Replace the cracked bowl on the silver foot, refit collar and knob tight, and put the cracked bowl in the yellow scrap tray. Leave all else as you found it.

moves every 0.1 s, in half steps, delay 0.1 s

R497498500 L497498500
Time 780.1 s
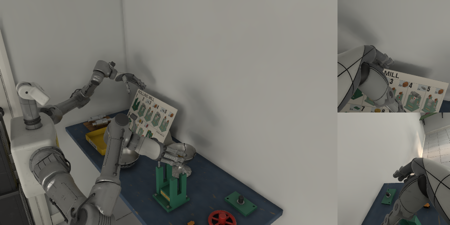C525 R506649472564551557566501425104t509490633i525612635m507613635r489613631e449652383 L455640621562564455444497418104t509510633i525388635m506387635r489387631e355671656

R497496500 L497496500
R499490499e501494501 L497492500e501494499
R497484497e500486500 L497484500e501488499
R497476497e500478500 L497476500e501480499
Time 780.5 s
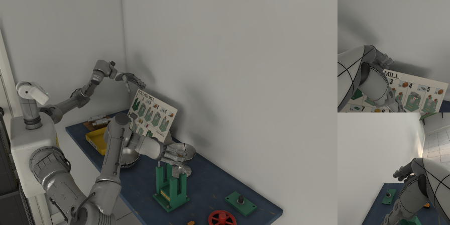C525 R506648472564551557566501425104t509490633i525612635m507613635r489613631e449652383 L455639621562564455444497417104t509510633i525388635m506387635r489387631e355670656

R496470499e501470501 L497470500e500472500
R497462500e501464501 L497462500e500464500
R497454500e501456501 L497456500e503458500
R497448500e501452501 L497450500e506454500
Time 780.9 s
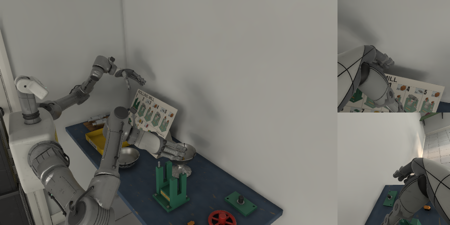C525 R506642472564551557566501425104t509490633i525612635m507613635r489613631e449646383 L455633621562564455444497417104t509510633i525388635m506387635r489387631e355664656

R499448499e501452501 L497448500e506454500
R499452499e501456501 L497450500e504456498
R497454500e501458501 L499454499e503460497
R496458499e501460501 L497458497e501460499
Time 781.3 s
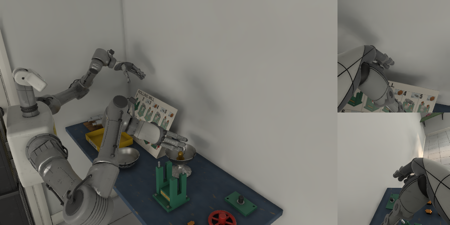C525 R506631472564551557566501425104t509490633i525612635m507613635r489613631e449634383 L455622621562564455444497417104t509510633i525388635m506387635r489387631e355653656

R496454499e501456501 L496454499e501456499
R499452499e501454501 L497452500e500454500
R499452499e501454501 L497452500e503456500
R497456500e501458501 L497456500e503460500
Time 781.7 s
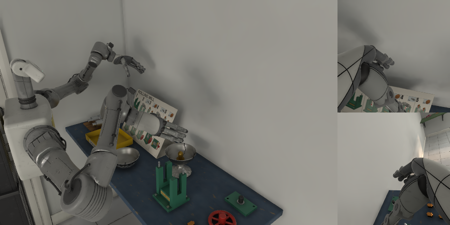C525 R506621472564551557566501425104t509490633i525612635m507613635r489613631e449625383 L455612621562564455444497417104t509510633i525388635m506387635r489387631e355643656

R496460499e501462501 L497460500e503464500
R496462499e501464501 L497462500e501464499
R496460499e501462501 L497460500e500464500
R497462500e501462501 L497462500e501464499
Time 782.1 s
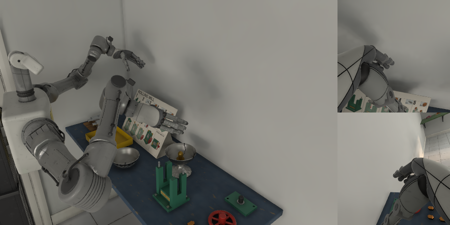C525 R505613472564551557566501425104t509490633i525612635m507613635r489613631e449617383 L455604621562564455444497418104t509510633i525388635m506387635r489387631e355635656

R499460499e501462501 L497462500e501464499
R499458499e501460501 L497458500e501462499
R497454497e501456501 L497452500e503456500
R496454499e501456501 L496454499e501458499
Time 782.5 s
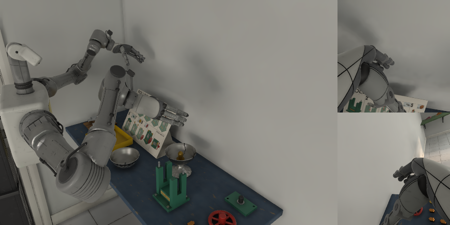C525 R506606472564551557566501425104t509490633i525612635m507613635r489613631e449611383 L455597621562564455444497417104t509510633i525388635m506387635r489387631e355629656

R496452499e501452501 L496452499e501456499
R497450500e501452501 L497452500e501456499
R497452500e501454501 L497452500e503456500
R497460500e501462501 L497460500e501462499
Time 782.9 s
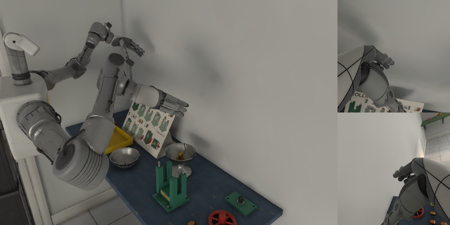C525 R506595472564551557566501425104t509490633i525612635m507613635r489613631e449599383 L455587621562564455444497418104t509510633i525388635m506387635r489387631e355618656

R497462497e501464501 L497462500e501464499
R497456497e501460501 L497456500e501460499
R496452499e501454501 L496452499e503456500
R497458500e501458501 L496458499e501462499
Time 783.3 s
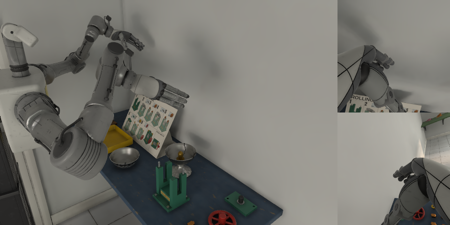C525 R506587472564551557566501425104t509490633i525612635m507613635r489613631e449591383 L455578621562564455444497418104t509510633i525388635m506387635r489387631e355609656

R497460500e501460501 L497460500e501462499
R497458500e501460501 L497458500e501460499
R496458499e501462501 L497460500e501462499
R497460497e501462501 L497460500e501464499
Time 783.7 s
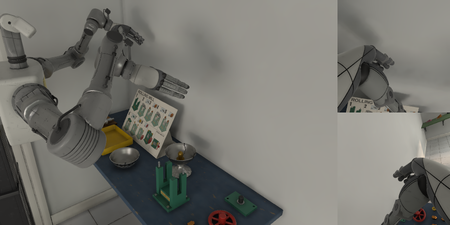C525 R506579472564551557566501425104t509490633i525612635m507613635r489613631e449582383 L455570621562564455444497417104t509510633i525388635m506387635r489387631e355601656

R496456499e501458501 L497454500e501460499
R496454499e501456501 L496454499e503456500
R496460499e501462501 L496462499e501464499
R499460499e501462501 L497462500e501464499
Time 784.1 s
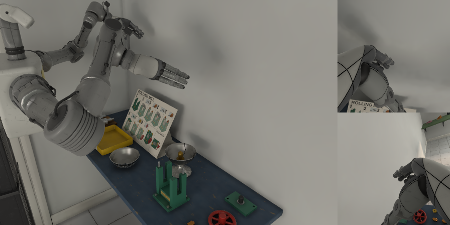C525 R505571472564551557566501425104t509490633i525612635m507613635r489613631e449576383 L455563621562564455444497417104t509510633i525388635m506387635r489387631e355594656

R499458499e501460501 L497458500e503462500
R496462499e501462501 L497460500e503464500
R496466499e501466501 L497466500e501468499
R496468499e503468500 L497468500e499470499
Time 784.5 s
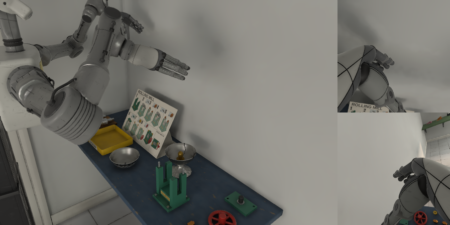C525 R506563472564551557566501425104t509490633i525612635m507613635r489613631e449567383 L455554621562564455444497417104t509510633i525388635m506387635r489387631e355585656

R497474500e503472500 L496474499e499474499
R497482500 L496482499e501482499
R496490499 L497492500
hold
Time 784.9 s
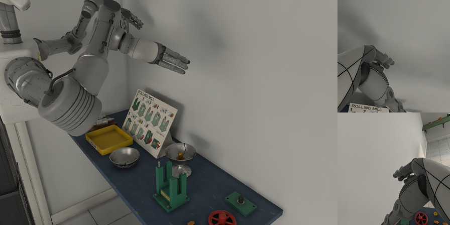C525 R506560472564551557566501425104t509490633i525612635m507613635r489613631e449563383 L455551621562564455444497417104t509510633i525388635m506387635r489387631e355581656

hold
R499496499
hold
hold
B501496500
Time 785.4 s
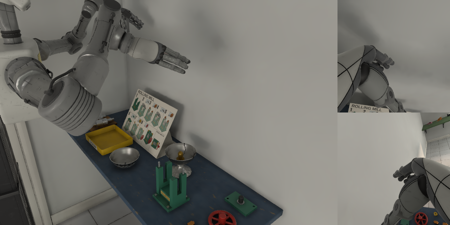C525 R506559472564551557566501425104t509490633i525612635m507613635r489613631e449562383 L455551621562564455444497417104t509510633i525388635m506387635r489387631e355581656

B503484500
B506469500
B508456500
B510448500
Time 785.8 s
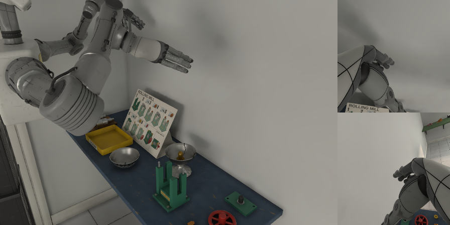C525 R512559465565551556565500424104t509490633i525612635m507613635r489613631e455563374 L461551614562564455444497418104t509510633i525388635m506387635r489387631e362581647

B510445500
B509449500
B507459500
B505472500
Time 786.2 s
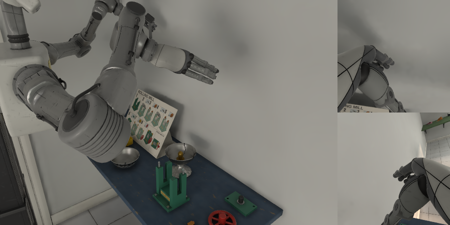C525 R527560445564551557566502425104t509490633i525612635m507613635r489613631e469562358 L477550594562565455444497417104t509510633i525388635m506387635r489387631e375581631

hold
hold
hold
hold
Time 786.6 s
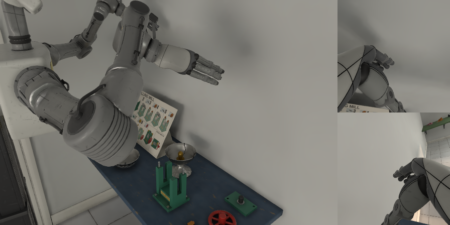C525 R527559445564551557566501425104t509490633i525612635m507613635r489613631e471562356 L477551594562564455444497417104t509510633i525388635m506387635r489387631e376581629

R503502491 L503496491
hold
hold
hold
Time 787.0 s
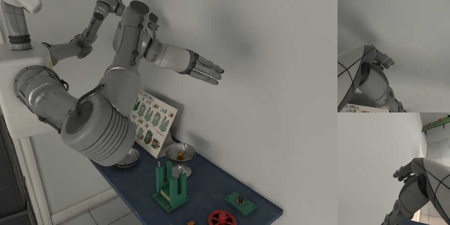C525 R528560444564551557566501425104t509490633i525612635m507613635r489613631e471562356 L477550593562564455444497418104t509510633i525388635m506387635r489387631e377581629

hold
hold
hold
hold
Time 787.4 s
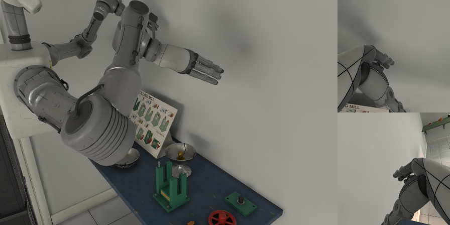C525 R527559445564551557566501425104t509490633i525612635m507613635r489613631e471562356 L477550594562564455444497417104t509510633i525388635m506387635r489387631e377581629

Rr499489501
Rr499455493
Ri501500500r500437468
Rr501446444
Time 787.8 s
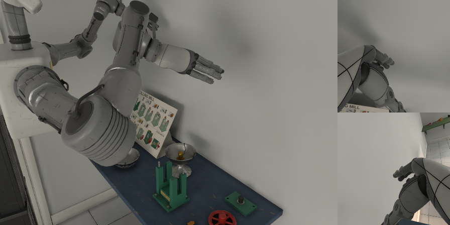C525 R528559445564551557566501425104t509490633i525612635m507613635r487568623e471562356 L477550594562564455444497417104t509510633i525388635m506387635r489387631e377581629

Rr502475450
hold
Rr500500492
Rt500502501i500499500r500500497
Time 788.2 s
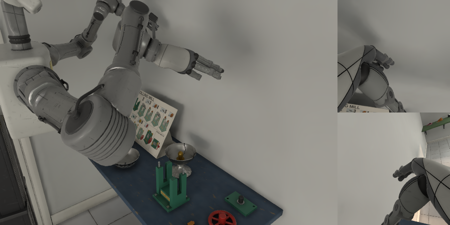C525 R528559445564551557566501425104t509490633i526612635m507613635r489543573e471562356 L477550594562564455444497417104t509510633i525388635m506387635r489387631e377581629

R500510508499500501500t501506501i500496501m500496500
R508526524494498506500t501509501i500493501m500493500
R512548545489496512500t502510500i500490500m500490500e555514547
R514570566485496516500t501507500i500489500m500489500e578526569
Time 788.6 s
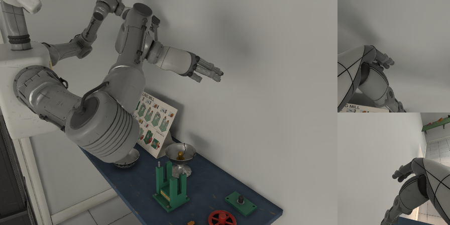C525 R529565449562556555566501425090t510498635i526604636m506606635r489543571e475562360 L477550594562564455444497417104t509510633i525388635m506387635r489387631e377581629

R506584583483494517500i500491499m500489500e584522583
R493586591482494519500t501502499i500491500m500489500e578500589
R475586592481494520500t501506500i500490500m500489500e576492597
R462584591481494520500t501509500i500490500m500489500e570486606
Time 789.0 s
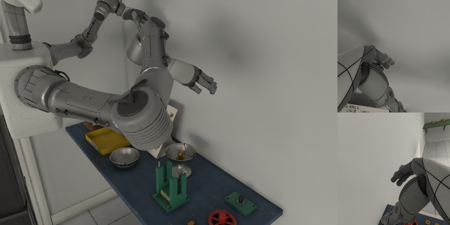C525 R530581465553568550568501427074t511503634i526593636m506593635r489543571e488565372 L477551594562564455444497417104t509510633i525388635m506387635r489387631e377581629

R455584590481494520500t502510500i500489500m500489500e563480613
R454582589479494519500t502510500i500495500m500495500e556474620
R454582589479494519500t502510500i500495500m500495500e549474628
R454582589481494520500t500505499i500496499m500496499e539472632
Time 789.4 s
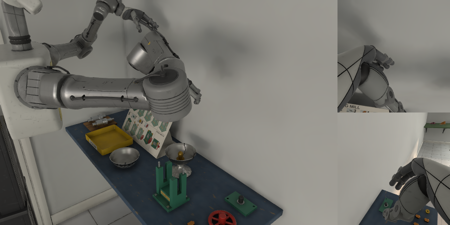C525 R520601485540582540571499430050t513516634i526582636m506582635r489543571e504559402 L477550594562564455444497417104t509510633i525388635m506387635r489387631e377581629

R454584589479494522500t501523495i499485497m500486496r500501498e530466634
R455584587479494522500t500500501i500499500m500499500r500501500e518464637
R462586586481494520500t500499501e507468637
R473590583481494520500r500500501e500488630
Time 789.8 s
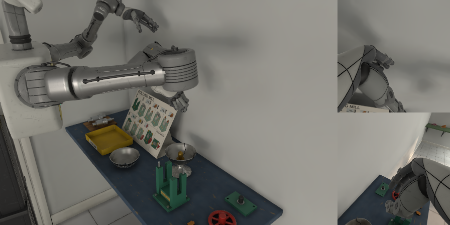C525 R512617501528591531574500432032t515526633i525575635m506575634r489544571e508554424 L477551594562564455444497417104t509510633i525388635m506387635r489387631e377581629

R487596579479494519500e497524619
R499602576479494519500e496556602
R511608569479494519500e493574588
R523608563479494519500e488576582
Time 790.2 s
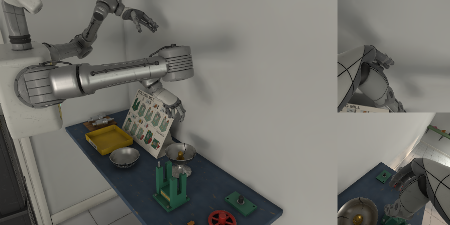C525 R509638518515597517576499435041t514522634i526579635m506579635r489544571e507557449 L477551594562564455444497417104t509510633i525388635m506387635r489387631e377581629

R529608559481494517500
R529602556485494516500
R524588545489494512500
R516572527492496509500
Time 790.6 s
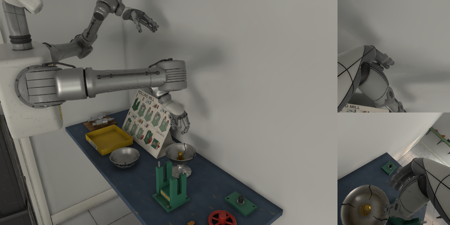C525 R515662531502600502579500438041t514522634i526579635m506579635r489544571e502575469 L477551594562564455444497417104t509510633i525388635m506387635r489387631e377581629

R509558511
R504548501
R500532497
hold
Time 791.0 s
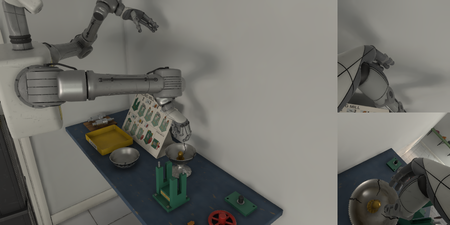C525 R516672533500600500579500439041t514522634i526579635m506579635r489544571e500581472 L477550594562564455444497417104t509510633i525388635m506387635r489387631e377581629

R500500497
hold
R500498497500500500500
hold
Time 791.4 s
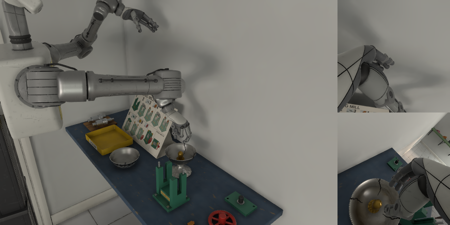C525 R516673533500600500579500439041t514522634i526579635m506579635r489544571e500582472 L477550594562564455444497417104t509510633i525388635m506387635r489387631e377581629

R498504496
R498522496
R498540496
R498548496
R500546494
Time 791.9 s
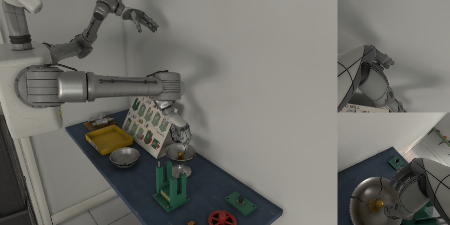C525 R516677533500600500579500439041t514522634i526579635m506579635r489544571e499585473 L477550594562564455444497417104t509510633i525388635m506387635r489387631e377581629

R500542497
R498538496
R498536496
R498536496
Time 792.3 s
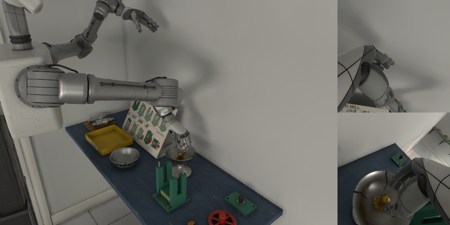C525 R517687533500600500579500439041t514522634i526579635m506579635r489544571e497592475 L477550594562564455444497417104t509510633i525388635m506387635r489387631e377581629

R500534497
R499528499t500503500i500498500m500498500
R498516496t501506500i500495500m500495500
hold
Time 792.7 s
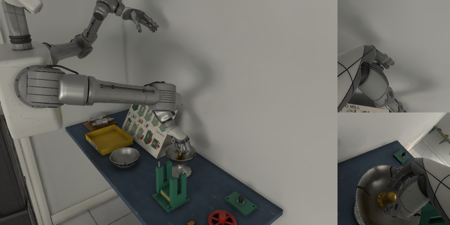C525 R517694533500600500579500439039t514523634i526578635m506578635r489544571e495597476 L477550594562564455444497417104t509510633i525388635m506387635r489387631e377581629

R500498497t501505500i500495500m500495500
Rt501504500i500495500m500495500
Ri500495500m500495500
Rt501504500i500495500m500495500
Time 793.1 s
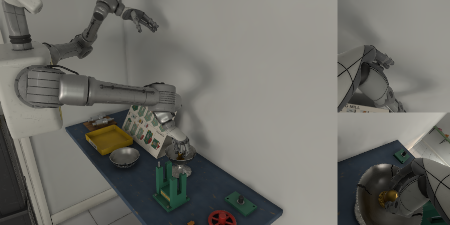C525 R517694533500600500579500439027t515529634i526572635m506572635r489544571e495597476 L477550594562564455444497417104t509510633i525388635m506387635r489387631e377581629

Rt501504500i500495500m500495500
Rt500499500i500495500m501500500
Rt500502499i500499499m500499499
Rt502517495i499493498m500492497r500500498
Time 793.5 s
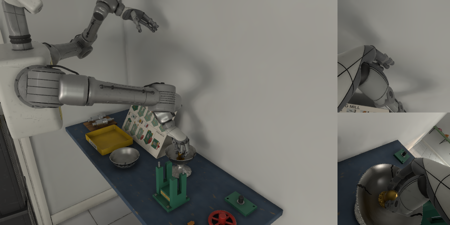C525 R517694533500600500579500439023t515529634i526567636m507569635r489544571e495596476 L477550594562564455444497417104t509510633i525388635m506387635r489387631e377581629

Rt503531489i498487495m499485494r500500497
R497498497500496500500t503528490m499487494r500500497
R499502499500484500500t503527490m499487494r500500497
R500504497500470500500t503526490r500500497
R500504497500450500500t502526491r500500497
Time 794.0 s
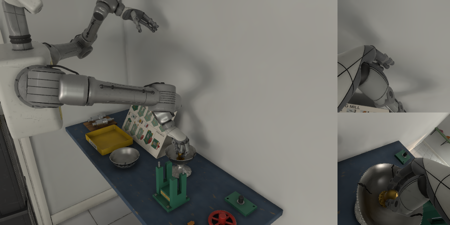C525 R517695533500600500582500442018t516533634i526566635m506568635r489544568e495596476 L477550594562564455444497417104t509510633i525388635m506387635r489387631e377581629

R500504497500432500500t503530489i497485495m500485494r500501497
R500502497500424500500t504533486i497484494m500483493r500501497
R500502497501424501500t504537484i496482493m500482492r500501497
R500502497501424501500t504537484r500501497
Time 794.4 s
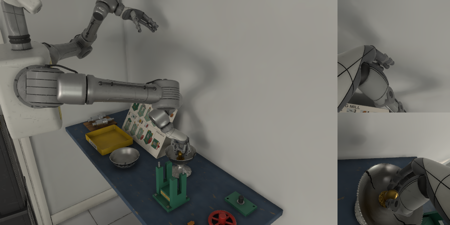C525 R516695533500600500598500481018t516533634i526566635m506568635r489545564e499591470 L476550594562564455444497418104t509510633i525388635m506387635r489387631e377581629

R500502497500422500500t504537484
R501502499500422500500t504537484r500501498
R501502499501424501500t504537483r500501499
R501502499501424501500t504537483
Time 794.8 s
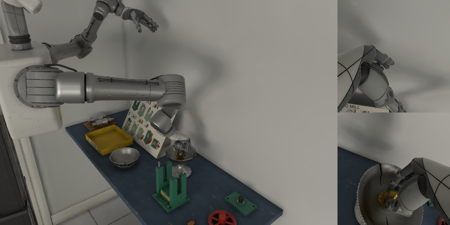C525 R516695533500600499591500541018t516532634i525566635m506567635r489546560e505583460 L476550594562564455444497418104t509510633i525388635m506387635r489387631e377581629

R501502499500422500500t504538483
R501502499501422499500t504538483
R501502499503430500500t504538483
R501502499501458501500t504538483
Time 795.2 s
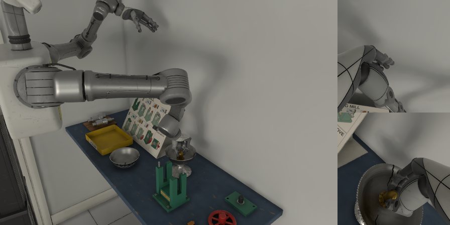C525 R516695533500600500557500582018t516532634i525566635m506567635r489547560e506576457 L476550594562564455444497417104t509510633i525388635m506387635r489387631e377581629

R503500500500484500500t504538483
Rt504538483
Rt504538483
R499498499t503538483
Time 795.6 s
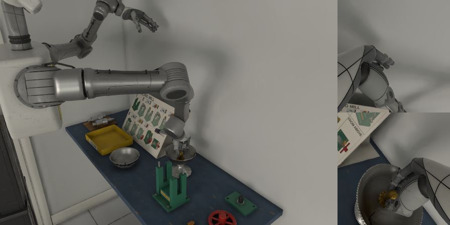C525 R516695533500600500546500589018t516532634i525566635m506567635r489547560e506574459 L477550594562564455444497417104t509510633i525388635m506387635r489387631e377581629

Rt503538483
Rt503538483
Rt503538483
R497498497t503538483
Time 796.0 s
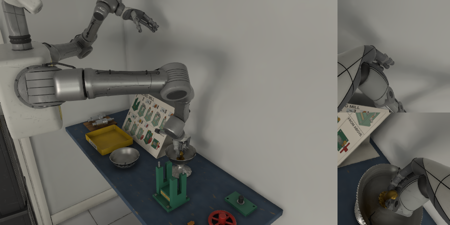C525 R516694533500600500546500589018t516532634i525566635m506567635r489547560e506575458 L477550594562564455444497417104t509510633i525388635m506387635r489387631e377581629

Rt503538483
Rt503537483
Rt503537483
Rt503537483
Rt503537483
Rt503537483
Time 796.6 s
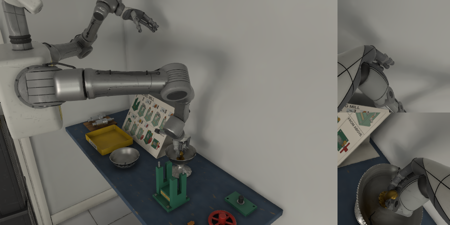C525 R516694533500600500546500589018t516532634i525566635m506567635r489547560e506575458 L477550594562564455444497417104t509510633i525388635m506387635r489387631e377581629

Rt503537483
Rt502537483
Rt501520494i499491497m500491496
Rt500499500i500499500m500499500
Ri500501500m500501500
hold
Rt500501500i500501500m500501500
Rt500500499i500501500m500501500
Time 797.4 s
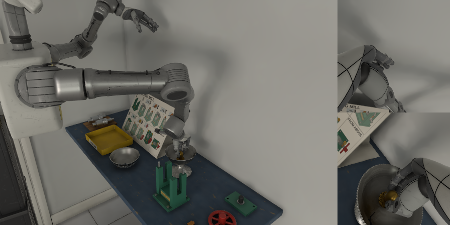C525 R516694533500600500546500589023t515529634i525568635m506570635r489547560e506575458 L477550594562564455444497417104t509510633i525388635m506387635r489387631e377581629

Rt499497500i500505500m500505500
Rt499495500i500507500m500507500r500498505
Rt499496500m501506500r500497507
Rt500499500m501502500r500498508
R498498496r500499506
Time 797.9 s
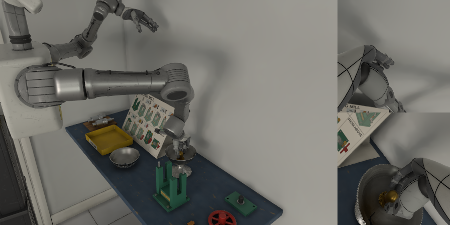C525 R516694533500600500546500589034t514525634i525575635m507576635r489544567e506575458 L477550594562564455444497417104t509510633i525388635m506387635r489387631e376581629

Rm500499500
Rr500500502
hold
Rr500500501
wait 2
R497498494
hold
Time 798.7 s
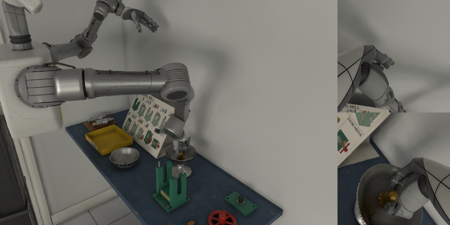C525 R516694533500600500546500589033t515526634i525575635m507575635r489543571e506575458 L477550594562564455444497417104t509510633i525388635m506387635r489387631e377581629

hold
R497498497
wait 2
Re503514486
Re505530469
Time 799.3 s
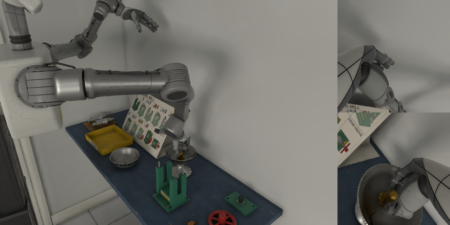C525 R516694533500600500546500589033t515526634i525575635m507575635r489543571e506575457 L477550594562564455444497417104t509510633i525388635m506387635r489387631e377581629

Re506544453
Re503550453
Re500556450
Re496562452
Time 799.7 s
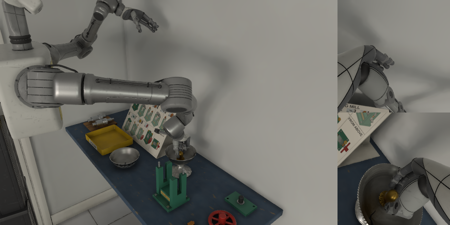C525 R516694533500600499546500589033t515526634i525575635m507575635r489543571e507585446 L477550594562564455444497417104t509510633i525388635m506387635r489387631e376581629

Re495550459
hold
hold
hold
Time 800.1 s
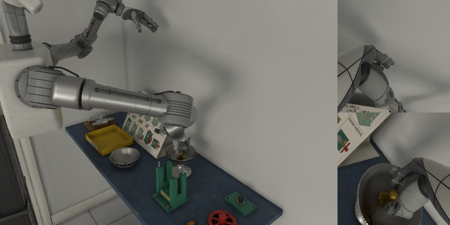C525 R516694532500600500546500589033t515526634i525575635m507575635r489543571e507591440 L477550594562564455444497417104t509510633i525388635m506387635r489387631e376581629

hold
R499498499499504501500
R506496503494532506500
R511494508489562512500
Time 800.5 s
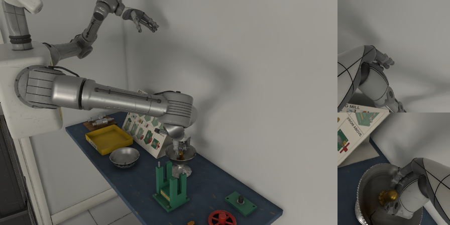C525 R517694533498600498553502585033t515526634i525575635m507575635r489543571e507592441 L477550594562564455444497417104t509510633i525388635m506387635r489387631e377581629

R509492505485580516500
R506492503485588519500
R504492498488592521500
R504494496491596524500t500501500
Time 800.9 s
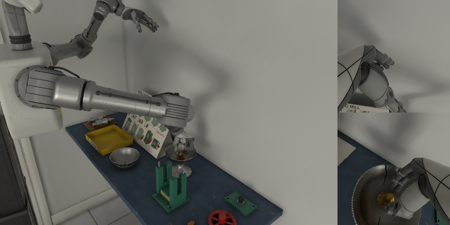C525 R518693533484599494587517547034t514525634i525575635m507575635r489543571e505595447 L477550594562564455444497417104t509510633i525388635m506387635r489387631e377581629

R504496493495604526500
R503498491499608527500
R500498489503614520500
R495498487503618511500
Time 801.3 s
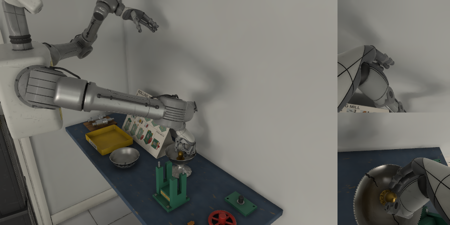C525 R518693533467594511591535477033t515526634i525575635m507575635r489543571e503599453 L477551594562564455444497417104t509510633i525388635m506387635r489387631e377581629

R490498490500620503500
R491498492500620500500
R489498495499622499500
R489500495497620500500
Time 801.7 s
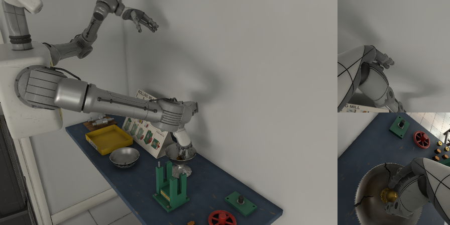C525 R518692533489593536532538413033t515526634i525575635m507575635r489543571e499605458 L477550594562564455444497417104t509510633i525388635m506387635r489387631e377581629

R487500499499620501500
R490500499500620500500
R489498500500622500500e478532520
R489498503500620500500
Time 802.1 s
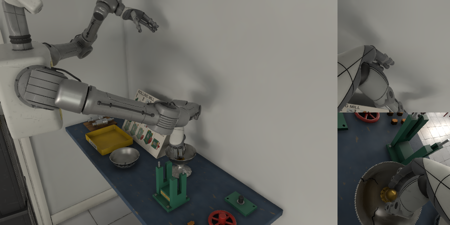C525 R517692533520593532455537419033t515526634i525575635m507576636r489543571e495610462 L477550594562564455444497417104t509510633i525388635m506387635r489387631e377581629

R492500503500620500500
R494498506501620499500
R496498504501620499500
R499498507500620500500
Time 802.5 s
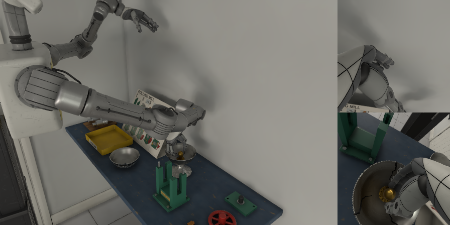C525 R516692533537593505409537481033t515526634i526575635m507575635r489543571e493615463 L477550594562564455444497417104t509510633i525388635m506387635r489387631e377581629

R500498506500620500500
R503498506501620499500
R504500504503620497500e497522472
R506504503501620499500
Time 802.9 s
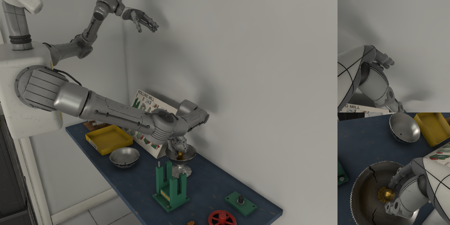C525 R517693534528593475426538556033t515526634i525575635m507575635r489543571e493618459 L477550594562564455444497417104t509510633i525388635m506387635r489387631e377581629

R507506501501620499500
R507504501501612499500t500501500i500498500m500498500
R506502500503572497500t501504500i500495500m500495500
R501500499503530497500m500495500
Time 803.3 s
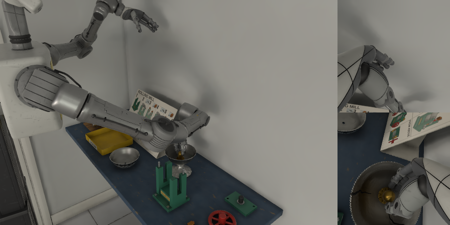C525 R517694534505592462480538590031t515527634i525574635m507574635r489543571e493621454 L477550594562564455444497418104t509510633i525388635m506387635r489387631e376581629

Rt501504500i500495500m500495500
Rt500499500i500495500m500495500
R499498499500498500500i500495500m500495500
Ri500495500m500495500
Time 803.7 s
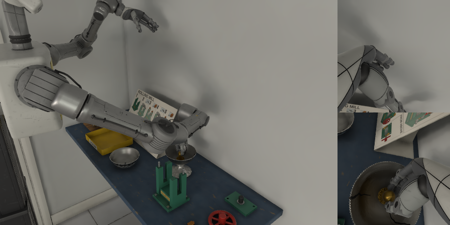C525 R517694534504593463485537592024t515527634i526567636m507566636r489543571e493621452 L477550594562564455444497417104t509510633i525388635m506387635r489387631e376581629

R498498496i500500499m500495500
Ri500501500m500495500
Rt501505499i500497499m500498499
Rt501512498i499493499m500495497r500500498
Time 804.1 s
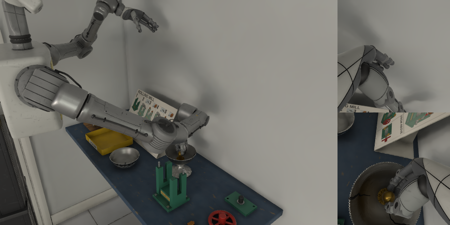C525 R517694535504593463485537592023t515526634i526567635m507564636r489543571e493621452 L477551594562564455444497417104t509510633i525388635m506387635r489387631e376581629

Rt502518496i499490498m499492496r500500497
R498498496500492500500t501518495i498491497m499491495r500500497
R494500494500452500500t501518495i498489496m499489495r500500497
R491500492500408500500t501517496m500490496r500500497
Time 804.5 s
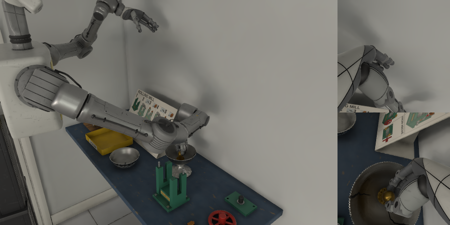C525 R517694535509593464474537589019t515530634i526565636m506563635r489544568e493621453 L477550594562564455444497417104t509510633i525388635m506387635r489387631e376581629

R490500490500384500500t501517496i498489497r500500497
R493500487500378500500t501517496m500491496r500501497
R495500485497376500500t501517496r500501497
R498502484497376500500t501516496i498488496r500501497
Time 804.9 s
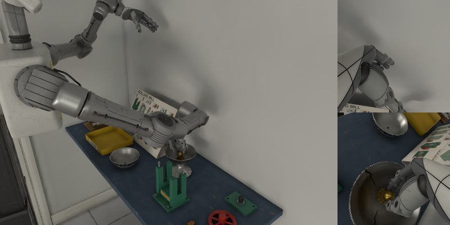C525 R516693534533593483416537540018t515531634i526566636m506564636r489544564e492618459 L476550594562564455444497417104t509510633i525388635m506387635r489387631e377581629

R502502483497378500500t500515496i498487496r500501497
R507502484500378500500t500515496e499486527
R511502486499378499500t500515496r500501498e500486520
R511502488499378499500t500515496r500501499
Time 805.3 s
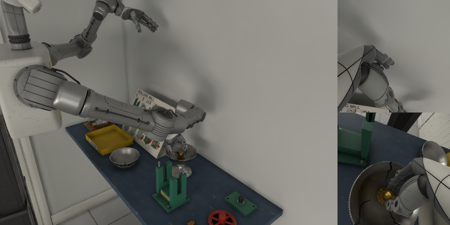C525 R516693533535593514415537463017t515531634i527567636m506562635r489546561e493615462 L476550594562564455444497418104t509510633i525388635m506387635r489387631e377581629

R510502493499376499500t500515495i497486495m500494497
R510502496499378499500t500513496i497486495m500500501r500501500
R511504497499378499500t500513496
R513504501500378500500t499512497
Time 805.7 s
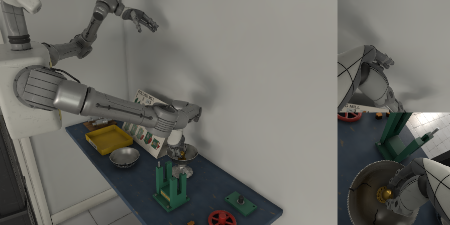C525 R516693532516593533464537414013t516534633i527568636m506558633r489547560e495611462 L476550594562564455444497418104t509510633i525388635m506387635r489387631e377581629

R513504504500376500500t499512497
R513506507500376500500t499512496
R510508510501376501500t499513496m501501500
R507508513503376500500t501514496i497487497m500498499
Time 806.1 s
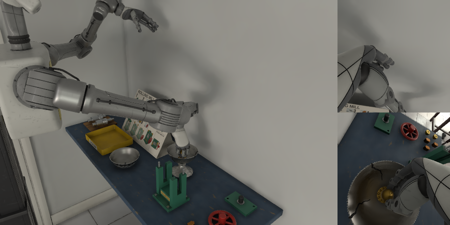C525 R518692531485593533541536417013t516533633i527568636m506557633r489547560e499605459 L476550594562564455444497418104t509510633i525388635m506387635r489387631e377581629

R505508515503376500500t501514496m500498499e508492480
R502510516503376500500t501514496
R498510517501376501500t501515496i498487496
R492510517501376501500t501515496
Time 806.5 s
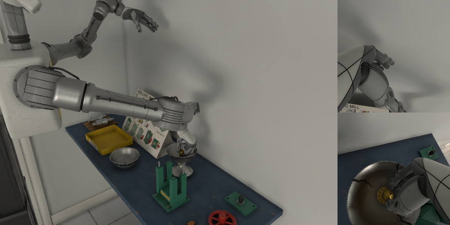C525 R519692532463593506592537488013t516532634i526567636m506556632r489547560e502600453 L477550593562564455444497418104t509510633i525388635m506387635r489387631e377581629

R489510517503378500500t501515496
R486510514503378500500t501515495
R486510512503378500500t501516496
R485510510501384501500t501516496
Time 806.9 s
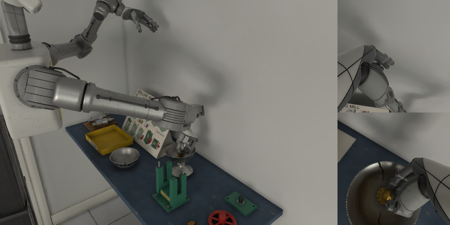C525 R519692533471593475569538562013t515531633i527566636m506555632r489547560e503600451 L477550594562564455444497417104t509510633i525388635m506387635r489387631e377581629

R485510507503424500500t501516496
Rt501516496
Rt501516496
R489508500501500501500t501516496
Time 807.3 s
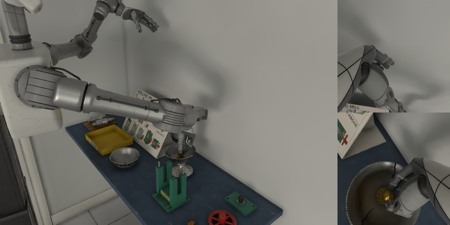C525 R519692534481593468545537581013t515531634i527566636m506555632r489547560e502602451 L477550594562564455444497417104t509510633i525388635m506387635r489387631e376581629

Rt501516496
Rt501516496
R499498499500500500500t501516496
Rt501516496
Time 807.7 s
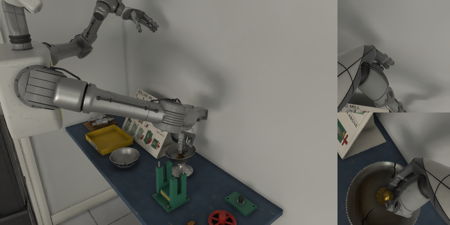C525 R519692533481593467545538581013t515531634i527566636m506556633r489547560e502602451 L477550594562564455444497417104t509510633i525388635m506387635r489387631e376581629

Rt501515496m500498499
Rt501515496
Rt501515496
R497498497500500500500t501515496
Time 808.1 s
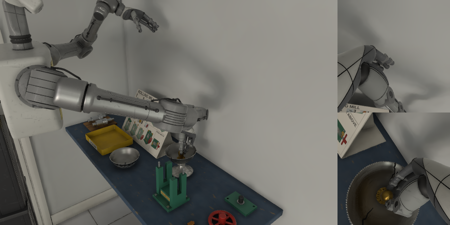C525 R519692533481593467545538581013t516532634i527566636m506556633r489547560e502601451 L477550594562564455444497417104t509510633i525388635m506387635r489387631e376581629

Rt501515496
Rt501515496
Rt501514496
R494496500t501514496
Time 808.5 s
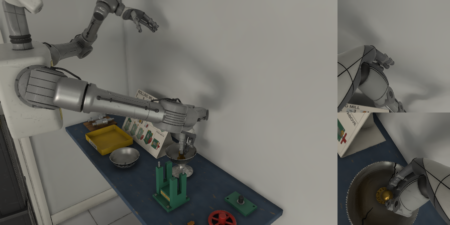C525 R520692533481592467544538581013t516532634i527566636m506555633r489547560e502602451 L477550594562564455444497417104t509510633i525388635m506387635r489387631e376581629

Rt500508498i498493498m500499499
Rt500501500i500499500m500499500
Rt500499500i500501500m500501500
hold
Rt500499500i500501500m500502500
Rm500502500
Rt499495499i500504499m500506500
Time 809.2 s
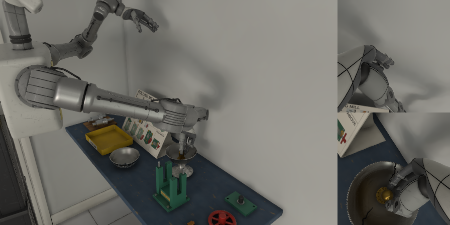C525 R520692533481592467545538581017t515530634i527569637m506557633r489547560e502601451 L477550594562564455444497417104t509510633i525388635m506387635r489387631e376581629

Rt499492500i499509499m500516502r500498505
Rt499494500i499509498m501521502r500497507
Rt500498501i499504499m501521503r500497507
Rt500501500i499499500m501510501r500499506
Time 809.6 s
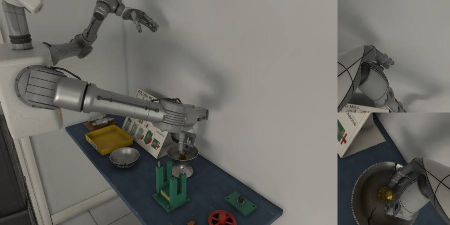C525 R519692533481592467545538581038t514523634i526578635m506578635r489544567e502601451 L477550594562564455444497417104t509510633i525388635m506387635r489387631e376581629

Rt500503501m500499501
Rt500502500m500495500r500500503
Ri500499500m500495500
hold
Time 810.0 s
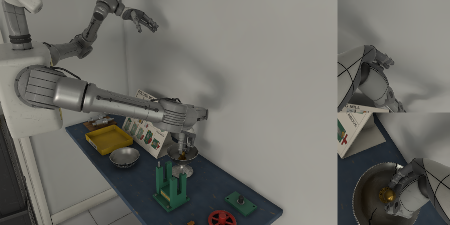C525 R519692533481592467545538581034t515526634i526575635m507576635r489543571e502601451 L477550594562564455444497417104t509510633i525388635m506387635r489387631e376581629

hold
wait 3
R500498497501508501500
R504500498503548500500
R510504498503594500500
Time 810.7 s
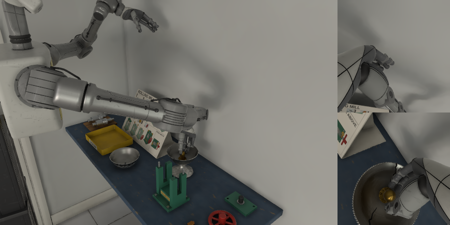C525 R519692534479592468548538579033t515526634i526575635m507575635r489543571e502601451 L477550594562564455444497417104t509510633i525388635m506387635r489387631e376581629

R510500496501618499500
R504498490500624500500
R500494489500624500500
R498496487500624500500
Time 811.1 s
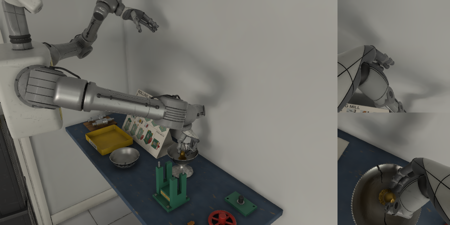C525 R520693534463593495591538518033t515526634i526575635m507575635r489543571e503598453 L477550594562564455444497417104t509510633i525388635m506387635r489387631e376581629

R497498489499624499500
R494500489497624500500
R490500490497622500500
R489500492499622501500
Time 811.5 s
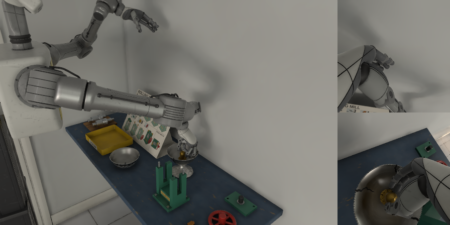C525 R521692533472593526572538442033t515526634i526575635m507575635r489543571e501601457 L477550594562564455444497417104t509510633i525388635m506387635r489387631e376581629

R487498493500624500500e479532533
R489498495499624501500e477534530
R487500496499622501500
R486500500499624501500
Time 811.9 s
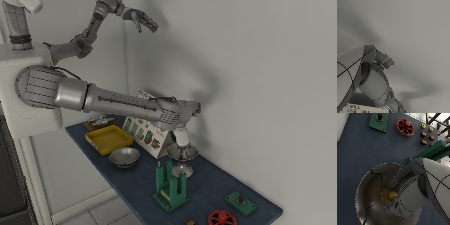C525 R520692533498593538511538408033t515526634i526575635m507575635r489543571e498605461 L477550594562564455444497417104t509510633i525388635m506387635r489387631e376581629

R489500503500624500500
R490500504500622500500
R493498504500622500500
R493498504500622500500
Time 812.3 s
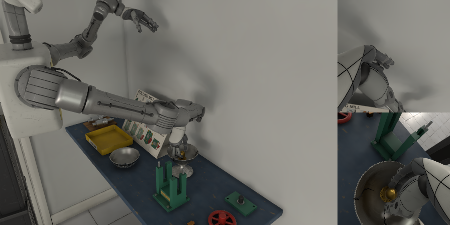C525 R519692533527593525436537433034t515526634i526576635m507576635r489543571e495610465 L477550594562564455444497417104t509510633i525388635m506387635r489387631e377581629

R496498504500622500500
R499498507501624499500
R502498507501624499500
R502500504501622499500
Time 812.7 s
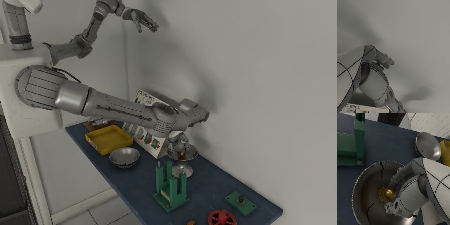C525 R519692534537593495407537506033t515526634i526576635m507575635r489543571e493613464 L477550594562564455444497417104t509510633i525388635m506387635r489387631e377581629

R504500504501622499500e498522470
R506504503501622499500
R507504501503624500500
R510504498503614497500t500501500i500498500m500499500
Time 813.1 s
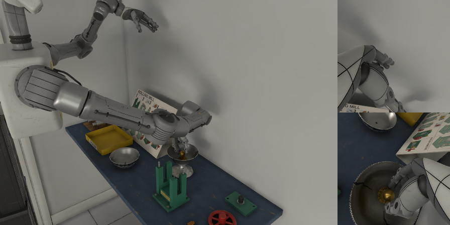C525 R519693535520592467446538575033t515526634i526575635m507575635r489543571e493617458 L477551594562564455444497418104t509510633i525388635m506387635r489387631e377581629

R507502498503574497500t501504500i500495500m500495500
R500502497501530499500i500495500
Rt500499500i500495500m500495500
Rt500499500i500495500m500495500
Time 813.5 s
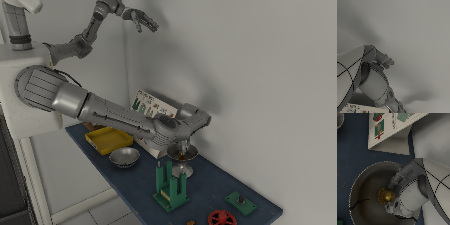C525 R520694535500593463494537593028t515527634i526571635m507571635r489543571e494618453 L477550594562564455444497417104t509510633i525388635m506387635r489387631e376581629

Ri500495500m500495500
Ri500495500m500495500
Ri500499500m500495500
Rm500495500
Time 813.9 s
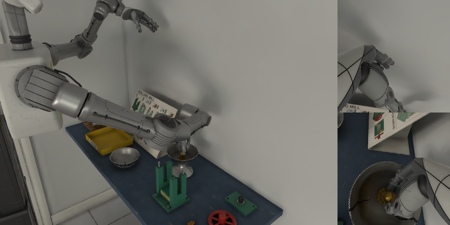C525 R520694535501593463493537592024t514525634i526566636m507564635r489543571e494618453 L477551594562564455444497417104t509510633i525388635m506387635r489387631e377581629

Rm500495500
R498498496t501508499i499495499m500498499
Rt501515497i499492498m500495497r500500497
R497498494500492500500t502520495i498490497m499493495
R494498494500452500500t501513497i499493498m500494497r500500497
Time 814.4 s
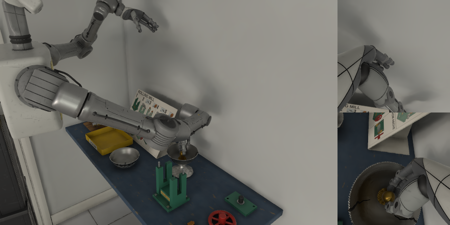C525 R520694535501593463493537592021t515527634i526565636m507563636r489543570e494618453 L477551594562564455444497417104t509510633i525388635m506387635r489387631e376581629

R490498493500408500500t501514497i499492498m500493497r500500497
R489498492500384500500t501515497i499490497m500492497r500500497
R491500489499378501500t501516496i498489496m499491496r500500497
R494500486499378501500t501516496r500501497
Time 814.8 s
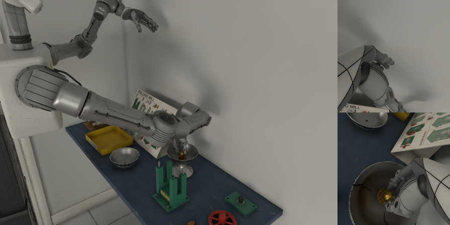C525 R518694535526593473432537563019t515529634i527566636m507563636r489543565e493617459 L476550595562564455444497417104t509510633i525388635m506387635r489387631e376581629

R498500484500378500500t501515496r500501497
R501500484499378499500t501515496r500501497
R504500484499378499500t500515496i498488496r500501497
R505500486499378499500t500514496i497487496m500493497
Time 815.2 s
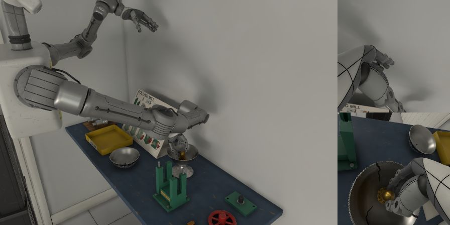C525 R518694534537593503408537490018t515530634i527567636m506562635r489545562e493613464 L476550594562564455444497417104t509510633i525388635m506387635r489387631e377581629

R508500489499376499500t500514496r500501499
R510500490499378499500t500513496i497488496m500497498r500501499
R513500493499378499500t500512497i498487496m500499500e506484508
R514502494499378499500t499511497m500501501e507486501
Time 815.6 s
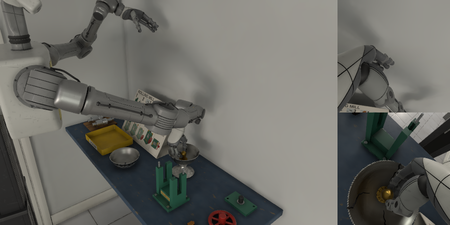C525 R518693532522593530448537423014t516533633i526569636m506557633r489546560e495609464 L476550594562564455444497418104t509510633i525388635m506387635r489387631e377581629

R516504498500378500500t499511497
R516504501500376500500t499511497i498486496
R514506505501376499500t499511497
R511506508501376499500t499511497
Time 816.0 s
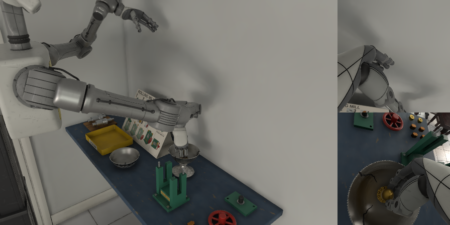C525 R519693532492593536525537410015t516532633i526568636m506557633r489546560e499604460 L476550594562564455444497418104t509510633i525388635m506387635r489387631e377581629

R510508510501376499500t501514496i498488496m500498498
R507508513501376499500t501514496
R503508514503376500500t501514496m500499499
R502508516501378501500t501514496
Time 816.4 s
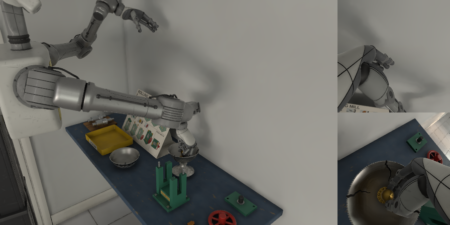C525 R520692532469593520580537452015t515531633i526567635m506557632r489546560e501600457 L477550594562564455444497418104t509510633i525388635m506387635r489387631e377581629

R496508516501378501500t501514496i498488497
R493508516503378500500t501515496
R490508516503376500500t501514496
R488508513503376500500t501515496
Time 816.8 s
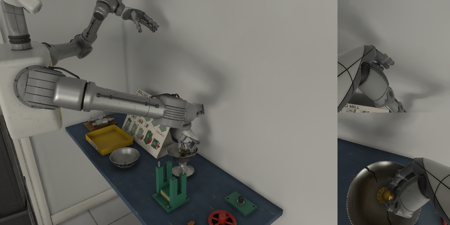C525 R521692533465592485584538539015t515531633i526567636m506556632r489546560e503599453 L477550594562564455444497417104t509510633i525388635m506387635r489387631e377581629

R486508512503386500500t501515496
R487508507503426500500t501515496i499490497
R489508506503470500500t501515496
Rt501515496
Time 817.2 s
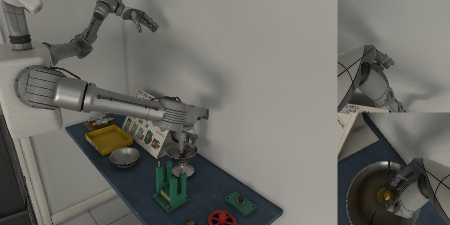C525 R521693534478592469552538576015t515530633i526566636m506556632r489546560e502601452 L477550594562564455444497417104t509510633i525388635m506387635r489387631e377581629

Rt501515496
Rt501515496i498490497
Rt501515496
R493504499t501515496
R496502499t501512498i499492498
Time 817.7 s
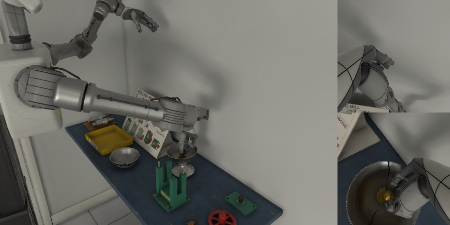C525 R521692534478593470552537577015t515530633i526566636m506556632r489546560e502601452 L477550594562564455444497417104t509510633i525388635m506387635r489387631e376581629

R496502499t500504499i500497499
Rt500499500i500500499
Ri500501500m500501500
Rt500499500m500502500
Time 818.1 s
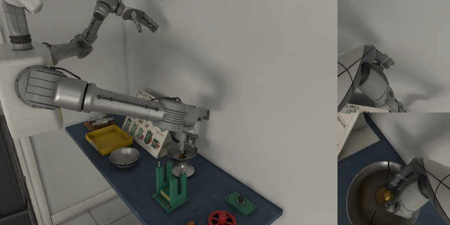C525 R521693534478593470552538577017t515529633i526567635m506556632r489546560e502601452 L477550594562564455444497417104t509510633i525388635m506387635r489387631e376581629

Ri500501500
R494500500t500497500i500503500m500505501
Rt499494500i499508499m500513502r500499503
Rt499494500i499509499m501520503r500498506
Rt500497500i499506499m501522504r500498508
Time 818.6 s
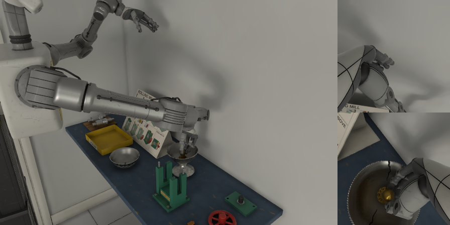C525 R521693534478593470552538577027t514524633i526573635m505562631r489545561e502601452 L477550594562564455444497417104t509510633i525388635m506387635r489387631e376581629

Rt500501500i500501500m502518503r500498507
Rt500503501i500498501m501502502r500499505
Rm500496501
Rt500502500m500493500r500500502
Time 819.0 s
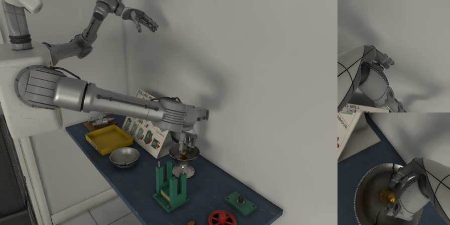C525 R520693534478593470552537577038t514524634i526576636m507580636r489543570e502601452 L476550594562564455444497417104t509510633i525388635m506387635r489387631e376581629

hold
Rt500501500
hold
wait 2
R498498496500506500500
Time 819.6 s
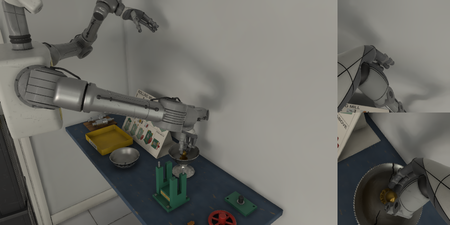C525 R521693534478593470552537577033t515526634i525575636m507575636r489543571e502601452 L477550594562564455444497417104t509510633i525388635m506387635r489387631e376581629

R504496493500546500500
R507494490500590500500e501492501
R507492490501612499500
R503492489500618500500
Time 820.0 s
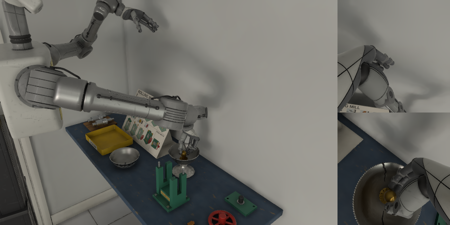C525 R521692533465593485583538541033t515526634i525575636m507575636r489543571e503599451 L477550594562564455444497417104t509510633i525388635m506387635r489387631e376581629

R500494489500618500500
R497496489499618499500
R496498490499618499500
R493498490497618500500
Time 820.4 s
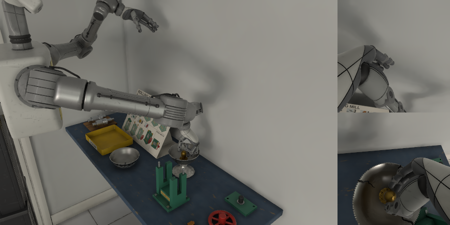C525 R521692533465593513589537475033t515526634i525575636m507575636r489543571e503598453 L477550594562564455444497417104t509510633i525388635m506387635r489387631e376581629

R490500490499618501500
R489500492499618501500
R489498495500618500500
R487498496499618501500
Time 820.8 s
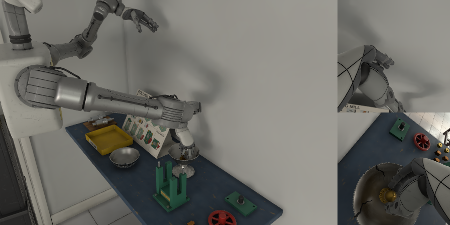C525 R521692532489593536532538413033t515526634i525575636m507575636r489543571e500602459 L477550594562564455444497417104t509510633i525388635m506387635r489387631e376581629

R487498499499618501500
R487500499499618501500
R489500500500616500500
R492500503500616500500
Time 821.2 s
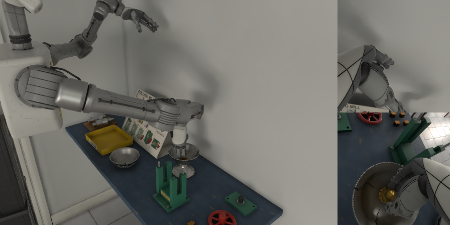C525 R520692533519593532456537418033t515526634i525575636m507575636r489543571e496607464 L477550594562564455444497417104t509510633i525388635m506387635r489387631e376581629

R493498504500618500500
R493498504500618500500
R496498504500618500500
R499498504500618500500e490522496
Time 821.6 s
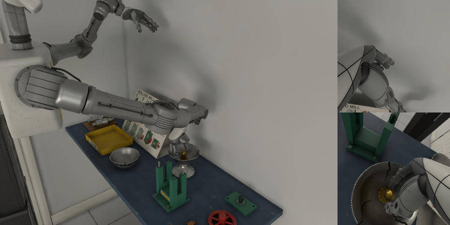C525 R520692533536593510413537469033t515526634i525575636m507575636r489543571e494610465 L477550594562564455444497417104t509510633i525388635m506387635r489387631e376581629

R500498506501616499500
R500498506501618499500
R503498503501618499500
R506498503501618499500
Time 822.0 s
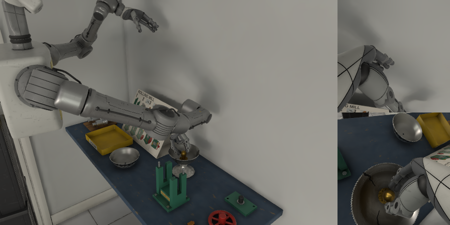C525 R520692534529593476424538552033t515526634i525575636m507575636r489543571e494614461 L477550594562564455444497418104t509510633i525388635m506387635r489387631e376581629

R507500501501616499500
R507502501501616499500
R508504500501616499500e501514467
R508506497503610497500t500502500i500497500m500498500
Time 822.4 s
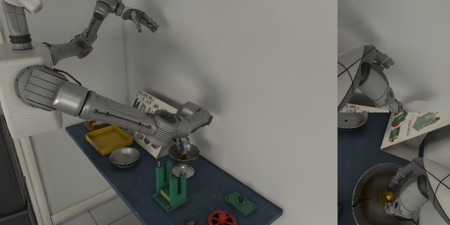C525 R520693534502592462487538591033t515526634i525575636m507575636r489543571e495616454 L477550594562564455444497418104t509510633i525388635m506387635r489387631e376581629

R506502497503572497500t501505500i500494500m500494500
Ri500493500
Rt500502500i500493500m500494500
Rt500499500i500493500m500494500
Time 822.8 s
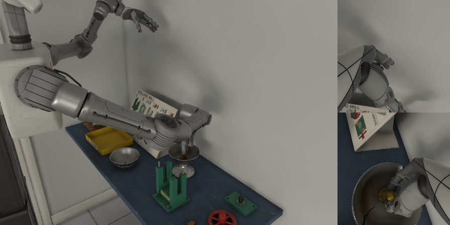C525 R521693534491593464517537591025t515529634i525569636m507570636r489543571e495617450 L477550594562564455444497417104t509510633i525388635m506387635r489387631e376581629

Ri500498500m500494500
R498500496500500500500t501506499i500497499m500498499
Rt502514497i499495498m499497498r500501497
Rt502520495i499492497m499494496r500500497
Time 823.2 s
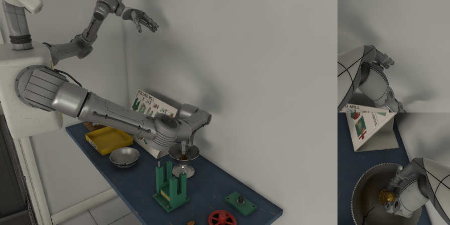C525 R521693534491593464517537591023t515528635i526566636m507567636r489543571e495617450 L477551594562564455444497417104t509510633i525388635m506387635r489387631e376581629

R498498496t502520495i498491497m499492496r500500497
R497498497500492500500t502519495m500490496r500500497
R494498497500454500500t502518495i498491497r500500497
R491500497500412500500t501518495r500500497
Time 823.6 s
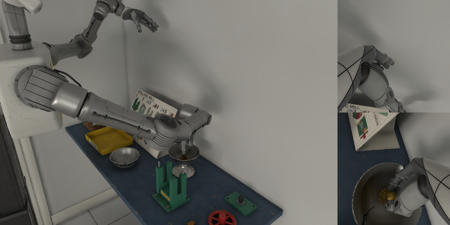C525 R521693534493593463512537592020t515530634i526566636m506568636r489544567e495617450 L477550594562564455444497417104t509510633i525388635m506387635r489387631e376581629

R490500496500388500500t501518495r500501497
R490500493500384500500t501518495r500501497
R491500492500382500500t501518495r500501497
R493500490500384500500t501518495r500501497
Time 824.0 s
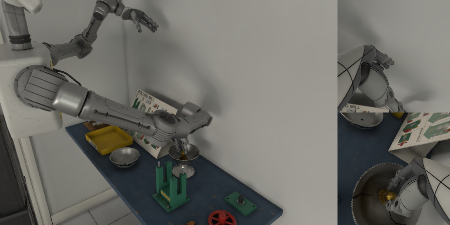C525 R520693534524593472437537568020t515530634i526566636m507568636r489545563e494616458 L476550594562564455444497417104t509510633i525388635m506387635r489387631e377581629

R497498489499384501500t501518495
R497498489497382500500t501518495r500501499
R500500489499382499500t501518495r500501499
R503500489500384500500t501518495
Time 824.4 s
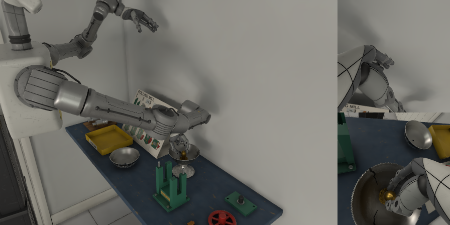C525 R519693533538593499407537499020t515531634i526566636m507568636r489546561e494613463 L477550594562564455444497417104t509510633i525388635m506387635r489387631e377581629

R504498490499384501500t501518495i498490497
R505500491499384499500t501518495
R507500493499382499500t501518495
R508500494499382499500t501517495
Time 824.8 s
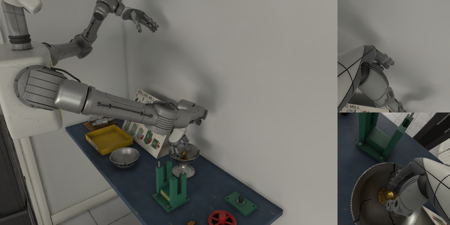C525 R520693532526593527438537431020t515531634i526566636m507568636r489546560e495609464 L477550594562564455444497418104t509510633i525388635m506387635r489387631e377581629

R508500497499382499500t501517495e507484498
R508500500500382497500t501517495e508486491
R507500501501382499500t501517495
R507500504500384500500t501517495
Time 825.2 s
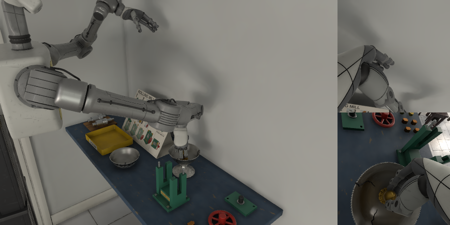C525 R521693532498593537510537408020t515531634i526567636m507568636r489546560e498605461 L477550594562564455444497417104t509510633i525388635m506387635r489387631e377581629

R506500506500384500500t501517495
R504500507501382499500t500517495
R503500508501382499500t500517495m500489495
R502500510503382500500t500517495
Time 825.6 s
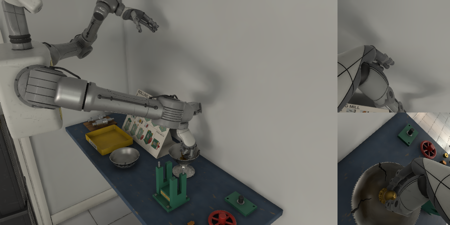C525 R522693532471593523574537444020t515531634i526567636m507568636r489546560e501600457 L477550594562564455444497417104t509510633i525388635m506387635r489387631e376581629

R499500510503382500500t500517495
R496500510503382500500t500517495
R493500510503382500500t500517495
R490500510503382500500t500517495
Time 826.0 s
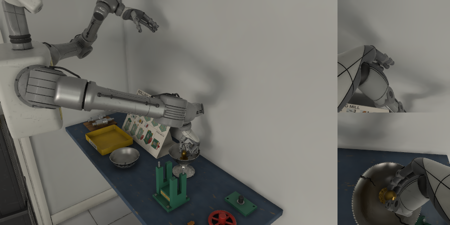C525 R522693533463593494591538517020t515531634i526567636m507569636r489546560e503598453 L477550594562564455444497417104t509510633i525388635m506387635r489387631e376581629

R489500509503382500500t500517495
R487500507503390500500t500517495
R492500503503428503500t500517495
R493500499503472503500t500517495
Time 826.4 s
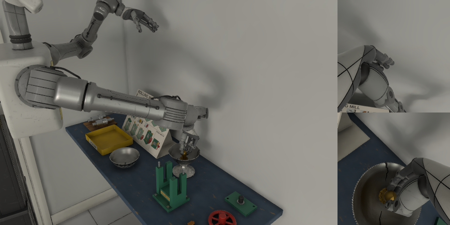C525 R522693534476593472559537571020t515531634i526566636m507568636r489546560e503600452 L477550594562564455444497417104t509510633i525388635m506387635r489387631e376581629

Rt500517495
R494500497t500517495
R497498497500500500500t500517495
Rt500517495
Rt500517495
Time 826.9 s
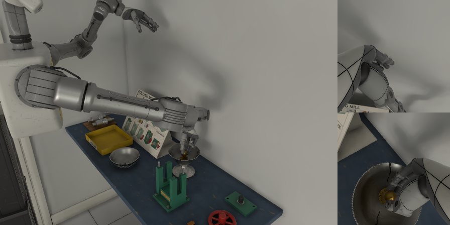C525 R522693534477593471555537575020t515531634i526566636m507568636r489546560e502601452 L477550594562564455444497417104t509510633i525388635m506387635r489387631e376581629

Rt500517495
R497498497500500500500t500517495
Rt500517495
Rt500517495
Rt500517495
Rt500516496
Rt500508498i499495499m500495498
Rt500499500i500501500m500501500
hold
Rm500501500
Rt500499500i500501500m500501500
Ri500501500m500502500
R500498497t499495500i500506500m500506500r500499501
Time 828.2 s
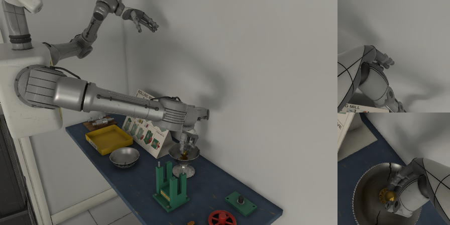C525 R521693534477593471555537575025t515529634i526569636m507570636r489546560e502601452 L477550594562564455444497417104t509510633i525388635m506387635r489387631e376581629

Ri499509499r500498505
Ri499506500r500497507
Rt500500499i500502500r500498507
R498496496501530501500t500502500r500500506
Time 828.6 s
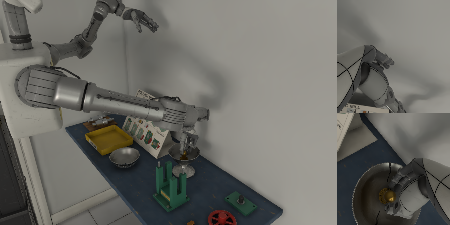C525 R522693534477593471555537575035t514524634i525576636m507575636r489543566e502601452 L477550594562564455444497417104t509510633i525388635m506387635r489387631e376581629

R501496493501574501500r500500504
R503494489500606500500
R501492490500616500500
R500494489499618499500r500500501
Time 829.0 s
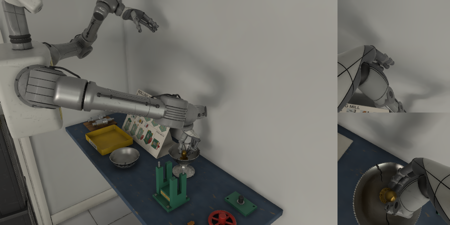C525 R522692533463593492588538527033t515526634i526576636m507576636r489543571e503597452 L477550594562564455444497417104t509510633i525388635m506387635r489387631e376581629

R498496490499618499500
R497496489499616499500
R494498489499616499500
R493498490500616500500
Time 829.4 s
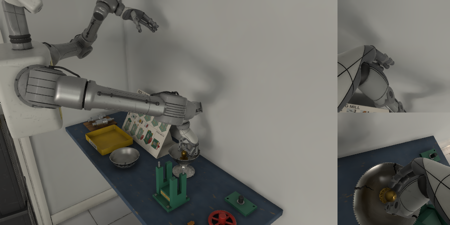C525 R522692533469593521580537453033t515526634i526576636m507576636r489543571e502598456 L477550594562564455444497417104t509510633i525388635m506387635r489387631e376581629

R490498493499616501500
R490498493499616501500
R489500495499618501500
R487500496499618501500
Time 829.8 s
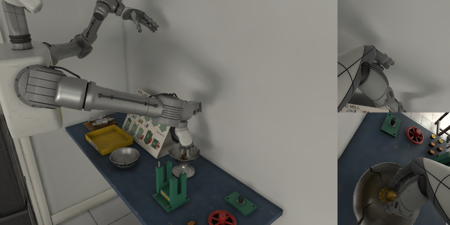C525 R521692532491593537528538412033t515526634i526575636m507576636r489543571e500601460 L477550594562564455444497417104t509510633i525388635m506387635r489387631e376581629

R487498499499616501500
R489498500500614500500
R490498502500616500500e481530523
R492498503500616500500e481530517
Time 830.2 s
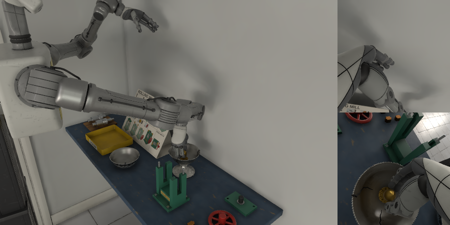C525 R520692533523593529446537425033t515526634i526575636m507576636r489543571e496607464 L477550594562564455444497417104t509510633i525388635m506387635r489387631e376581629

R493498504500616500500
R494500506500616500500
R497498506500618500500
R499498504501616499500
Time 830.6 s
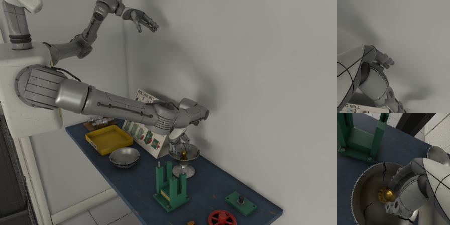C525 R520692533536593505409537480033t515526634i526575636m507576636r489543571e494610465 L477550594562564455444497417104t509510633i525388635m506387635r489387631e376581629

R502498504501616499500
R503498506501616499500
R504498504501616499500
R506498503501614499500
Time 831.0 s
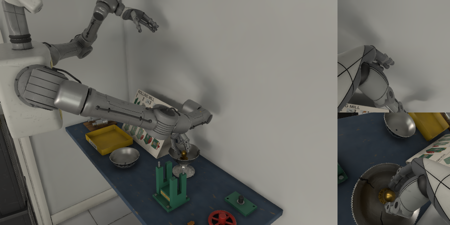C525 R520692534526593473430538561033t515526634i526575636m507576636r489543571e495613460 L477550594562564455444497418104t509510633i525388635m506387635r489387631e376581629

R507502501501616499500
R508504500501616499500
R510506498503616497500t500501500i500498500m500499500e504510467
R507502496503586497500t501504500i500495500m500495500
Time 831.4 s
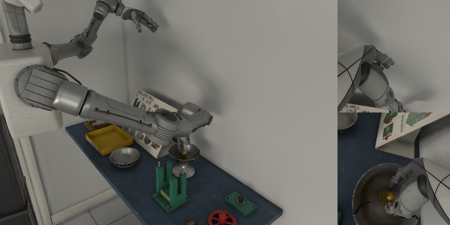C525 R521693534498592462498538592033t515527634i526575636m507575636r489543571e496615453 L477550594562564455444497418104t509510633i525388635m506387635r489387631e376581629

R501500496501542499500t501505500i500493500m500494500
Rt500501500i500493500m500494500
R499498499501500499500t500499500i500493500m500494500
Ri500498499m500494499
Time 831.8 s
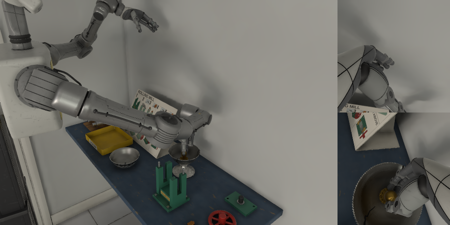C525 R521693534491593463516538591025t515528635i526569636m507570636r489543571e496615451 L477550594562564455444497417104t509510633i525388635m506387635r489387631e376581629

Rt501508499i499497499m499498499r500500499
Rt502516497i499495498m499497498r500500497
Rt502519495i499493498m499495497
R496500496500472500500t501514496i499494498m500495498r500500497
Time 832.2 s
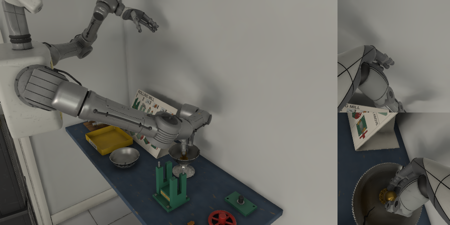C525 R521693534492593464515537591022t515530635i526567636m506568636r489543569e496615451 L477550594562564455444497417104t509510633i525388635m506387635r489387631e376581629

R491500497500426500500t501513496r500500497
R489500497500394500500t501513497i498493498m500493497r500500497
R489498495500384500500t501515496r500500497
R490498493500382500500t501517496i498492498m500492497r500501497
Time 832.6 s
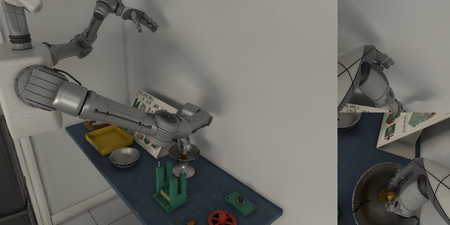C525 R520693534515593466458537583022t515530634i526567635m507568635r489543565e495615456 L477551594562564455444497417104t509510633i525388635m506387635r489387631e376581629

R491498492499382501500t501518495r500501497
R493498490499382501500t501518495r500501497
R496498490499384501500t501517495m500492496
R497498489500382500500t501517495r500501498
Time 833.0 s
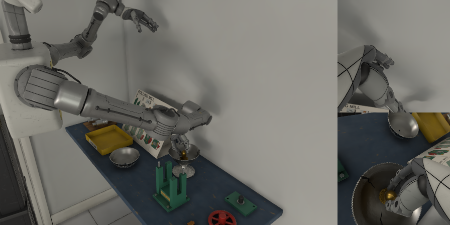C525 R520693533534593485413537534021t515530634i525567636m507568636r489544562e494614461 L477550594562564455444497417104t509510633i525388635m506387635r489387631e376581629

R498498490500382500500t501517495
R500498489499382499500t501517495i499491497r500502499
R503498491499384499500t500517495
R504498493499384499500t500517495
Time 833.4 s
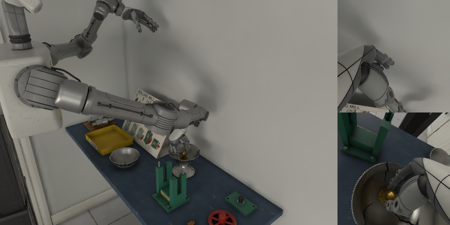C525 R520693533533593519422538450021t515531634i526567636m507569635r489546560e495609465 L477550594562564455444497417104t509510633i525388635m506387635r489387631e376581629

R506498494499382499500t500517495
R506498494499382499500t500516495
R507498496500384500500t500516495e510486493
R507498498500382500500t500516495
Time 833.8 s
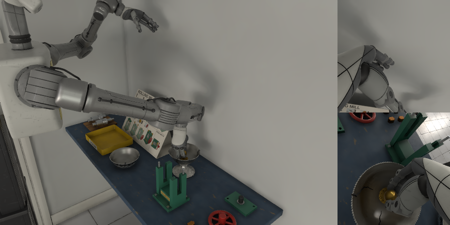C525 R521693532512593536475538411021t515531634i526567636m507569635r489547560e497606464 L477550594562564455444497417104t509510633i525388635m506387635r489387631e376581629

R507498501500382500500t500516495m499490496
R506498503499382499500t500516496
R506498506501382499500t500515496
R504498507501384499500t500515496
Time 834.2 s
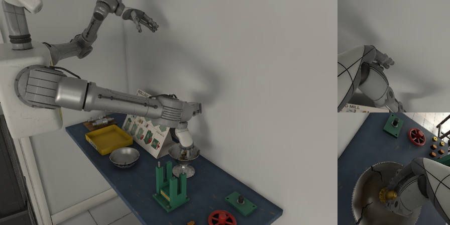C525 R521693532482593532549537421021t515531634i526567636m506569635r489547560e500602460 L477550594562564455444497417104t509510633i525388635m506387635r489387631e376581629

R502500507501382499500t500515496
R500500508501382499500t499515496
R500500508501382501500t499515495
R497500509501384501500t499515495
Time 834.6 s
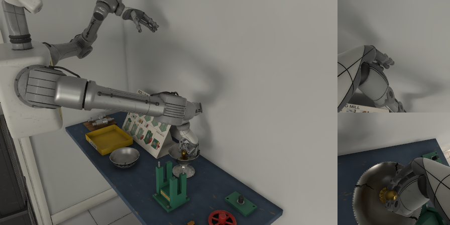C525 R522693533463593504592537493021t515531634i526567635m506569635r489547560e503597455 L477550594562564455444497417104t509510633i525388635m506387635r489387631e376581629

R495498509503382500500t499516495
R492498509503382500500t499516496
R490498507503384500500t499516496m501491496
R492498503503412500500t499516496
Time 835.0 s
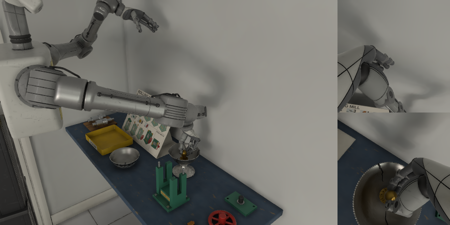C525 R521693534472593475567538563021t515531634i526567635m506569635r489547560e503599453 L477550594562564455444497417104t509510633i525388635m506387635r489387631e376581629

R494498500503456500500t499516495
Rt499516495
Rt499516495
Rt499516496
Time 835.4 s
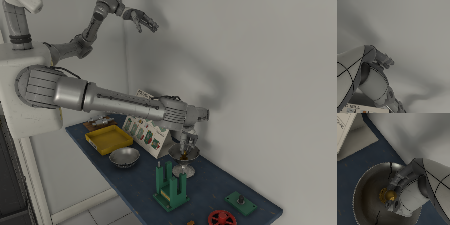C525 R521693534477593471554537576021t515530634i526567635m507569635r489547560e503600452 L477550594562564455444497417104t509510633i525388635m506387635r489387631e376581629

Rt499507498i499496499m500496498
Rt500499500i500501500m500501500
hold
Ri500501500m500501500
Rt500499500i500501500m500501500
Ri500502500m500502500
Rt499496500i500504500m500505500
hold
Ri500504500r500499502
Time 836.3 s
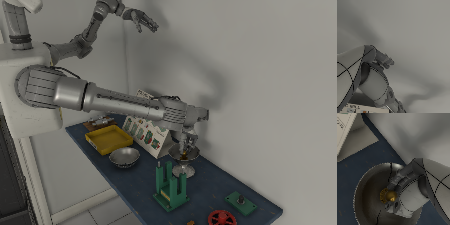C525 R521693534477593471554537576030t515526634i526571635m507574635r489547560e503600452 L477550594562564455444497417104t509510633i525388635m506387635r489387631e376581629

R499498499t500501500i500504500r500498505
R501496496500530500500t500501500i499503500r500497507
R503494491500576500500r500498507
R505492489501608499500r500499505
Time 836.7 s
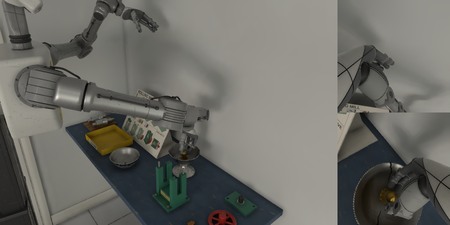C525 R521693534475593472559537572033t515526634i526575635m507575635r489544565e503600452 L477550594562564455444497417104t509510633i525388635m506387635r489387631e376581629

R503490489501616496500r500500504e500490511
R497492489501614487500
R493496490498610479500
R491496495495604473500
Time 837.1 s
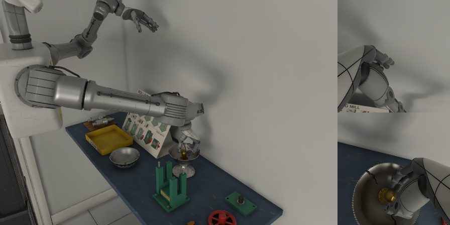C525 R522692533468595502595532500033t515526634i525575635m507575635r489544571e503596455 L477550594562564455444497417104t509510633i525388635m506387635r489387631e376581629

R491498497490600473500
R490498499484594476500
R492502500481590479500
R492504500480586483500
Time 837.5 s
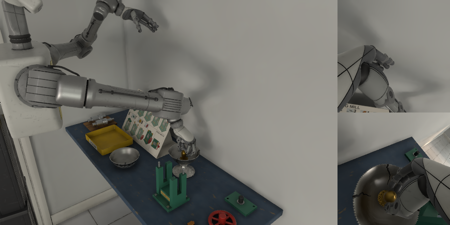C525 R521692533487599511580517443033t515526634i525575635m507575635r489544571e499597465 L477550594562564455444497417104t509510633i525388635m506387635r489387631e376581629

R494506500479582488500i500499500
R493504499483560492500t501503500i500496500m500496500
R494502497490528496500t501504500i500495500m500495500
Rt501504500i500495500m500495500
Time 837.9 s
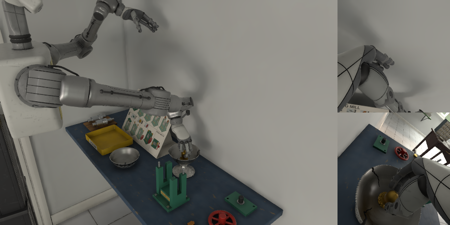C525 R521693533500600500537500407030t515527634i525573636m507573635r489544571e487603485 L477551595562564455444497417104t509510633i525388635m506387635r489387631e377581629

R497498494500500500500t501504500i500495500m500495500
Ri500495500m500495500
Rt500499500i500494500m500495500
Rt500504499i500498499m500498499
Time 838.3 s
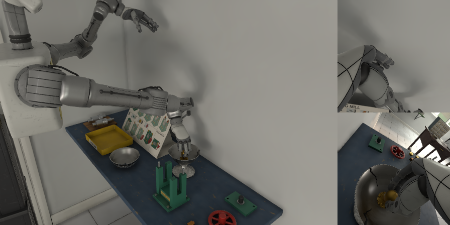C525 R521693533500600500536500407023t515529634i526569636m507569636r489544571e487603485 L477550594562564455444497417104t509510633i525388635m506387635r489387631e377581629

Rt501511497i499496498m500496497r500500497
Rt502518495i499493497m499493496
Rt501517495r500500497
R498496496500482500500t501516496i498491498m499492497r500500497
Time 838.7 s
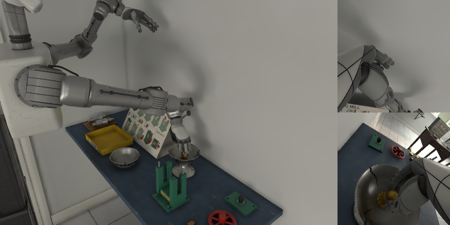C525 R521693533500600500536499407020t515531634i526568635m507568635r489544569e487603485 L477551594562564455444497417104t509510633i525388635m506387635r489387631e376581629

R500496497500454500500t501515496r500500497
R498496496500434500500t501515496i498491497r500500497
R498496496501428501500t501515496r500501497
R500498497501426501500t501515496r500501497
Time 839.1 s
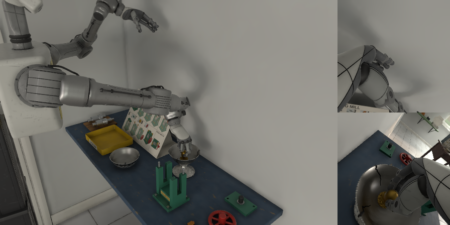C525 R521693533501600499560499420020t516532634i525567636m506568635r489544566e491601480 L477550594562564455444497417104t509510633i525388635m506387635r489387631e376581629

R500496497500426500500t501516495r500501497
R500496497500426500500t501516495r500501497e529478456
R500496497500428500500t501516496i499492498
R500496497501428501500t501516496r500501499
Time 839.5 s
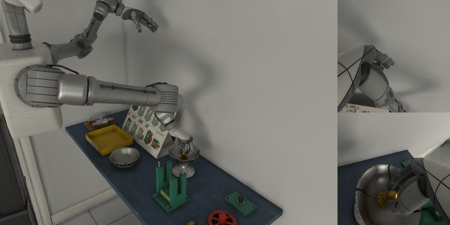C525 R521693533500600500594499467020t515532634i526567635m506568635r489545561e499593468 L476551594562564455444497418104t509510633i525388635m506387635r489387631e376581629

R500496497501428501500t500516496r500501499
R500498497501426501500t500516495
R500498497500426500500t500516495
R500498497503428500500t500516495m501493497
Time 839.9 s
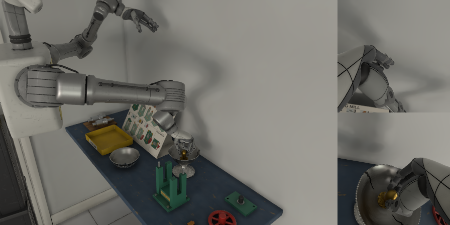C525 R521693533500600500598500519020t515532634i526567635m506568635r489546560e504587459 L477550594562564455444497418104t509510633i525388635m506387635r489387631e376581629

R500498497503428500500t500516495
R500498497501428501500t500516495i498492497
R501496499501428501500t500516495
R500498500501428501500t500515495
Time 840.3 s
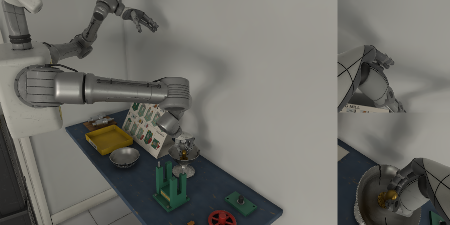C525 R521693533500600499576500565020t515532634i526567635m507568635r489546560e507582453 L477550594562564455444497417104t509510633i525388635m506387635r489387631e376581629

R499498499501426501500t500516495e494444547
R500492500501444501500t500516496
R501484499t500516496
R501480499t500516496
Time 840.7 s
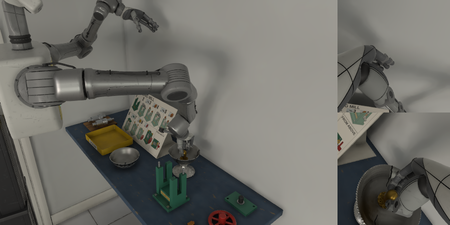C525 R521693533500600500542500591020t515531634i526567635m507568635r489546560e506574458 L477550594562564455444497417104t509510633i525388635m506387635r489387631e376581629

R498480496501500501500t500516496
R498484496t500516496
Rt500516496
R497498497t500516495
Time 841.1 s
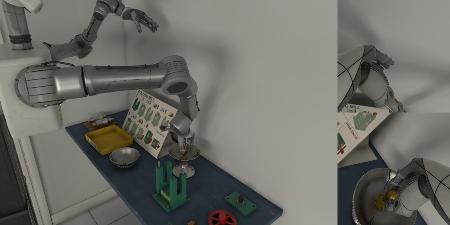C525 R521689533500600500540500592020t515531634i526567635m507568635r489546560e506569460 L477550594562564455444497417104t509510633i525388635m506387635r489387631e376581629

Rt500516495
Rt500516495
Rt500516495
Rt500516495
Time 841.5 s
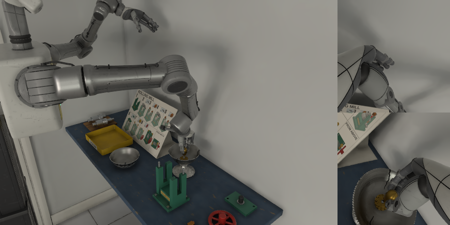C525 R521689534499600500540500592020t515531634i526567635m507568635r489546560e506569460 L477550594562564455444497417104t509510633i525388635m506387635r489387631e376581629

Rt500516495 Lr500503500
Rt500516496 Lr499526500
Rt500516496 Li501500500r499558482
Rt500516495 Lr500563454
Rt500516495m500493498 Lr501539446
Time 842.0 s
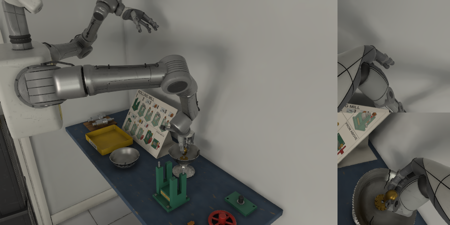C525 R521689534499600500540500592020t515531634i526567635m507568635r489546560e506569460 L477550594562564455444497417104t509510633i526388635m506387635r488444612e376581629

Rt500516495 Lr502513463
Rt500516496
Rt500516495 Lr501501493
R496494496t499516495 L500500492500502500500t501496501i500503501m500502500r500499495
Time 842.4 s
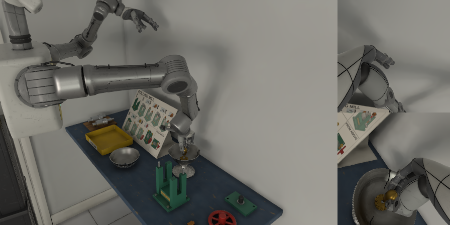C525 R521689534499600500540500592020t515532634i526567635m507568635r489546560e506569460 L477550594562564455444497417104t509510633i526388635m506387635r489457576e376581629

R496476496t499516495 L505508480503512503500t501493501i500506501m500506500
R497456494t499516495 L512520464504526504500t502490500i500509500m500509500
R498444490500502500500t499516495 L519534446509542505500t502490500i500510500m500510500
R497442480501506499500t499516495 L524546432510554507500t502490500i500509499m500510500
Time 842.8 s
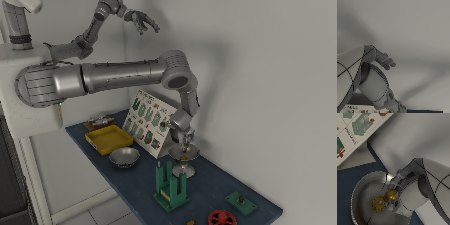C525 R521682533500600500541500591020t515532634i526567635m507568635r489546560e506562459 L479555588552567447431498428086t510499634i526398636m506396635r489456571e379583628

R496438458504522498500t499516495 L528552422511562508500t502490500i500510500m500511500
R500434434507538496500t499516495 L532554414510564510500t502490500i500510500m500511500
R504430412510548493500t499516495 L535554409512566511500t502489500i500511500m500511500
R508432402511552491500t499516495 L532554409513566510500t502490500i500511500m500511500
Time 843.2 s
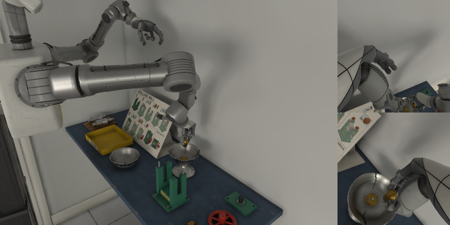C525 R522671524503600504557495582020t515532634i526567635m507568635r489546560e509562441 L483565574525573437409496459064t512489634i526409636m506408635r489456571e385587626

R511442397510556490500t499516496e494496397 L529554412511566508500t502490500i500511500m500511500
R512454395505556489500t499516496 L527558415510566510500t501491500i500511500m500511500
R513466394504554487500t499516495m499492497 L525560416510566510500t501492500i500505500m500505500
R518476389504554487500t499516495 L524560415511566508500t500498500i500505500m500505500
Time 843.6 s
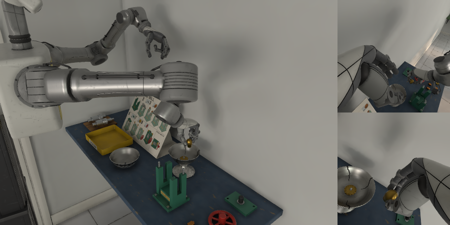C525 R525659504512599508583485555020t515532634i526567635m507568635r489546560e508561417 L488577556490579440401491505038t514477634i526423636m506422635r489456571e400588619

R519484385504554487500t499516495 L521560412514564503500t500498500i500503500m500503500
R517486384503554489500t499516495 L518560409514564497500t500497499i500503499m500503499
R515492384503554489500t499516495 L512560409513564493500t502480495i499510497m500509497r500500498
R513500385501556487500t499516495e489510468 L507560412513564490500t500499500i500501500m500501500r500501500
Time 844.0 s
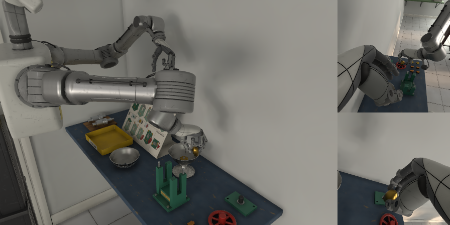C525 R530655477524597504596476515020t515532634i525567635m506568635r489546560e503562400 L492592536462584461416487553025t515469633i525428634m506427634r489456571e421590604

R513508388500556486500t499516495 L505562414514564488500t500494499i499503500m500503499r500500499
R513514391497556486500t499516495 L504564415513564490500t498509503i500495502m500496502r500500501
R512522389494556486500t499516495 L502564414513564490500
R509530389493556487500t499516495 L501564415513564490500
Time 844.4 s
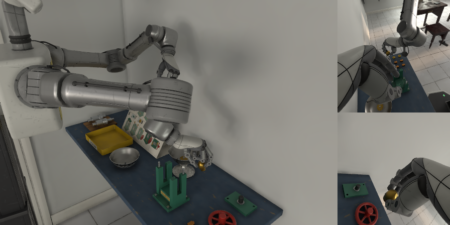C525 R534658454533594493592467478020t515532634i525567635m506568635r489546560e501566394 L493606520456589488448486584027t515470634i525428636m506427635r489456571e434592588

R506534395493554487500t499516495 L500564419513564490500
R505534405494550489500t499516495 L497566428511566488500t500501500e546488417
R503528428494538492500t498516495i499492498 L496568441512566487500e541464431
R500520450494526494500t498516495 L496568455512564487500e537446441
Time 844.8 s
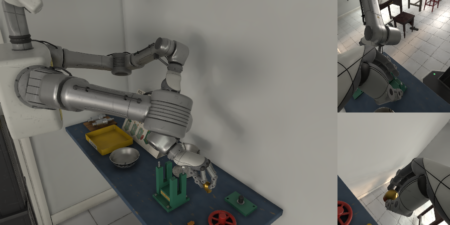C525 R536664435535592480578460452020t515532634i525567635m506568635r489546560e501571392 L494618507462592512485481597029t515472635i525427636m506426636r489456571e442591575

R498510476497514497500t498516495 L497570469510564487500e530462443
Rt498515495 L497570483507564487500e520494444
Rt498515495 L496572499500564486500e512518459
R496498502t498516495 L496574510495564485500e504516479
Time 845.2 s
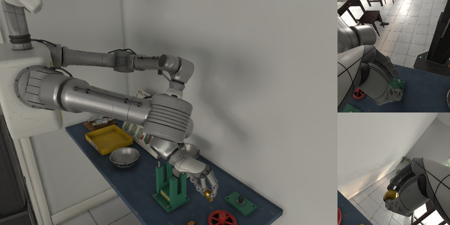C525 R536666431534591476573458446020t515532634i526567635m506568635r489546560e500574392 L495635502483593532532474591030t515472634i525427636m506426636r489456571e448586563

Rt498516495 L495578526493566485500e500512494
Rt498516495 L497576538493566485500e494518506
Rt498515495 L495578551494566486500
Rt498515496 L496578560494564486500
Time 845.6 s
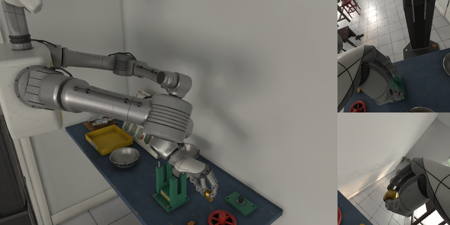C525 R536666431534591476573458447020t516532633i526567635m506568635r489546560e500574392 L496652509508595530568473568030t515472634i525427636m506426636r489456571e446590565

Rt498515496 L497580567494564486500
Rt498515496 L497580569493566485500
Rt498516495 L497580567494564486500
Rt498516495 L498574562495558487500
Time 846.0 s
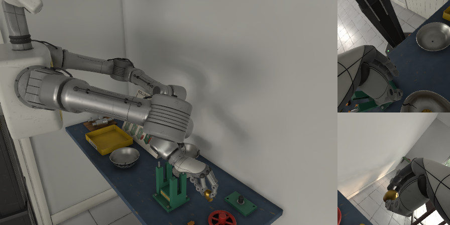C525 R536666431534591476573458447020t515531634i526567635m506568635r489546560e500574392 L497669522528594516589468533030t515472634i525427636m506426636r489456571e441599572

Rt498516495 L501564548496546490500
Rt498516495 L505552530497532492500
Rt498516495 L509542517498516496500
Rt498516495 L509534508
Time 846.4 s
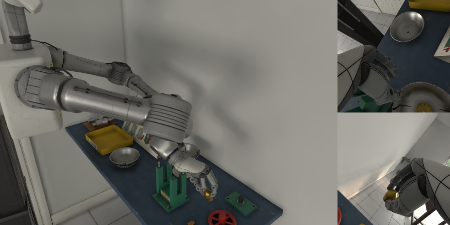C525 R536666431534591476573458447020t515532634i526567635m506568635r489546560e500574392 L499681529536593506592464512030t515472634i525427636m506426636r489456571e438604575

Rt498516495 L504520504
Rt498515495
Rt497515495
Rt497515495
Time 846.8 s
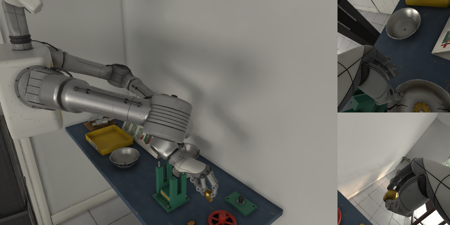C525 R536666431534591476573458447020t515532633i526567635m506568635r489546560e500574392 L500684529536593506592464512030t515472634i525427636m506426636r489456571e438605574

Rt497516496
Rt497516496
R497496503t497515496 L494496500
R496496504t497516495
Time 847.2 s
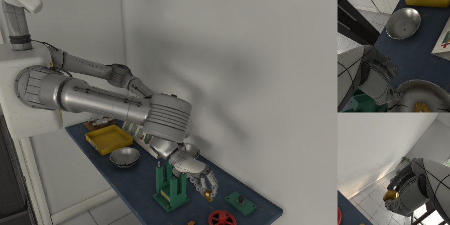C525 R536666431534591476573458447020t515532634i526567635m506568635r489546560e500574392 L500684529536593506592463512030t515472634i525427636m506426636r489456571e438605574

Rt497516495
Rt497516495
Rt497515495
Rt497515495
Rt497515495 L501508501
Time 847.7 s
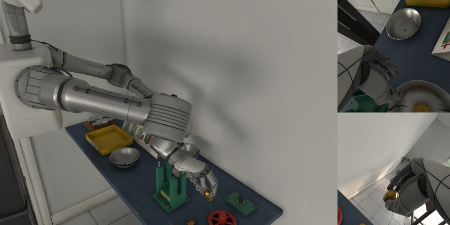C525 R536666431534591476573458447020t515532634i526567635m506568635r489546560e501574392 L499684529536593506592463512030t515472634i525427636m506426636r489456571e438605574

Rt497515496 L507524501
Rt497515496 L510536501
Rt497515496 L511536503
Rt497516495 L510532501e506510470
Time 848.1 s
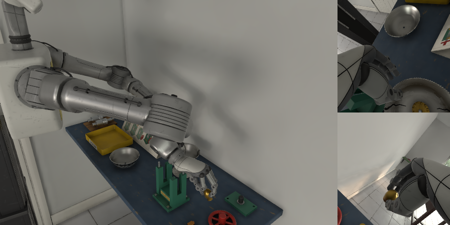C525 R536666431534591476573458447020t515531634i526567635m506568635r489546560e501574392 L502689529536593506592464512030t515472634i525427636m506426636r489456571e438608570

Rt497516495 L509530503e506508470
Rt497516495 L506520503
Rt497515495i498492497
Rt497515496
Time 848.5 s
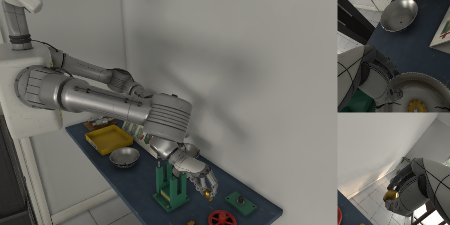C525 R536666431534591476573458447020t515531634i526567635m506568635r489546560e501574392 L504694530536593506592464512030t515472634i525427636m506426636r489456571e439609566

Rt497515496 Lt500499500i500501500m500501500
Rt497516496 Lt501495500i500505500m500504500
Rt497516495 Lt501494500i500506500m500505500
Rt496516495 Lt501495500i500506500m500505500
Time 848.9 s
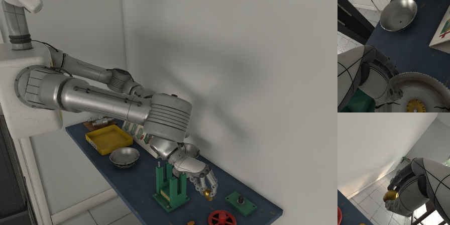C525 R536666431534591476573458447020t515531634i525567635m506567635r489546560e501574392 L504695530536593506592463512027t515471634i525428636m506428636r489456571e439609566

Rt496516495 Lt501495500i500506500m500505500
Rt496516495m501493497 Lt501495500i500506500m500505500
Rt496516495 Lt501495500i500507500m500505500
Rt496516495 Lt501495500i500507500m500506500
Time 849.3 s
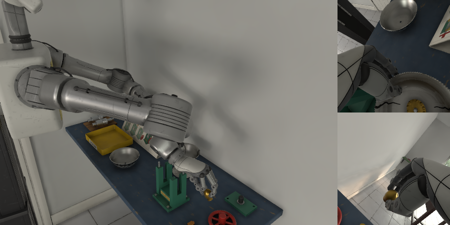C525 R536666431534591476573458447020t515531634i525567635m507568635r489546560e501574392 L504695530536593506592463512011t516463634i525437636m506435636r489456571e439609566

Rt496516495 Lt501495500i500507500m500506500
Rt496516495 Lt501495500i500505499m500506500
Rt496516495 Lt501495500m500506500
Rt496516495 Lt501488496i498509497m500505497
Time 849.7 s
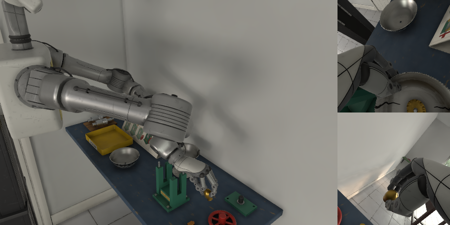C525 R536666431534591476573458447020t515531634i525567635m508568635r489546560e501574392 L504695530536593506592463512001t517459635i526443636m506441636r489456571e439609566

Rt496516495 Lt504467483i495519491m499515490r500500497
Rt496516495 L497492500t508451466i492529485m498523483
Rt496516496 L497482500t509449462i491531483m498524483r500500497
Rt496516496 L497474500t508449462m498524483r500500497
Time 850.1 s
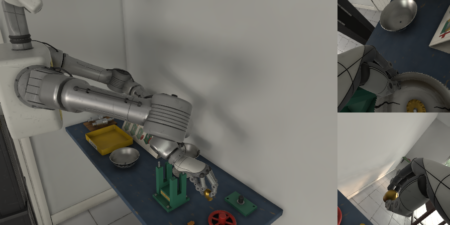C525 R536666431534591476573458447020t515531634i525567635m508568635r489546560e501574392 L504694530536593506592464512000t517456634i526445636m506444634r489456569e439609566

Rt496516495 L496470502t508449463i490531482m498525483r500500497
Rt496516495 L496470502t508450463r500500497
Rt496516495i499493498 L497470500t508450463r500499497
Rt496516495 L497478500t508449463r500499497
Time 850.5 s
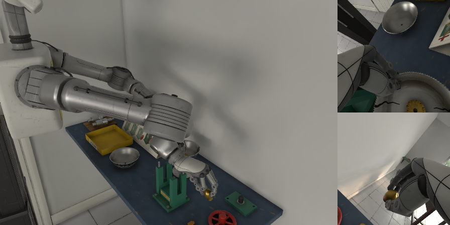C525 R536666431534591476573458447020t515531634i525567635m508568635r489546560e501574392 L504689530536593506592464512000t518456634i526445636m506444634r489456565e439606569

Rt496516495 L497486500t508449463r500499497
Rt496516495 Lt508449463
Rt496516495m499493497 Lt508449463r500499498
Rt496516495 L496498502500500497500t508449463
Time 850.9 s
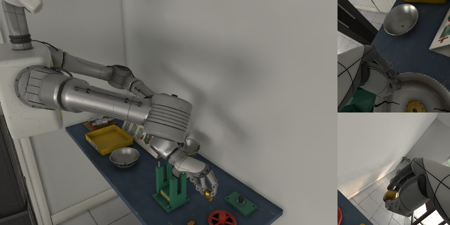C525 R536666431534591476573458447020t515531634i526567635m508568635r489546560e501574392 L504687530536593506592464512000t518456634i526445636m506444634r489455562e440605569

Rt496516495 Lt508449463r500499499
Rt496516495 L494494503t508449463
R500498497t496516495 L489478503501502499500t508449463
R500498494t496516495 L476464508t508449463
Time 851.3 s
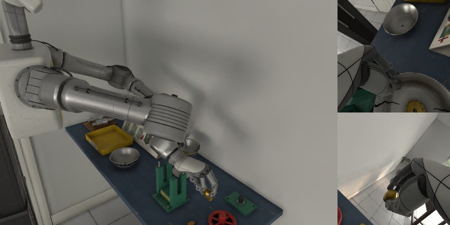C525 R536666431534591476573458447020t515531634i526567635m507568635r489546560e501574392 L504687530536593506592463512000t518456634i526445636m506444634r489454560e439605570

R500496494t496515495 L447470518501508499500t508449463m498524483
Rt496515495 L421486524500512500500t508449463
Rt496515495 L400498518499516501500t508449463
Rt496516495 L394504504499516501500t508449463
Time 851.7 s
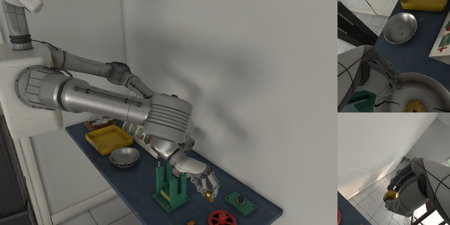C525 R537666430534591476573458447020t515531634i526567635m507568635r489546560e500574392 L495682532537593505593463507000t518456634i526445636m506444634r489454560e435604580

Rt496516496 L392512482501518501500t508449463m498524484e470512537
Rt496516496 L396518467501518501500t508449463e479516519
Rt496515496 L402528458500518503500t508449463
R497498500t496516495 L407540455500516503500t508449463
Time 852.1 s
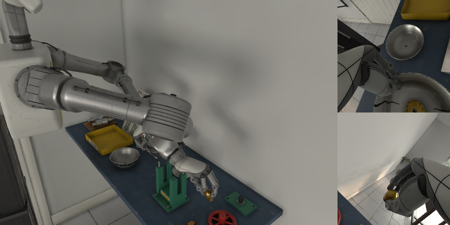C525 R536666430534591476573458447020t515531634i526567635m507568635r489546560e500574392 L471685529536593500593464494000t518456634i526445636m506444634r489454560e426608590

Rt496516495 L414552456501516501500t508449463
Rt496516495 L421562458501516501500t508449463
Rt496516495 L428566459499516501500t508449463
Rt496515495 L436562460499516501500t508449463i489531482
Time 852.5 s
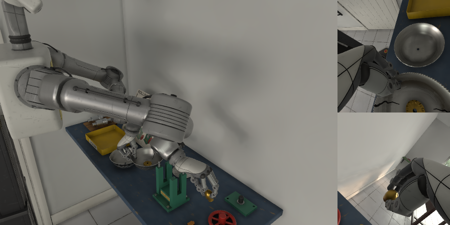C525 R536666430534591476573458447020t515531634i526567635m507568635r489546560e500574392 L455697520535594497592465483000t518456634i526445636m506444635r489454560e424617586

Rt496515495 L448552470500512500500t508449463
Rt496515495 L466542481500508500500t508449463
Rt496516495 L479534491t508449463
Rt496516495 L487526496t508449463
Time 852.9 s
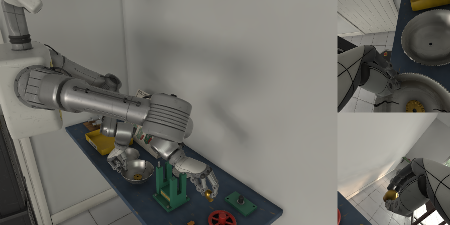C525 R536666430534591476573458447020t515531633i526567635m507568635r489546560e500574392 L446708514534594494591466475000t518456634i527445636m506444635r489454560e422624582

Rt496515495 L493522499t508449463
Rt496515495 L497520500t508449463
Rt496515496 L496512499t508449463
Rt496515496 Lt508449463
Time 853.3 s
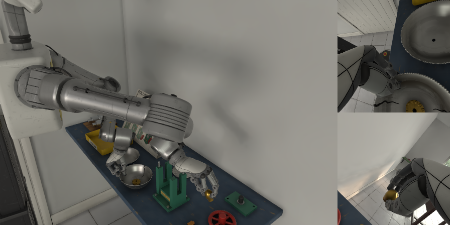C525 R536666430534591476573458447020t515531633i526567635m507568635r489546560e500574392 L445712514533594494591466475000t518456634i527445636m506444635r489454560e421626581

Rt496515496 L496498502t508449462
Rt496516496 Lt508449462
Rt496516495 Lt508449462
Rt495516495 Lt508449463
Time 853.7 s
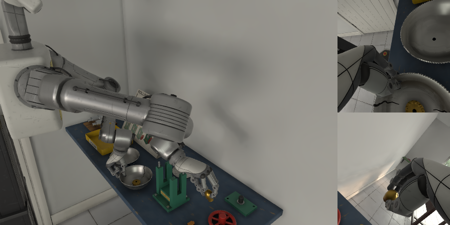C525 R536666430534591476573458447020t515531634i526567635m507568635r489546560e500574392 L445713514534594494591466476000t518456634i527445636m506444634r489454560e421626581

Rt495516495 Lt508449463
Rt495515495 L499498501t508449463
Rt495515495 Lt508449462i489532481
Rt495515495 Lt508449463
Rt495515495 Lt508449463m498523485
Rt495515496 Lt507450465i490530483
Rt495515496 L497500500t503473487i495515493m499511494
Rt495515496 Lt500501500i500501500m500501500
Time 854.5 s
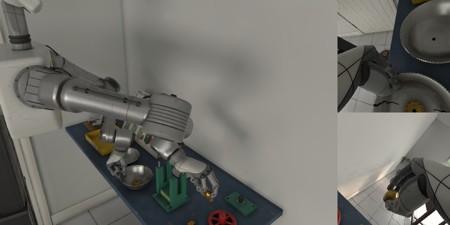C525 R536666430534591476573458447020t515531633i526567635m507568635r489546560e500574392 L445713514534594494591466476000t518456634i526445636m506444634r489454560e421626581

Rt495516495 Li501500500m500499500
Rt495516495 Li501499500
Rt495516495 Lt500499500m500499500
Rt495515495 Lt500500499i499499500m500498500
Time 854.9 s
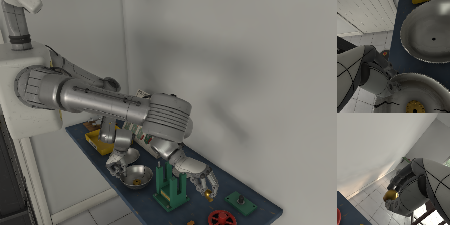C525 R536666430534591476573458447020t515531634i526567635m507568635r489546560e500574392 L445713514534594494591466476000t517459634i527443636m506443635r489454560e421626581

Rt495515495 Lt500503499i500494499m500494500r500500501
Rt495515495 Lt499508499i501488498m500490500r500502505
Rt495515496i498492498 Lt498511500i500487499m500489500r500503507
Rt495515496 Lt499508500m500492500r500502507
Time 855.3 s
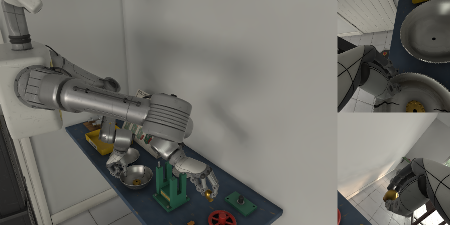C525 R536666430534591476573458447020t515531633i526567635m507568635r489546560e500574392 L445713514534594494591466476008t517462633i526438635m506437635r489454562e421626581

Rt495515496 Lt499504501r500501506
Rt495516495 Lr500500504
Rt495516495 L493486502
Rt495516495 L486468503t500499500
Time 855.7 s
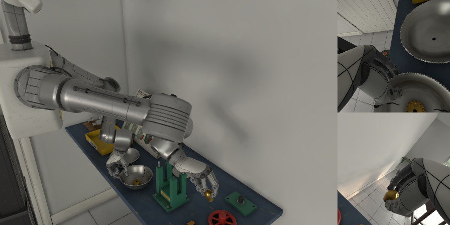C525 R536666430534591476573458447020t515531634i525567636m507568635r489546560e500574392 L445713514534594494591466476025t515470634i526429635m506429635r489457571e421626581

Rt495516495 L480454506
Rt495516495i499492497 L475452509t500501500
Rt495516495 L466454520500496500500t500503500i500497501m501497501
Rt495516495 L457456533500486500500
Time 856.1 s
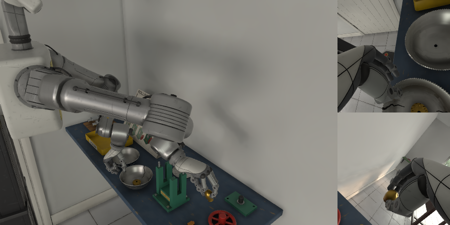C525 R536666430534591476573458447020t515531634i526567635m507568635r489546560e500574392 L441704515534594494591466476025t515470634i526429635m506429635r489457571e420622587

Rt495516496 L440460554499476499500i500498500e446488568
Rt495516496 L427462574499470499500e421488585
Rt495516496 L423476592499466499500
Rt495516495 L434494603500464497500
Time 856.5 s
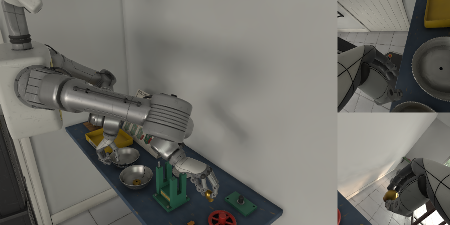C525 R536666430534591476573458447020t515531634i526567635m507568635r489546560e500574392 L429696527536593499593464492030t515472634i526427635m507426636r489457571e405619603

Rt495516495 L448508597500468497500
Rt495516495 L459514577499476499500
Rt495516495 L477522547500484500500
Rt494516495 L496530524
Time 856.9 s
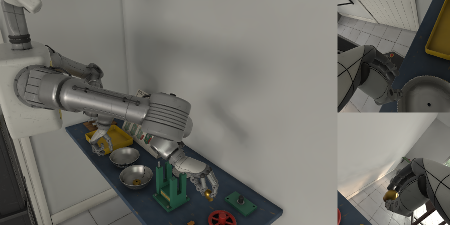C525 R536666430534591476573458447020t515531634i526567635m507568635r489546560e500574392 L420697544537593505592463510030t515472634i526427635m507426636r489457571e390615614

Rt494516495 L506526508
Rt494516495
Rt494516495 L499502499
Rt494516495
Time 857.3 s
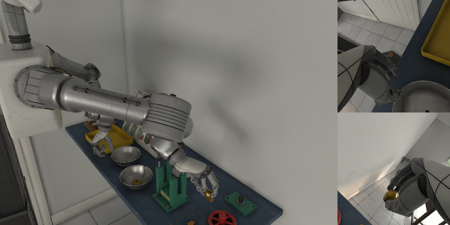C525 R536666430534591476573458447020t515531634i526567635m507568635r489546560e500574392 L420702547536593507592463513030t515472634i526427635m507426636r489457571e388616614

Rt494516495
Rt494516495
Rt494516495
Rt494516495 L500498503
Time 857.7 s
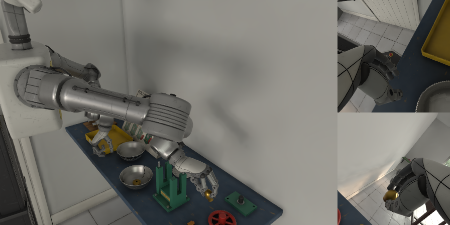C525 R536666430534591476573458447020t515531634i526567635m507568635r489546560e500574392 L420702547536593507592463513030t515472634i526427635m507426636r489457571e388616614

Rt494516495 L506490517500494500500
Rt494516495 L513482532500488500500
Rt494516495 L518474548499484499500
Rt494516495 L521474553499482499500
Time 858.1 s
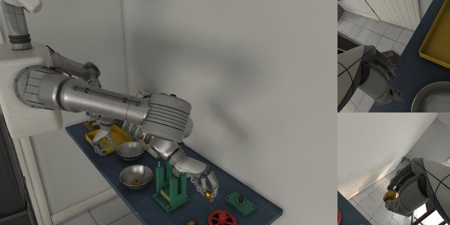C525 R536666430534591476573458447020t515531634i526567635m507568635r489546560e500574392 L422700551536593509591463517030t515472634i526427635m507426636r489457571e386612617

Rt494516495 L519490543500486500500
Rt494516495 L518510528500492500500
Rt494516495 L514524514
Rt494516495 L510524507
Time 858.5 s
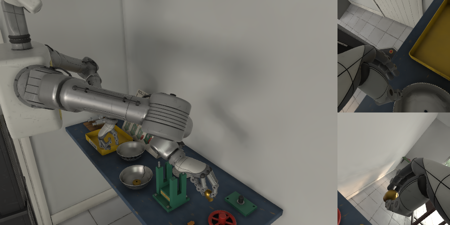C525 R536666430534591476573458447020t515531634i526567635m507568635r489546560e500574392 L426699559535593511589463525030t515472634i526427635m507426636r489457571e385609619

Rt494516495 L503516503
Rt494516495
Rt494516495
Rt494516495
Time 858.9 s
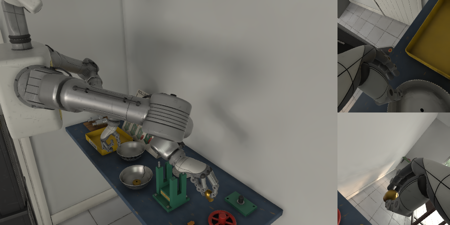C525 R536666430534591476573458447020t515531634i526567635m507568635r489546560e500574392 L427702560535593511589463525030t515472634i526427635m507426636r489457571e385610618

Rt494516495 L499502499
Rt494516495 L504518501
Rt494516495 L510532504
Rt494516495 L513538504
Rt494516495 L511534503
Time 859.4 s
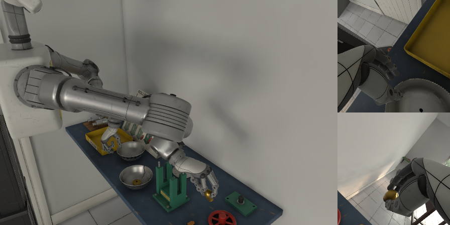C525 R536666430534591476573458447020t515531634i526567635m507568635r489546560e500574392 L429707560535593511589463525030t515472634i526427635m507426636r489457571e386613617

Rt494516495 L510530504
Rt494516495 L507526504
Rt494516495 L503516503
Rt494516495
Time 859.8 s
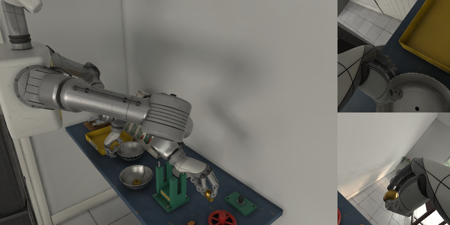C525 R536666430534591476573458447020t515531634i526567635m507568635r489546560e500574392 L431712561535593511589463525030t515472634i526427635m507426636r489457571e387616615

Rt494516495
Rt494516495 Lt500497500i500502500m500503500
Rt494516495 Lt501494500i500505500m500506500
Rt494516495
Rt494516495 Lt501495500i500505500m500506500
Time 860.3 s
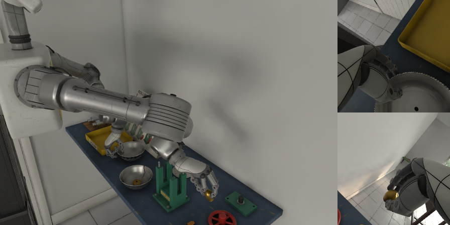C525 R536666430534591476573458447020t515531634i526567635m507568635r489546560e500574392 L431713561535593511589463525021t516468634i526431635m507431636r489457571e387616615

Rt494516495 Lt501496500i500505500m500506500
Rt494516495 Lt501496500i500505500m500506500
Rt494516495 Lt501496500i500505500m500506499
Rt494516495 Lt501496500i500505500m500506499
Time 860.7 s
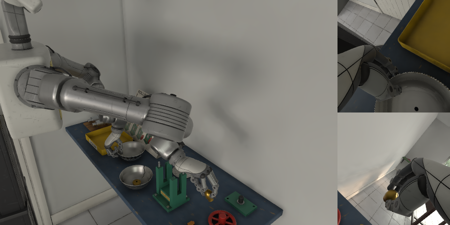C525 R536666430534591476573458447020t515531634i526567635m507568635r489546560e500574392 L431713561535593511589463525009t516463634i526436636m507438636r489457571e387616615

Rt493516495 Lt501496500i500505500m500506500
Rt493516495 Lt501496500i500506500m500505500
Rt493516495 Lt501496500i500506500
Rt494516495 Lt501496501m499501500
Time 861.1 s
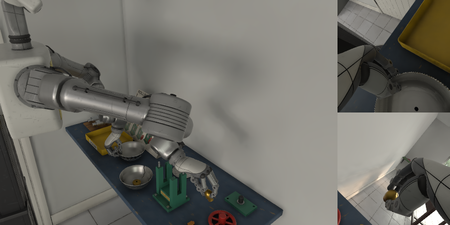C525 R536666430534591476573458447020t515531634i526567635m507568635r489546560e500574392 L431713561535593511589463525000t517459634i526443636m507444636r489457571e387616615

Rt494516495 Lt501489496i498506497m499506497
Rt494516495 Lt504467483i495516492m498517490r500500497
Rt494516495 Lt508451466i492525485m497525483
Rt494516495 Lt508449462i492527484m497526481r500500497
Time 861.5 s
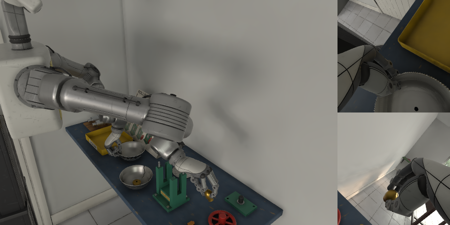C525 R536666430534591476573458447020t515531634i526567635m507568635r489546560e500574392 L432713561535593511589463525000t518456634i526444635m506445635r489457569e387616615

Rt494516495 Lt508450463i492528484m497527482r500500497
Rt494516495 Lt508450463m497527481r500500497
Rt494516495 L497494500t508450463r500500497
Rt494516495 L497486500t508450463r500499497
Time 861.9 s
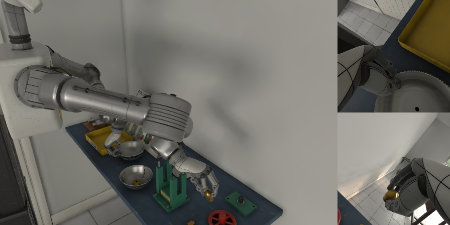C525 R536666430534591476573458447020t515531634i526567635m507568635r489546560e500574392 L431713561535593511590463525000t518455633i526444635m507446635r489457565e387616615

Rt494516495 L497476500t508450463r500499497
Rt494516495 L497472500t508450463r500499497
Rt494516495 L497472500t508450463r500499498
Rt494516495 L499482499501500499500t507451463r500499498
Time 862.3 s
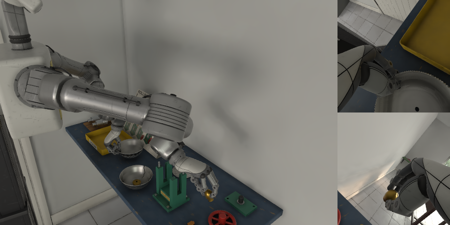C525 R536666430534591476573458447020t515531634i526567635m507568635r489546560e500574392 L431709561535593511590463525000t518455633i526444635m507446635r489455562e387614616

Rt494516495 L500492500t507451464r500499499
Rt494516495 Lt507451464r500499499
Rt494516495 Lt507451464
Rt494516495m500494498 L499494499t507450464
Rt494516495 L503476497t507451464
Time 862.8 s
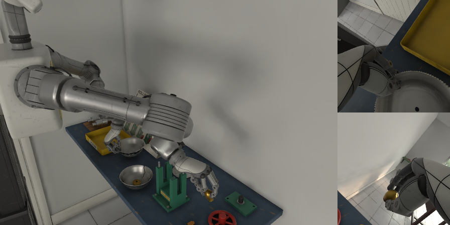C525 R536666430534591476573458447020t515531634i526567635m507568635r489546560e500574392 L432708561535593512590463525000t518455633i526444635m507446635r489454560e387613616

Rt494516495 L513460493501502499500t507451464
Rt494516495 L535452484500506500500t507451464
Rt494516495 L559452471500510500500t507451464m497526482
Rt494516495 L577452463500512500500t507451464
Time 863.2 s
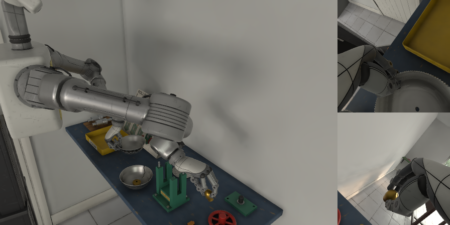C525 R536666430534591475573458447020t515531634i526567635m507568635r489546560e500574392 L436700559535593510590463523000t518455633i526444635m507446635r489454560e394609615

Rt494516495 L584452459501514501500t507451464
Rt494516495 L585448457501514501500t507451464
Rt494516495 L585446457500514500500t506451464
Rt494516495 L584446459500514500500t506451464
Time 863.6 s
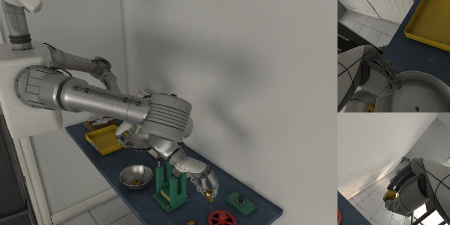C525 R537666430534591475573458447020t515531634i526567635m507568635r489546560e500574392 L452692551535593508592465515000t518455633i526444635m507446635r489454560e407605609

Rt494516495 L583448460500516500500t506451464
Rt494516495 L585452460501516499500t506451464
Rt494516495 L591460463501514499500t506451464
Rt494516495 L597474465501514499500t506451465
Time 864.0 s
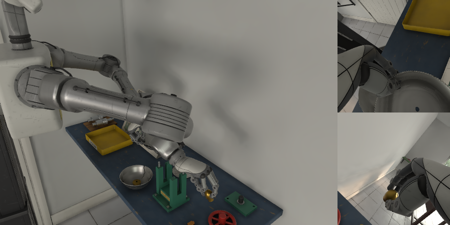C525 R536666430534591475573458447020t515531634i526567635m507568635r489546560e500574392 L470682543534594504594465505000t518455633i526444635m507446635r489454560e422600599

Rt494516495 L600486471500514500500t506451465
Rt494516495 L597498477500514500500t506451465
Rt494516495 L590506481501514499500t506451465
Rt494516495 L570514487501512496500t506451465
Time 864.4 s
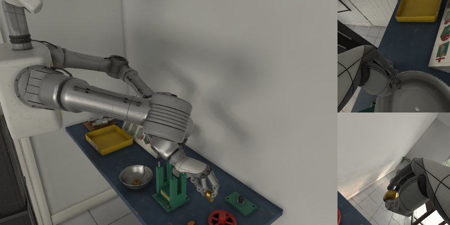C525 R536666430534591476573458447020t515531634i526567635m507568635r489546560e500574392 L491679536533594500594467495000t518455633i526444635m507446635r489454560e435597584

Rt494516495 L547518492501508496500t506451465
Rt494516495 L524522498t506451465
Rt494516495 L510524501t505451465
Rt494516495 L501526501t505451465
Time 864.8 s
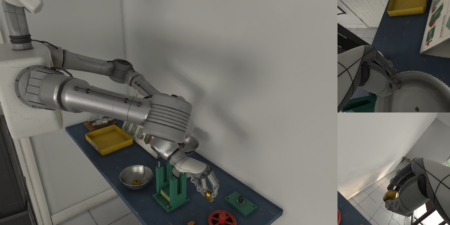C525 R536666430534591476573458447020t515531634i526567635m507568635r489546560e500574392 L503684534533594499594467490000t518455633i526444635m507446635r489454560e441600571

Rt494516495 L499524501t505451465
Rt494516495 L497514500t505451465
Rt494516495 Lt505451465
Rt494516495 Lt505451465
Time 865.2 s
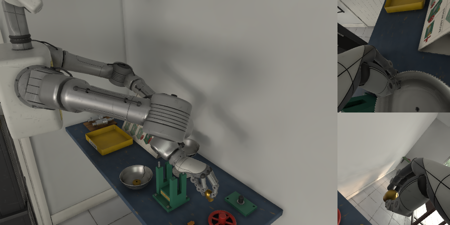C525 R536666430534591476573458447020t515531634i526567635m507568635r489546560e500574392 L503688534533594499594467490000t518455633i526444635m507446635r489454560e441602570

Rt494516495 Lt505451465
Rt494516495 Lt505451465
Rt494516495 Lt505451465
Rt494516495 L497500500t505451465
Rt494516495 L497504497t505451465
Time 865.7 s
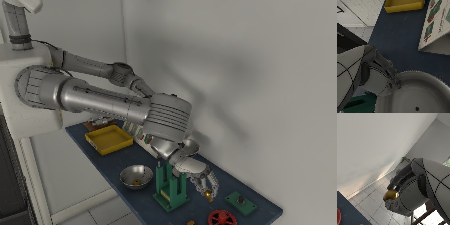C525 R536666430534591476573458447020t515531634i526567635m507568635r489546560e500574392 L503688534534594499594466490000t518455633i526444635m507446635r489454560e440602570

Rt494516495 L497506497t505451465
Rt494516495 L497504497t504451465
Rt494516495 L496504499t504451465
Rt494516495 L496504499t504451465
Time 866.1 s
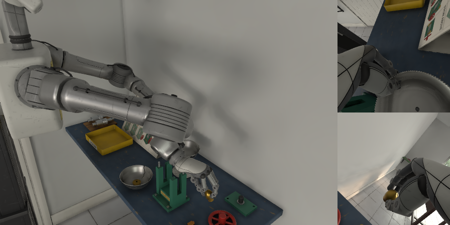C525 R536666430534591476573458447020t515531634i526567635m507568635r489546560e500574392 L503690533534594499594467490000t518455633i526444635m507446635r489454560e441603569

Rt494516495 L497504500t504451465
Rt494516495 L497506500t504451465
Rt494516495 Lt504451465
Rt494516495 L496500502t504451465
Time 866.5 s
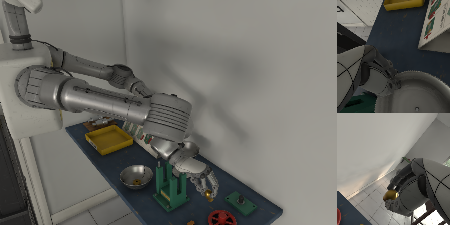C525 R536666430534591476573458447020t515531634i526567635m507568635r489546560e500574392 L503692533534594499594467490000t518455633i526444635m507446635r489454560e440604568

Rt494516495 Lt504451465
Rt494516495 Lt504451465
Rt494516495m500493497 Lt504451465
Rt494516495 Lt504451465
Rt494516495 Lt504451465
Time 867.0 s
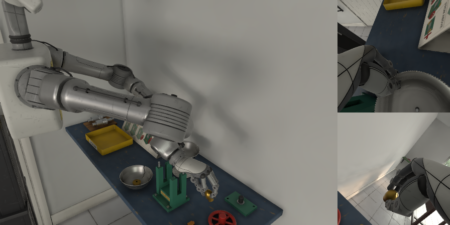C525 R536666430534591476573458447020t515531634i526567635m507568635r489546560e500574392 L503692533534594499594466490000t518455633i526444635m507446635r489454560e440604568

Rt494516495i498493498 L496496499t503451465
Rt494516495 Lt503451465
Rt494516495 Lt503451465
Rt494516495 Lt503451465
Rt494516495 L496496502t503451465
Rt494516495 Lt503451465
Rt494516495 L496502502499502499500t503451465
Rt494516495 L496508502496502499500t503451465
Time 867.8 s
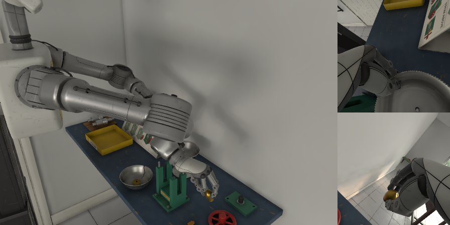C525 R536666430534591476573458447020t515531634i525567635m507568635r489546560e500574392 L503692533534594499594466489000t518455633i526444635m507446635r489454560e440605568

Rt494516495 L496510502496500499500t503451465m497525482
Rt494516495 L494510503497500497500t503451465
Rt494516495 L494508500t503451465
Rt494516495 L496504502t502451465
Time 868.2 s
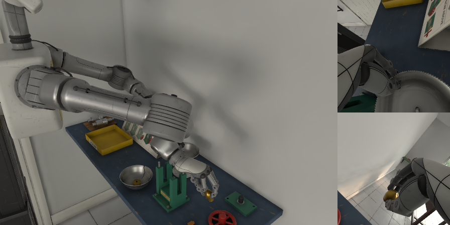C525 R536666430534591476573458447020t515531634i525567635m507568635r489546560e500574392 L503694533534594497593466490000t518455633i526444635m507446635r489454560e440606568

Rt494516495 L496500502499500499500t502451465
Rt494516495 Lt502451465
Rt494516495i499492498 Lt502451465
Rt494516495 L497496500t502451466
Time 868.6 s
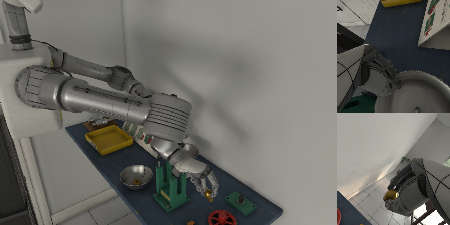C525 R536666430534591476573458447020t515531634i525567635m507568635r489546560e500574392 L503695533534594496593465490000t518455633i526444635m507446635r489454560e439607569

Rt494516495 L497498500t500463479i494520490m498518489
Rt494516495 Lt499488496i498506498m499506497
Rt494516495 Lt500501500i499500500m500499500
Rt494516495 Li499499500
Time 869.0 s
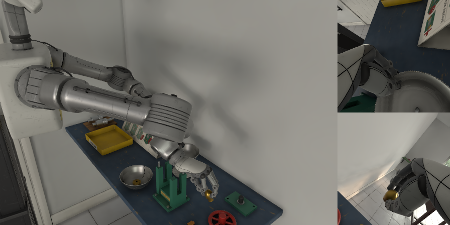C525 R536666430534591476573458447020t515531634i526567636m507568635r489546560e500574392 L503695533535594496593465490000t517457634i526444636m506446635r489454560e439607568

Rt494516495 Lt500500499i500499500
Rt494516495 Li500499500m500499500
Rt494516495 Lt500501499i500496500m500497500
Rt494516495 Lt499505500i500493500m500490500r500501504
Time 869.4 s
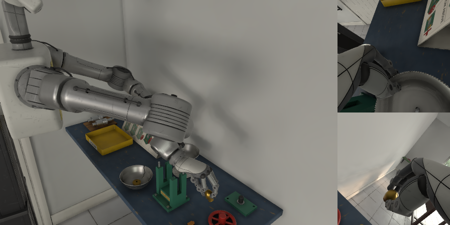C525 R536666430534591476573458447020t515531634i526567636m507568635r489546560e500574392 L503695533535594496593465490000t517459634i526442636m507444635r489454560e439607568

Rt494516495 Lt498510500i500490500m500488500r500501506
Rt494516495m500493498 Lt498511501i500490500m500488500r500501507
Rt494516495 Lt499506501r500501506
Rt494516495 Lr500501505
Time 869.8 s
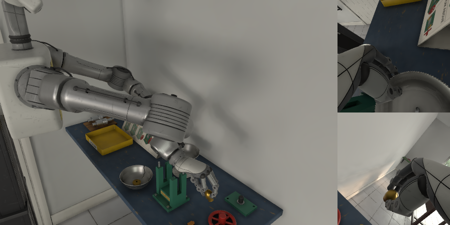C525 R536666430534591476573458447020t515532634i526567636m507568636r489546560e500574392 L503695533535594496593465490023t515470634i525431635m507430635r489455568e439607569

Rt494516495 L494492500r500501503
Rt494516495 L489476500r500501502
Rt494516495 L483462503
Rt494516495 L476454502
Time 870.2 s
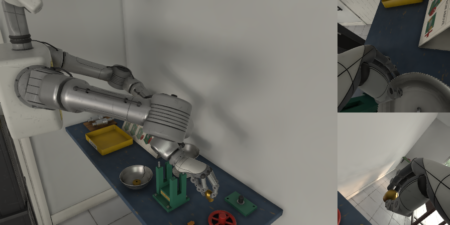C525 R536666430534591476573458447020t515532634i526567636m507568636r489546560e500574392 L502692533535594496593465490024t515470635i526430636m507429635r489457571e439606570

Rt494516495 L470456496500496503500t500501500i500498500m500499500
Rt494516495 L469466489499484504500t499505500i500495500m500495501
Rt494516495 L467478482497470509500t499508499i500492500m500492500e500494506
Rt494516495 L458488471497454511500t498510499i500490500m500490500e499504501
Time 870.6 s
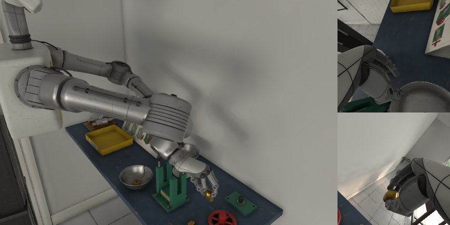C525 R536666430534591476573458447020t515532634i526567636m507568636r489546560e500574392 L496685531533594499594467500033t515474634i526425636m507424636r489457571e437602577

Rt494516495 L450494460497444514500t499509500i500491500m500491500e493514502
Rt494516495 L444500457496440516500t499506500i500494500e487524505
Rt494516495m500493497 L441502457493438516500e482528510
Rt494516495 L444510460493436516500
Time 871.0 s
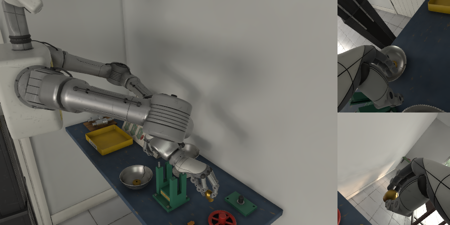C525 R536666430534591476573458447020t515532634i526567636m507568636r489546560e500574392 L487684524523597508591475534050t513482634i526416636m507416636r489457571e436604578

Rt494516495 L445520462492436514500
Rt494516495 L450530463490438513500
Rt494516495 L453536466489438512500
Rt494516495 L451538470486438509500
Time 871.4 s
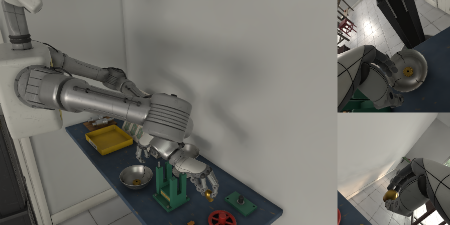C525 R536666430534591476573458447020t515531634i526567636m508568635r489546560e500574392 L475690516508599510565487575051t513483634i526416636m507416636r489457571e427615583

Rt494516495 L447538474485438507500
Rt494516495 L450538483486442506500
Rt494516495 L456538488487450505500e436546530
Rt494516495 L467536491490464502500
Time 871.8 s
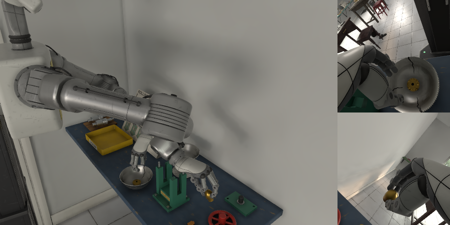C525 R536666430534591476573458447020t515531634i526567636m508568635r489546560e500574392 L465698511500600503530497595051t513483634i526416636m507416636r489457571e414625590

Rt494516495 L477538495494480500500
Rt494516495 L486540497497492500500
Rt494516495 L493536499
Rt494516495 L496520499
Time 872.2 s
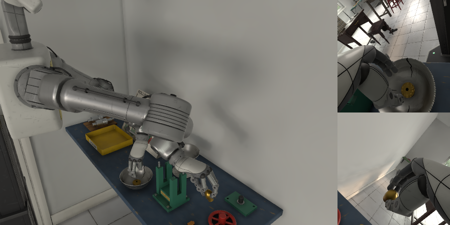C525 R536666430534591476573458447020t515531634i526567636m508568635r489546560e500574392 L462706510499600500521500598051t513483634i526416636m507416636r489457571e409631590

Rt494516495 L497506500
Rt494516495
Rt494516495
Rt494516495 L497502500
Rt494516495 L496518502
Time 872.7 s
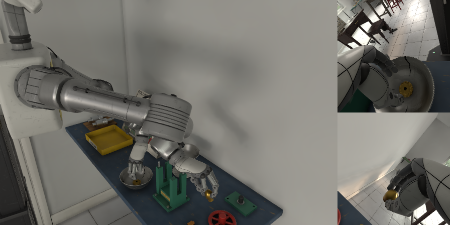C525 R536666430534591476573458447020t515531634i526567636m508568635r489546560e500574392 L462707510500600500521500598051t513483634i526416636m507416636r489457571e409631589

Rt494516495 L494534503
Rt494516495 L494542503
Rt494516495 L496542502
Rt494516495 L496534502
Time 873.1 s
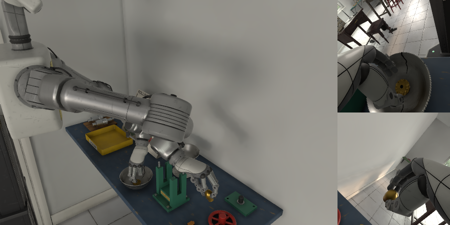C525 R536666430534591476573458447020t515531634i526567636m508568635r489546560e500574392 L462714510499600500521500598051t513483634i526416636m507416636r489457571e408635586

Rt494516495 L497524500
Rt494516495 L497516500
Rt494516495 L497512500
Rt494516495 L496508502
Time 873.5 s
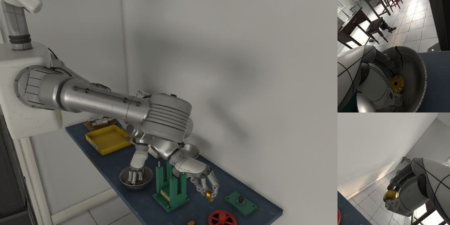C525 R536666430534591476573458447020t515531634i526567636m508568635r489546560e500574392 L462719510500600500521500598050t513482634i526416635m507416636r489457571e407636585

Rt494516495 Lt500500501i500501500m500501500
Rt494516495 Lt501496500i500503500m500504500
Rt494516495 Lt501495500i500505500m500505500
Rt494516495 Lt501496500m500505500
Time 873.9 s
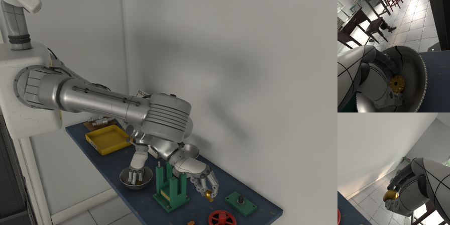C525 R536666430534591476573458447020t515531634i526567636m508568635r489546560e500574392 L462719510500600500521500598044t514479634i525419635m507418636r489457571e407636584

Rt494516495 Lt500497500i500504500m500505499
Rt494516495 L496502502t500502501i500504501m500505500
Rt494516495 Li500501500m500501500
Rt494516495 Lt500498500m500501500r500500499
Rt494515495 Lt500493499i500501499m500503499r500500497
Rt494515495 Lt500493499
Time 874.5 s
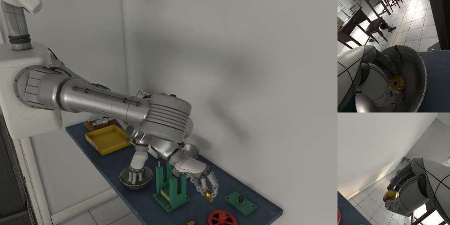C525 R536666430534591476573458447020t515531634i526567636m508568635r489546560e500574392 L462719510500600500521500598038t514476634i525423635m507422636r489457571e407636584

Rt494516495 Lt500492499i500504500m500505499r500500497
Rt494516495 L496498502t500493499r500500497
Rt494516495 L496494502t500493499r500500497
Rt494516495 L496488502t500493499i499504499r500500497
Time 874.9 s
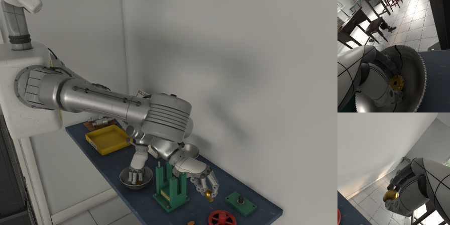C525 R536666430534591476573458447020t515531634i526567636m508568635r489546560e500574392 L462719510500600500521500598036t514475634i526423636m507422636r489457567e407636585

Rt494516495 L499484501
Rt494516495 L499482501t500493499r500499497
Rt494516495 L497478500
Rt494516495 L497482500
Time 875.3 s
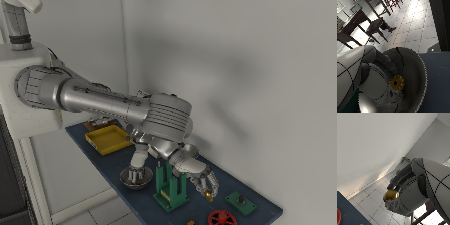C525 R536666430534591476573458447020t515531634i526567636m508568635r489546560e500574392 L462716510500600500521500598036t514476634i525424635m507423636r489456563e407635586

Rt494516495 L497490500t501492499r500499499
Rt494516495
Rt494516495m499493497
Rt494516495 Lt501492498i500503499r500499499
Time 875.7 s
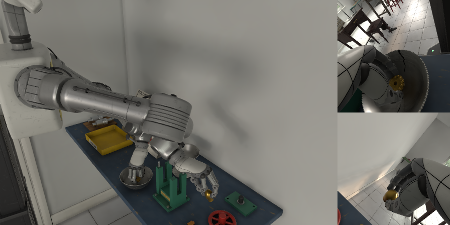C525 R536666430534591476573458447020t515531634i526567636m507568635r489546560e500574392 L462715510500600500521500598036t514476634i525424635m507423636r489455562e407635587

Rt494516495 L497486500
Rt494516495 L497468500
Rt494516495 L499452501
Rt494515495 L502446504
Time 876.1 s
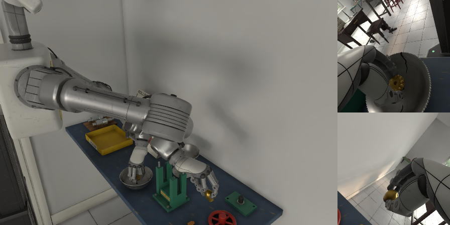C525 R536666430534591476573458447020t515531634i526567636m507568635r489546560e500574392 L462709510500600500521500598036t514476634i526424635m507423636r489454561e408633589

Rt494515495 L510444510500492500500
Rt494515495 L523444519500480500500
Rt494516495 L539442532500466500500
Rt494516495 L555438541500454500500
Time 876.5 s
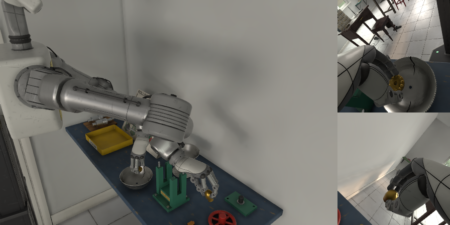C525 R536666430534591476573458447020t515531633i526567636m507568635r489546560e500574392 L465699513500600500512500599036t514476634i526424635m507423636r489454561e408629592

Rt494515495 L567440548500446500500
Rt494515495 L572440549500444500500
Rt494515495 L577446549499444499500
Rt494515495 L583452546500444497500
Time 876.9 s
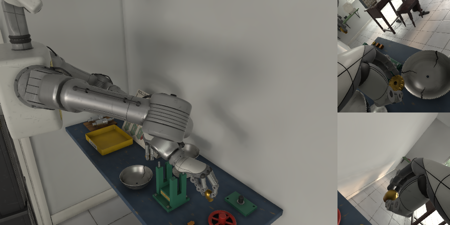C525 R536666430534591476573458447020t515531633i526567636m507568635r489546560e500574392 L482686523499600500470500595036t514476634i526424635m507423636r489454561e406625598

Rt494515495 L590464542501444499500e520492491
Rt494515495 L597472535501444499500e529496478
Rt493515495 L601482528500444497500
Rt493515496 L602490521500444497500
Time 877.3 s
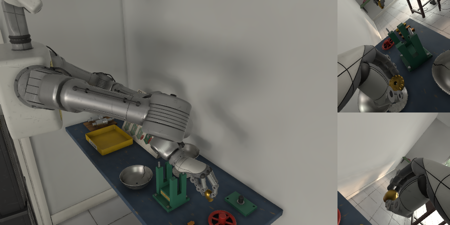C525 R536666430534591476573458447020t515531633i526567636m507568635r489546560e500574392 L502680531499600500435500576036t514476634i526424635m507423636r489454561e411624594

Rt493515496 L595500514501448499500
Rt493515496 L584506508503452497500
Rt493516495 L560516504503466497500
Rt493516495 L531526502501484496500
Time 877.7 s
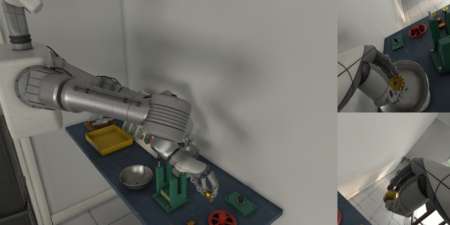C525 R536666430534591476573458447020t515531633i526567636m507568635r489546560e500574392 L518681533498600499415499553036t514476634i526424635m507423636r489454561e417626586

Rt493516495 L509526503
Rt493515495
Rt493515495 L496502502501500499500
Rt493515495
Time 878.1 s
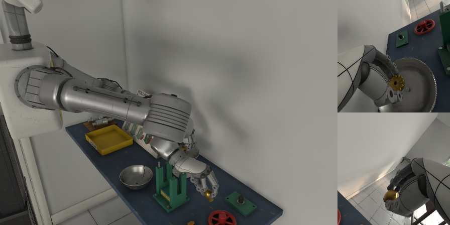C525 R536666430534591476573458447020t515531633i526567636m507568635r489546560e500574392 L521685533500600500413500550036t514476634i526424635m507423636r489454561e419628581

Rt493515495
Rt493515495 L497512497
Rt493515496 L494534497
Rt493515496 L491548497
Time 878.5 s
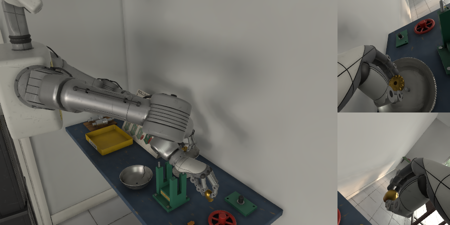C525 R536666430534591476573458447020t515531633i526567636m507568635r489546560e500574392 L521687533500600500413500550036t514476634i526424635m507423636r489454561e419628581

Rt493515496 L493546499
Rt493515495 L496534499
Rt493515495 L497520500
Rt493515495 L497514500
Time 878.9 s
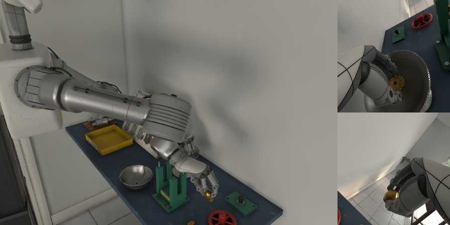C525 R536666430534591476573458447020t515531633i526567636m507568635r489546560e500574392 L520696533499600500413500550036t514476634i526424635m507423636r489454561e418632577

Rt493515495 L497512500
Rt493515496 L497514500
Rt493515496 L496518502
Rt493515496i499492497 L496516502
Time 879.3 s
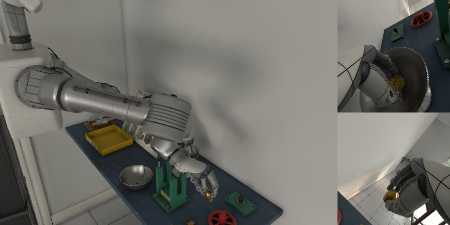C525 R536666430534591476573458447020t515531633i526567636m507568635r489546560e500574392 L521699533500600500413500550036t514476634i526424635m507423636r489454561e418633576

Rt494515495
Rt494515495
Rt494516496i498493498
Rt494515496 Li499503500
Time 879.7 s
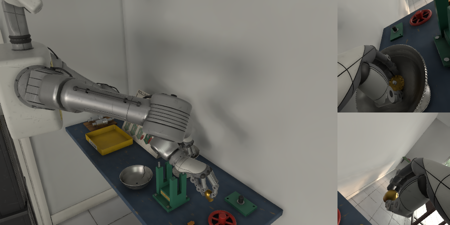C525 R536666430534591476573458447020t515531633i526566635m507568635r489546560e500574392 L520701533500600500413500550036t514475634i526424635m507423636r489454561e418633575

Rt494515496 Lt500497500i499501500m500502500
Rt493515495 Lt500501500i500500499m500501500
Rt494515495 Li501500500m500499500
Rt494515495 Lt500501500i500499500
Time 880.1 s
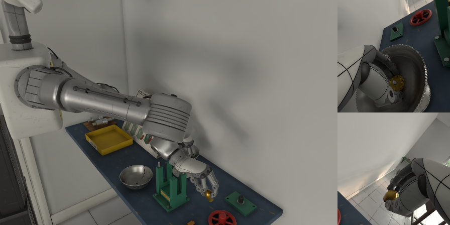C525 R536666430534591476573458447020t515531633i525567635m507568635r489546560e500574392 L520701533500600500413500550038t514477634i526423635m507422636r489454561e418633575

Rt493515495 Lt500501500i500499500m500499500
Rt494515496 Lt500502500i500498500m500498500
Rt494515496 Lt499505500i500495500m500494500r500500501
Rt494515496 Lt499507500m500494499r500502505
Rt494515495 Lt499507500m500497499r500502507
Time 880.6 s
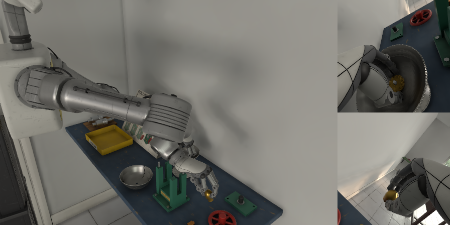C525 R536666430534591476573458447020t515531634i525567635m507568635r489546560e500574392 L520700533500600500413500550045t514479634i526418635m507417635r489455563e418633575

Rt494515495 Lt499507500i500498500r500502507
R493494516500494500500t494515495 L496488502r500501505
R489488537502486504500t494515496 L496468502i500498500r500500503
R483482564503476506500t494515496 L497450500t500502500r500500502
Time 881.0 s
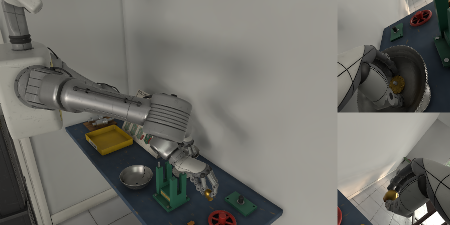C525 R536665433534591478576459450020t515531633i525567635m507568635r489546560e501573393 L520698533500600500413500550053t513485634i526416635m507416635r489457570e418633577

R479478582506470508500t494515496 L497442500t500498500
R477480597504464510500t494515495 L492442503500498500500t500497500
R478484604503460511500t494515495 L485444510499496499500i500501500
R478490607502460513500t494515495 L468450528498488496500
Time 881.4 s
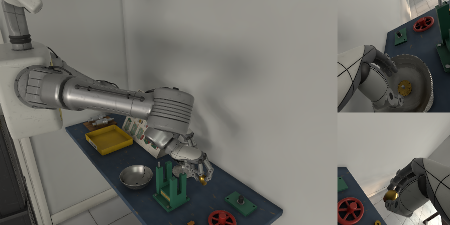C525 R532662452532594488589466469020t515531633i525567635m507568635r489546560e503571398 L519687534500600500413500549051t513483634i526416635m507416635r489457571e417630581

R480494608502460513500t494515496 L446456548497478492500
R480498608500462514500t494515496e517492552 L424462565497468489500e408532556
R480502608499462513500t494515496 L410464577497462486500
R481504606500460511500t494515495 L403466584497460486500
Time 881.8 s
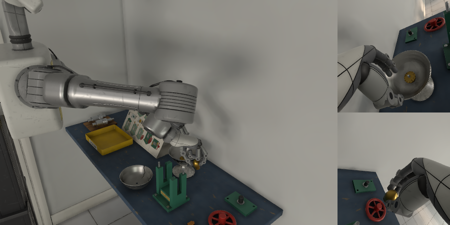C525 R529662472526596495596474491020t515531634i525567635m507568635r489546560e506570406 L509679544507600499406507533050t513483634i526417635m507416635r489457571e405634590

R484506606502460513500t494515495 L401468585495458487500
R484506606500460514500t494515495 L400474584497458486500
R484506606500462514500t494515496 L397484581497458486500
R484506606502462513500t494515496 L394500581500458486500
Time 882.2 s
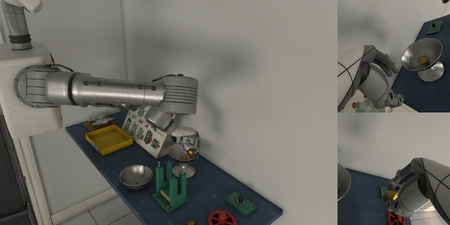C525 R525664494518598500597482519020t515531633i525567635m507568635r489546560e508570417 L489673561518598500402518504050t513483634i526417635m507416635r489457571e379643596

R484508606502462513500t494515496 L394512579503458486500
R485512605500460514500t494515495 L394524576504458487500
R487518604499460513500t494515495 L393530572504458487500e372528455
R492536592499460513500t494515495 L394534570507458487500
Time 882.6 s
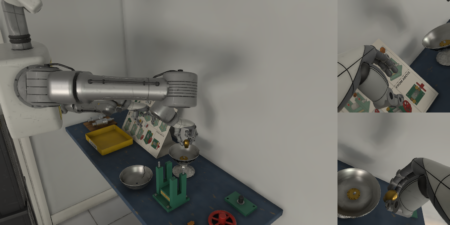C525 R521667519507600502588493548020t515531633i525567635m507568635r489546560e509571433 L466676579528596508408529472050t513483634i526417635m507416635r489457571e344652590

R496556579497460511500t494515496 L392536569508458486500
R498564557497468509500t494515496i499492497 L397538564508460489500
R499560535499478504500t494515496 L405536559508462489500e412514424
R499552516500488503500t494515495 L423528545508470491500e436510436
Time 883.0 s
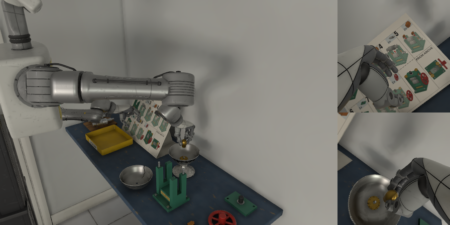C525 R520677532501600500576499565020t515531634i526567635m507568635r489546560e509576442 L448682592532593519420537453050t513483634i526417635m507416635r489457571e326655579

R500546503501496501500t494515496 L444522532506478494500e458508449
R501532499t494515496 L466514518503486497500e481506468
Rt494515496
Rt494516496 L497502500503498500500
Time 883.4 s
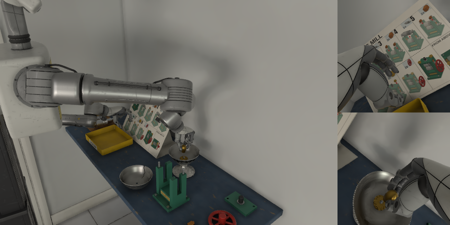C525 R520686533500600500573500568020t515531634i526566635m507567635r489546560e508582446 L438685598533591526429542443050t513483634i526417635m507416635r489457571e316656569

Rt494516496
Rt494516496
Rt494516495
Rt494516495
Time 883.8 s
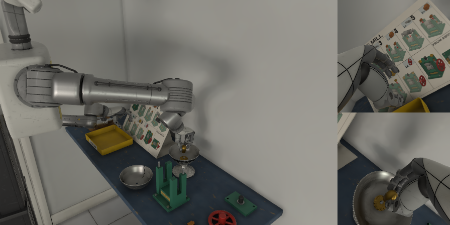C525 R520686533500600500574500568020t515531634i526566635m507568635r489546560e508582446 L438686598533591527429542443050t513483634i526417635m507416635r489457571e316656568

Rt494516495
R500500494t494515495 L500498497
Rt493515495
R498498496t494515495 L500498497
Rt494516495
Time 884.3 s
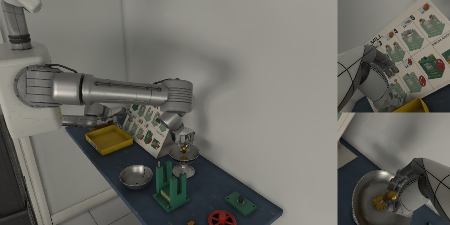C525 R520686533500600500574500568020t515531634i526566635m507568635r489546560e508583445 L438686598533591527429542443050t513483634i526417635m507416635r489457571e316656568

Rt494516495
R499500499t494515496
R500514500t494515496
R500526500t494515495
R501528499t494516495
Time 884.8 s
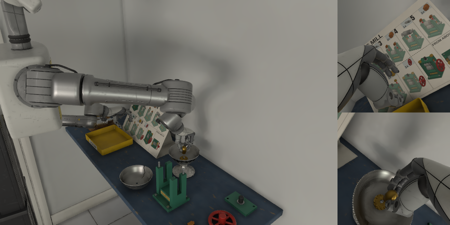C525 R521688533500600500573500568020t515531634i526566635m507567635r489546560e508583446 L438686598533591527429542443050t513483634i526417635m507416635r489457571e316656568

R500522497t494516495
R499516499t494516495
R499510499t493515495
R499508499t493515495
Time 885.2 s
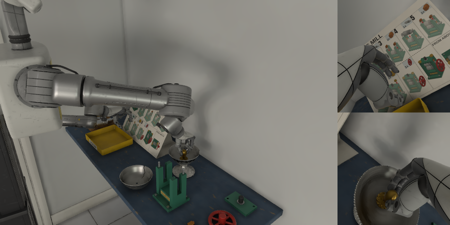C525 R521693533500600500574500568020t515531634i526566635m507568635r489546560e507588447 L438686598533591527429542443050t513483634i526417635m507416635r489457571e316656568

R497506497500504500500t493515495
R497502497500518500500t494516496
R499500499500534500500t494516496
R499502499500550500500t494516496
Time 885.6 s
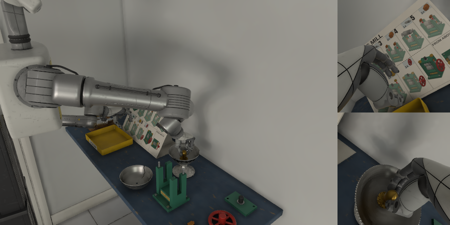C525 R521693533500600500581500559020t515531634i526566635m507567635r489546560e506590448 L438686598533591527429542443050t513483634i526417635m507416635r489457571e316656568

R499502499500564500500t494516495
R497502500500570500500t493516495
R497502500499570499500t493516495
R497502500499570499500t493516495
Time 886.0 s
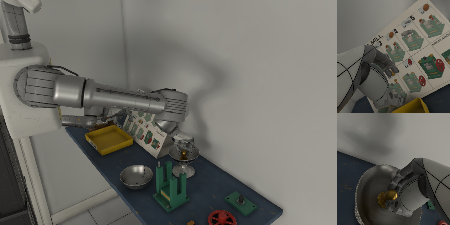C525 R521693533500600501599500516020t515531634i526566635m507568635r489546560e503595455 L438686598533591527429542443050t513483634i526417635m507416635r489457571e316656568

R497502500499572499500t493516495
R497502500499572499500t493516495
R497502500500570500500t493516495
R497502500500570500500t493515495
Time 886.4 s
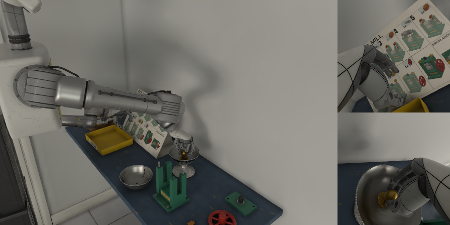C525 R521693533500600500596500472020t515531634i526566635m507568635r489546560e500599463 L438686598533591527429542443050t513483634i526417635m507416635r489457571e316656568

R499502501500570500500t493515496
R499502501499570499500t493515496
R499502501499570499500t493515496
R497502503500572500500t493515495
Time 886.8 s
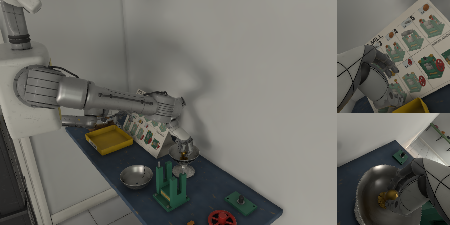C525 R521694533500600500572500430020t515531634i526567635m507568635r489546560e493604473 L438686598533591527429542443050t513483634i526417635m507416635r489457571e316656568

R499502501501564499500t493515495
R499504501501540499500t493515496
Rt493514496m500492497
R499502501t493514496
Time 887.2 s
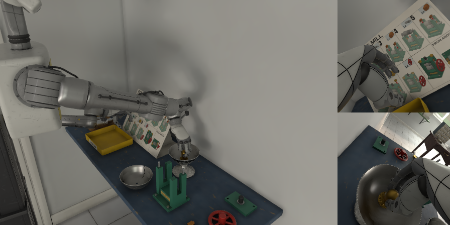C525 R521694533501600500542499409020t516532633i526567635m507568635r489546560e487607483 L438686598533591527429542443050t513483634i526417635m507416635r489457571e316656568

Rt493514496
R500498497500500500500t493514496
Rt493514496
Rt493515496
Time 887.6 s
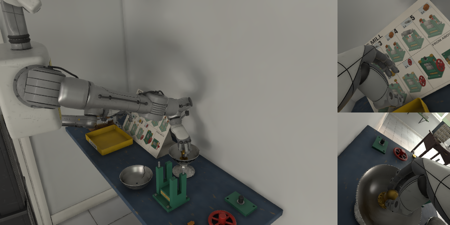C525 R521693533501600499542499409020t515532634i526567635m507568635r489546560e487607483 L438686598533591527429542443050t513483634i526417635m507416635r489457571e316656568

Rt493515496
R498498496t493515496
Rt493515496
Rt493515495
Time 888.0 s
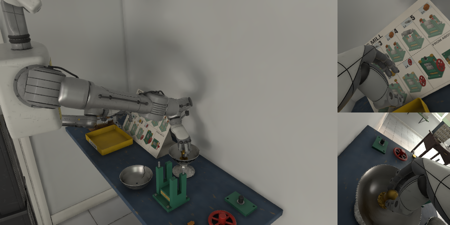C525 R521693533501600500542499409020t515531634i526567635m507568635r489546560e487607482 L438686598533591527429542443050t513483634i526417635m507416635r489457571e316656568

Rt493515495
Rt494514496i498493498m500493498
Rt497506498i499497499m500497499
Rt500500501i501500500m500501500
Rt500499500i500501500
Ri500501500m500501500
Rt500500499i500501500m500501500
Rt500499500i500502500m500502500
Rt499496500i500504500m500504500
hold
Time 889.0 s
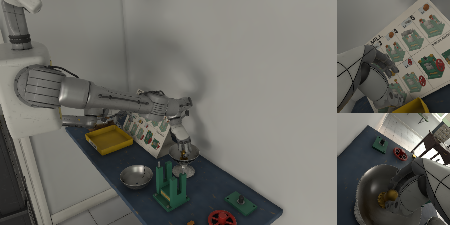C525 R521694533501600500542499409025t515529634i526570635m507571635r489546560e487607482 L438686598533591527429542443050t513483634i526417635m507416635r489457571e316656568

Rt500498500i500504500m500503500r500499503
Rm500502500r500498506
R501494499506480503500r500498508
R503490497513450507500i499501500r500498507
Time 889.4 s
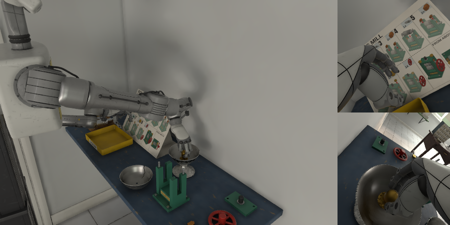C525 R521693533500600501546501411032t515526634i526574635m507575635r489544566e488606481 L438686598533591526429542443050t513483634i526417635m507416635r489457571e316656568

R504488493517430511500r500499505
R504490490516422515500
R506494494515418520500r500500502
R504498498515414522500
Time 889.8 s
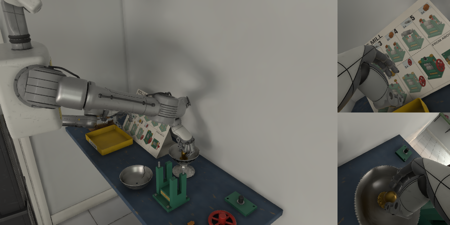C525 R522692533490599508580513441033t515526634i525575635m507575635r489543570e497603468 L438686598533591527429542443050t513483634i526417635m507416635r489457571e316656568

R504498501512408525500
R504498501508404527500
R506500503505400524500e508510460
R503504506500394520500
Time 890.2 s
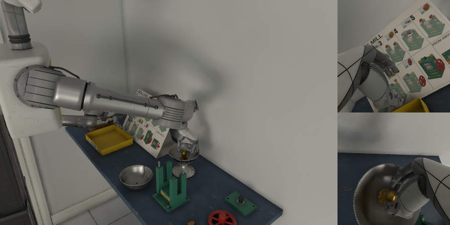C525 R522692533467594497594533510033t515526634i525575635m507575635r489543571e502600452 L438686598533591527429542443050t513483634i526417635m507416635r489457571e316656568

R499506507500390511500
R497504509502390504500
R497502503501422501500t500503500i500497500m500496500
R499500501503464500500t501504500i500496500m500495500
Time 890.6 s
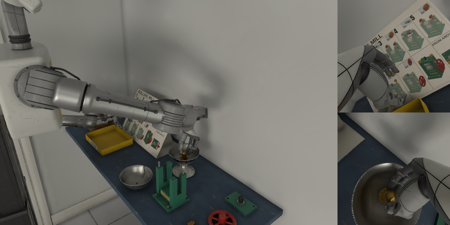C525 R522693534474593473563538568032t515527634i525574635m507574635r489543571e502603452 L438686598533591527429542443050t513483634i526417635m507416635r489457571e316656568

R499500499i500496500m500495500
Rt500499500i500496500m500495500
Ri500496500m500495500
Ri500496500m500495500
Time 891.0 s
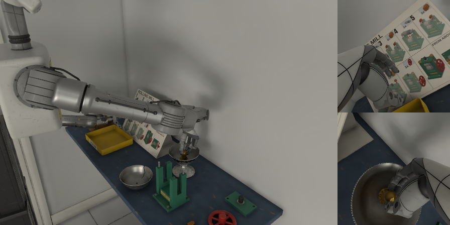C525 R522693534474593473560537571026t515527634i525570635m507569635r489543571e502603451 L438686598533591527429542443050t513483634i526417635m507416635r489457571e316656568

Ri500496500m499500500
Ri500496500m500501500
Rt500502500i501500500m500499500
Rt501508499i500498499m500495499r500500499
Rt501513497i499495498m500493497r500500497
Rt501513497i498494498m500493497
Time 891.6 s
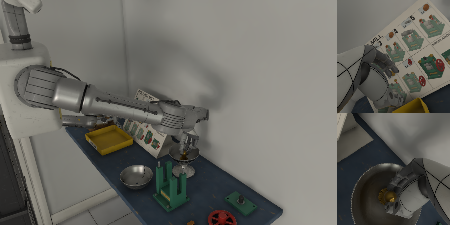C525 R522693534474593473560537571023t515527634i526567635m507567636r489543571e502603451 L438686598533591527429542443050t513483634i526417635m507416635r489457571e316656568

R500498494500532500500t501513497i499493498m500492497r500500497
R501498493500578500500t501513497r500500497
R501500490500608500500t501514497i499493498m499491497r500500497
R500498489500616500500t501516496i498492498m499490496r500500497e497500514
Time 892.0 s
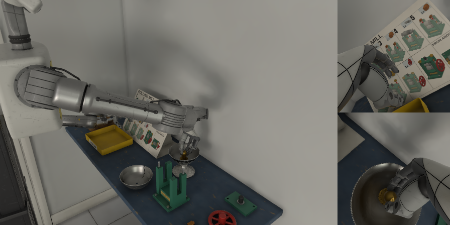C525 R522693534467593484581537546022t515528634i526566635m507567636r489543567e502602451 L438686598533591527429542443050t513483634i526417635m507416635r489457571e316656568

R497498489500618500500t501517496r500501497e493508519
R496500490500618500500t501517496r500501497
R493500490499618501500t501517496m500489496r500501497
R490498493499618501500t501517495i499492497
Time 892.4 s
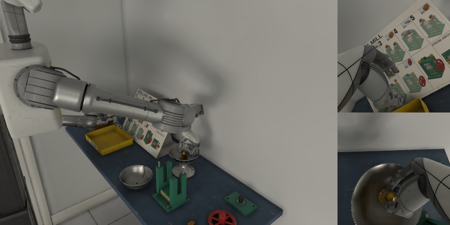C525 R522693533465593515588537472022t515528634i525566635m507566636r489544563e501603454 L438686598533591527429542443050t513483634i526417635m507416635r489457571e316656568

R490500496497616500500t501517495r500501498
R489500497497616500500t501517495m499489495
R489500500499618501500t501517495r500502499
R489500500500618500500t501517496
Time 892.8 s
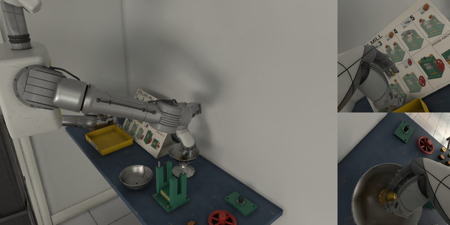C525 R521693532487593535539537416021t515528634i526565635m507566636r489545561e498607460 L438686598533591527429542443050t513483634i526417635m507416635r489457571e316656568

R490498502500618500500t501517496
R493500502500618500500t501517496
R494500503500618500500t501517496e478526526
R494500503500618500500t501517495
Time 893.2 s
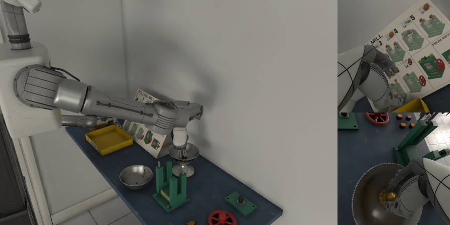C525 R520693533513593535473537411021t515528634i526565635m506566636r489547560e495610463 L438686598533591527429542443050t513483634i526417635m507416635r489457571e316656568

R494500503500618500500t501518495i499494498
R497500503500618500500t501518495
R499500501501620501500t501517495
R501500501503618500500t501517495
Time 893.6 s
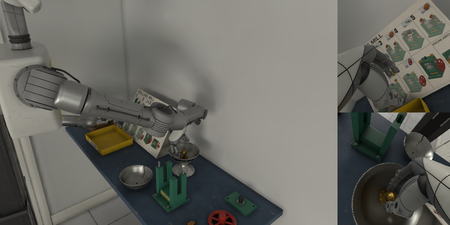C525 R520693534535593513416537460021t515528634i526564635m506566636r489547560e492614467 L438686599533591527429542443050t513483634i526417635m507416635r489457571e316656568

R501500501501618499500t501518495
R503502500500618500500t501518496
R503502500501620501500t501518496
R504500501503618500500t501518496e498524468
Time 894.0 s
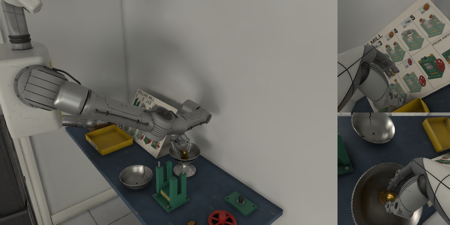C525 R521693534532593479419538544021t515527634i526564635m506566636r489547560e492617462 L438686598533591527429542443050t513483634i526417635m507416635r489457571e316656568

R506500500501618499500t501518495
R506500497501618499500t501518495
R507500496503618500500t501518495
R504500496503616500500t501518495
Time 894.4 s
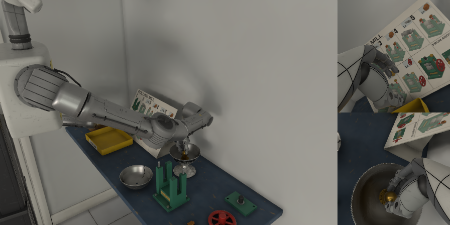C525 R521693534511592463469538587021t515528634i526564635m506566636r489547560e492620456 L438686598533591527429542443050t513483634i526417635m507416635r489457571e316656568

R503500497503584500500t501518495
R499500499501540499500t501518495
R494500500t501518495
Rt500518495
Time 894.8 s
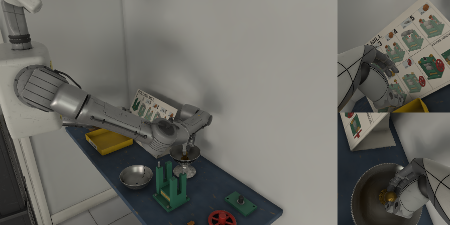C525 R522693534489593464523537590021t515528634i526564635m506566636r489547560e493621451 L438686598533591527429542443050t513483634i526417635m507416635r489457571e316656568

Rt500518495
R499498499500500500500t500518495
Rt500518495
Rt500518495
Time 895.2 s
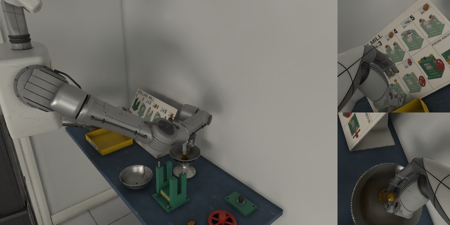C525 R522693534489593464524538590021t515528634i526564635m506566636r489547560e493621451 L438686598533591527429542443050t513483634i526417635m507416635r489457571e316656568

Rt500518496
Rt500518496
R499498499t500518496
Rt500518495
Rt500518495m500489495
Rt500518495
R499498499t500518495
Rt500518495
Rt500518495
Rt500518496
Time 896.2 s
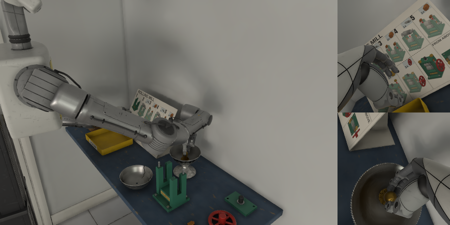C525 R523693534489593464523537590022t515527634i526565635m507566636r489547560e493621451 L438686598533591527429542443050t513483634i526417635m507416635r489457571e316656568

Rt500512497i499496499m500492496
Rt500504499i500499500m500498499
Rt500499500i500501500m500501500
hold
Ri500501500m500501500
Rt500499500i500501500m500502500
Rt500497500i500504500m500504500
Rt499496499i500508500m500507499r500498503
Rm500507500r500497507
Rt500501500i500505501m500504500r500497507
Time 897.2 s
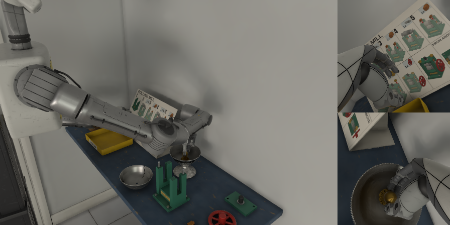C525 R523693534489593464523537590033t514523634i526571635m507572635r489545562e493621451 L438686598533591527429542443050t513483634i526417635m507416635r489457571e316656568

R497496497500490500500m500502500r500499506
R493494496500448500500t501504501r500500504
R490490496500406500500i499501500r500500503
R489490497500386500500
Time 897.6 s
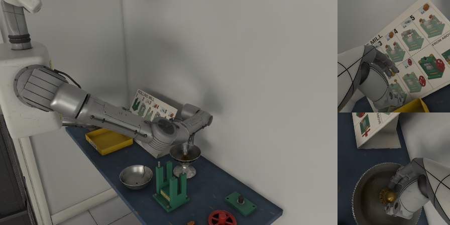C525 R522693533501593462492538592033t514525634i526575636m507575635r489544570e493620452 L438686598533591527429542443050t513483634i526417635m507416635r489457571e316656568

R489490497501384501500
R489494495499384501500r500500501
R493496490499384501500
R493498490499382501500
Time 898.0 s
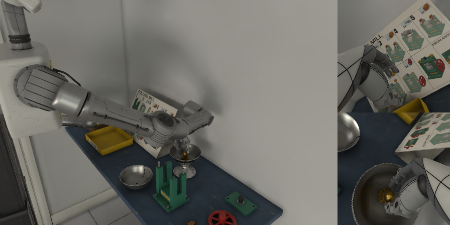C525 R521692533529593476427537557033t515526635i525575636m507575635r489543571e493617460 L438686598533591527429542443050t513483634i526417635m507416635r489457571e316656568

R494498489500382500500
R497498489500382500500
R498496487497382500500
R500496489497384500500
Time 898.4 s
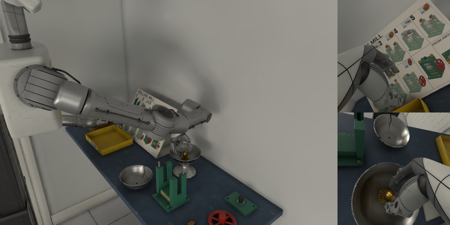C525 R521692533537593502408537493033t515526635i525575636m507575635r489543572e493615463 L438686598533591527429542443050t513483634i526417635m507416635r489457571e316656568

R503498489499384499500e503488508
R504498490500384500500
R504498490499382501500
R508496491497382500500
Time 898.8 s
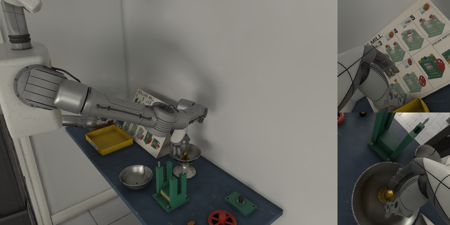C525 R521692532521593531451538421033t515526635i525575636m507575635r489543572e495610463 L438686598533591527429542443050t513483634i526417635m507416635r489457571e316656568

R508498494499382499500
R508498497500384500500
R507498498500384500500
R508496500500384500500
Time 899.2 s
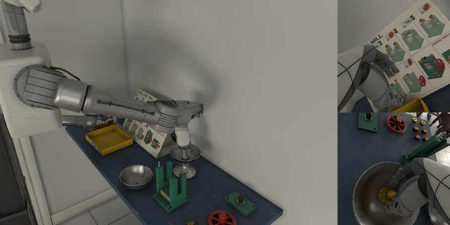C525 R522692532495593537516537409033t515526635i525575636m507575635r489543572e498607460 L438686598533591527429542443050t513483634i526417635m507416635r489457571e316656568

R507498501500384500500
R506498503500382500500
R503498506500382500500e509492476
R502498507501384501500
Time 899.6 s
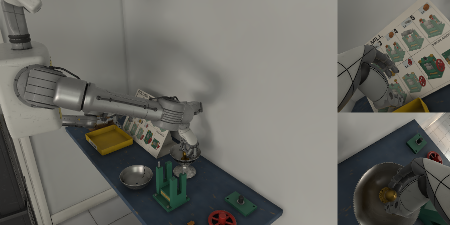C525 R523692532467593517583537459033t515526635i525575636m507575635r489543572e501601455 L438686598533591527429542443050t513483634i526417635m507416635r489457571e316656568

R502498507503384500500
R499500507503384500500
R496504507503384500500
R494506506501384501500
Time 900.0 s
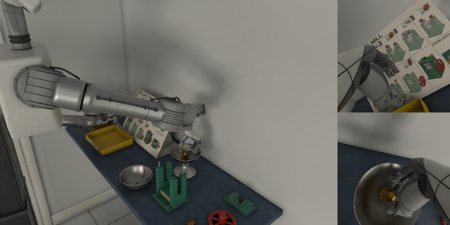C525 R523692533465593487586538534033t515526635i525575636m507575635r489543572e502601451 L438686598533591527429542443050t513483634i526417635m507416635r489457571e316656568

R496504504503394500500t501503500i500497500m500498500
R497502503503434500500t501506500i500494500m500495500
Rt501506500m500495500
Rt500501500i500494500m500495500
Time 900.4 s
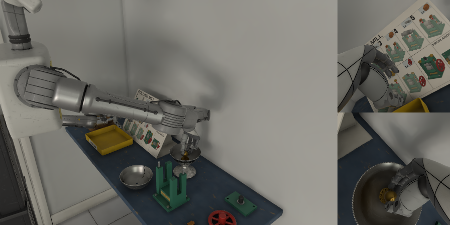C525 R523693533475593472559537572026t515529635i525570636m507571635r489543572e502603451 L438686598533591527429542443050t513483634i526417635m507416635r489457571e316656568

Ri500494500m500495500
Ri500494500m500495500
R499498499500500500500t501508498i500498499m500498499
R497498497t502515496i499497498m500497498r500500497
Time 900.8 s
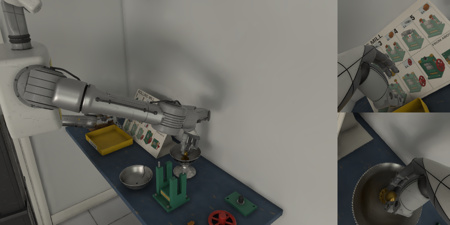C525 R523693533475593473559537572023t515528635i526566636m507568636r489543572e502603451 L438686598533591527429542443050t513483634i526417635m507416635r489457571e316656568

Rt502521494i499494497m500494497
Rt502520494i499492497m499492496r500500497
R499498499500510500500t502519495r500500497
R501500496500550500500t502518495r500500497
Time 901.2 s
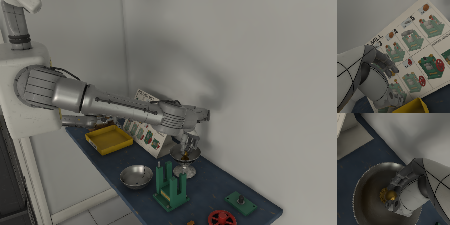C525 R523693533474593473561537570021t515531634i526566635m506569635r489543568e502603451 L438686598533591527429542443050t513483634i526417635m507416635r489457571e316656568

R501498493500592500500t502518495r500500497
R501498490500614500500t502519495r500501497
R500500489500618500500t501518495r500501497e496502513
R497500489500618500500t501518495m500490496r500501497
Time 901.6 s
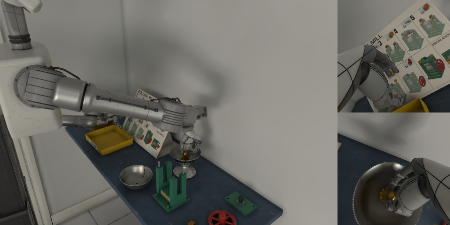C525 R523693533463593493590538523021t515531634i526566635m506570635r489544564e502601451 L438686598533591527429542443050t513483634i526417635m507416635r489457571e316656568

R494500489499618499500t501518495r500501497
R493500490497618500500t501517495
R490500493497618500500t501517495r500501498
R489500495499618501500t501517495r500501499
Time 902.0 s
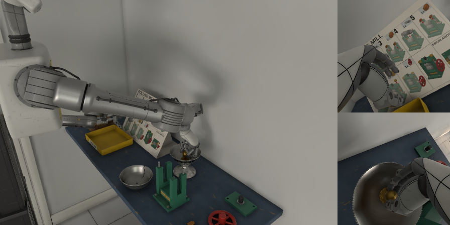C525 R523693532473593526572537441021t515531634i526567635m506570635r489545561e501603455 L438686598533591527429542443050t513483634i526417635m507416635r489457571e316656568

R486500495499618501500t501517495
R486500497499616501500t501517495r500501500
R484500499500618500500t501517495
R484500502500618500500t501517495
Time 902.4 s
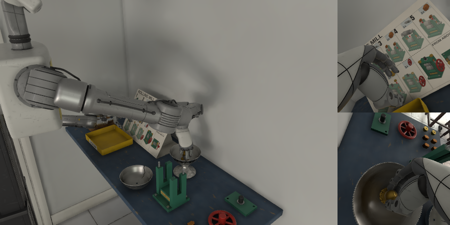C525 R523693531497593537514537408021t515532634i526567635m506570635r489546560e498606459 L438686598533591527429542443050t513483634i526417635m507416635r489457571e316656568

R485500505500618503500t501517496
R485500507500618503500t501517496i498492498e475528529
R486500509501616501500t501516496
R487500510501618501500t501516495
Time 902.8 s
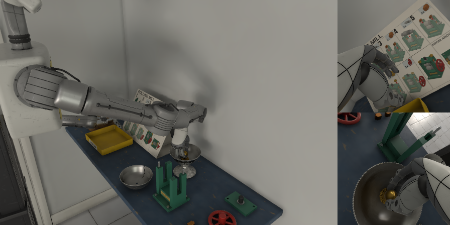C525 R522693532525593527441537428021t515532634i526567635m507570636r489547560e494611464 L438686598533591527429542443050t513483634i526417635m507416635r489457571e316656568

R489500512501618501500t501516495
R490500513501616501500t501516495
R493500513503616500500t501517495
R496500513501618499500t501518495
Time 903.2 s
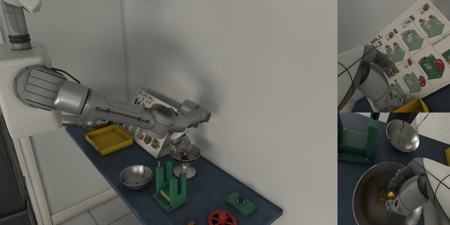C525 R521693532537593495407537504021t515531634i526566635m506569635r489547560e492615465 L438686598533591527429542443050t513483634i526417635m507416635r489457571e316656568

R499500513503618500500t501518495
R502500513503618500500t501518495
R503500511503618500500t501518495e498520468
R504500510503616500500t501518495e498522465
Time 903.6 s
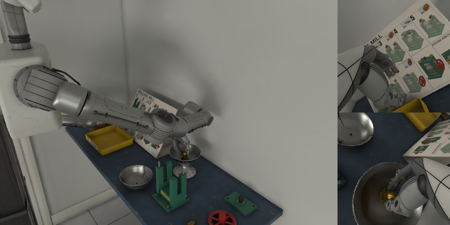C525 R521693533522592468441538571021t515530635i526566635m506569635r489547560e492618459 L438686598533591527429542443050t513483634i526417635m507416635r489457571e316656568

R506498506504618498500t501519494i498494498e503518462
R507498504503618497500t501519494e502514463
R506498503504606498500t501519494
R501498501503566500500t501519495
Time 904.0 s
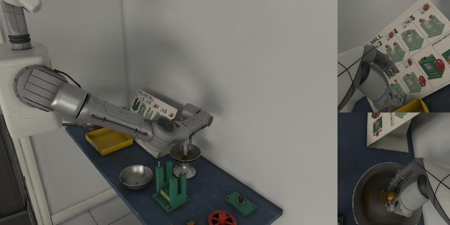C525 R522694533496592462503538592021t515530634i525565635m506568635r489547560e493620453 L438686598533591527429542443050t513483634i526417635m507416635r489457571e316656568

R499498501503526500500t501519495
Rt501519495
Rt501519495
R499498499500500500500t501519495
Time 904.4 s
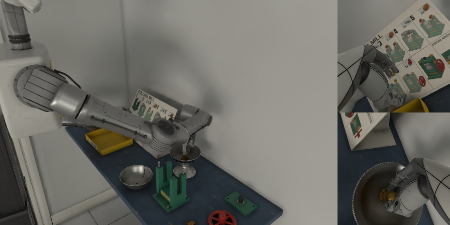C525 R522694533489593464522537590021t515530634i525565635m506568635r489547560e493621450 L438686598533591527429542443050t513483634i526417635m507416635r489457571e316656568

Rt501519495
Rt500519495
Rt500519495
R499498499t500519495
Rt500519495
Rt500519495
Rt500519495
Rt500517495i499494498m500492496
Rt500508498i500497499m500496498
Rt500499500i500501500m500501500
hold
Rt500499500m500501500
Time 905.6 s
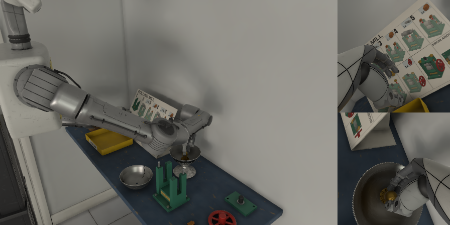C525 R522693533489593464522538590024t515528635i525567635m506570635r489547560e493621450 L438686598533591527429542443050t513483634i526417635m507416635r489457571e316656568

Ri500501500m500502500
Rt500499500i500502500m500503500
Rt499496499i500507500m500505500r500499502
Rr500498505
Rt500498499i500505500r500499506
R497498497500498500500t500501500m501501500r500499506
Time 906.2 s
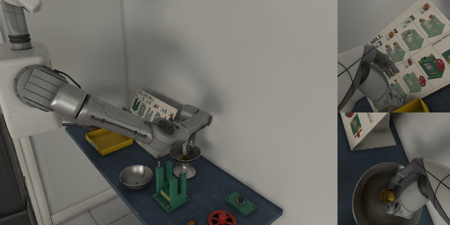C525 R522694533489593464522538590034t514524634i525574635m506575635r489545564e493621450 L438686598533591527429542443050t513483634i526417635m507416635r489457571e316656568

R497494497500466500500r500499505
R496490499500422500500r500498504
R493488499501392499500r500499503
R490490499500384500500
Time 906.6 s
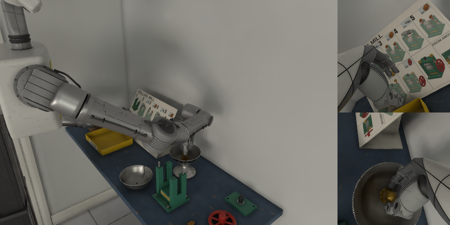C525 R522693533498593462498538593033t514526634i525575635m507575635r489544569e493620452 L438686598533591527429542443050t513483634i526417635m507416635r489457571e316656568

R489494495500382500500
R490496493500382500500
R493498490500384500500
R494498489499382501500
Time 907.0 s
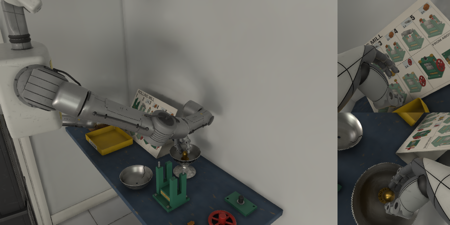C525 R522692533527593474430537561033t515526634i525575635m507575635r489544571e493617459 L438686598533591527429542443050t513483634i526417635m507416635r489457571e316656568

R495498487499382501500
R498498487497384500500
R500498489499384499500
R503498489499382499500
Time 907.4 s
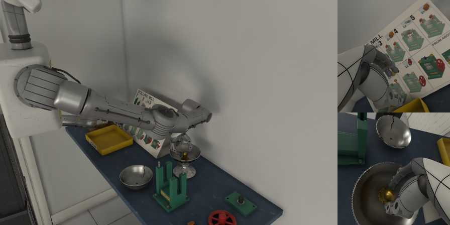C525 R521692532537593506409537481033t515526634i525575635m507575635r489544571e493613464 L438686598533591527429542443050t513483634i526417635m507416635r489457571e316656568

R505498489499382499500e504488504
R505498489497382500500
R507498490499384501500
R508496494500382500500
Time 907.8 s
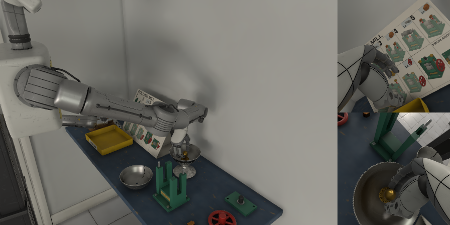C525 R522692532524593529446538425033t515526634i525575635m507575635r489544571e495611464 L438686598533591527429542443050t513483634i526417635m507416635r489457571e316656568

R508498497500384500500
R508498497499384499500
R507498498499382499500
R507496501500382500500
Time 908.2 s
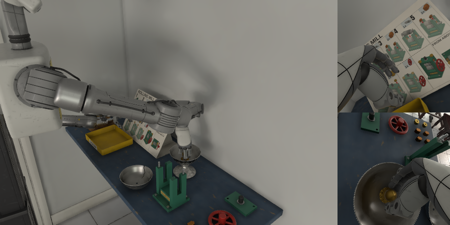C525 R523692532490593536529537412033t515526634i525575635m507575635r489544571e499605459 L438686598533591527429542443050t513483634i526417635m507416635r489457571e316656568

R506498503500384500500
R504496504501384501500
R503498506501384501500
R502498507501384501500e505498477
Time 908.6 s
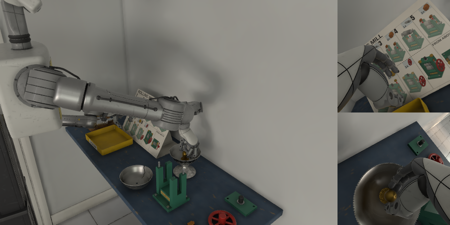C525 R523692532466593516585537463033t515526634i525575635m507575635r489544571e502601454 L438686598533591527429542443050t513483634i526417635m507416635r489457571e316656568

R500500508503384500500
R496502507503384500500
R496504507503384500500
R494506506503384500500m500499500
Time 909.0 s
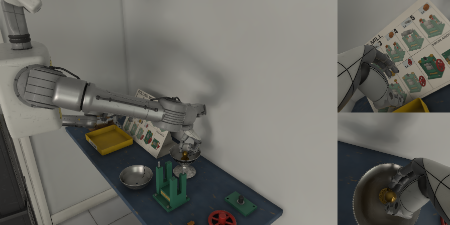C525 R523692533465593486585538537033t515526634i525575635m507575635r489544571e502601451 L438686598533591527429542443050t513483634i526417635m507416635r489457571e316656568

R496504504503416500500t501504500i500497500m500496500
R497500500503462500500i500496500m500495500
R499498499501492501500t501504500i500496500m500495500
Rt500499500i500496500m500495500
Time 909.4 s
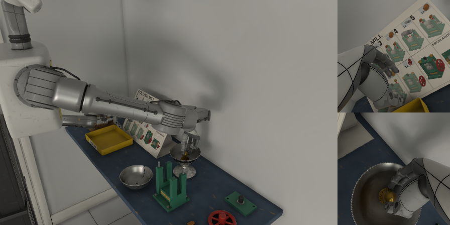C525 R523693533475593472557537573027t515528634i525572635m507571635r489544571e502603451 L438686598533591527429542443050t513483634i526417635m507416635r489457571e316656568

Ri500496500m500495500
Ri500496500m500495500
Ri500496500m500499500
Ri500496500
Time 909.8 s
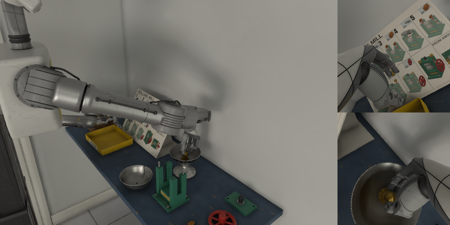C525 R523693533475593472557537573024t515527634i525568635m507567636r489544571e501603451 L438686598533591527429542443050t513483634i526417635m507416635r489457571e316656568

Ri500495500
Rt500505499i500499499m500497499
Rt501512498i499496498m499494498r500500498
R497498497500502500500t501517496i498493497m499491496r500500497
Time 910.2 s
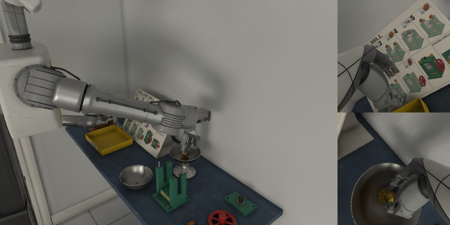C525 R523693533475593472557537573022t515528634i526566635m507567636r489544571e501603451 L438686598533591527429542443050t513483634i526417635m507416635r489457571e316656568

R497498494500532500500t501513497i499494498m499492497r500500497
R500500492500578500500t500510498i499495499r500500497
R501500490500608500500t500511497r500500497
R500500489500618500500t500513496i499494498m500491496r500500497e499496513
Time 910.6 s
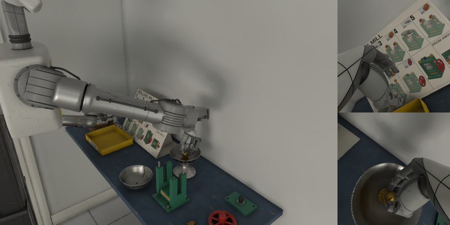C525 R523693533467593482579537549020t515529634i525565635m506567636r489544567e502602451 L438686598533591527429542443050t513483634i526417635m507416635r489457571e316656568

R496500490500618500500t501515496i499493498m500490496r500501497e495506517
R493500490499618499500t500515496r500501497e491512524
R491500492497618500500t500515496r500501497
R489500495499618501500t500515496r500501497
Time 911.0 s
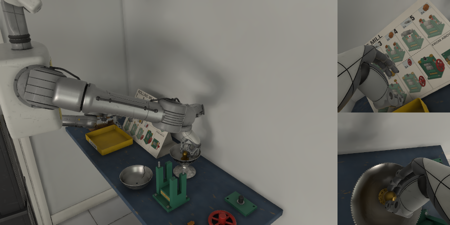C525 R524693532467593516586537466020t515530634i526565635m506567636r489545563e501602453 L438686598533591527429542443050t513483634i526417635m507416635r489457571e316656568

R487500496499618501500t500515496
R487500499500618500500t500515496r500501499
R486500500500618500500t500514496m500489495r500501499
R487500502500618500500t500514496
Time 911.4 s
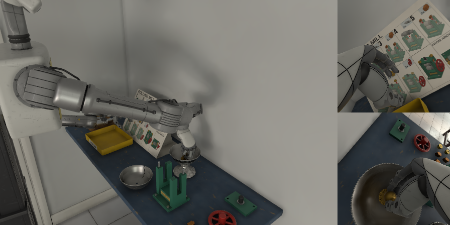C525 R523693531486593534541537417020t515530634i526565635m506567636r489546561e499605457 L438686598533591527429542443050t513483634i526417635m507416635r489457571e316656568

R489500503501618501500t499514496
R490500504501618501500t499514496
R493500504500618500500t499514496
R493500504500620500500t499515496
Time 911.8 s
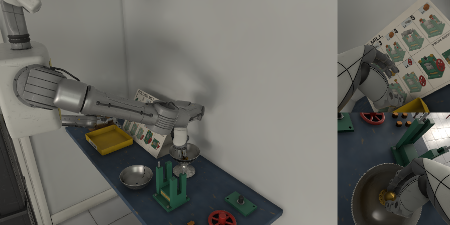C525 R521693532519593532458537417020t515530634i526564635m507567635r489546560e495610464 L438686598533591527429542443050t513483634i526417635m507416635r489457571e316656568

R496500504500620500500t499515496
R497500503501618499500t499515496m500490496
R499500504501618499500t499515496
R500500503501620499500t499515496e491522492
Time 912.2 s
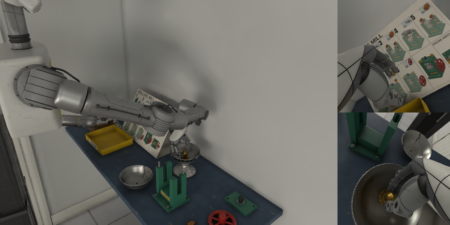C525 R521693533536593511414537466020t515529634i526564635m507566635r489546560e493612466 L438686598533591527429542443050t513483634i526417635m507416635r489457571e316656568

R501500501501620501500t499515496i499495498
R503500500501618501500t499516496
R503500500501618499500t499516495
R504500501501620499500t499517496i499497499
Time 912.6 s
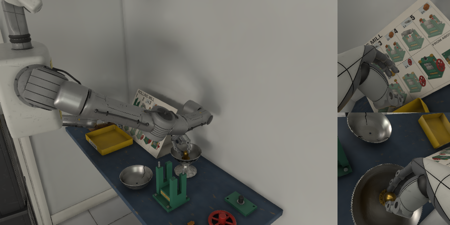C525 R522693534532593481417537541019t515528634i525563635m507565635r489546560e492616464 L438686598533591526429542443050t513483634i526417635m507416635r489457571e316656568

R503502500501620499500t499517496
R501500501503618500500t499518495m499492497
R503500500503618500500t499518495e501520465
R504502498503618500500t499518495m500493497
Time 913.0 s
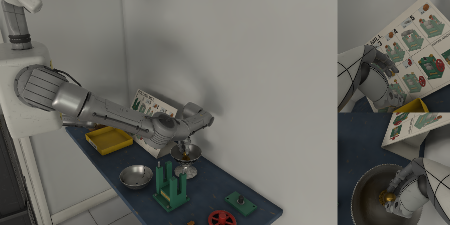C525 R522693533504593462485538591019t515528634i525562634m506565635r489546560e493619454 L438686598533591527429542443050t513483634i526417635m507416635r489457571e316656568

R501502499503586500500t499518495
R496502502503540500500t499518495i500498499
Rt498518495
R493502504500502500500t498518495
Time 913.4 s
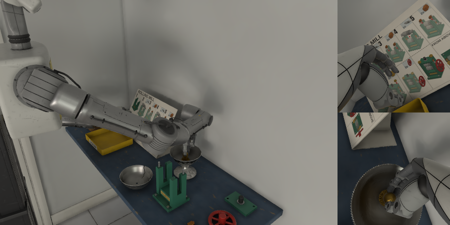C525 R523693533490593464520537591019t515528634i525562634m507564635r489546560e493620450 L438686598533591527429542443050t513483634i526417635m507416635r489457571e316656568

Rt498518495i500499500
Rt498518495
R499498499500500500500t498518495
Rt498518495
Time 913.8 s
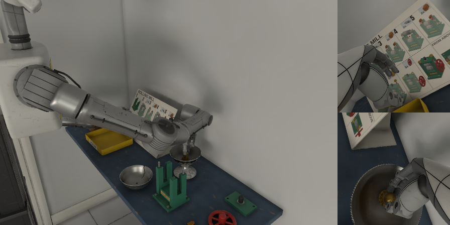C525 R523693533490593463520538590020t515528634i525562634m507565635r489546560e493620451 L438686598533591527429542443050t513483634i526417635m507416635r489457571e316656568

Rt498519495
Rt498518495
Rt498518495
R499498499500500500500t498518495
Rt498518495
R497498500t498518495
Rt498517495
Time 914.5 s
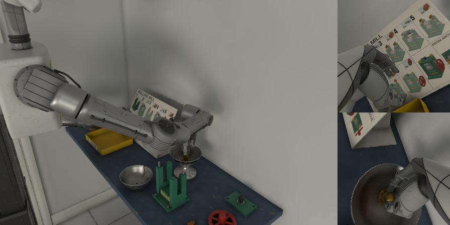C525 R523693532490592463520538590019t515528634i525563635m507565635r489546560e493620450 L438686598533591527429542443050t513483634i526417635m507416635r489457571e316656568

R499498499t498518495
Rt498517495
Rt497517495m499492496
Rt497517495
Rt498512497m499494497
Rt499503500i500499500m500498500
Rt500499500i500501500m501501500
hold
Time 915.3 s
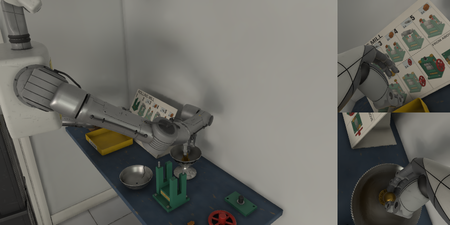C525 R523693532490593463520538590020t515528634i526563635m506565635r489546560e493620450 L438686598533591527429542443050t513483634i526417635m507416635r489457571e316656568

Rt500500499i500501500m500502500
Rt500500499i500502500m500502500
Rt500497500i500504500m500504500
Rt499495500i500509500m500508500r500499504
Rt499496500i500509500m500508500r500497506
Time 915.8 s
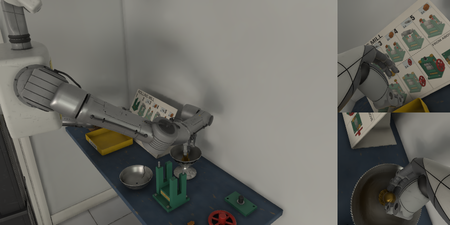C525 R523693532490592463520538590029t514524634i526568635m507570635r489546561e493620450 L438686598533591527429542443050t513483634i526417635m507416635r489457571e316656568

Rt500499500r500498508
R497498497500490500500t500502501i500503501r500499506
R494494494501450501500t500503501r500500505
R491492495501408501500t500503501m500501501
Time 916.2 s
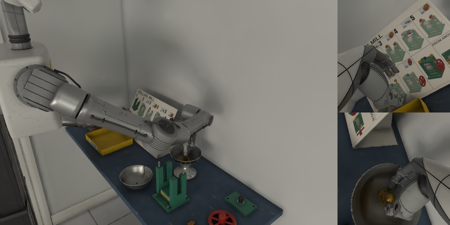C525 R523693532492592463515538591035t514523634i526575635m507575635r489544569e494620450 L438686598533591527429542443050t513483634i526417635m507416635r489457571e316656568

R489492495501386501500t500502500
R489492495500382500500
R490494493500384500500
R493496493500384500500
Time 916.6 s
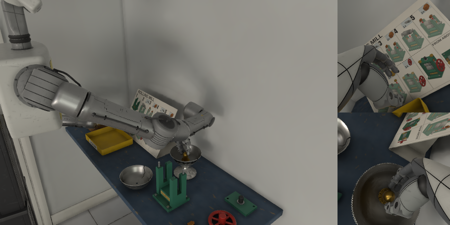C525 R522692532521593469445537575033t514526634i526575636m507576636r489544571e493618455 L438686598533591527429542443050t513483634i526417635m507416635r489457571e316656568

R493498490499384501500
R494498489499384501500
R495498487500384500500
R500498486499384499500
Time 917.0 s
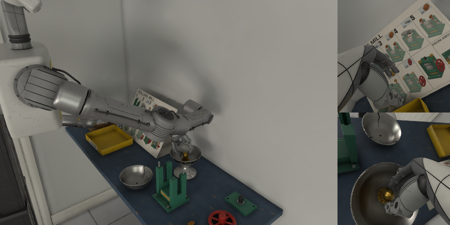C525 R522692531537593499407537501033t514526634i526575636m507576636r489544571e494614462 L438686598533591527429542443050t513483634i526417635m507416635r489457571e316656568

R503498486499384499500
R504498487497382500500e503486511
R505496489497382500500
R505498491499384499500
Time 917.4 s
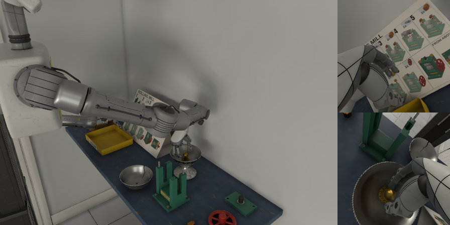C525 R522692530527593527437538432033t514526634i526575636m507576636r489544571e495611462 L438686598533591527429542443050t513483634i526417635m507416635r489457571e316656568

R507498493499384499500
R508498494500384500500
R508498497499384501500
R508498497500386500500
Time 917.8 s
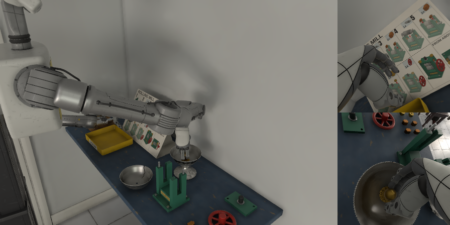C525 R523692530502593538499538407033t514526634i526575636m507576636r489544571e498607460 L438686598533591527429542443050t513483634i526417635m507416635r489457571e316656568

R506498500500386500500
R507498501500384500500
R504496504500384500500
R504496504501384499500
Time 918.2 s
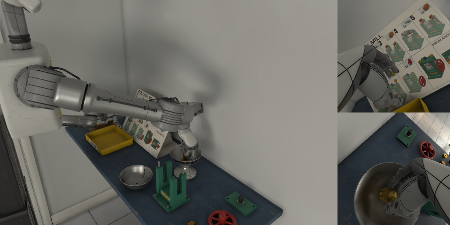C525 R523692531471593524574537443033t514526634i526575636m507576636r489544571e501601455 L438686598533591527429542443050t513483634i526417635m507416635r489457571e316656568

R503498506501384499500e507496476
R502498507501384501500
R499502507501384501500
R497504506503384500500
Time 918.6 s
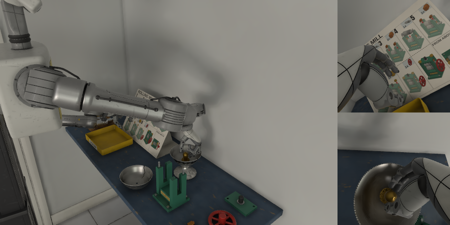C525 R524692531463593495591538516033t514526634i526575636m507576636r489544571e503600450 L438686598533591527429542443050t513483634i526417635m507416635r489457571e316656568

R494506506503384500500
R494504506503396500500t500503500i500497500m500497500
R496502504503436500500t501505500i500494500m500494500
R497500500503476500500t501505500i500494500m500494500
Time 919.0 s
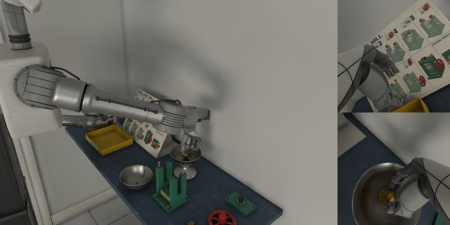C525 R524693532475593473560537571029t515528634i526572636m507573636r489544571e502603450 L438686598533591527429542443050t513483634i526417635m507416635r489457571e316656568

R496498499501496501500t500501500i500494500m500494500
R499498499i500494500m500494500
Ri500494500m500494500
Ri500493500m500499499
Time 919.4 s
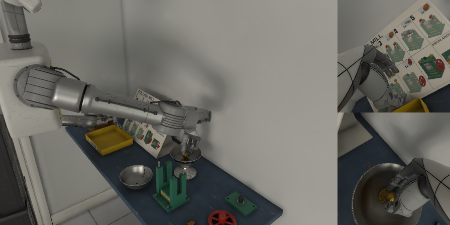C525 R524693532475593473558537572022t515528635i526566636m507568636r489544571e502603449 L438686598533591527429542443050t513483634i526417635m507416635r489457571e316656568

Rt500503499i500498499m500497498
Rt501510498i499496499m499495498r500500499
Rt502516496i498494497m499492497r500500497
R498498496500510500500t501515497
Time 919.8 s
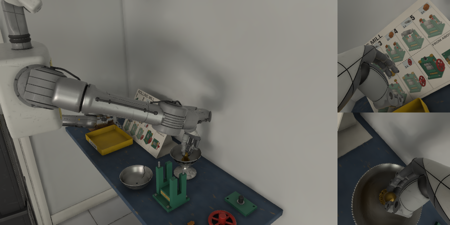C525 R524693532475593473559537572020t515529634i526564636m507567636r489544570e502603449 L438686598533591527429542443050t513483634i526417635m507416635r489457571e316656568

R500500494500550500500t501515496i499493497m500491496r500500497
R501500490500592500500t501517495m500490496r500500497
R500500489500614500500t501517495i499492497r500500497
R497500489499618501500t501518495m499489496r500501497
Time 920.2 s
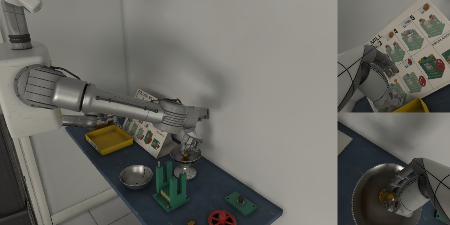C525 R524693531464593490587537532019t515530634i526563635m507567636r489544566e503601449 L438686598533591527429542443050t513483634i526417635m507416635r489457571e316656568

R494500489499618501500t501517495r500501497e493510521
R491500492497618500500t501517495r500501497
R489500492497618500500t501517495m500488495r500501497
R486500495500618500500t501517495
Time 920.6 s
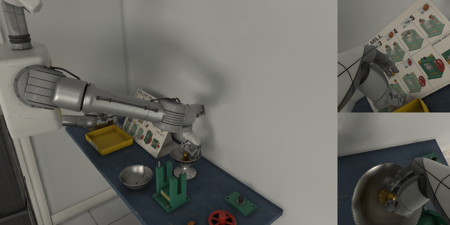C525 R524693530469593519582537457018t515531634i526563635m507568636r489545562e502602453 L438686598533591527429542443050t513483634i526417635m507416635r489457571e316656568

R486500497500616500500t501517495r500501498
R486502500500616503500t501516496m499489496r500501499
R485500505500618503500t501516495m499487495
R485502505501618501500t501516496
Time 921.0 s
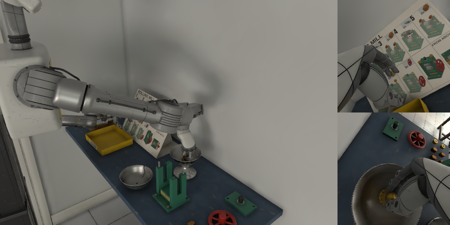C525 R523693529489593536533537413018t515531634i526563635m507568636r489546560e500604456 L438686598533591527429542443050t513483634i526417635m507416635r489457571e316656568

R487502507501618501500t500516496
R492502506500618500500t500516496
R493502507500618500500t500516496m500488496
R493502507500618500500t500517495m500488495
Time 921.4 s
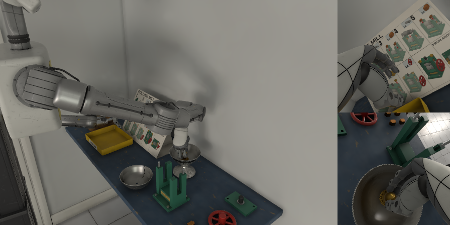C525 R522693531522593529450537422018t515530634i526562635m507567636r489546560e495610463 L438686598533591527429542443050t513483634i526417635m507416635r489457571e316656568

R497502506503618500500t500517495i498494498e482526510
R500502506503618500500t500517495m499488495
R503504506501620499500t500517495
R502504507501618499500t500515495m499488495
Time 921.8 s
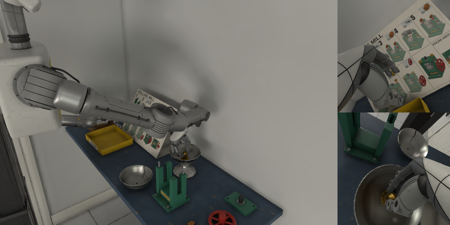C525 R521693531536593507410537475016t516532634i525561635m507568636r489546560e493613464 L438686598533591527429542443050t513483634i526417635m507416635r489457571e316656568

R507504507501618499500t500514496i499496499
R511504505501618499500t499514496
R514504503501620499500t499513496
R514506500503620497500t499513496i499495498
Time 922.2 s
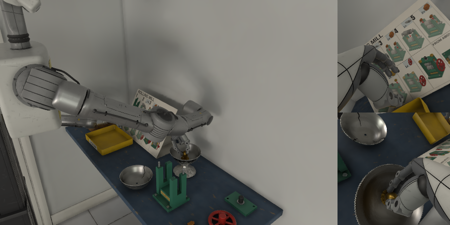C525 R521693533527593474427537557016t516533633i525562635m508569636r489546560e492617461 L438686598533591527429542443050t513483634i526417635m507416635r489457571e316656568

R516506498501620496500t499513496
R517506494500618497500t499513496e502518460
R517506491500618497500t499513496
R515508490500608497500t499513496
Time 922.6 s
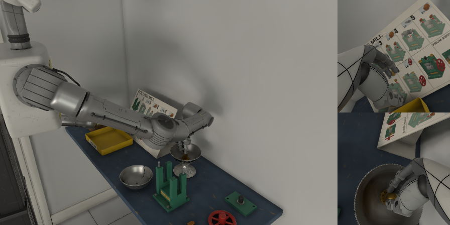C525 R521692534503593463484537591016t516533633i525561635m508569636r489546560e493619455 L438686598533591526429542443050t513483634i526417635m507416635r489457571e316656568

R511508488501568499500t498514496
Rt498514496i500496499
R505506489499504499500t498514496m498486495
Rt498514496m498485494
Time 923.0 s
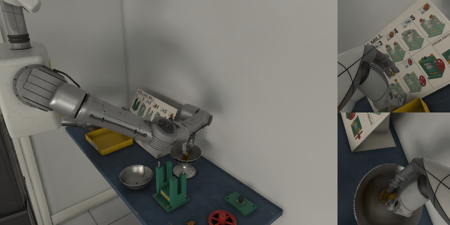C525 R522692533489593465521536591016t516533633i525561635m508569636r489546560e494620450 L438686598533591527429542443050t513483634i526417635m507416635r489457571e316656568

Rt498514496
R500498497500500500500t498514496m499486494
Rt498514496
R501500496t498514496m500485494
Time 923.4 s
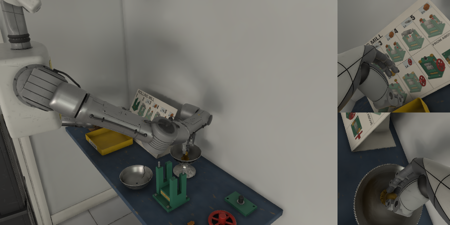C525 R522692534489593465521537591016t516533633i526561635m506568636r489546560e494620450 L438686598533591527429542443050t513483634i526417635m507416635r489457571e316656568

Rt498513496
Rt497513496
R499498499t497514496
Rt497514496i499497499
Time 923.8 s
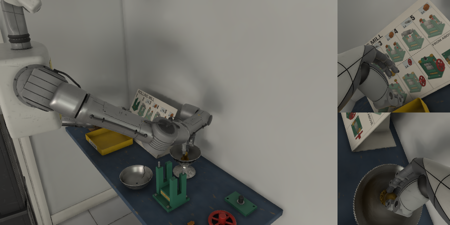C525 R522693533489593465521537591016t516532634i526561635m508568636r489546560e494620449 L438686598533591527429542443050t513483634i526417635m507416635r489457571e316656568

Rt497514496
Rt497515496
Rt497515496
R503496497t499507498i500499499m499493497
Rt500500499i501500500m500500501
Rt500499500i500501500m500501500
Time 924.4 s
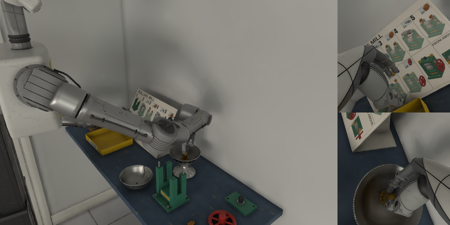C525 R521693534489593465521537591016t515532634i526561634m508567636r489546560e494620450 L438686598533591527429542443050t513483634i526417635m507416635r489457571e316656568

Rt500499500
Rt500499500i499501500m500502499
Rt500499500
Rt499495500i500505500m500505500
Rt499493500i500513500m500507500r500498505
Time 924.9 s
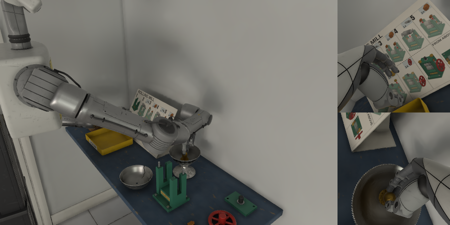C525 R522692534489593465521537591020t515530634i526563635m508569636r489546560e494620450 L438686598533591527429542443050t513483634i526417635m507416635r489457571e316656568

Ri500515500r500497507
Rt500498500i500508500m499503499r500497507
Rt500501500i500501500r500499506
Rt500503501m499499500
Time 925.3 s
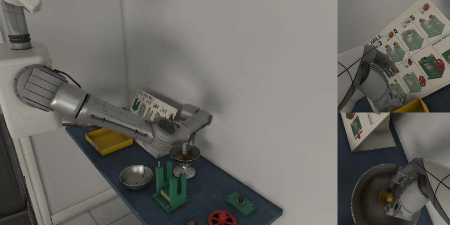C525 R522692534489593465521537591037t514523634i526577635m507576636r489543567e494620450 L438686598533591527429542443050t513483634i526417635m507416635r489457571e316656568

Rr500500503
hold
hold
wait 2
R497498497500492500500
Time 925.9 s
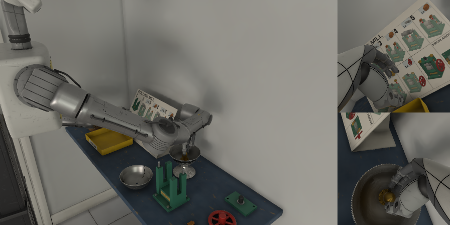C525 R522692534489593465521537591033t515526635i526575635m506575636r489543571e494620450 L438686598533591527429542443050t513483634i526417635m507416635r489457571e316656568

R494498497499452499500
R493496499499408499500
R491494497500382500500
R491494495500378500500
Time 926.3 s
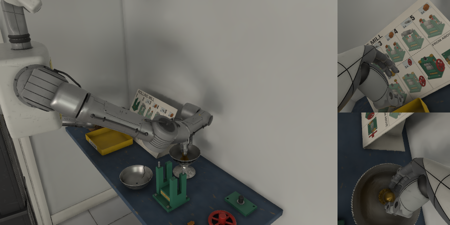C525 R522692533502593463491537592033t515526635i526575635m506575636r489543571e494619453 L438686598533591527429542443050t513483634i526417635m507416635r489457571e316656568

R490496493500378500500
R490498490500378500500
R493498487499378501500
R495498487497376500500
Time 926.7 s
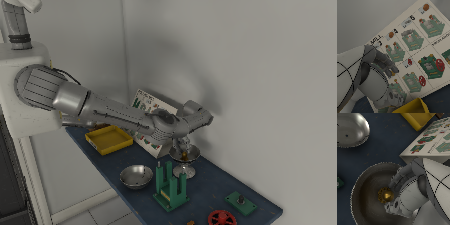C525 R521692533532593481419537545033t515526635i526575635m506575636r489543571e493615461 L438686598533591527429542443050t513483634i526417635m507416635r489457571e316656568

R498498487499376499500
R498498487500378500500
R501496487497378500500
R504496487497378500500e504486510
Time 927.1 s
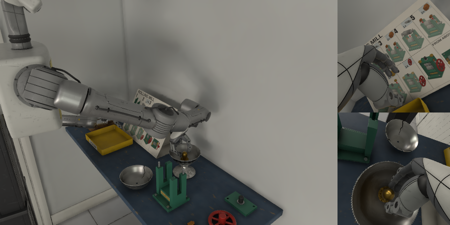C525 R521692533535593513414538467033t515526635i526575635m506575636r489543571e494612464 L438686598533591527429542443050t513483634i526417635m507416635r489457571e316656568

R505498489499378499500
R508498491499378499500
R510498493499378499500
R508498494497378500500
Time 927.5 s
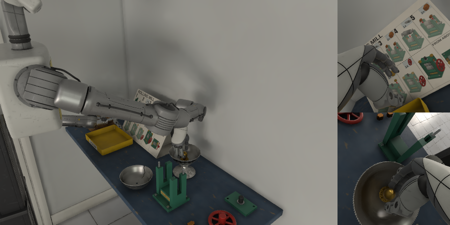C525 R522692532518593534461538416033t515526635i526575635m506575636r489543571e496609463 L438686598533591527429542443050t513483634i526417635m507416635r489457571e316656568

R510498496500378500500
R508498500500378500500
R507498501500376500500
R507496504500376500500
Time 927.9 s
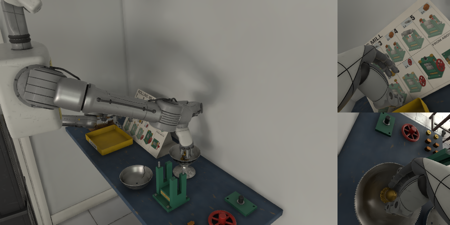C525 R522692532486593535539537416033t515526635i526575635m506575636r489543571e499604458 L438686598533591527429542443050t513483634i526417635m507416635r489457571e316656568

R506498506500378500500
R503498506498380496500
R497498506500384486500e509490476
R494498506501388476500
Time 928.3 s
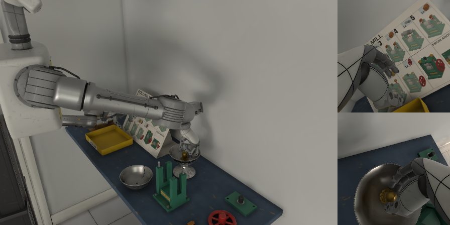C525 R523692532466594507592535485033t515526635i526575635m506575636r489543571e503599453 L438686598533591527429542443050t513483634i526417635m507416635r489457571e316656568

R490500504505394472500
R490498502509398473500
R491502497514404477500
R493506496518410481500
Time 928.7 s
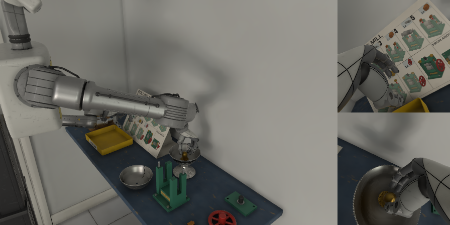C525 R522692533483598491586519548033t515526635i526575635m506575636r489543571e504596448 L438686598533591527429542443050t513483634i526417635m507416635r489457571e316656568

R491510495520416485500 L500498497
R493508493518424490500t500501499m500498499
R498504496514452494500i500497500m500495499e500504480
R503500500510482498500t500501500i500496501m500495500
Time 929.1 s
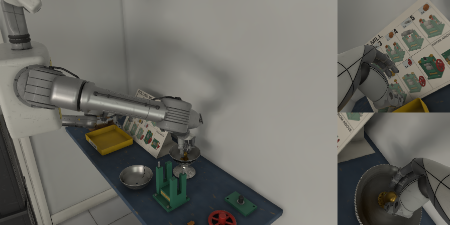C525 R522694532500600497539502592032t515527634i526575635m506574635r489543571e506596438 L438686598533591527429542443050t513483634i526417635m507416635r489457571e316656568

Rt500499500i500496500m500496500
R497498500501500501500i500495500m500496500
Ri500494500m500495500
Ri500495500
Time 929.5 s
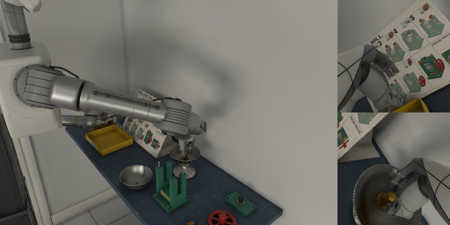C525 R522694533500600500535500594029t514525634i526571635m506569635r489543571e506596438 L438686598533591527429542443050t513483634i526417635m507416635r489457571e316656567

R497498497i500495500m500495500
Ri500494500m500495500
Rm500495500
Rt500505499i499498499m500498499
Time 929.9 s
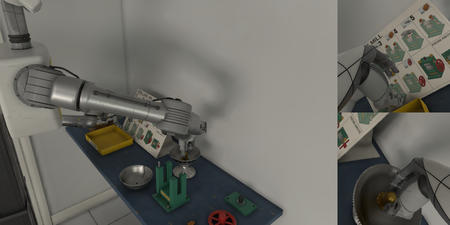C525 R522694533500600500535500594023t514525634i526564636m506564636r489543571e506596437 L438686598533591527429542443050t513483634i526417635m507416635r489457571e316656567

Rt502520496i498492497m500493496r500501498
Rt503533490i497486494m499487493r500500497
Rt504538486i497483492m499484491r500500497
R496498499500502500500t504536486i497482492m499484491r500500497
R494500500500518500500t504537486i496480492m500482491r500500497e499504504
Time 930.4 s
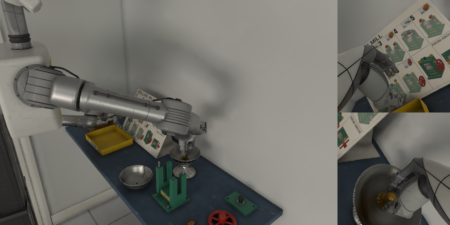C525 R522694532500600500535500594018t515528634i526563635m506562635r489543568e506596437 L438686598533591527429542443050t513483634i526417635m507416635r489457571e316656567

R494500500500538500500t504536486r500500497
R494500500500554500500t504536486r500501497
R492502500500562500500t504537486r500501497
R490502502500566500500t504538486r500501497
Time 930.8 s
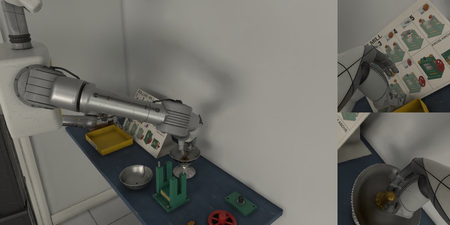C525 R523694532500600500555500583019t515527634i526563636m511563636r489544565e505598437 L439686598533591527429542443050t513483634i526417635m507416635r489457571e316656567

R492502503500568500500t504538486m495481490r500501497
R492502503500568500500t505538486
R493504504500568500500t505538485m494480489r500501499
R492504506500564500500t505538485r500502499
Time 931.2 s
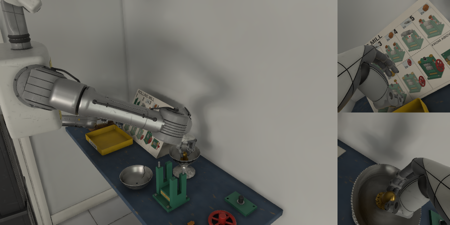C525 R523694531500600501590500544019t515527634i526563636m511563636r489545561e502607441 L438686598533591527429542443050t513483634i526417635m507416635r489457571e316656568

R492504506500554500500t505538485i496482492
R493504507500546500500t505538485
R493504507500542500500t504538485i496481492m494482491
R493504507500542500500t505539485
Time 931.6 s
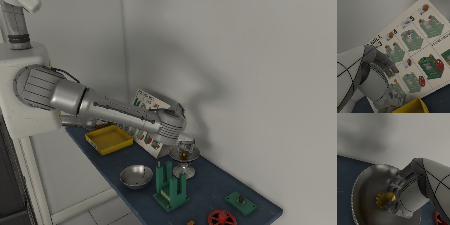C525 R523694531500600500599500512019t515527634i526562635m511562635r489547560e500609447 L438686598533591527429542443050t513483634i526417635m507416635r489457571e316656568

R496504507500542500500t504538485e485508547
R497504506500544500500t504538485i496480491m502486492e490494554
R497504506500544500500t503537485i496479490m503488493
R499504507500542500500t503537485i496478490
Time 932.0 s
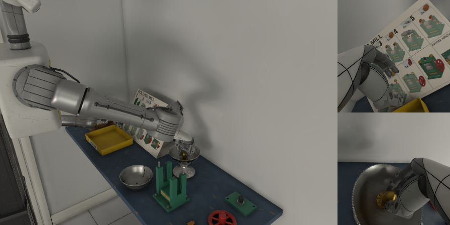C525 R522694531500600500598500478017t515529634i525564636m505558634r489547560e497610457 L438686598533591527429542443050t513483634i526417635m507416635r489457571e316656568

R499506507500542500500t504537486i497479492m500486492e480506547
R499506507500542500500t504537486e483494553
R500506506501542499500t504537486
R504506504501542499500t504537486
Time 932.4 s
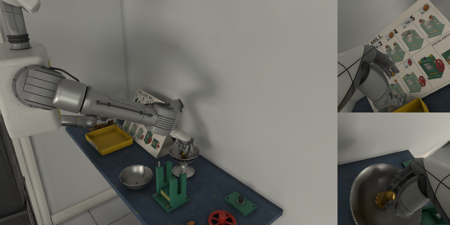C525 R521694532500600500587500451017t515528634i526564636m507559634r489547560e494609466 L438686598533591527429542443050t513483634i526417635m507416635r489457571e316656568

R506506503501544499500t504537485
R504506501500536497500t504537485
R506508500499520499500t504537485
Rt504537485
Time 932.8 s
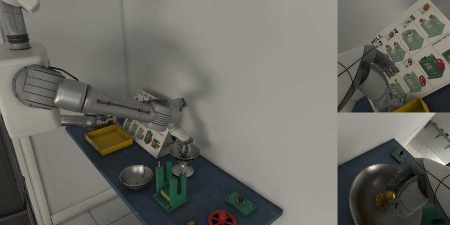C525 R521694533500600500571500430017t515528634i526563636m507559634r489547560e491611472 L438686598533591527429542443050t513483634i526417635m507416635r489457571e316656568

Rt504537485
Rt504537486
R504504498t502521494i498489496m499492496
R500500500t500502500i500499500m500499500e499494507
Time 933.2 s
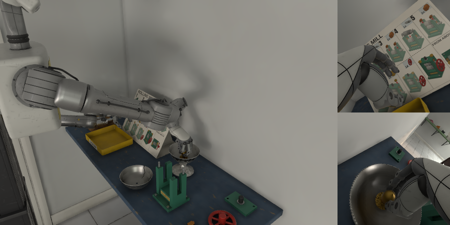C525 R521694532499600500571500429017t515528634i526563636m507559634r489547560e491610472 L438686598533591527429542443050t513483634i526417635m507416635r489457571e316656568

R496498502t500499500i500501500m500501500e500488508
R496498502e500488511
R494498503t500501500i499501500m500502500e497492511
R496498504501500499500t500501500i500501500e496496510
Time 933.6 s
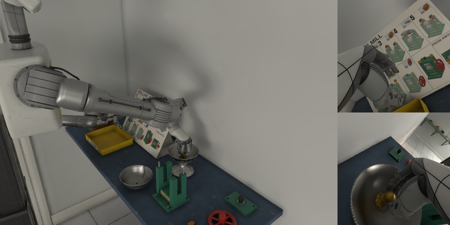C525 R520694533500600499570500429022t514525634i527565636m507561635r489547560e492609473 L438686598533591527429542443050t513483634i526417635m507416635r489457571e316656568

R496498504t500497499i500505499m500504499
R496498504t499495499i499511498m500512499r500498505
R496498504t499493500i499515498m500517499r500497507
Rt499496501i499511500m500518500r500497507
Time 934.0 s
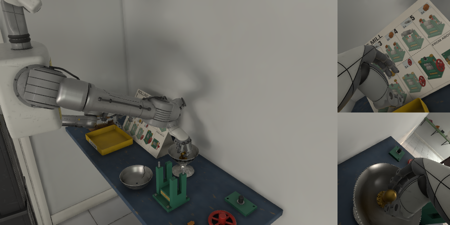C525 R520694534500600500570500429033t514522633i526573635m507570634r489546563e491609473 L438686598533591527429542443050t513483634i526417635m507416635r489457571e316656568

Rt500499501i500504501m500507501r500499506
Rt500502500i500499501m500500501
Rt500503500i500498500m500496501r500500503
Rt500503500
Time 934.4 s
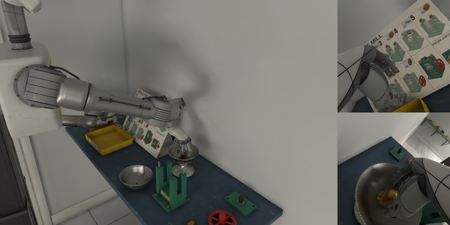C525 R520694534500600500570500429042t514521634i525579636m507580635r489544571e491608474 L438686598533591527429542443050t513483634i526417635m507416635r489457571e316656568

Ri500499500
Rt500502500i500497500m500498500
R503498497t500503500i500499500
R506498497t501512498i500494499m499494498r500500498
Rt500502500i500497500m500497500r500500501
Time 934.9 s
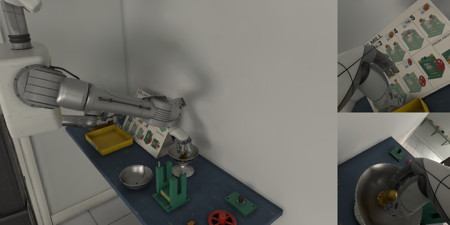C525 R520694534500600500570500429034t515526634i525577635m507576635r489544571e491608474 L438686598533591527429542443050t513483634i526417635m507416635r489457571e316656568

Rt500503500i500495500m500496500r500500501
Rt499497501i500496501m500497501
Ri500495500m500496500
Ri500495500m500495500
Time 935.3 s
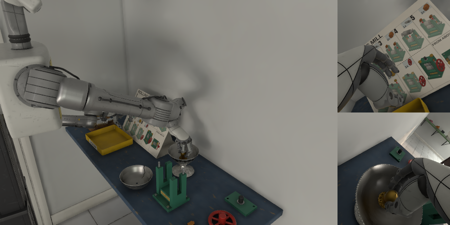C525 R520694534500600500570500429028t515527634i526571636m507572635r489544572e491608474 L438686598533591527429542443050t513483634i526417635m507416635r489457571e316656568

Rt500499500i500494500m500495500
Ri500495500m500495500
Rt501504499i500498499m500499499
Rt502518496i499493497m500494497r500500498
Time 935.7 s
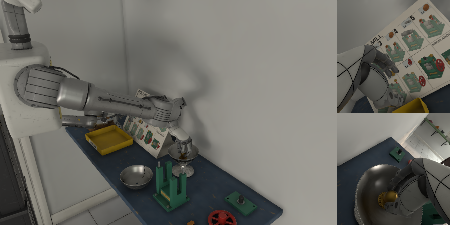C525 R521694534501600500570500429024t515527634i526566636m507568635r489544572e491608474 L438686598533591527429542443050t513483634i526417635m507416635r489457571e316656568

Rt503530490i498487495m499488494r500500497
Rt504536486i497482493m499483492r500500497
R500498497500506500500t503534486r500500497
R500500497500516500500t503534487i496482493m499482492r500500497
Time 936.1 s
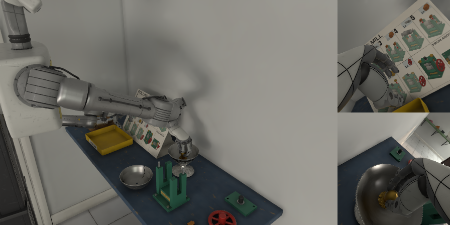C525 R520694534500600500570500428019t515531634i526565635m507567635r489544568e491608474 L438686598533591527429542443050t513483634i526417635m507416635r489457571e316656568

R498502496500526500500t503534486r500500497
R498502496500530500500t503534486r500501497
R497502497500530500500t503534486r500501497
R497502497500530500500t503534486r500501497
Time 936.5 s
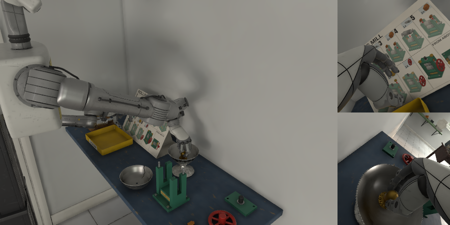C525 R521695534500600500556499417019t515531634i525565635m506567635r489544565e489609478 L438686598533591527429542443050t513483634i526417635m507416635r489457571e316656568

R497502497500532500500t503534486r500501497
R497502497500532500500t503534486
R497502497500526500500t503534486r500501498
R497502497500514500500t503534486
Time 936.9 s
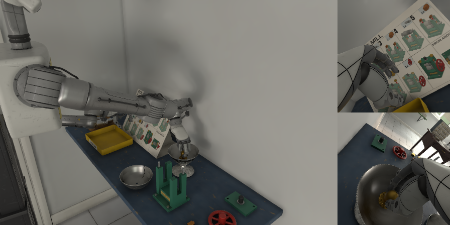C525 R521695534500600499536499407019t515531634i525565635m506567635r489546561e484609485 L438686598533591527429542443050t513483634i526417635m507416635r489457571e316656568

Rt502533486r500501499
Rt502534486
Rt502534486
R498498496t502534486
Rt502534486
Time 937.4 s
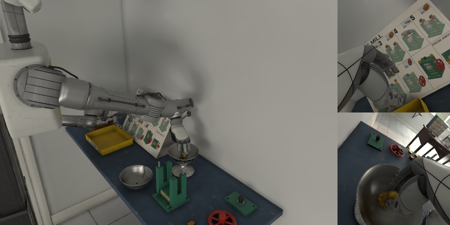C525 R521694534500600499534499406019t515531634i525565635m506567635r489547560e483609485 L438686598533591527429542443050t513483634i526417635m507416635r489457571e316656568

Rt502534486
Rt502534486
Rt501523493i498488496m500488495
Rt500505499i500497499m500497499
Rt500499500i500501500m500501500
hold
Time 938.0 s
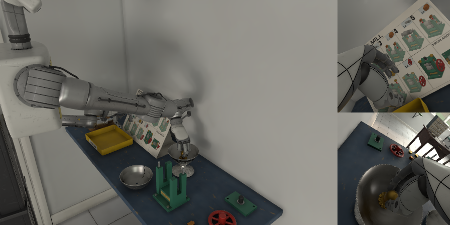C525 R521694534500600499534499406021t515530634i526566635m507568635r489547560e484609485 L438686598533591527429542443050t513483634i526417635m507416635r489457571e316656568

Ri499501500m500501500
Rt500500499i500501500m500501500
Rt500497500i500504500m500504500
Rt499495500i500508500m500506500r500498504
Rr500499506
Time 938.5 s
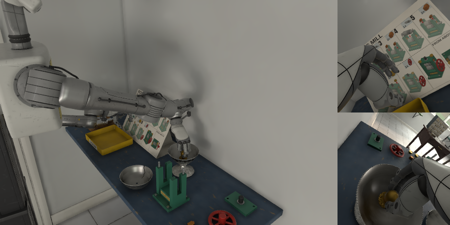C525 R521695534500600499534499406027t515527634i525570635m507571635r489547560e484609485 L438686598533591527429542443050t513483634i526417635m507416635r489457571e316656568

Rt500499500i500504500r500499506
R500496497500492500500r500499506
R499492499501466499500t500502500r500499505
R498488496503442500500r500499504
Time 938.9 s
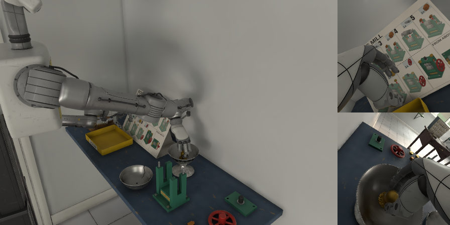C525 R521694534501600499542499409034t514525634i525575635m507575635r489544569e486609482 L438686598533591526429542443050t513483634i526417635m507416635r489457571e316656568

R497490494501428501500
R497494494499428501500
R497496497500428500500
R499498499500428500500
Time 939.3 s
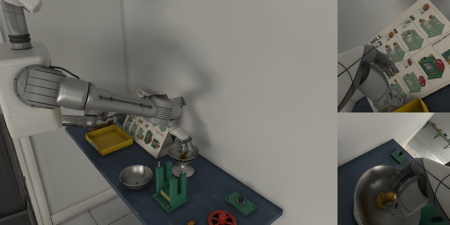C525 R520693534501600500578499437033t515526634i525575635m507575635r489544571e492607473 L438686598533591527429542443050t513483634i526417635m507416635r489457571e316656568

R499500499501428501500e530484446
R500504497501428501500
R500506497501428501500
R500504497500436500500t500501500i500498500m500498500
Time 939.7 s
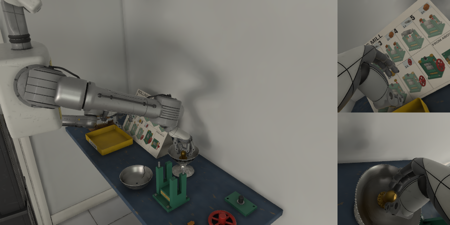C525 R520694534500600500599499484033t515526634i525575635m507575635r489544571e499603462 L438686598533591527429542443050t513483634i526417635m507416635r489457571e316656568

R500500497501462501500t501504500i500495500m500495500
hold
Ri500495500m500495500
Rt500498500i500495500m500495500
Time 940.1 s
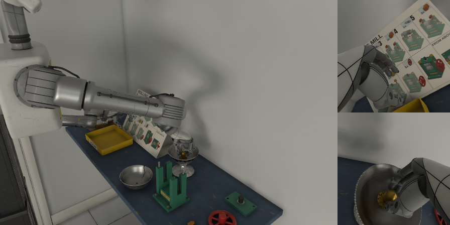C525 R520694534500600500600500507025t515529634i525570635m507570635r489544571e502600456 L438686598533591527429542443050t513483634i526417635m507416635r489457571e316656568

Ri500495500m500495500
Ri500495500m500495500
Rt500503500i500499499m500499499
Rt501517496i499493497m500493496r500500498
Rt503530490i498487494m499487493r500500497
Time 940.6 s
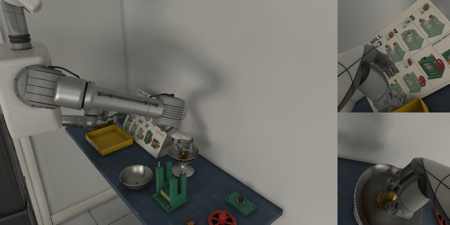C525 R521694534500600500600500507023t515527634i526566636m507566636r489544571e502600456 L438686598533591527429542443050t513483634i526417635m507416635r489457571e316656568

R497500497501504499500t504535486i497483493m499484492r500500497
R499500499501514499500t503533487r500500497
R499502499500524500500t503533487i497482494m500484493r500500497
R499502499500532500500t503533487r500500497
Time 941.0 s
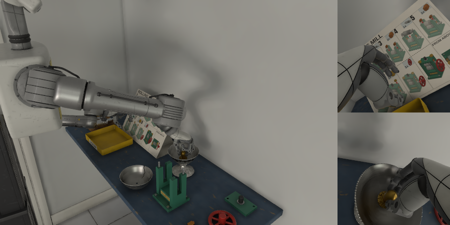C525 R520694534500600501600500501018t515531633i526566635m506565634r489544567e501601458 L438686598533591527429542443050t513483634i526417635m507416635r489457571e316656568

R499502499500536500500t503533487r500501497
R499502499500536500500t503533487r500501497
R499502499500536500500t503533487i496483493r500501497
R499502499500536500500t503533486r500501497
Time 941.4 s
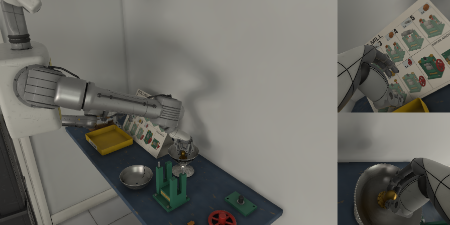C525 R520694534500600501597500476018t515531634i527565635m507566635r489545563e498603463 L438686598533591527429542443050t513483634i526417635m507416635r489457571e316656568

R499502499500532500500t503533486
R499502499500520500500t503534486r500501498
Rt503533486r500501499
Rt503533486
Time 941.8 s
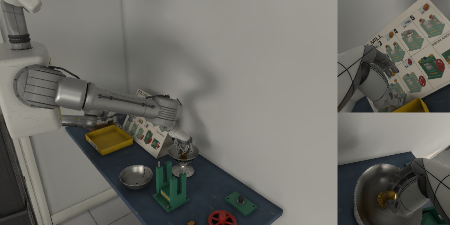C525 R520694534500600501591500460018t515531633i527565635m507566635r489546560e496605466 L438686598533591527429542443050t513483634i526417635m507416635r489457571e316656568

Rt503533486
R499502499500506500500t503533487
R499502499500520500500t503533487
R499502499500532500500t503533486
R499502499500538500500t503534486
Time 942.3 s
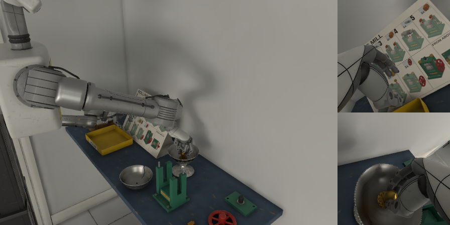C525 R520694534500600500588500452018t515531633i527565635m507566635r489547560e495606469 L438686598533591527429542443050t513483634i526417635m507416635r489457571e316656568

R499502499500536500500t503534486
R499502499500522500500t503533486
Rt503534486
Rt503533486
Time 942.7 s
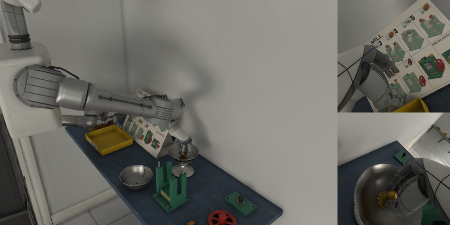C525 R520694534501600500577500436018t515531633i527565635m507566635r489547560e493607472 L438686598533591527429542443050t513483634i526417635m507416635r489457571e316656568

Rt503533486
R499502499500506500500t503533487
R499502499500520500500t503533487e485514516
R499502499500532500500t503533487
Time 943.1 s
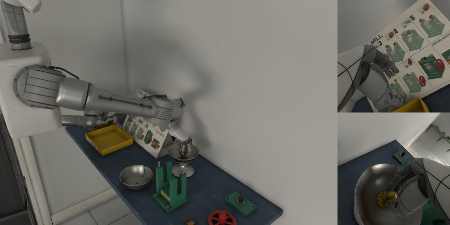C525 R520694534501600500573499432018t515531633i527565635m507566635r489547560e492608473 L438686598533591527429542443050t513483634i526417635m507416635r489457571e316656568

R499502499500538500500t503533486
R500502500500540500500t503533486
R500502500500540500500t503533486
R499502499500540500500t503533487
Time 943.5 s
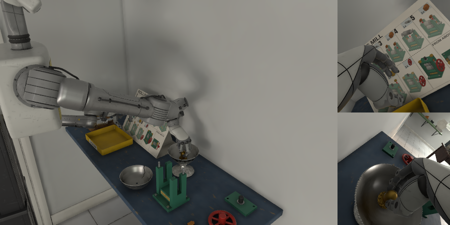C525 R520695534500600499556499417018t515531633i527564635m507566635r489547560e489609478 L438686598533591527429542443050t513483634i526417635m507416635r489457571e316656568

R499502499503540500500t503533486
R499502499501536499500t503533486
R500502497500522500500t503533487
Rt503533487
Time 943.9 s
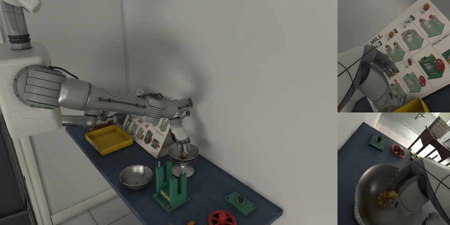C525 R520695534501600499534499406018t515531633i527564635m507567635r489547560e484609485 L438686598533591527429542443050t513483634i526417635m507416635r489457571e316656568

Rt503533487
Rt503534487
R500498497500500500500t503534487
Rt503534487
Rt503534487
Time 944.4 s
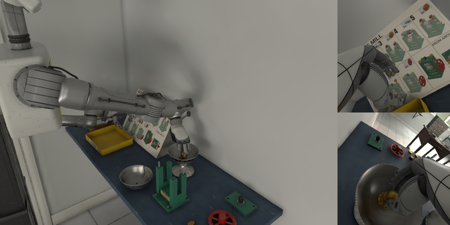C525 R520694534500600499535499406018t515531634i527564635m507567635r489547560e484609485 L438686598533591527429542443050t513483634i526417635m507416635r489457571e316656568

Rt503534487
R498498496500500500500t503534487
Rt504534486
Rt504534486
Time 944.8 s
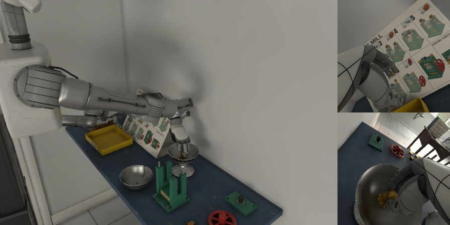C525 R520694534500600499536499407018t515531634i527564635m507566635r489547560e484609485 L438686598533591527429542443050t513483634i526417635m507416635r489457571e316656568

Rt504534486
Rt503529489i496486495m499485493
Rt501513497i498494498m499494498
Rt500499500i501500500m499500500
Ri500501500m500501500
hold
Rt500500499i499501500m501501500
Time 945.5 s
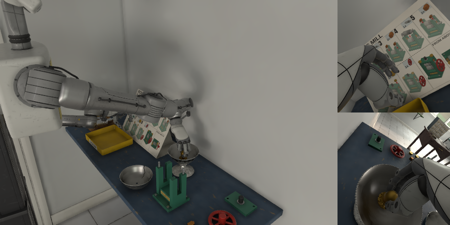C525 R520694534500600499535499406022t515528634i527566635m507568635r489547560e484609485 L438686598533591527429542443050t513483634i526417635m507416635r489457571e316656568

Rt500499500i500502500m500502500
Rt499496500i500508500m500507500r500499502
Rt499495500i499510499r500499506
Rt500498500i499507500m499505500
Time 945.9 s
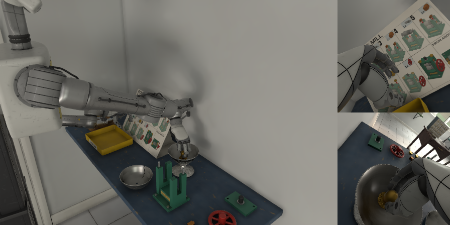C525 R520695534500600499535499406032t514525634i527573635m508574635r489546562e484609485 L438686598533591527429542443050t513483634i526417635m507416635r489457571e316656568

Rt500501500i499502500r500499506
R499494499503486500500r500499505
R499490499503462500500r500498505
R500490497501444499500
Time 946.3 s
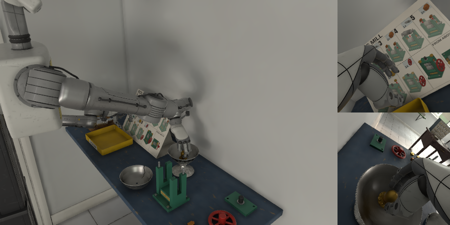C525 R520694534500600500545500411034t514526634i526575635m507576635r489544570e487609481 L438686598533591526429542443050t513483634i526417635m507416635r489457571e316656568

R500492497500440500500
R500496497500440500500
R499502499500438500500
R500504497500438500500
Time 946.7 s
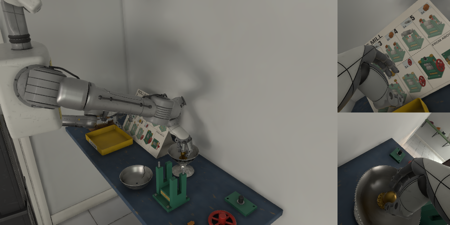C525 R520693534501600500579499439033t515526634i526575635m507576635r489543571e493606472 L438686598533591527429542443050t513483634i526417635m507416635r489457571e316656568

R498504496501442501500m500499500
R498502496501460501500t501503501i500497501m500495500e516494466
hold
Rt501504500i500495500m500495500
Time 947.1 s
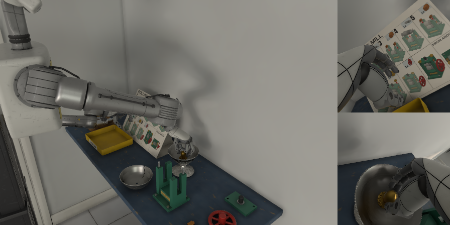C525 R520694534500600500593500464029t515528635i526573636m507572636r489543571e497604465 L438686598533591527429542443050t513483634i526417635m507416635r489457571e316656568

R500498500500500500500t501506500i500493500m500495500
Ri500493500m500495500
R500498497t500501500i500494500m500495500
Rt501506499i500497499m500497499
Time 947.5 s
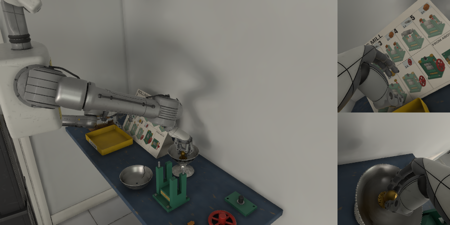C525 R520694534500600500593500464022t515530635i526567636m507568636r489543571e497604465 L438686598533591527429542443050t513483634i526417635m507416635r489457571e316656568

Rt502521493i498490496m500491495r500500498
Rt504536486i497484494m499485492r500500497
Rt505541481i497481492m499482491r500500497
R500498497500510500500t505540482r500500497
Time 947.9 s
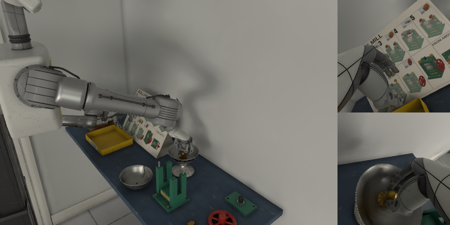C525 R520694534500600500593500464019t515531634i526566636m506567635r489543569e497604465 L438686598533591527429542443050t513483634i526417635m507416635r489457571e316656568

R500500497500522500500t505539482i496480492r500500497
R500500497500530500500t505539482r500500497
R500502497500532500500t505539482r500501497
R500500497500532500500t505539482r500501497
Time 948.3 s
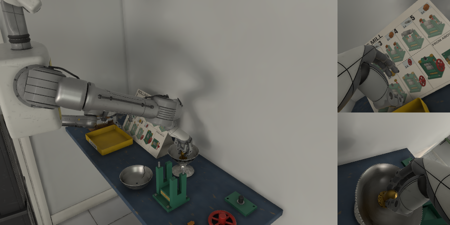C525 R520695534500600500587500451017t516532634i527566635m506566635r489543565e495605468 L438686598533591527429542443050t513483634i526417635m507416635r489457571e316656568

R500500497500534500500t505539482r500501497
R500500497500534500500t504538482m500482491r500501497
R498500496500534500500t504538482
R498500496500524500500t504538482r500501499
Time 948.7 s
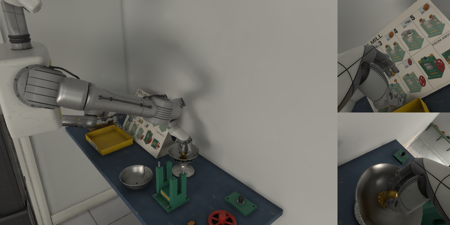C525 R520695534500600500572500431018t516532634i527565635m508567635r489545561e492607474 L438686598533591527429542443050t513483634i526417635m507416635r489457571e316656568

R498500496500512500500t505539482r500502499
Rt505539483
Rt505539483
Rt504534487i496484494m498484493
Rt501515496i498493498m499493498
Rt500500499i500501500m501500500
Rt500499500m500501500
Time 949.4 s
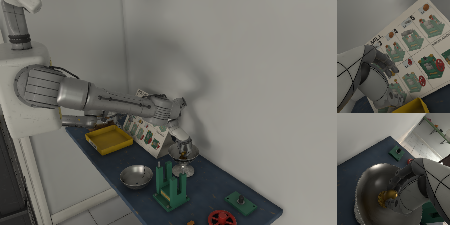C525 R520695534500600500569500428019t515531634i527566635m508568635r489547560e491607475 L438686598533591527429542443050t513483634i526417635m507416635r489457571e316656568

Ri500501500
Rm500501500
Rt500499500i500502500m500502500
Rt499496499i499507499m500506499r500499502
Rt499493499i499511499m499509499r500499505
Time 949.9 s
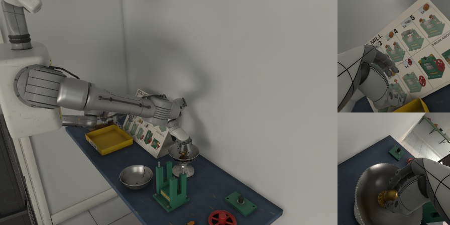C525 R520695534500600500568500427024t515529634i528568636m508570635r489547560e491608475 L438686598533591527429542443050t513483634i526417635m507416635r489457571e316656568

Rt499493500i498510500m499508500r500499506
Rt499496501i499505501m499504501r500499506
Rr500499505
Rt500501500r500498504 Lt500499500
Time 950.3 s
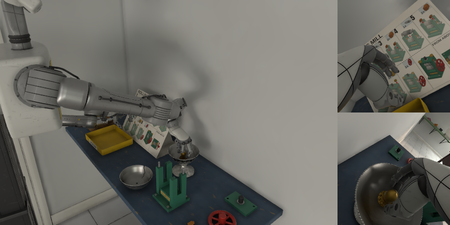C525 R520695534500600500568500427041t514522634i526579636m507579635r489545567e491608475 L438686598533591527429542443050t513483634i526417635m507416635r489457571e316656568

R499482499r500498503 L501498484499510501500t501496500i500504500m500504500
R500464497r500499502 L501500467497524506500t501493500i500507500m500507500
R500448497 L503500448497540511500t501491500i500504500m500510500
R500446494 L506500431496552516500t500497500i500504500m500504500
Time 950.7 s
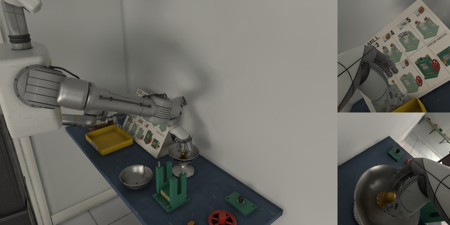C525 R520692534500600500568500427040t514523634i526579636m507579635r489543571e492606474 L439686595533591523424540448043t514479634i526420635m507419635r489457571e315654571

R507452479499500499500e519480477 L507500418493562519500t500497500i500504500m500504500
R513460460497498497500e523484464 L510500412493566519500t500501500i500501500m500499500
R525472433494498494500e529484444 L509498409493570519500t500497500i499500500m500502500r500500499
R535482409491496492500 L509498406493570519500t500501500m500500501r500500501
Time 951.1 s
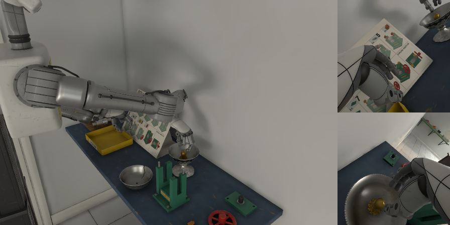C525 R522682530501600499569498427040t514523634i526579636m507579635r489543571e497601469 L440687580528596509406529482033t514475634i526425635m507425635r489457571e316643590

R540490392490494490500e535466426 L508500408500568520500t500498500i500502500m500501500r500500501
R541488385490494490500e534456424 L511500408507566518500t500497500m500501500r500499500
R543484383490494490500e528462422 L511498408512568517500t500500501i501499500r500500499
R541484382489494492500 L511496405512568517500t500501500i500499500
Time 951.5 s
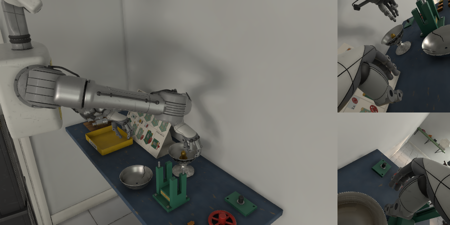C525 R531679507510599493571488431040t514523634i526579636m507579635r489543571e505593449 L442688559516599500407515533030t515472634i526426635m507426635r489456571e339628612

R541482382489494492500 L511498405512568517500t500501500i500501500
R540480383490496490500 L511498405513568515500t500499500r500500501
R534478380490496490500 L512498404514568517500
R527478379488494489500 L512498404514568517500
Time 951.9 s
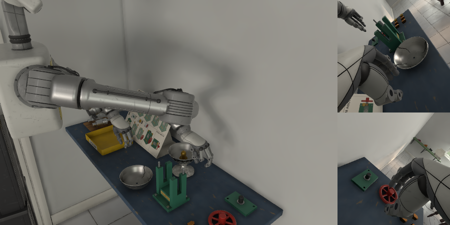C525 R540675483517598486573478435040t514523634i526579636m507579635r489543571e508585431 L444688540506600505432501573031t515473634i526426635m507426635r489457571e368621617

R514478378488494489500 L512498404514568517500
R500476378491494489500 L509498404514568517500
R486476379491494489500 L508502405514568517500
R473478380490494487500 L508506405514568514500
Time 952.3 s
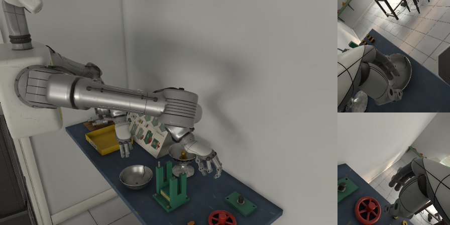C525 R543670458525595481574469440040t514523634i526579636m507579635r489543571e507577412 L446688521500599515474486595030t515473634i526426635m507426635r489457572e403612609

R467480390488496489500 L507512407517568508500
R464482402491496492500 L505516408518568501500e633464387
R470486424493498493500 L502522411520566497500e612474380
R478488448494498494500 L501526415518566495500
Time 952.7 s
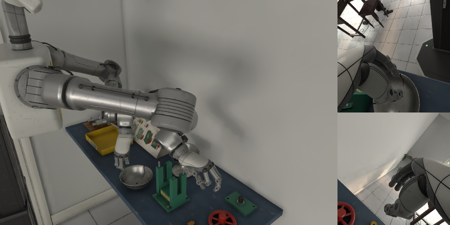C525 R537667436532592477574460445040t514523634i526579636m507579635r489543571e503572397 L449692503506596526521473594030t515473634i526426635m507426635r489456572e430605587

R487492473 L501528432515556495500
L502528455511544497500
L504532479506526497500
L504534496
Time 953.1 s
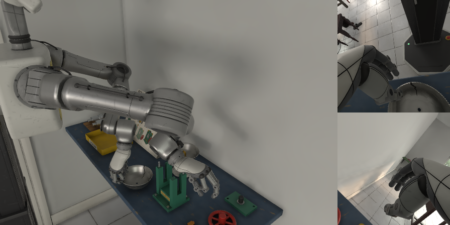C525 R535666430534591476573458447040t514523634i526579636m507579635r489543571e502571395 L450697491518593532550464579030t515473634i526426635m507426635r489456572e439604571

L502526504
hold
hold
L499498499500500500500
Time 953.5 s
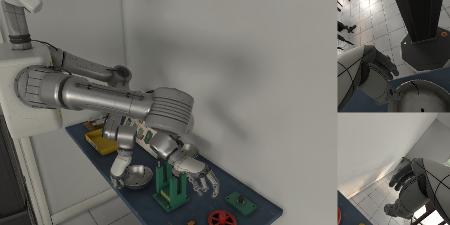C525 R535666431534591475573458447040t514523634i526579636m507579635r489543571e502571395 L451702491520593531553463576030t515473634i526426635m507426635r489456572e439607568

hold
hold
hold
hold
L496498502
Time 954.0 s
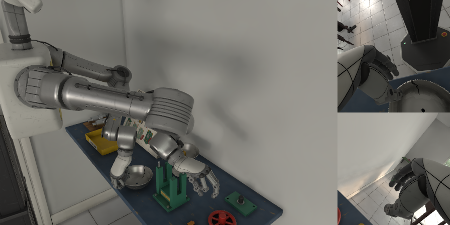C525 R535666431534591475573458447040t514523634i526579636m507579635r489543571e502572395 L451702491520593531553463576030t515473634i526426635m507426635r489456572e439607568

R496498504 L496498504
hold
hold
hold
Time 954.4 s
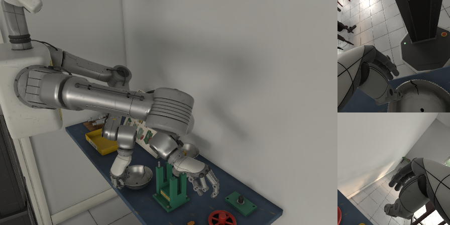C525 R535666431534591475573458447040t514523634i526579636m507579635r489543571e502572395 L451702491520593531553463576030t515473634i526426635m507426635r489456572e439607568

L500516506
L503532511
L505538515
L506534514
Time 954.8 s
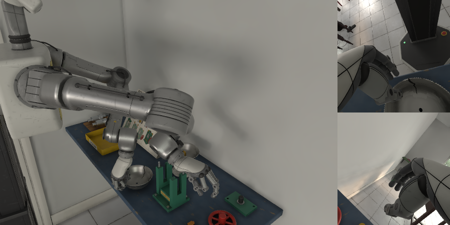C525 R535666431534591475573458447040t514523634i526579636m507579635r489543571e502572395 L452706492520593532553463576030t515473634i526426635m507426635r489456572e438609568

R496496502 L505532513
L503528511
L502516507
hold
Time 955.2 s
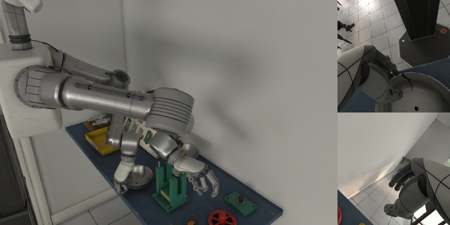C525 R535666431534591475573458447040t514523634i526579636m507579635r489543571e502572395 L453713495520593531554463576030t515473634i526426635m507426635r489456572e437613568

L497500500
Lt500498500i500501500m500501500
Lt501495500i500504500m500505500
Lt501495500
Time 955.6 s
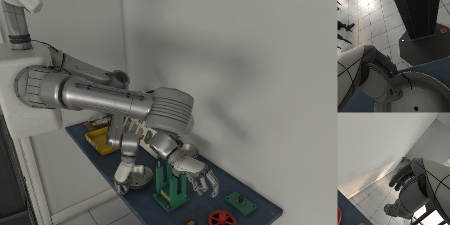C525 R535666431534591475573458447040t514523634i526579636m507579635r489543571e502572395 L453713495520593531553463576028t515472634i526427635m507427635r489456572e436613568

Lt501495500i500504500m500505500
Lt501495500i500504500m500505500
Lt501496500i500504500m500505500
Lt501496500i500504500m500505500
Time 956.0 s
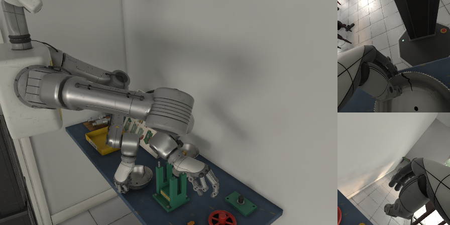C525 R535666431534591475573458447040t514523634i526579636m507579635r489543571e502572395 L453713495520593531553463576016t516465634i526432635m507434635r489456572e436613568

Lt501496500i500504500m500505500
Lt501496500i500504500m500505500
Lt501496500i500504500m500505500
Lt501496500i500504500m500505500
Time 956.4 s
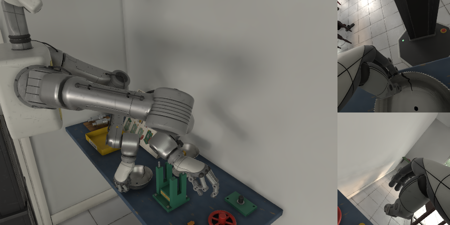C525 R535666431534591475573458447040t514523634i526579636m507579635r489543571e502572395 L453713495520593531553463576004t517460634i526438635m507441635r489456572e436613568

Lt501496500i500505500m500504500
Lt500501500i500505500m500501500
Li500505500m500500499
Lt502478491i498509496m499511494r500500498
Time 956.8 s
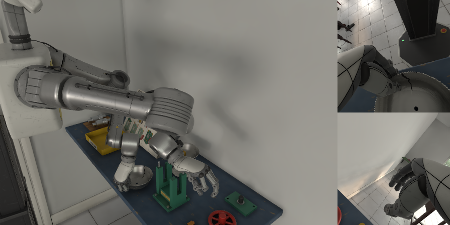C525 R535666431534591475573458447040t514523634i526579636m507579635r489543571e502572395 L453713495520593531553463576001t517460635i526443636m507442636r489456572e436613568

Lt506457476i495518490m498521487r500500497
Lt509445461i493525485m497527482r500500497
Lt509447462r500500497
L497494500t508448463i494525485r500500497
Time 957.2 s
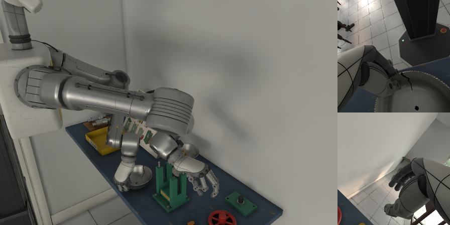C525 R535666431534591475573458447040t514523634i526579636m507579635r489543571e502572395 L453714495520593531554463576000t518456634i525443635m507445634r489456568e436613568

L497486500t508449463r500500497
L497476500t508449463r500500497
L496472502t508449463i494526485r500499497
L497472500t508449463r500499497
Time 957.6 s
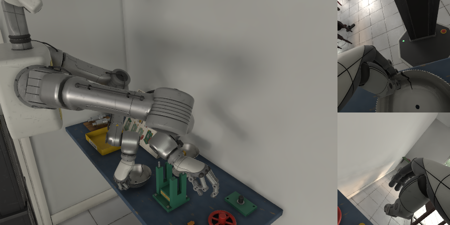C525 R535666431534591475573458447040t514523634i526579636m507579635r489543571e502572395 L453711495520593531553463576000t518456634i525443635m507445635r489456565e437612569

L497480500t508449463r500499497
Lt508449463
Lt508449463r500499498
Lt508449463
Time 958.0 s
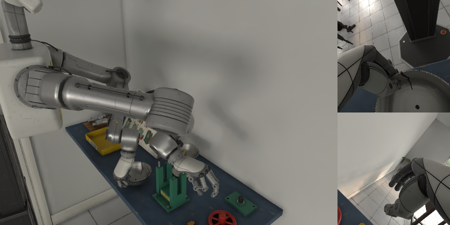C525 R535666431534591475573458447040t514523634i526579636m507579635r489543571e502572395 L453708495520593531554463576000t518456634i525443635m507445635r489455562e437609570

L496496502t508449463r499498499
L493480507t508449463
L488464519t508449463
L471466544t508449463
L453478569501498499500t508449463
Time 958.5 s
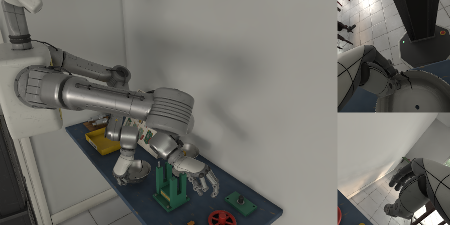C525 R535666431534591475573458447040t514523634i526579636m507579635r489543571e502572395 L452703497520593531553463576000t518456634i525443635m507445635r488453560e437606575

L442486589t508449463
L440488595501498501500t508449463
L440490597501496501500t507449464
L441490596t507449464
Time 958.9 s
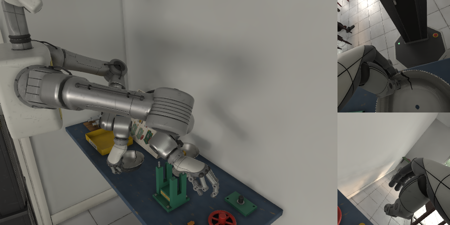C525 R535666431534591475573458447040t514523634i526579636m507579635r489543571e502572395 L441701515520593531552463577000t518456634i525443635m507445635r488453560e426602593

L444488599t507449464
L444488599504498501500t507449464
L445488600t507449464
L447488602501496501500t507449464
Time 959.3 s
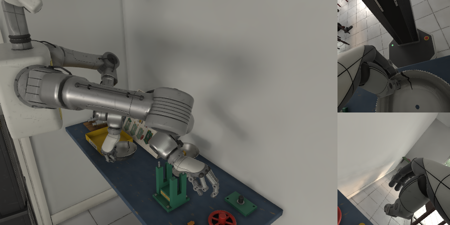C525 R535666431534591475573458447040t514523634i526579636m507579635r489543571e502572395 L431699533519593532551463577000t518456634i525443635m507445635r488453560e416598606

L450488601t507449464m497526482
L450488601501498501500t507449464e428446555
L450488601504498501500t507449464e430446547
L450488601503496500500t507449464e427444541
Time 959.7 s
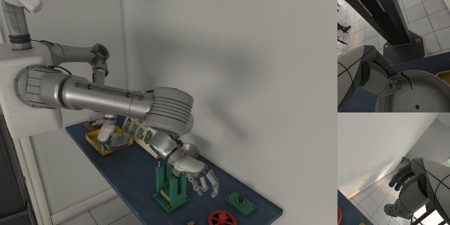C525 R535666431534591475573458447040t514523634i526579636m507579635r489543571e502572395 L421697554518593532550463578000t518456634i525443635m507445635r488453560e400588619

L450490601t507449464e426442537
L451490603501498501500t507449464e428448528
L453490601503498503500t507449464e427452524
L454492600504496501500t507449464e420464520
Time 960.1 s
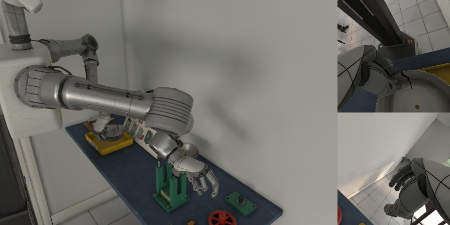C525 R535666431534591475573458447040t514523634i526579636m507579635r489543571e502572395 L411695575517593533549463579000t518456634i525443635m507445635r488453560e383577628

Re500506500 L458496593t507449464e422472514
L462502580t507449464e438486510
L477514553t507449464e463508504
L486526526t507449464e484520502
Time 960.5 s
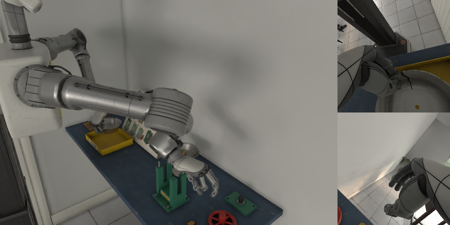C525 R535665431534591475573458447040t514523634i526579636m507579635r489543571e502572395 L402695596516593534547463580000t518456634i525443635m507445634r488453560e365571631

L496522507t507449464e500520500
Lt506449464i494525485
Lt506449464
Lt506449464
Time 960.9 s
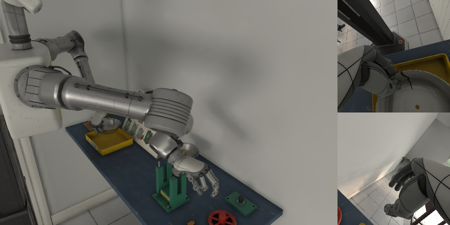C525 R535666431534591475573458447040t514523634i526579636m507579635r489543571e502572395 L401699598516593534548463580000t518456634i525443635m507445635r488453560e365574631

Lt506449464
Lt506449464
Lt506449464
L500498497t506450464
Lt506450464
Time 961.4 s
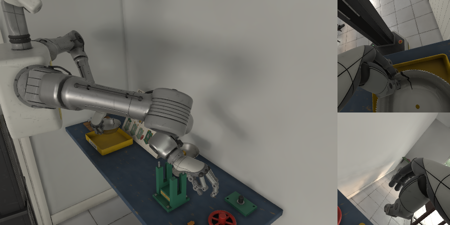C525 R535666431534591475573458447040t514523634i526579636m507579635r489543571e502572395 L401699598516593534548462580000t518456634i525443635m507445634r488453560e365574631

Lt506450464
Lt506450465
L497498497t506450465
L498510496t506450465
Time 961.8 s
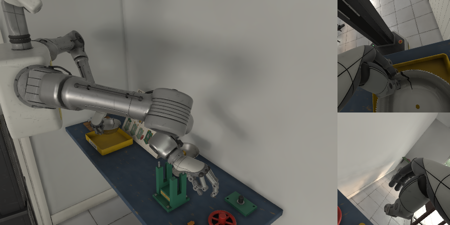C525 R535666431534591475573458447040t514523634i526579636m507579635r489543571e502572395 L401699598516593534548462580000t518456633i525443635m507445634r488453560e365574631

L500534494504502498500t506450465
L501552493507504498500t506450465
L500554494t506450465
L498546496t505450465i494525486
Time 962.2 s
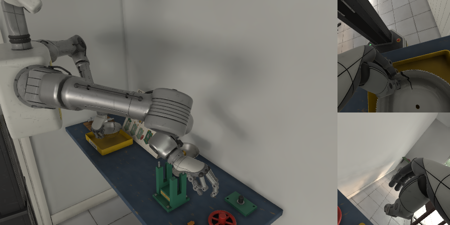C525 R535666431534591475573458447040t514523634i526579636m507579635r489543571e502572395 L401707597516592536549460578000t518456634i525443635m507445634r488453560e368580630

L497532497t505450465
L499518499t505450465
L499506499t505450465
Lt505450465
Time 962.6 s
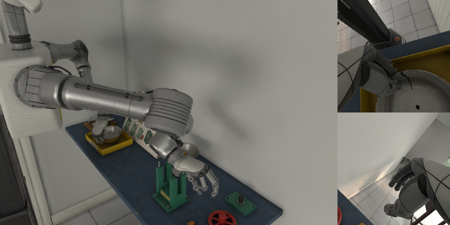C525 R535665431534591475573458447040t514523634i526579636m507579635r489543571e502572395 L401713597517592537549460578000t518456633i525443635m507445634r488453560e370586629

Lt505450465
Lt505450465
Lt501471486i497513494m499514492
Lt500501500i500501500m500501500
Li500499500m501500500
Lm502499500
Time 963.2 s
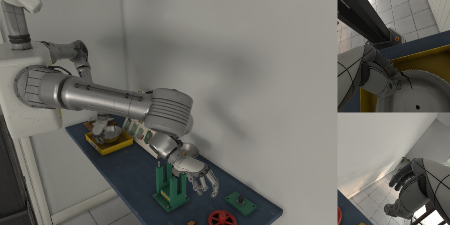C525 R535666431534591475573458447040t514523634i526579636m507579635r489543571e502572395 L401713597517591537549460578000t517457634i526443635m505445635r488453560e369586629

Lt500499500i500499500m501499500
Lt500499499i500499500m500498500
Lt500503499i500495500m500494500
L499500499t499507499i500490500m500490500r500502505
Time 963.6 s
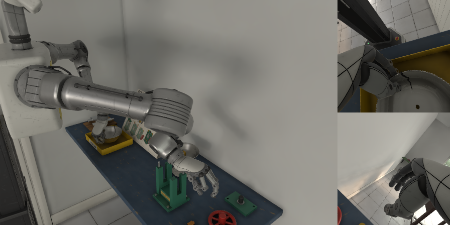C525 R535666431534591475573458447040t514523634i526579636m507579635r489543571e502572395 L401713597517591537549460577003t517460634i526440635m507442635r488453560e369586629

R499498499 Lt499509500r500501505
Lt499505501i500495501m500494501r501501506
Lt500501501r501501506
Li500501500m500499500
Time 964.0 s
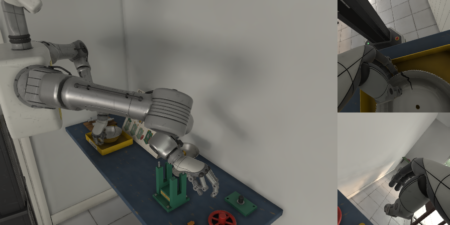C525 R535666431534591475573458447040t514523634i526579636m507579635r489543571e502572395 L401713597517591537549460577019t516468634i526432635m507433635r489455566e369587629

L497490497r500502504
L496472493
L494458489
L495452487
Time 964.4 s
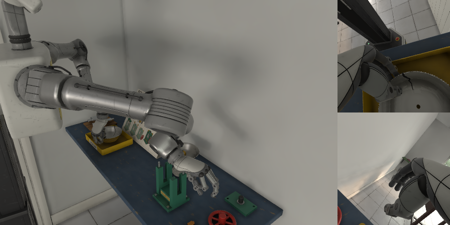C525 R535666431534591475573458447040t514523634i526579636m507579635r489543571e502572395 L401708596517591537549460577018t516467634i526433635m507432635r489457571e368583630

L497450489t499503500i500496500m500496500
L501448490t499507500i500493500m500493500
L508438489t498510499i500490500m500490500
L520422488t498511499i500489500m500489500
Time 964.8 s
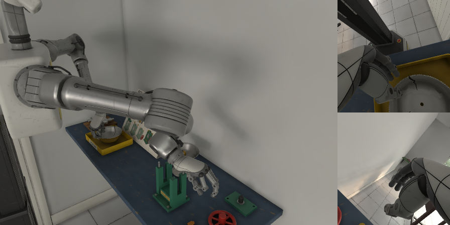C525 R535666431534591475573458447040t514523634i526579636m507579635r489543571e502572395 L401699594517591537549460577027t515471634i526428635m507427635r489457571e366578631

L525414483t498511499i500489500m500489500
L528420474t498511500i500489500m500489500
L528438468t498511500i500489500m500489500
L528458471t498509500i500491500m500491500e535478495
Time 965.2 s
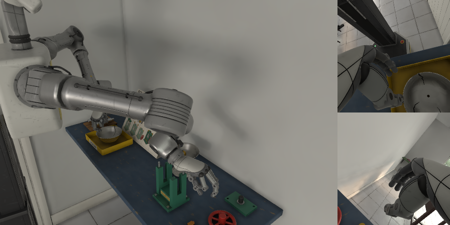C525 R535666431534591475573458447040t514523634i526579636m507579635r489543571e502572395 L407682589517591537549459577058t513486634i526412635m507412635r489457571e366567631

L521478481
hold
L501498499
hold
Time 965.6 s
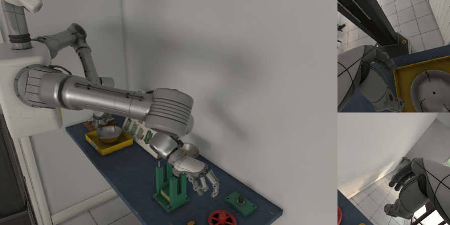C525 R535666431534591475573458447040t514523634i526579636m507579635r489543571e502572395 L410679587517591537549460577069t512492634i526407635m507406635r489457571e370565630

hold
hold
hold
hold
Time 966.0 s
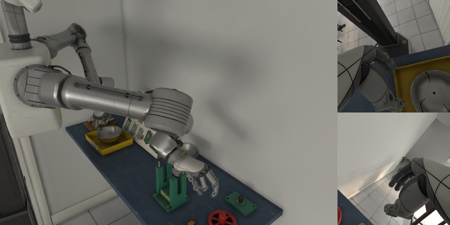C525 R535666431534591475573458447040t514523634i526579636m507579635r489543571e502572395 L410679587517591537549460577069t512492634i526407635m507406635r489457571e370565630

hold
hold
hold
hold
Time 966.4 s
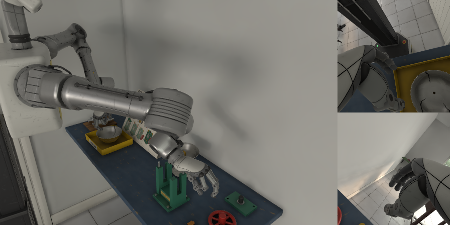C525 R535666431534591475573458447040t514523634i526579636m507579635r489543571e502572395 L410679587517591537549460577069t512492634i526407635m507406635r489457571e370565630

hold
hold
hold
hold
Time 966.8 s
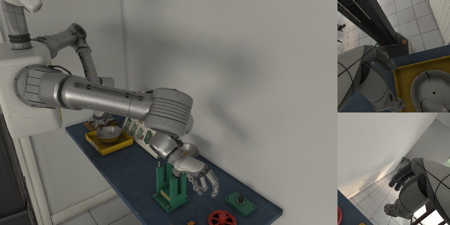C525 R535666431534591475573458447040t514523634i526579636m507579635r489543571e502572395 L410679587517591537549460577069t512492634i526407635m507406635r489457571e370565630

done
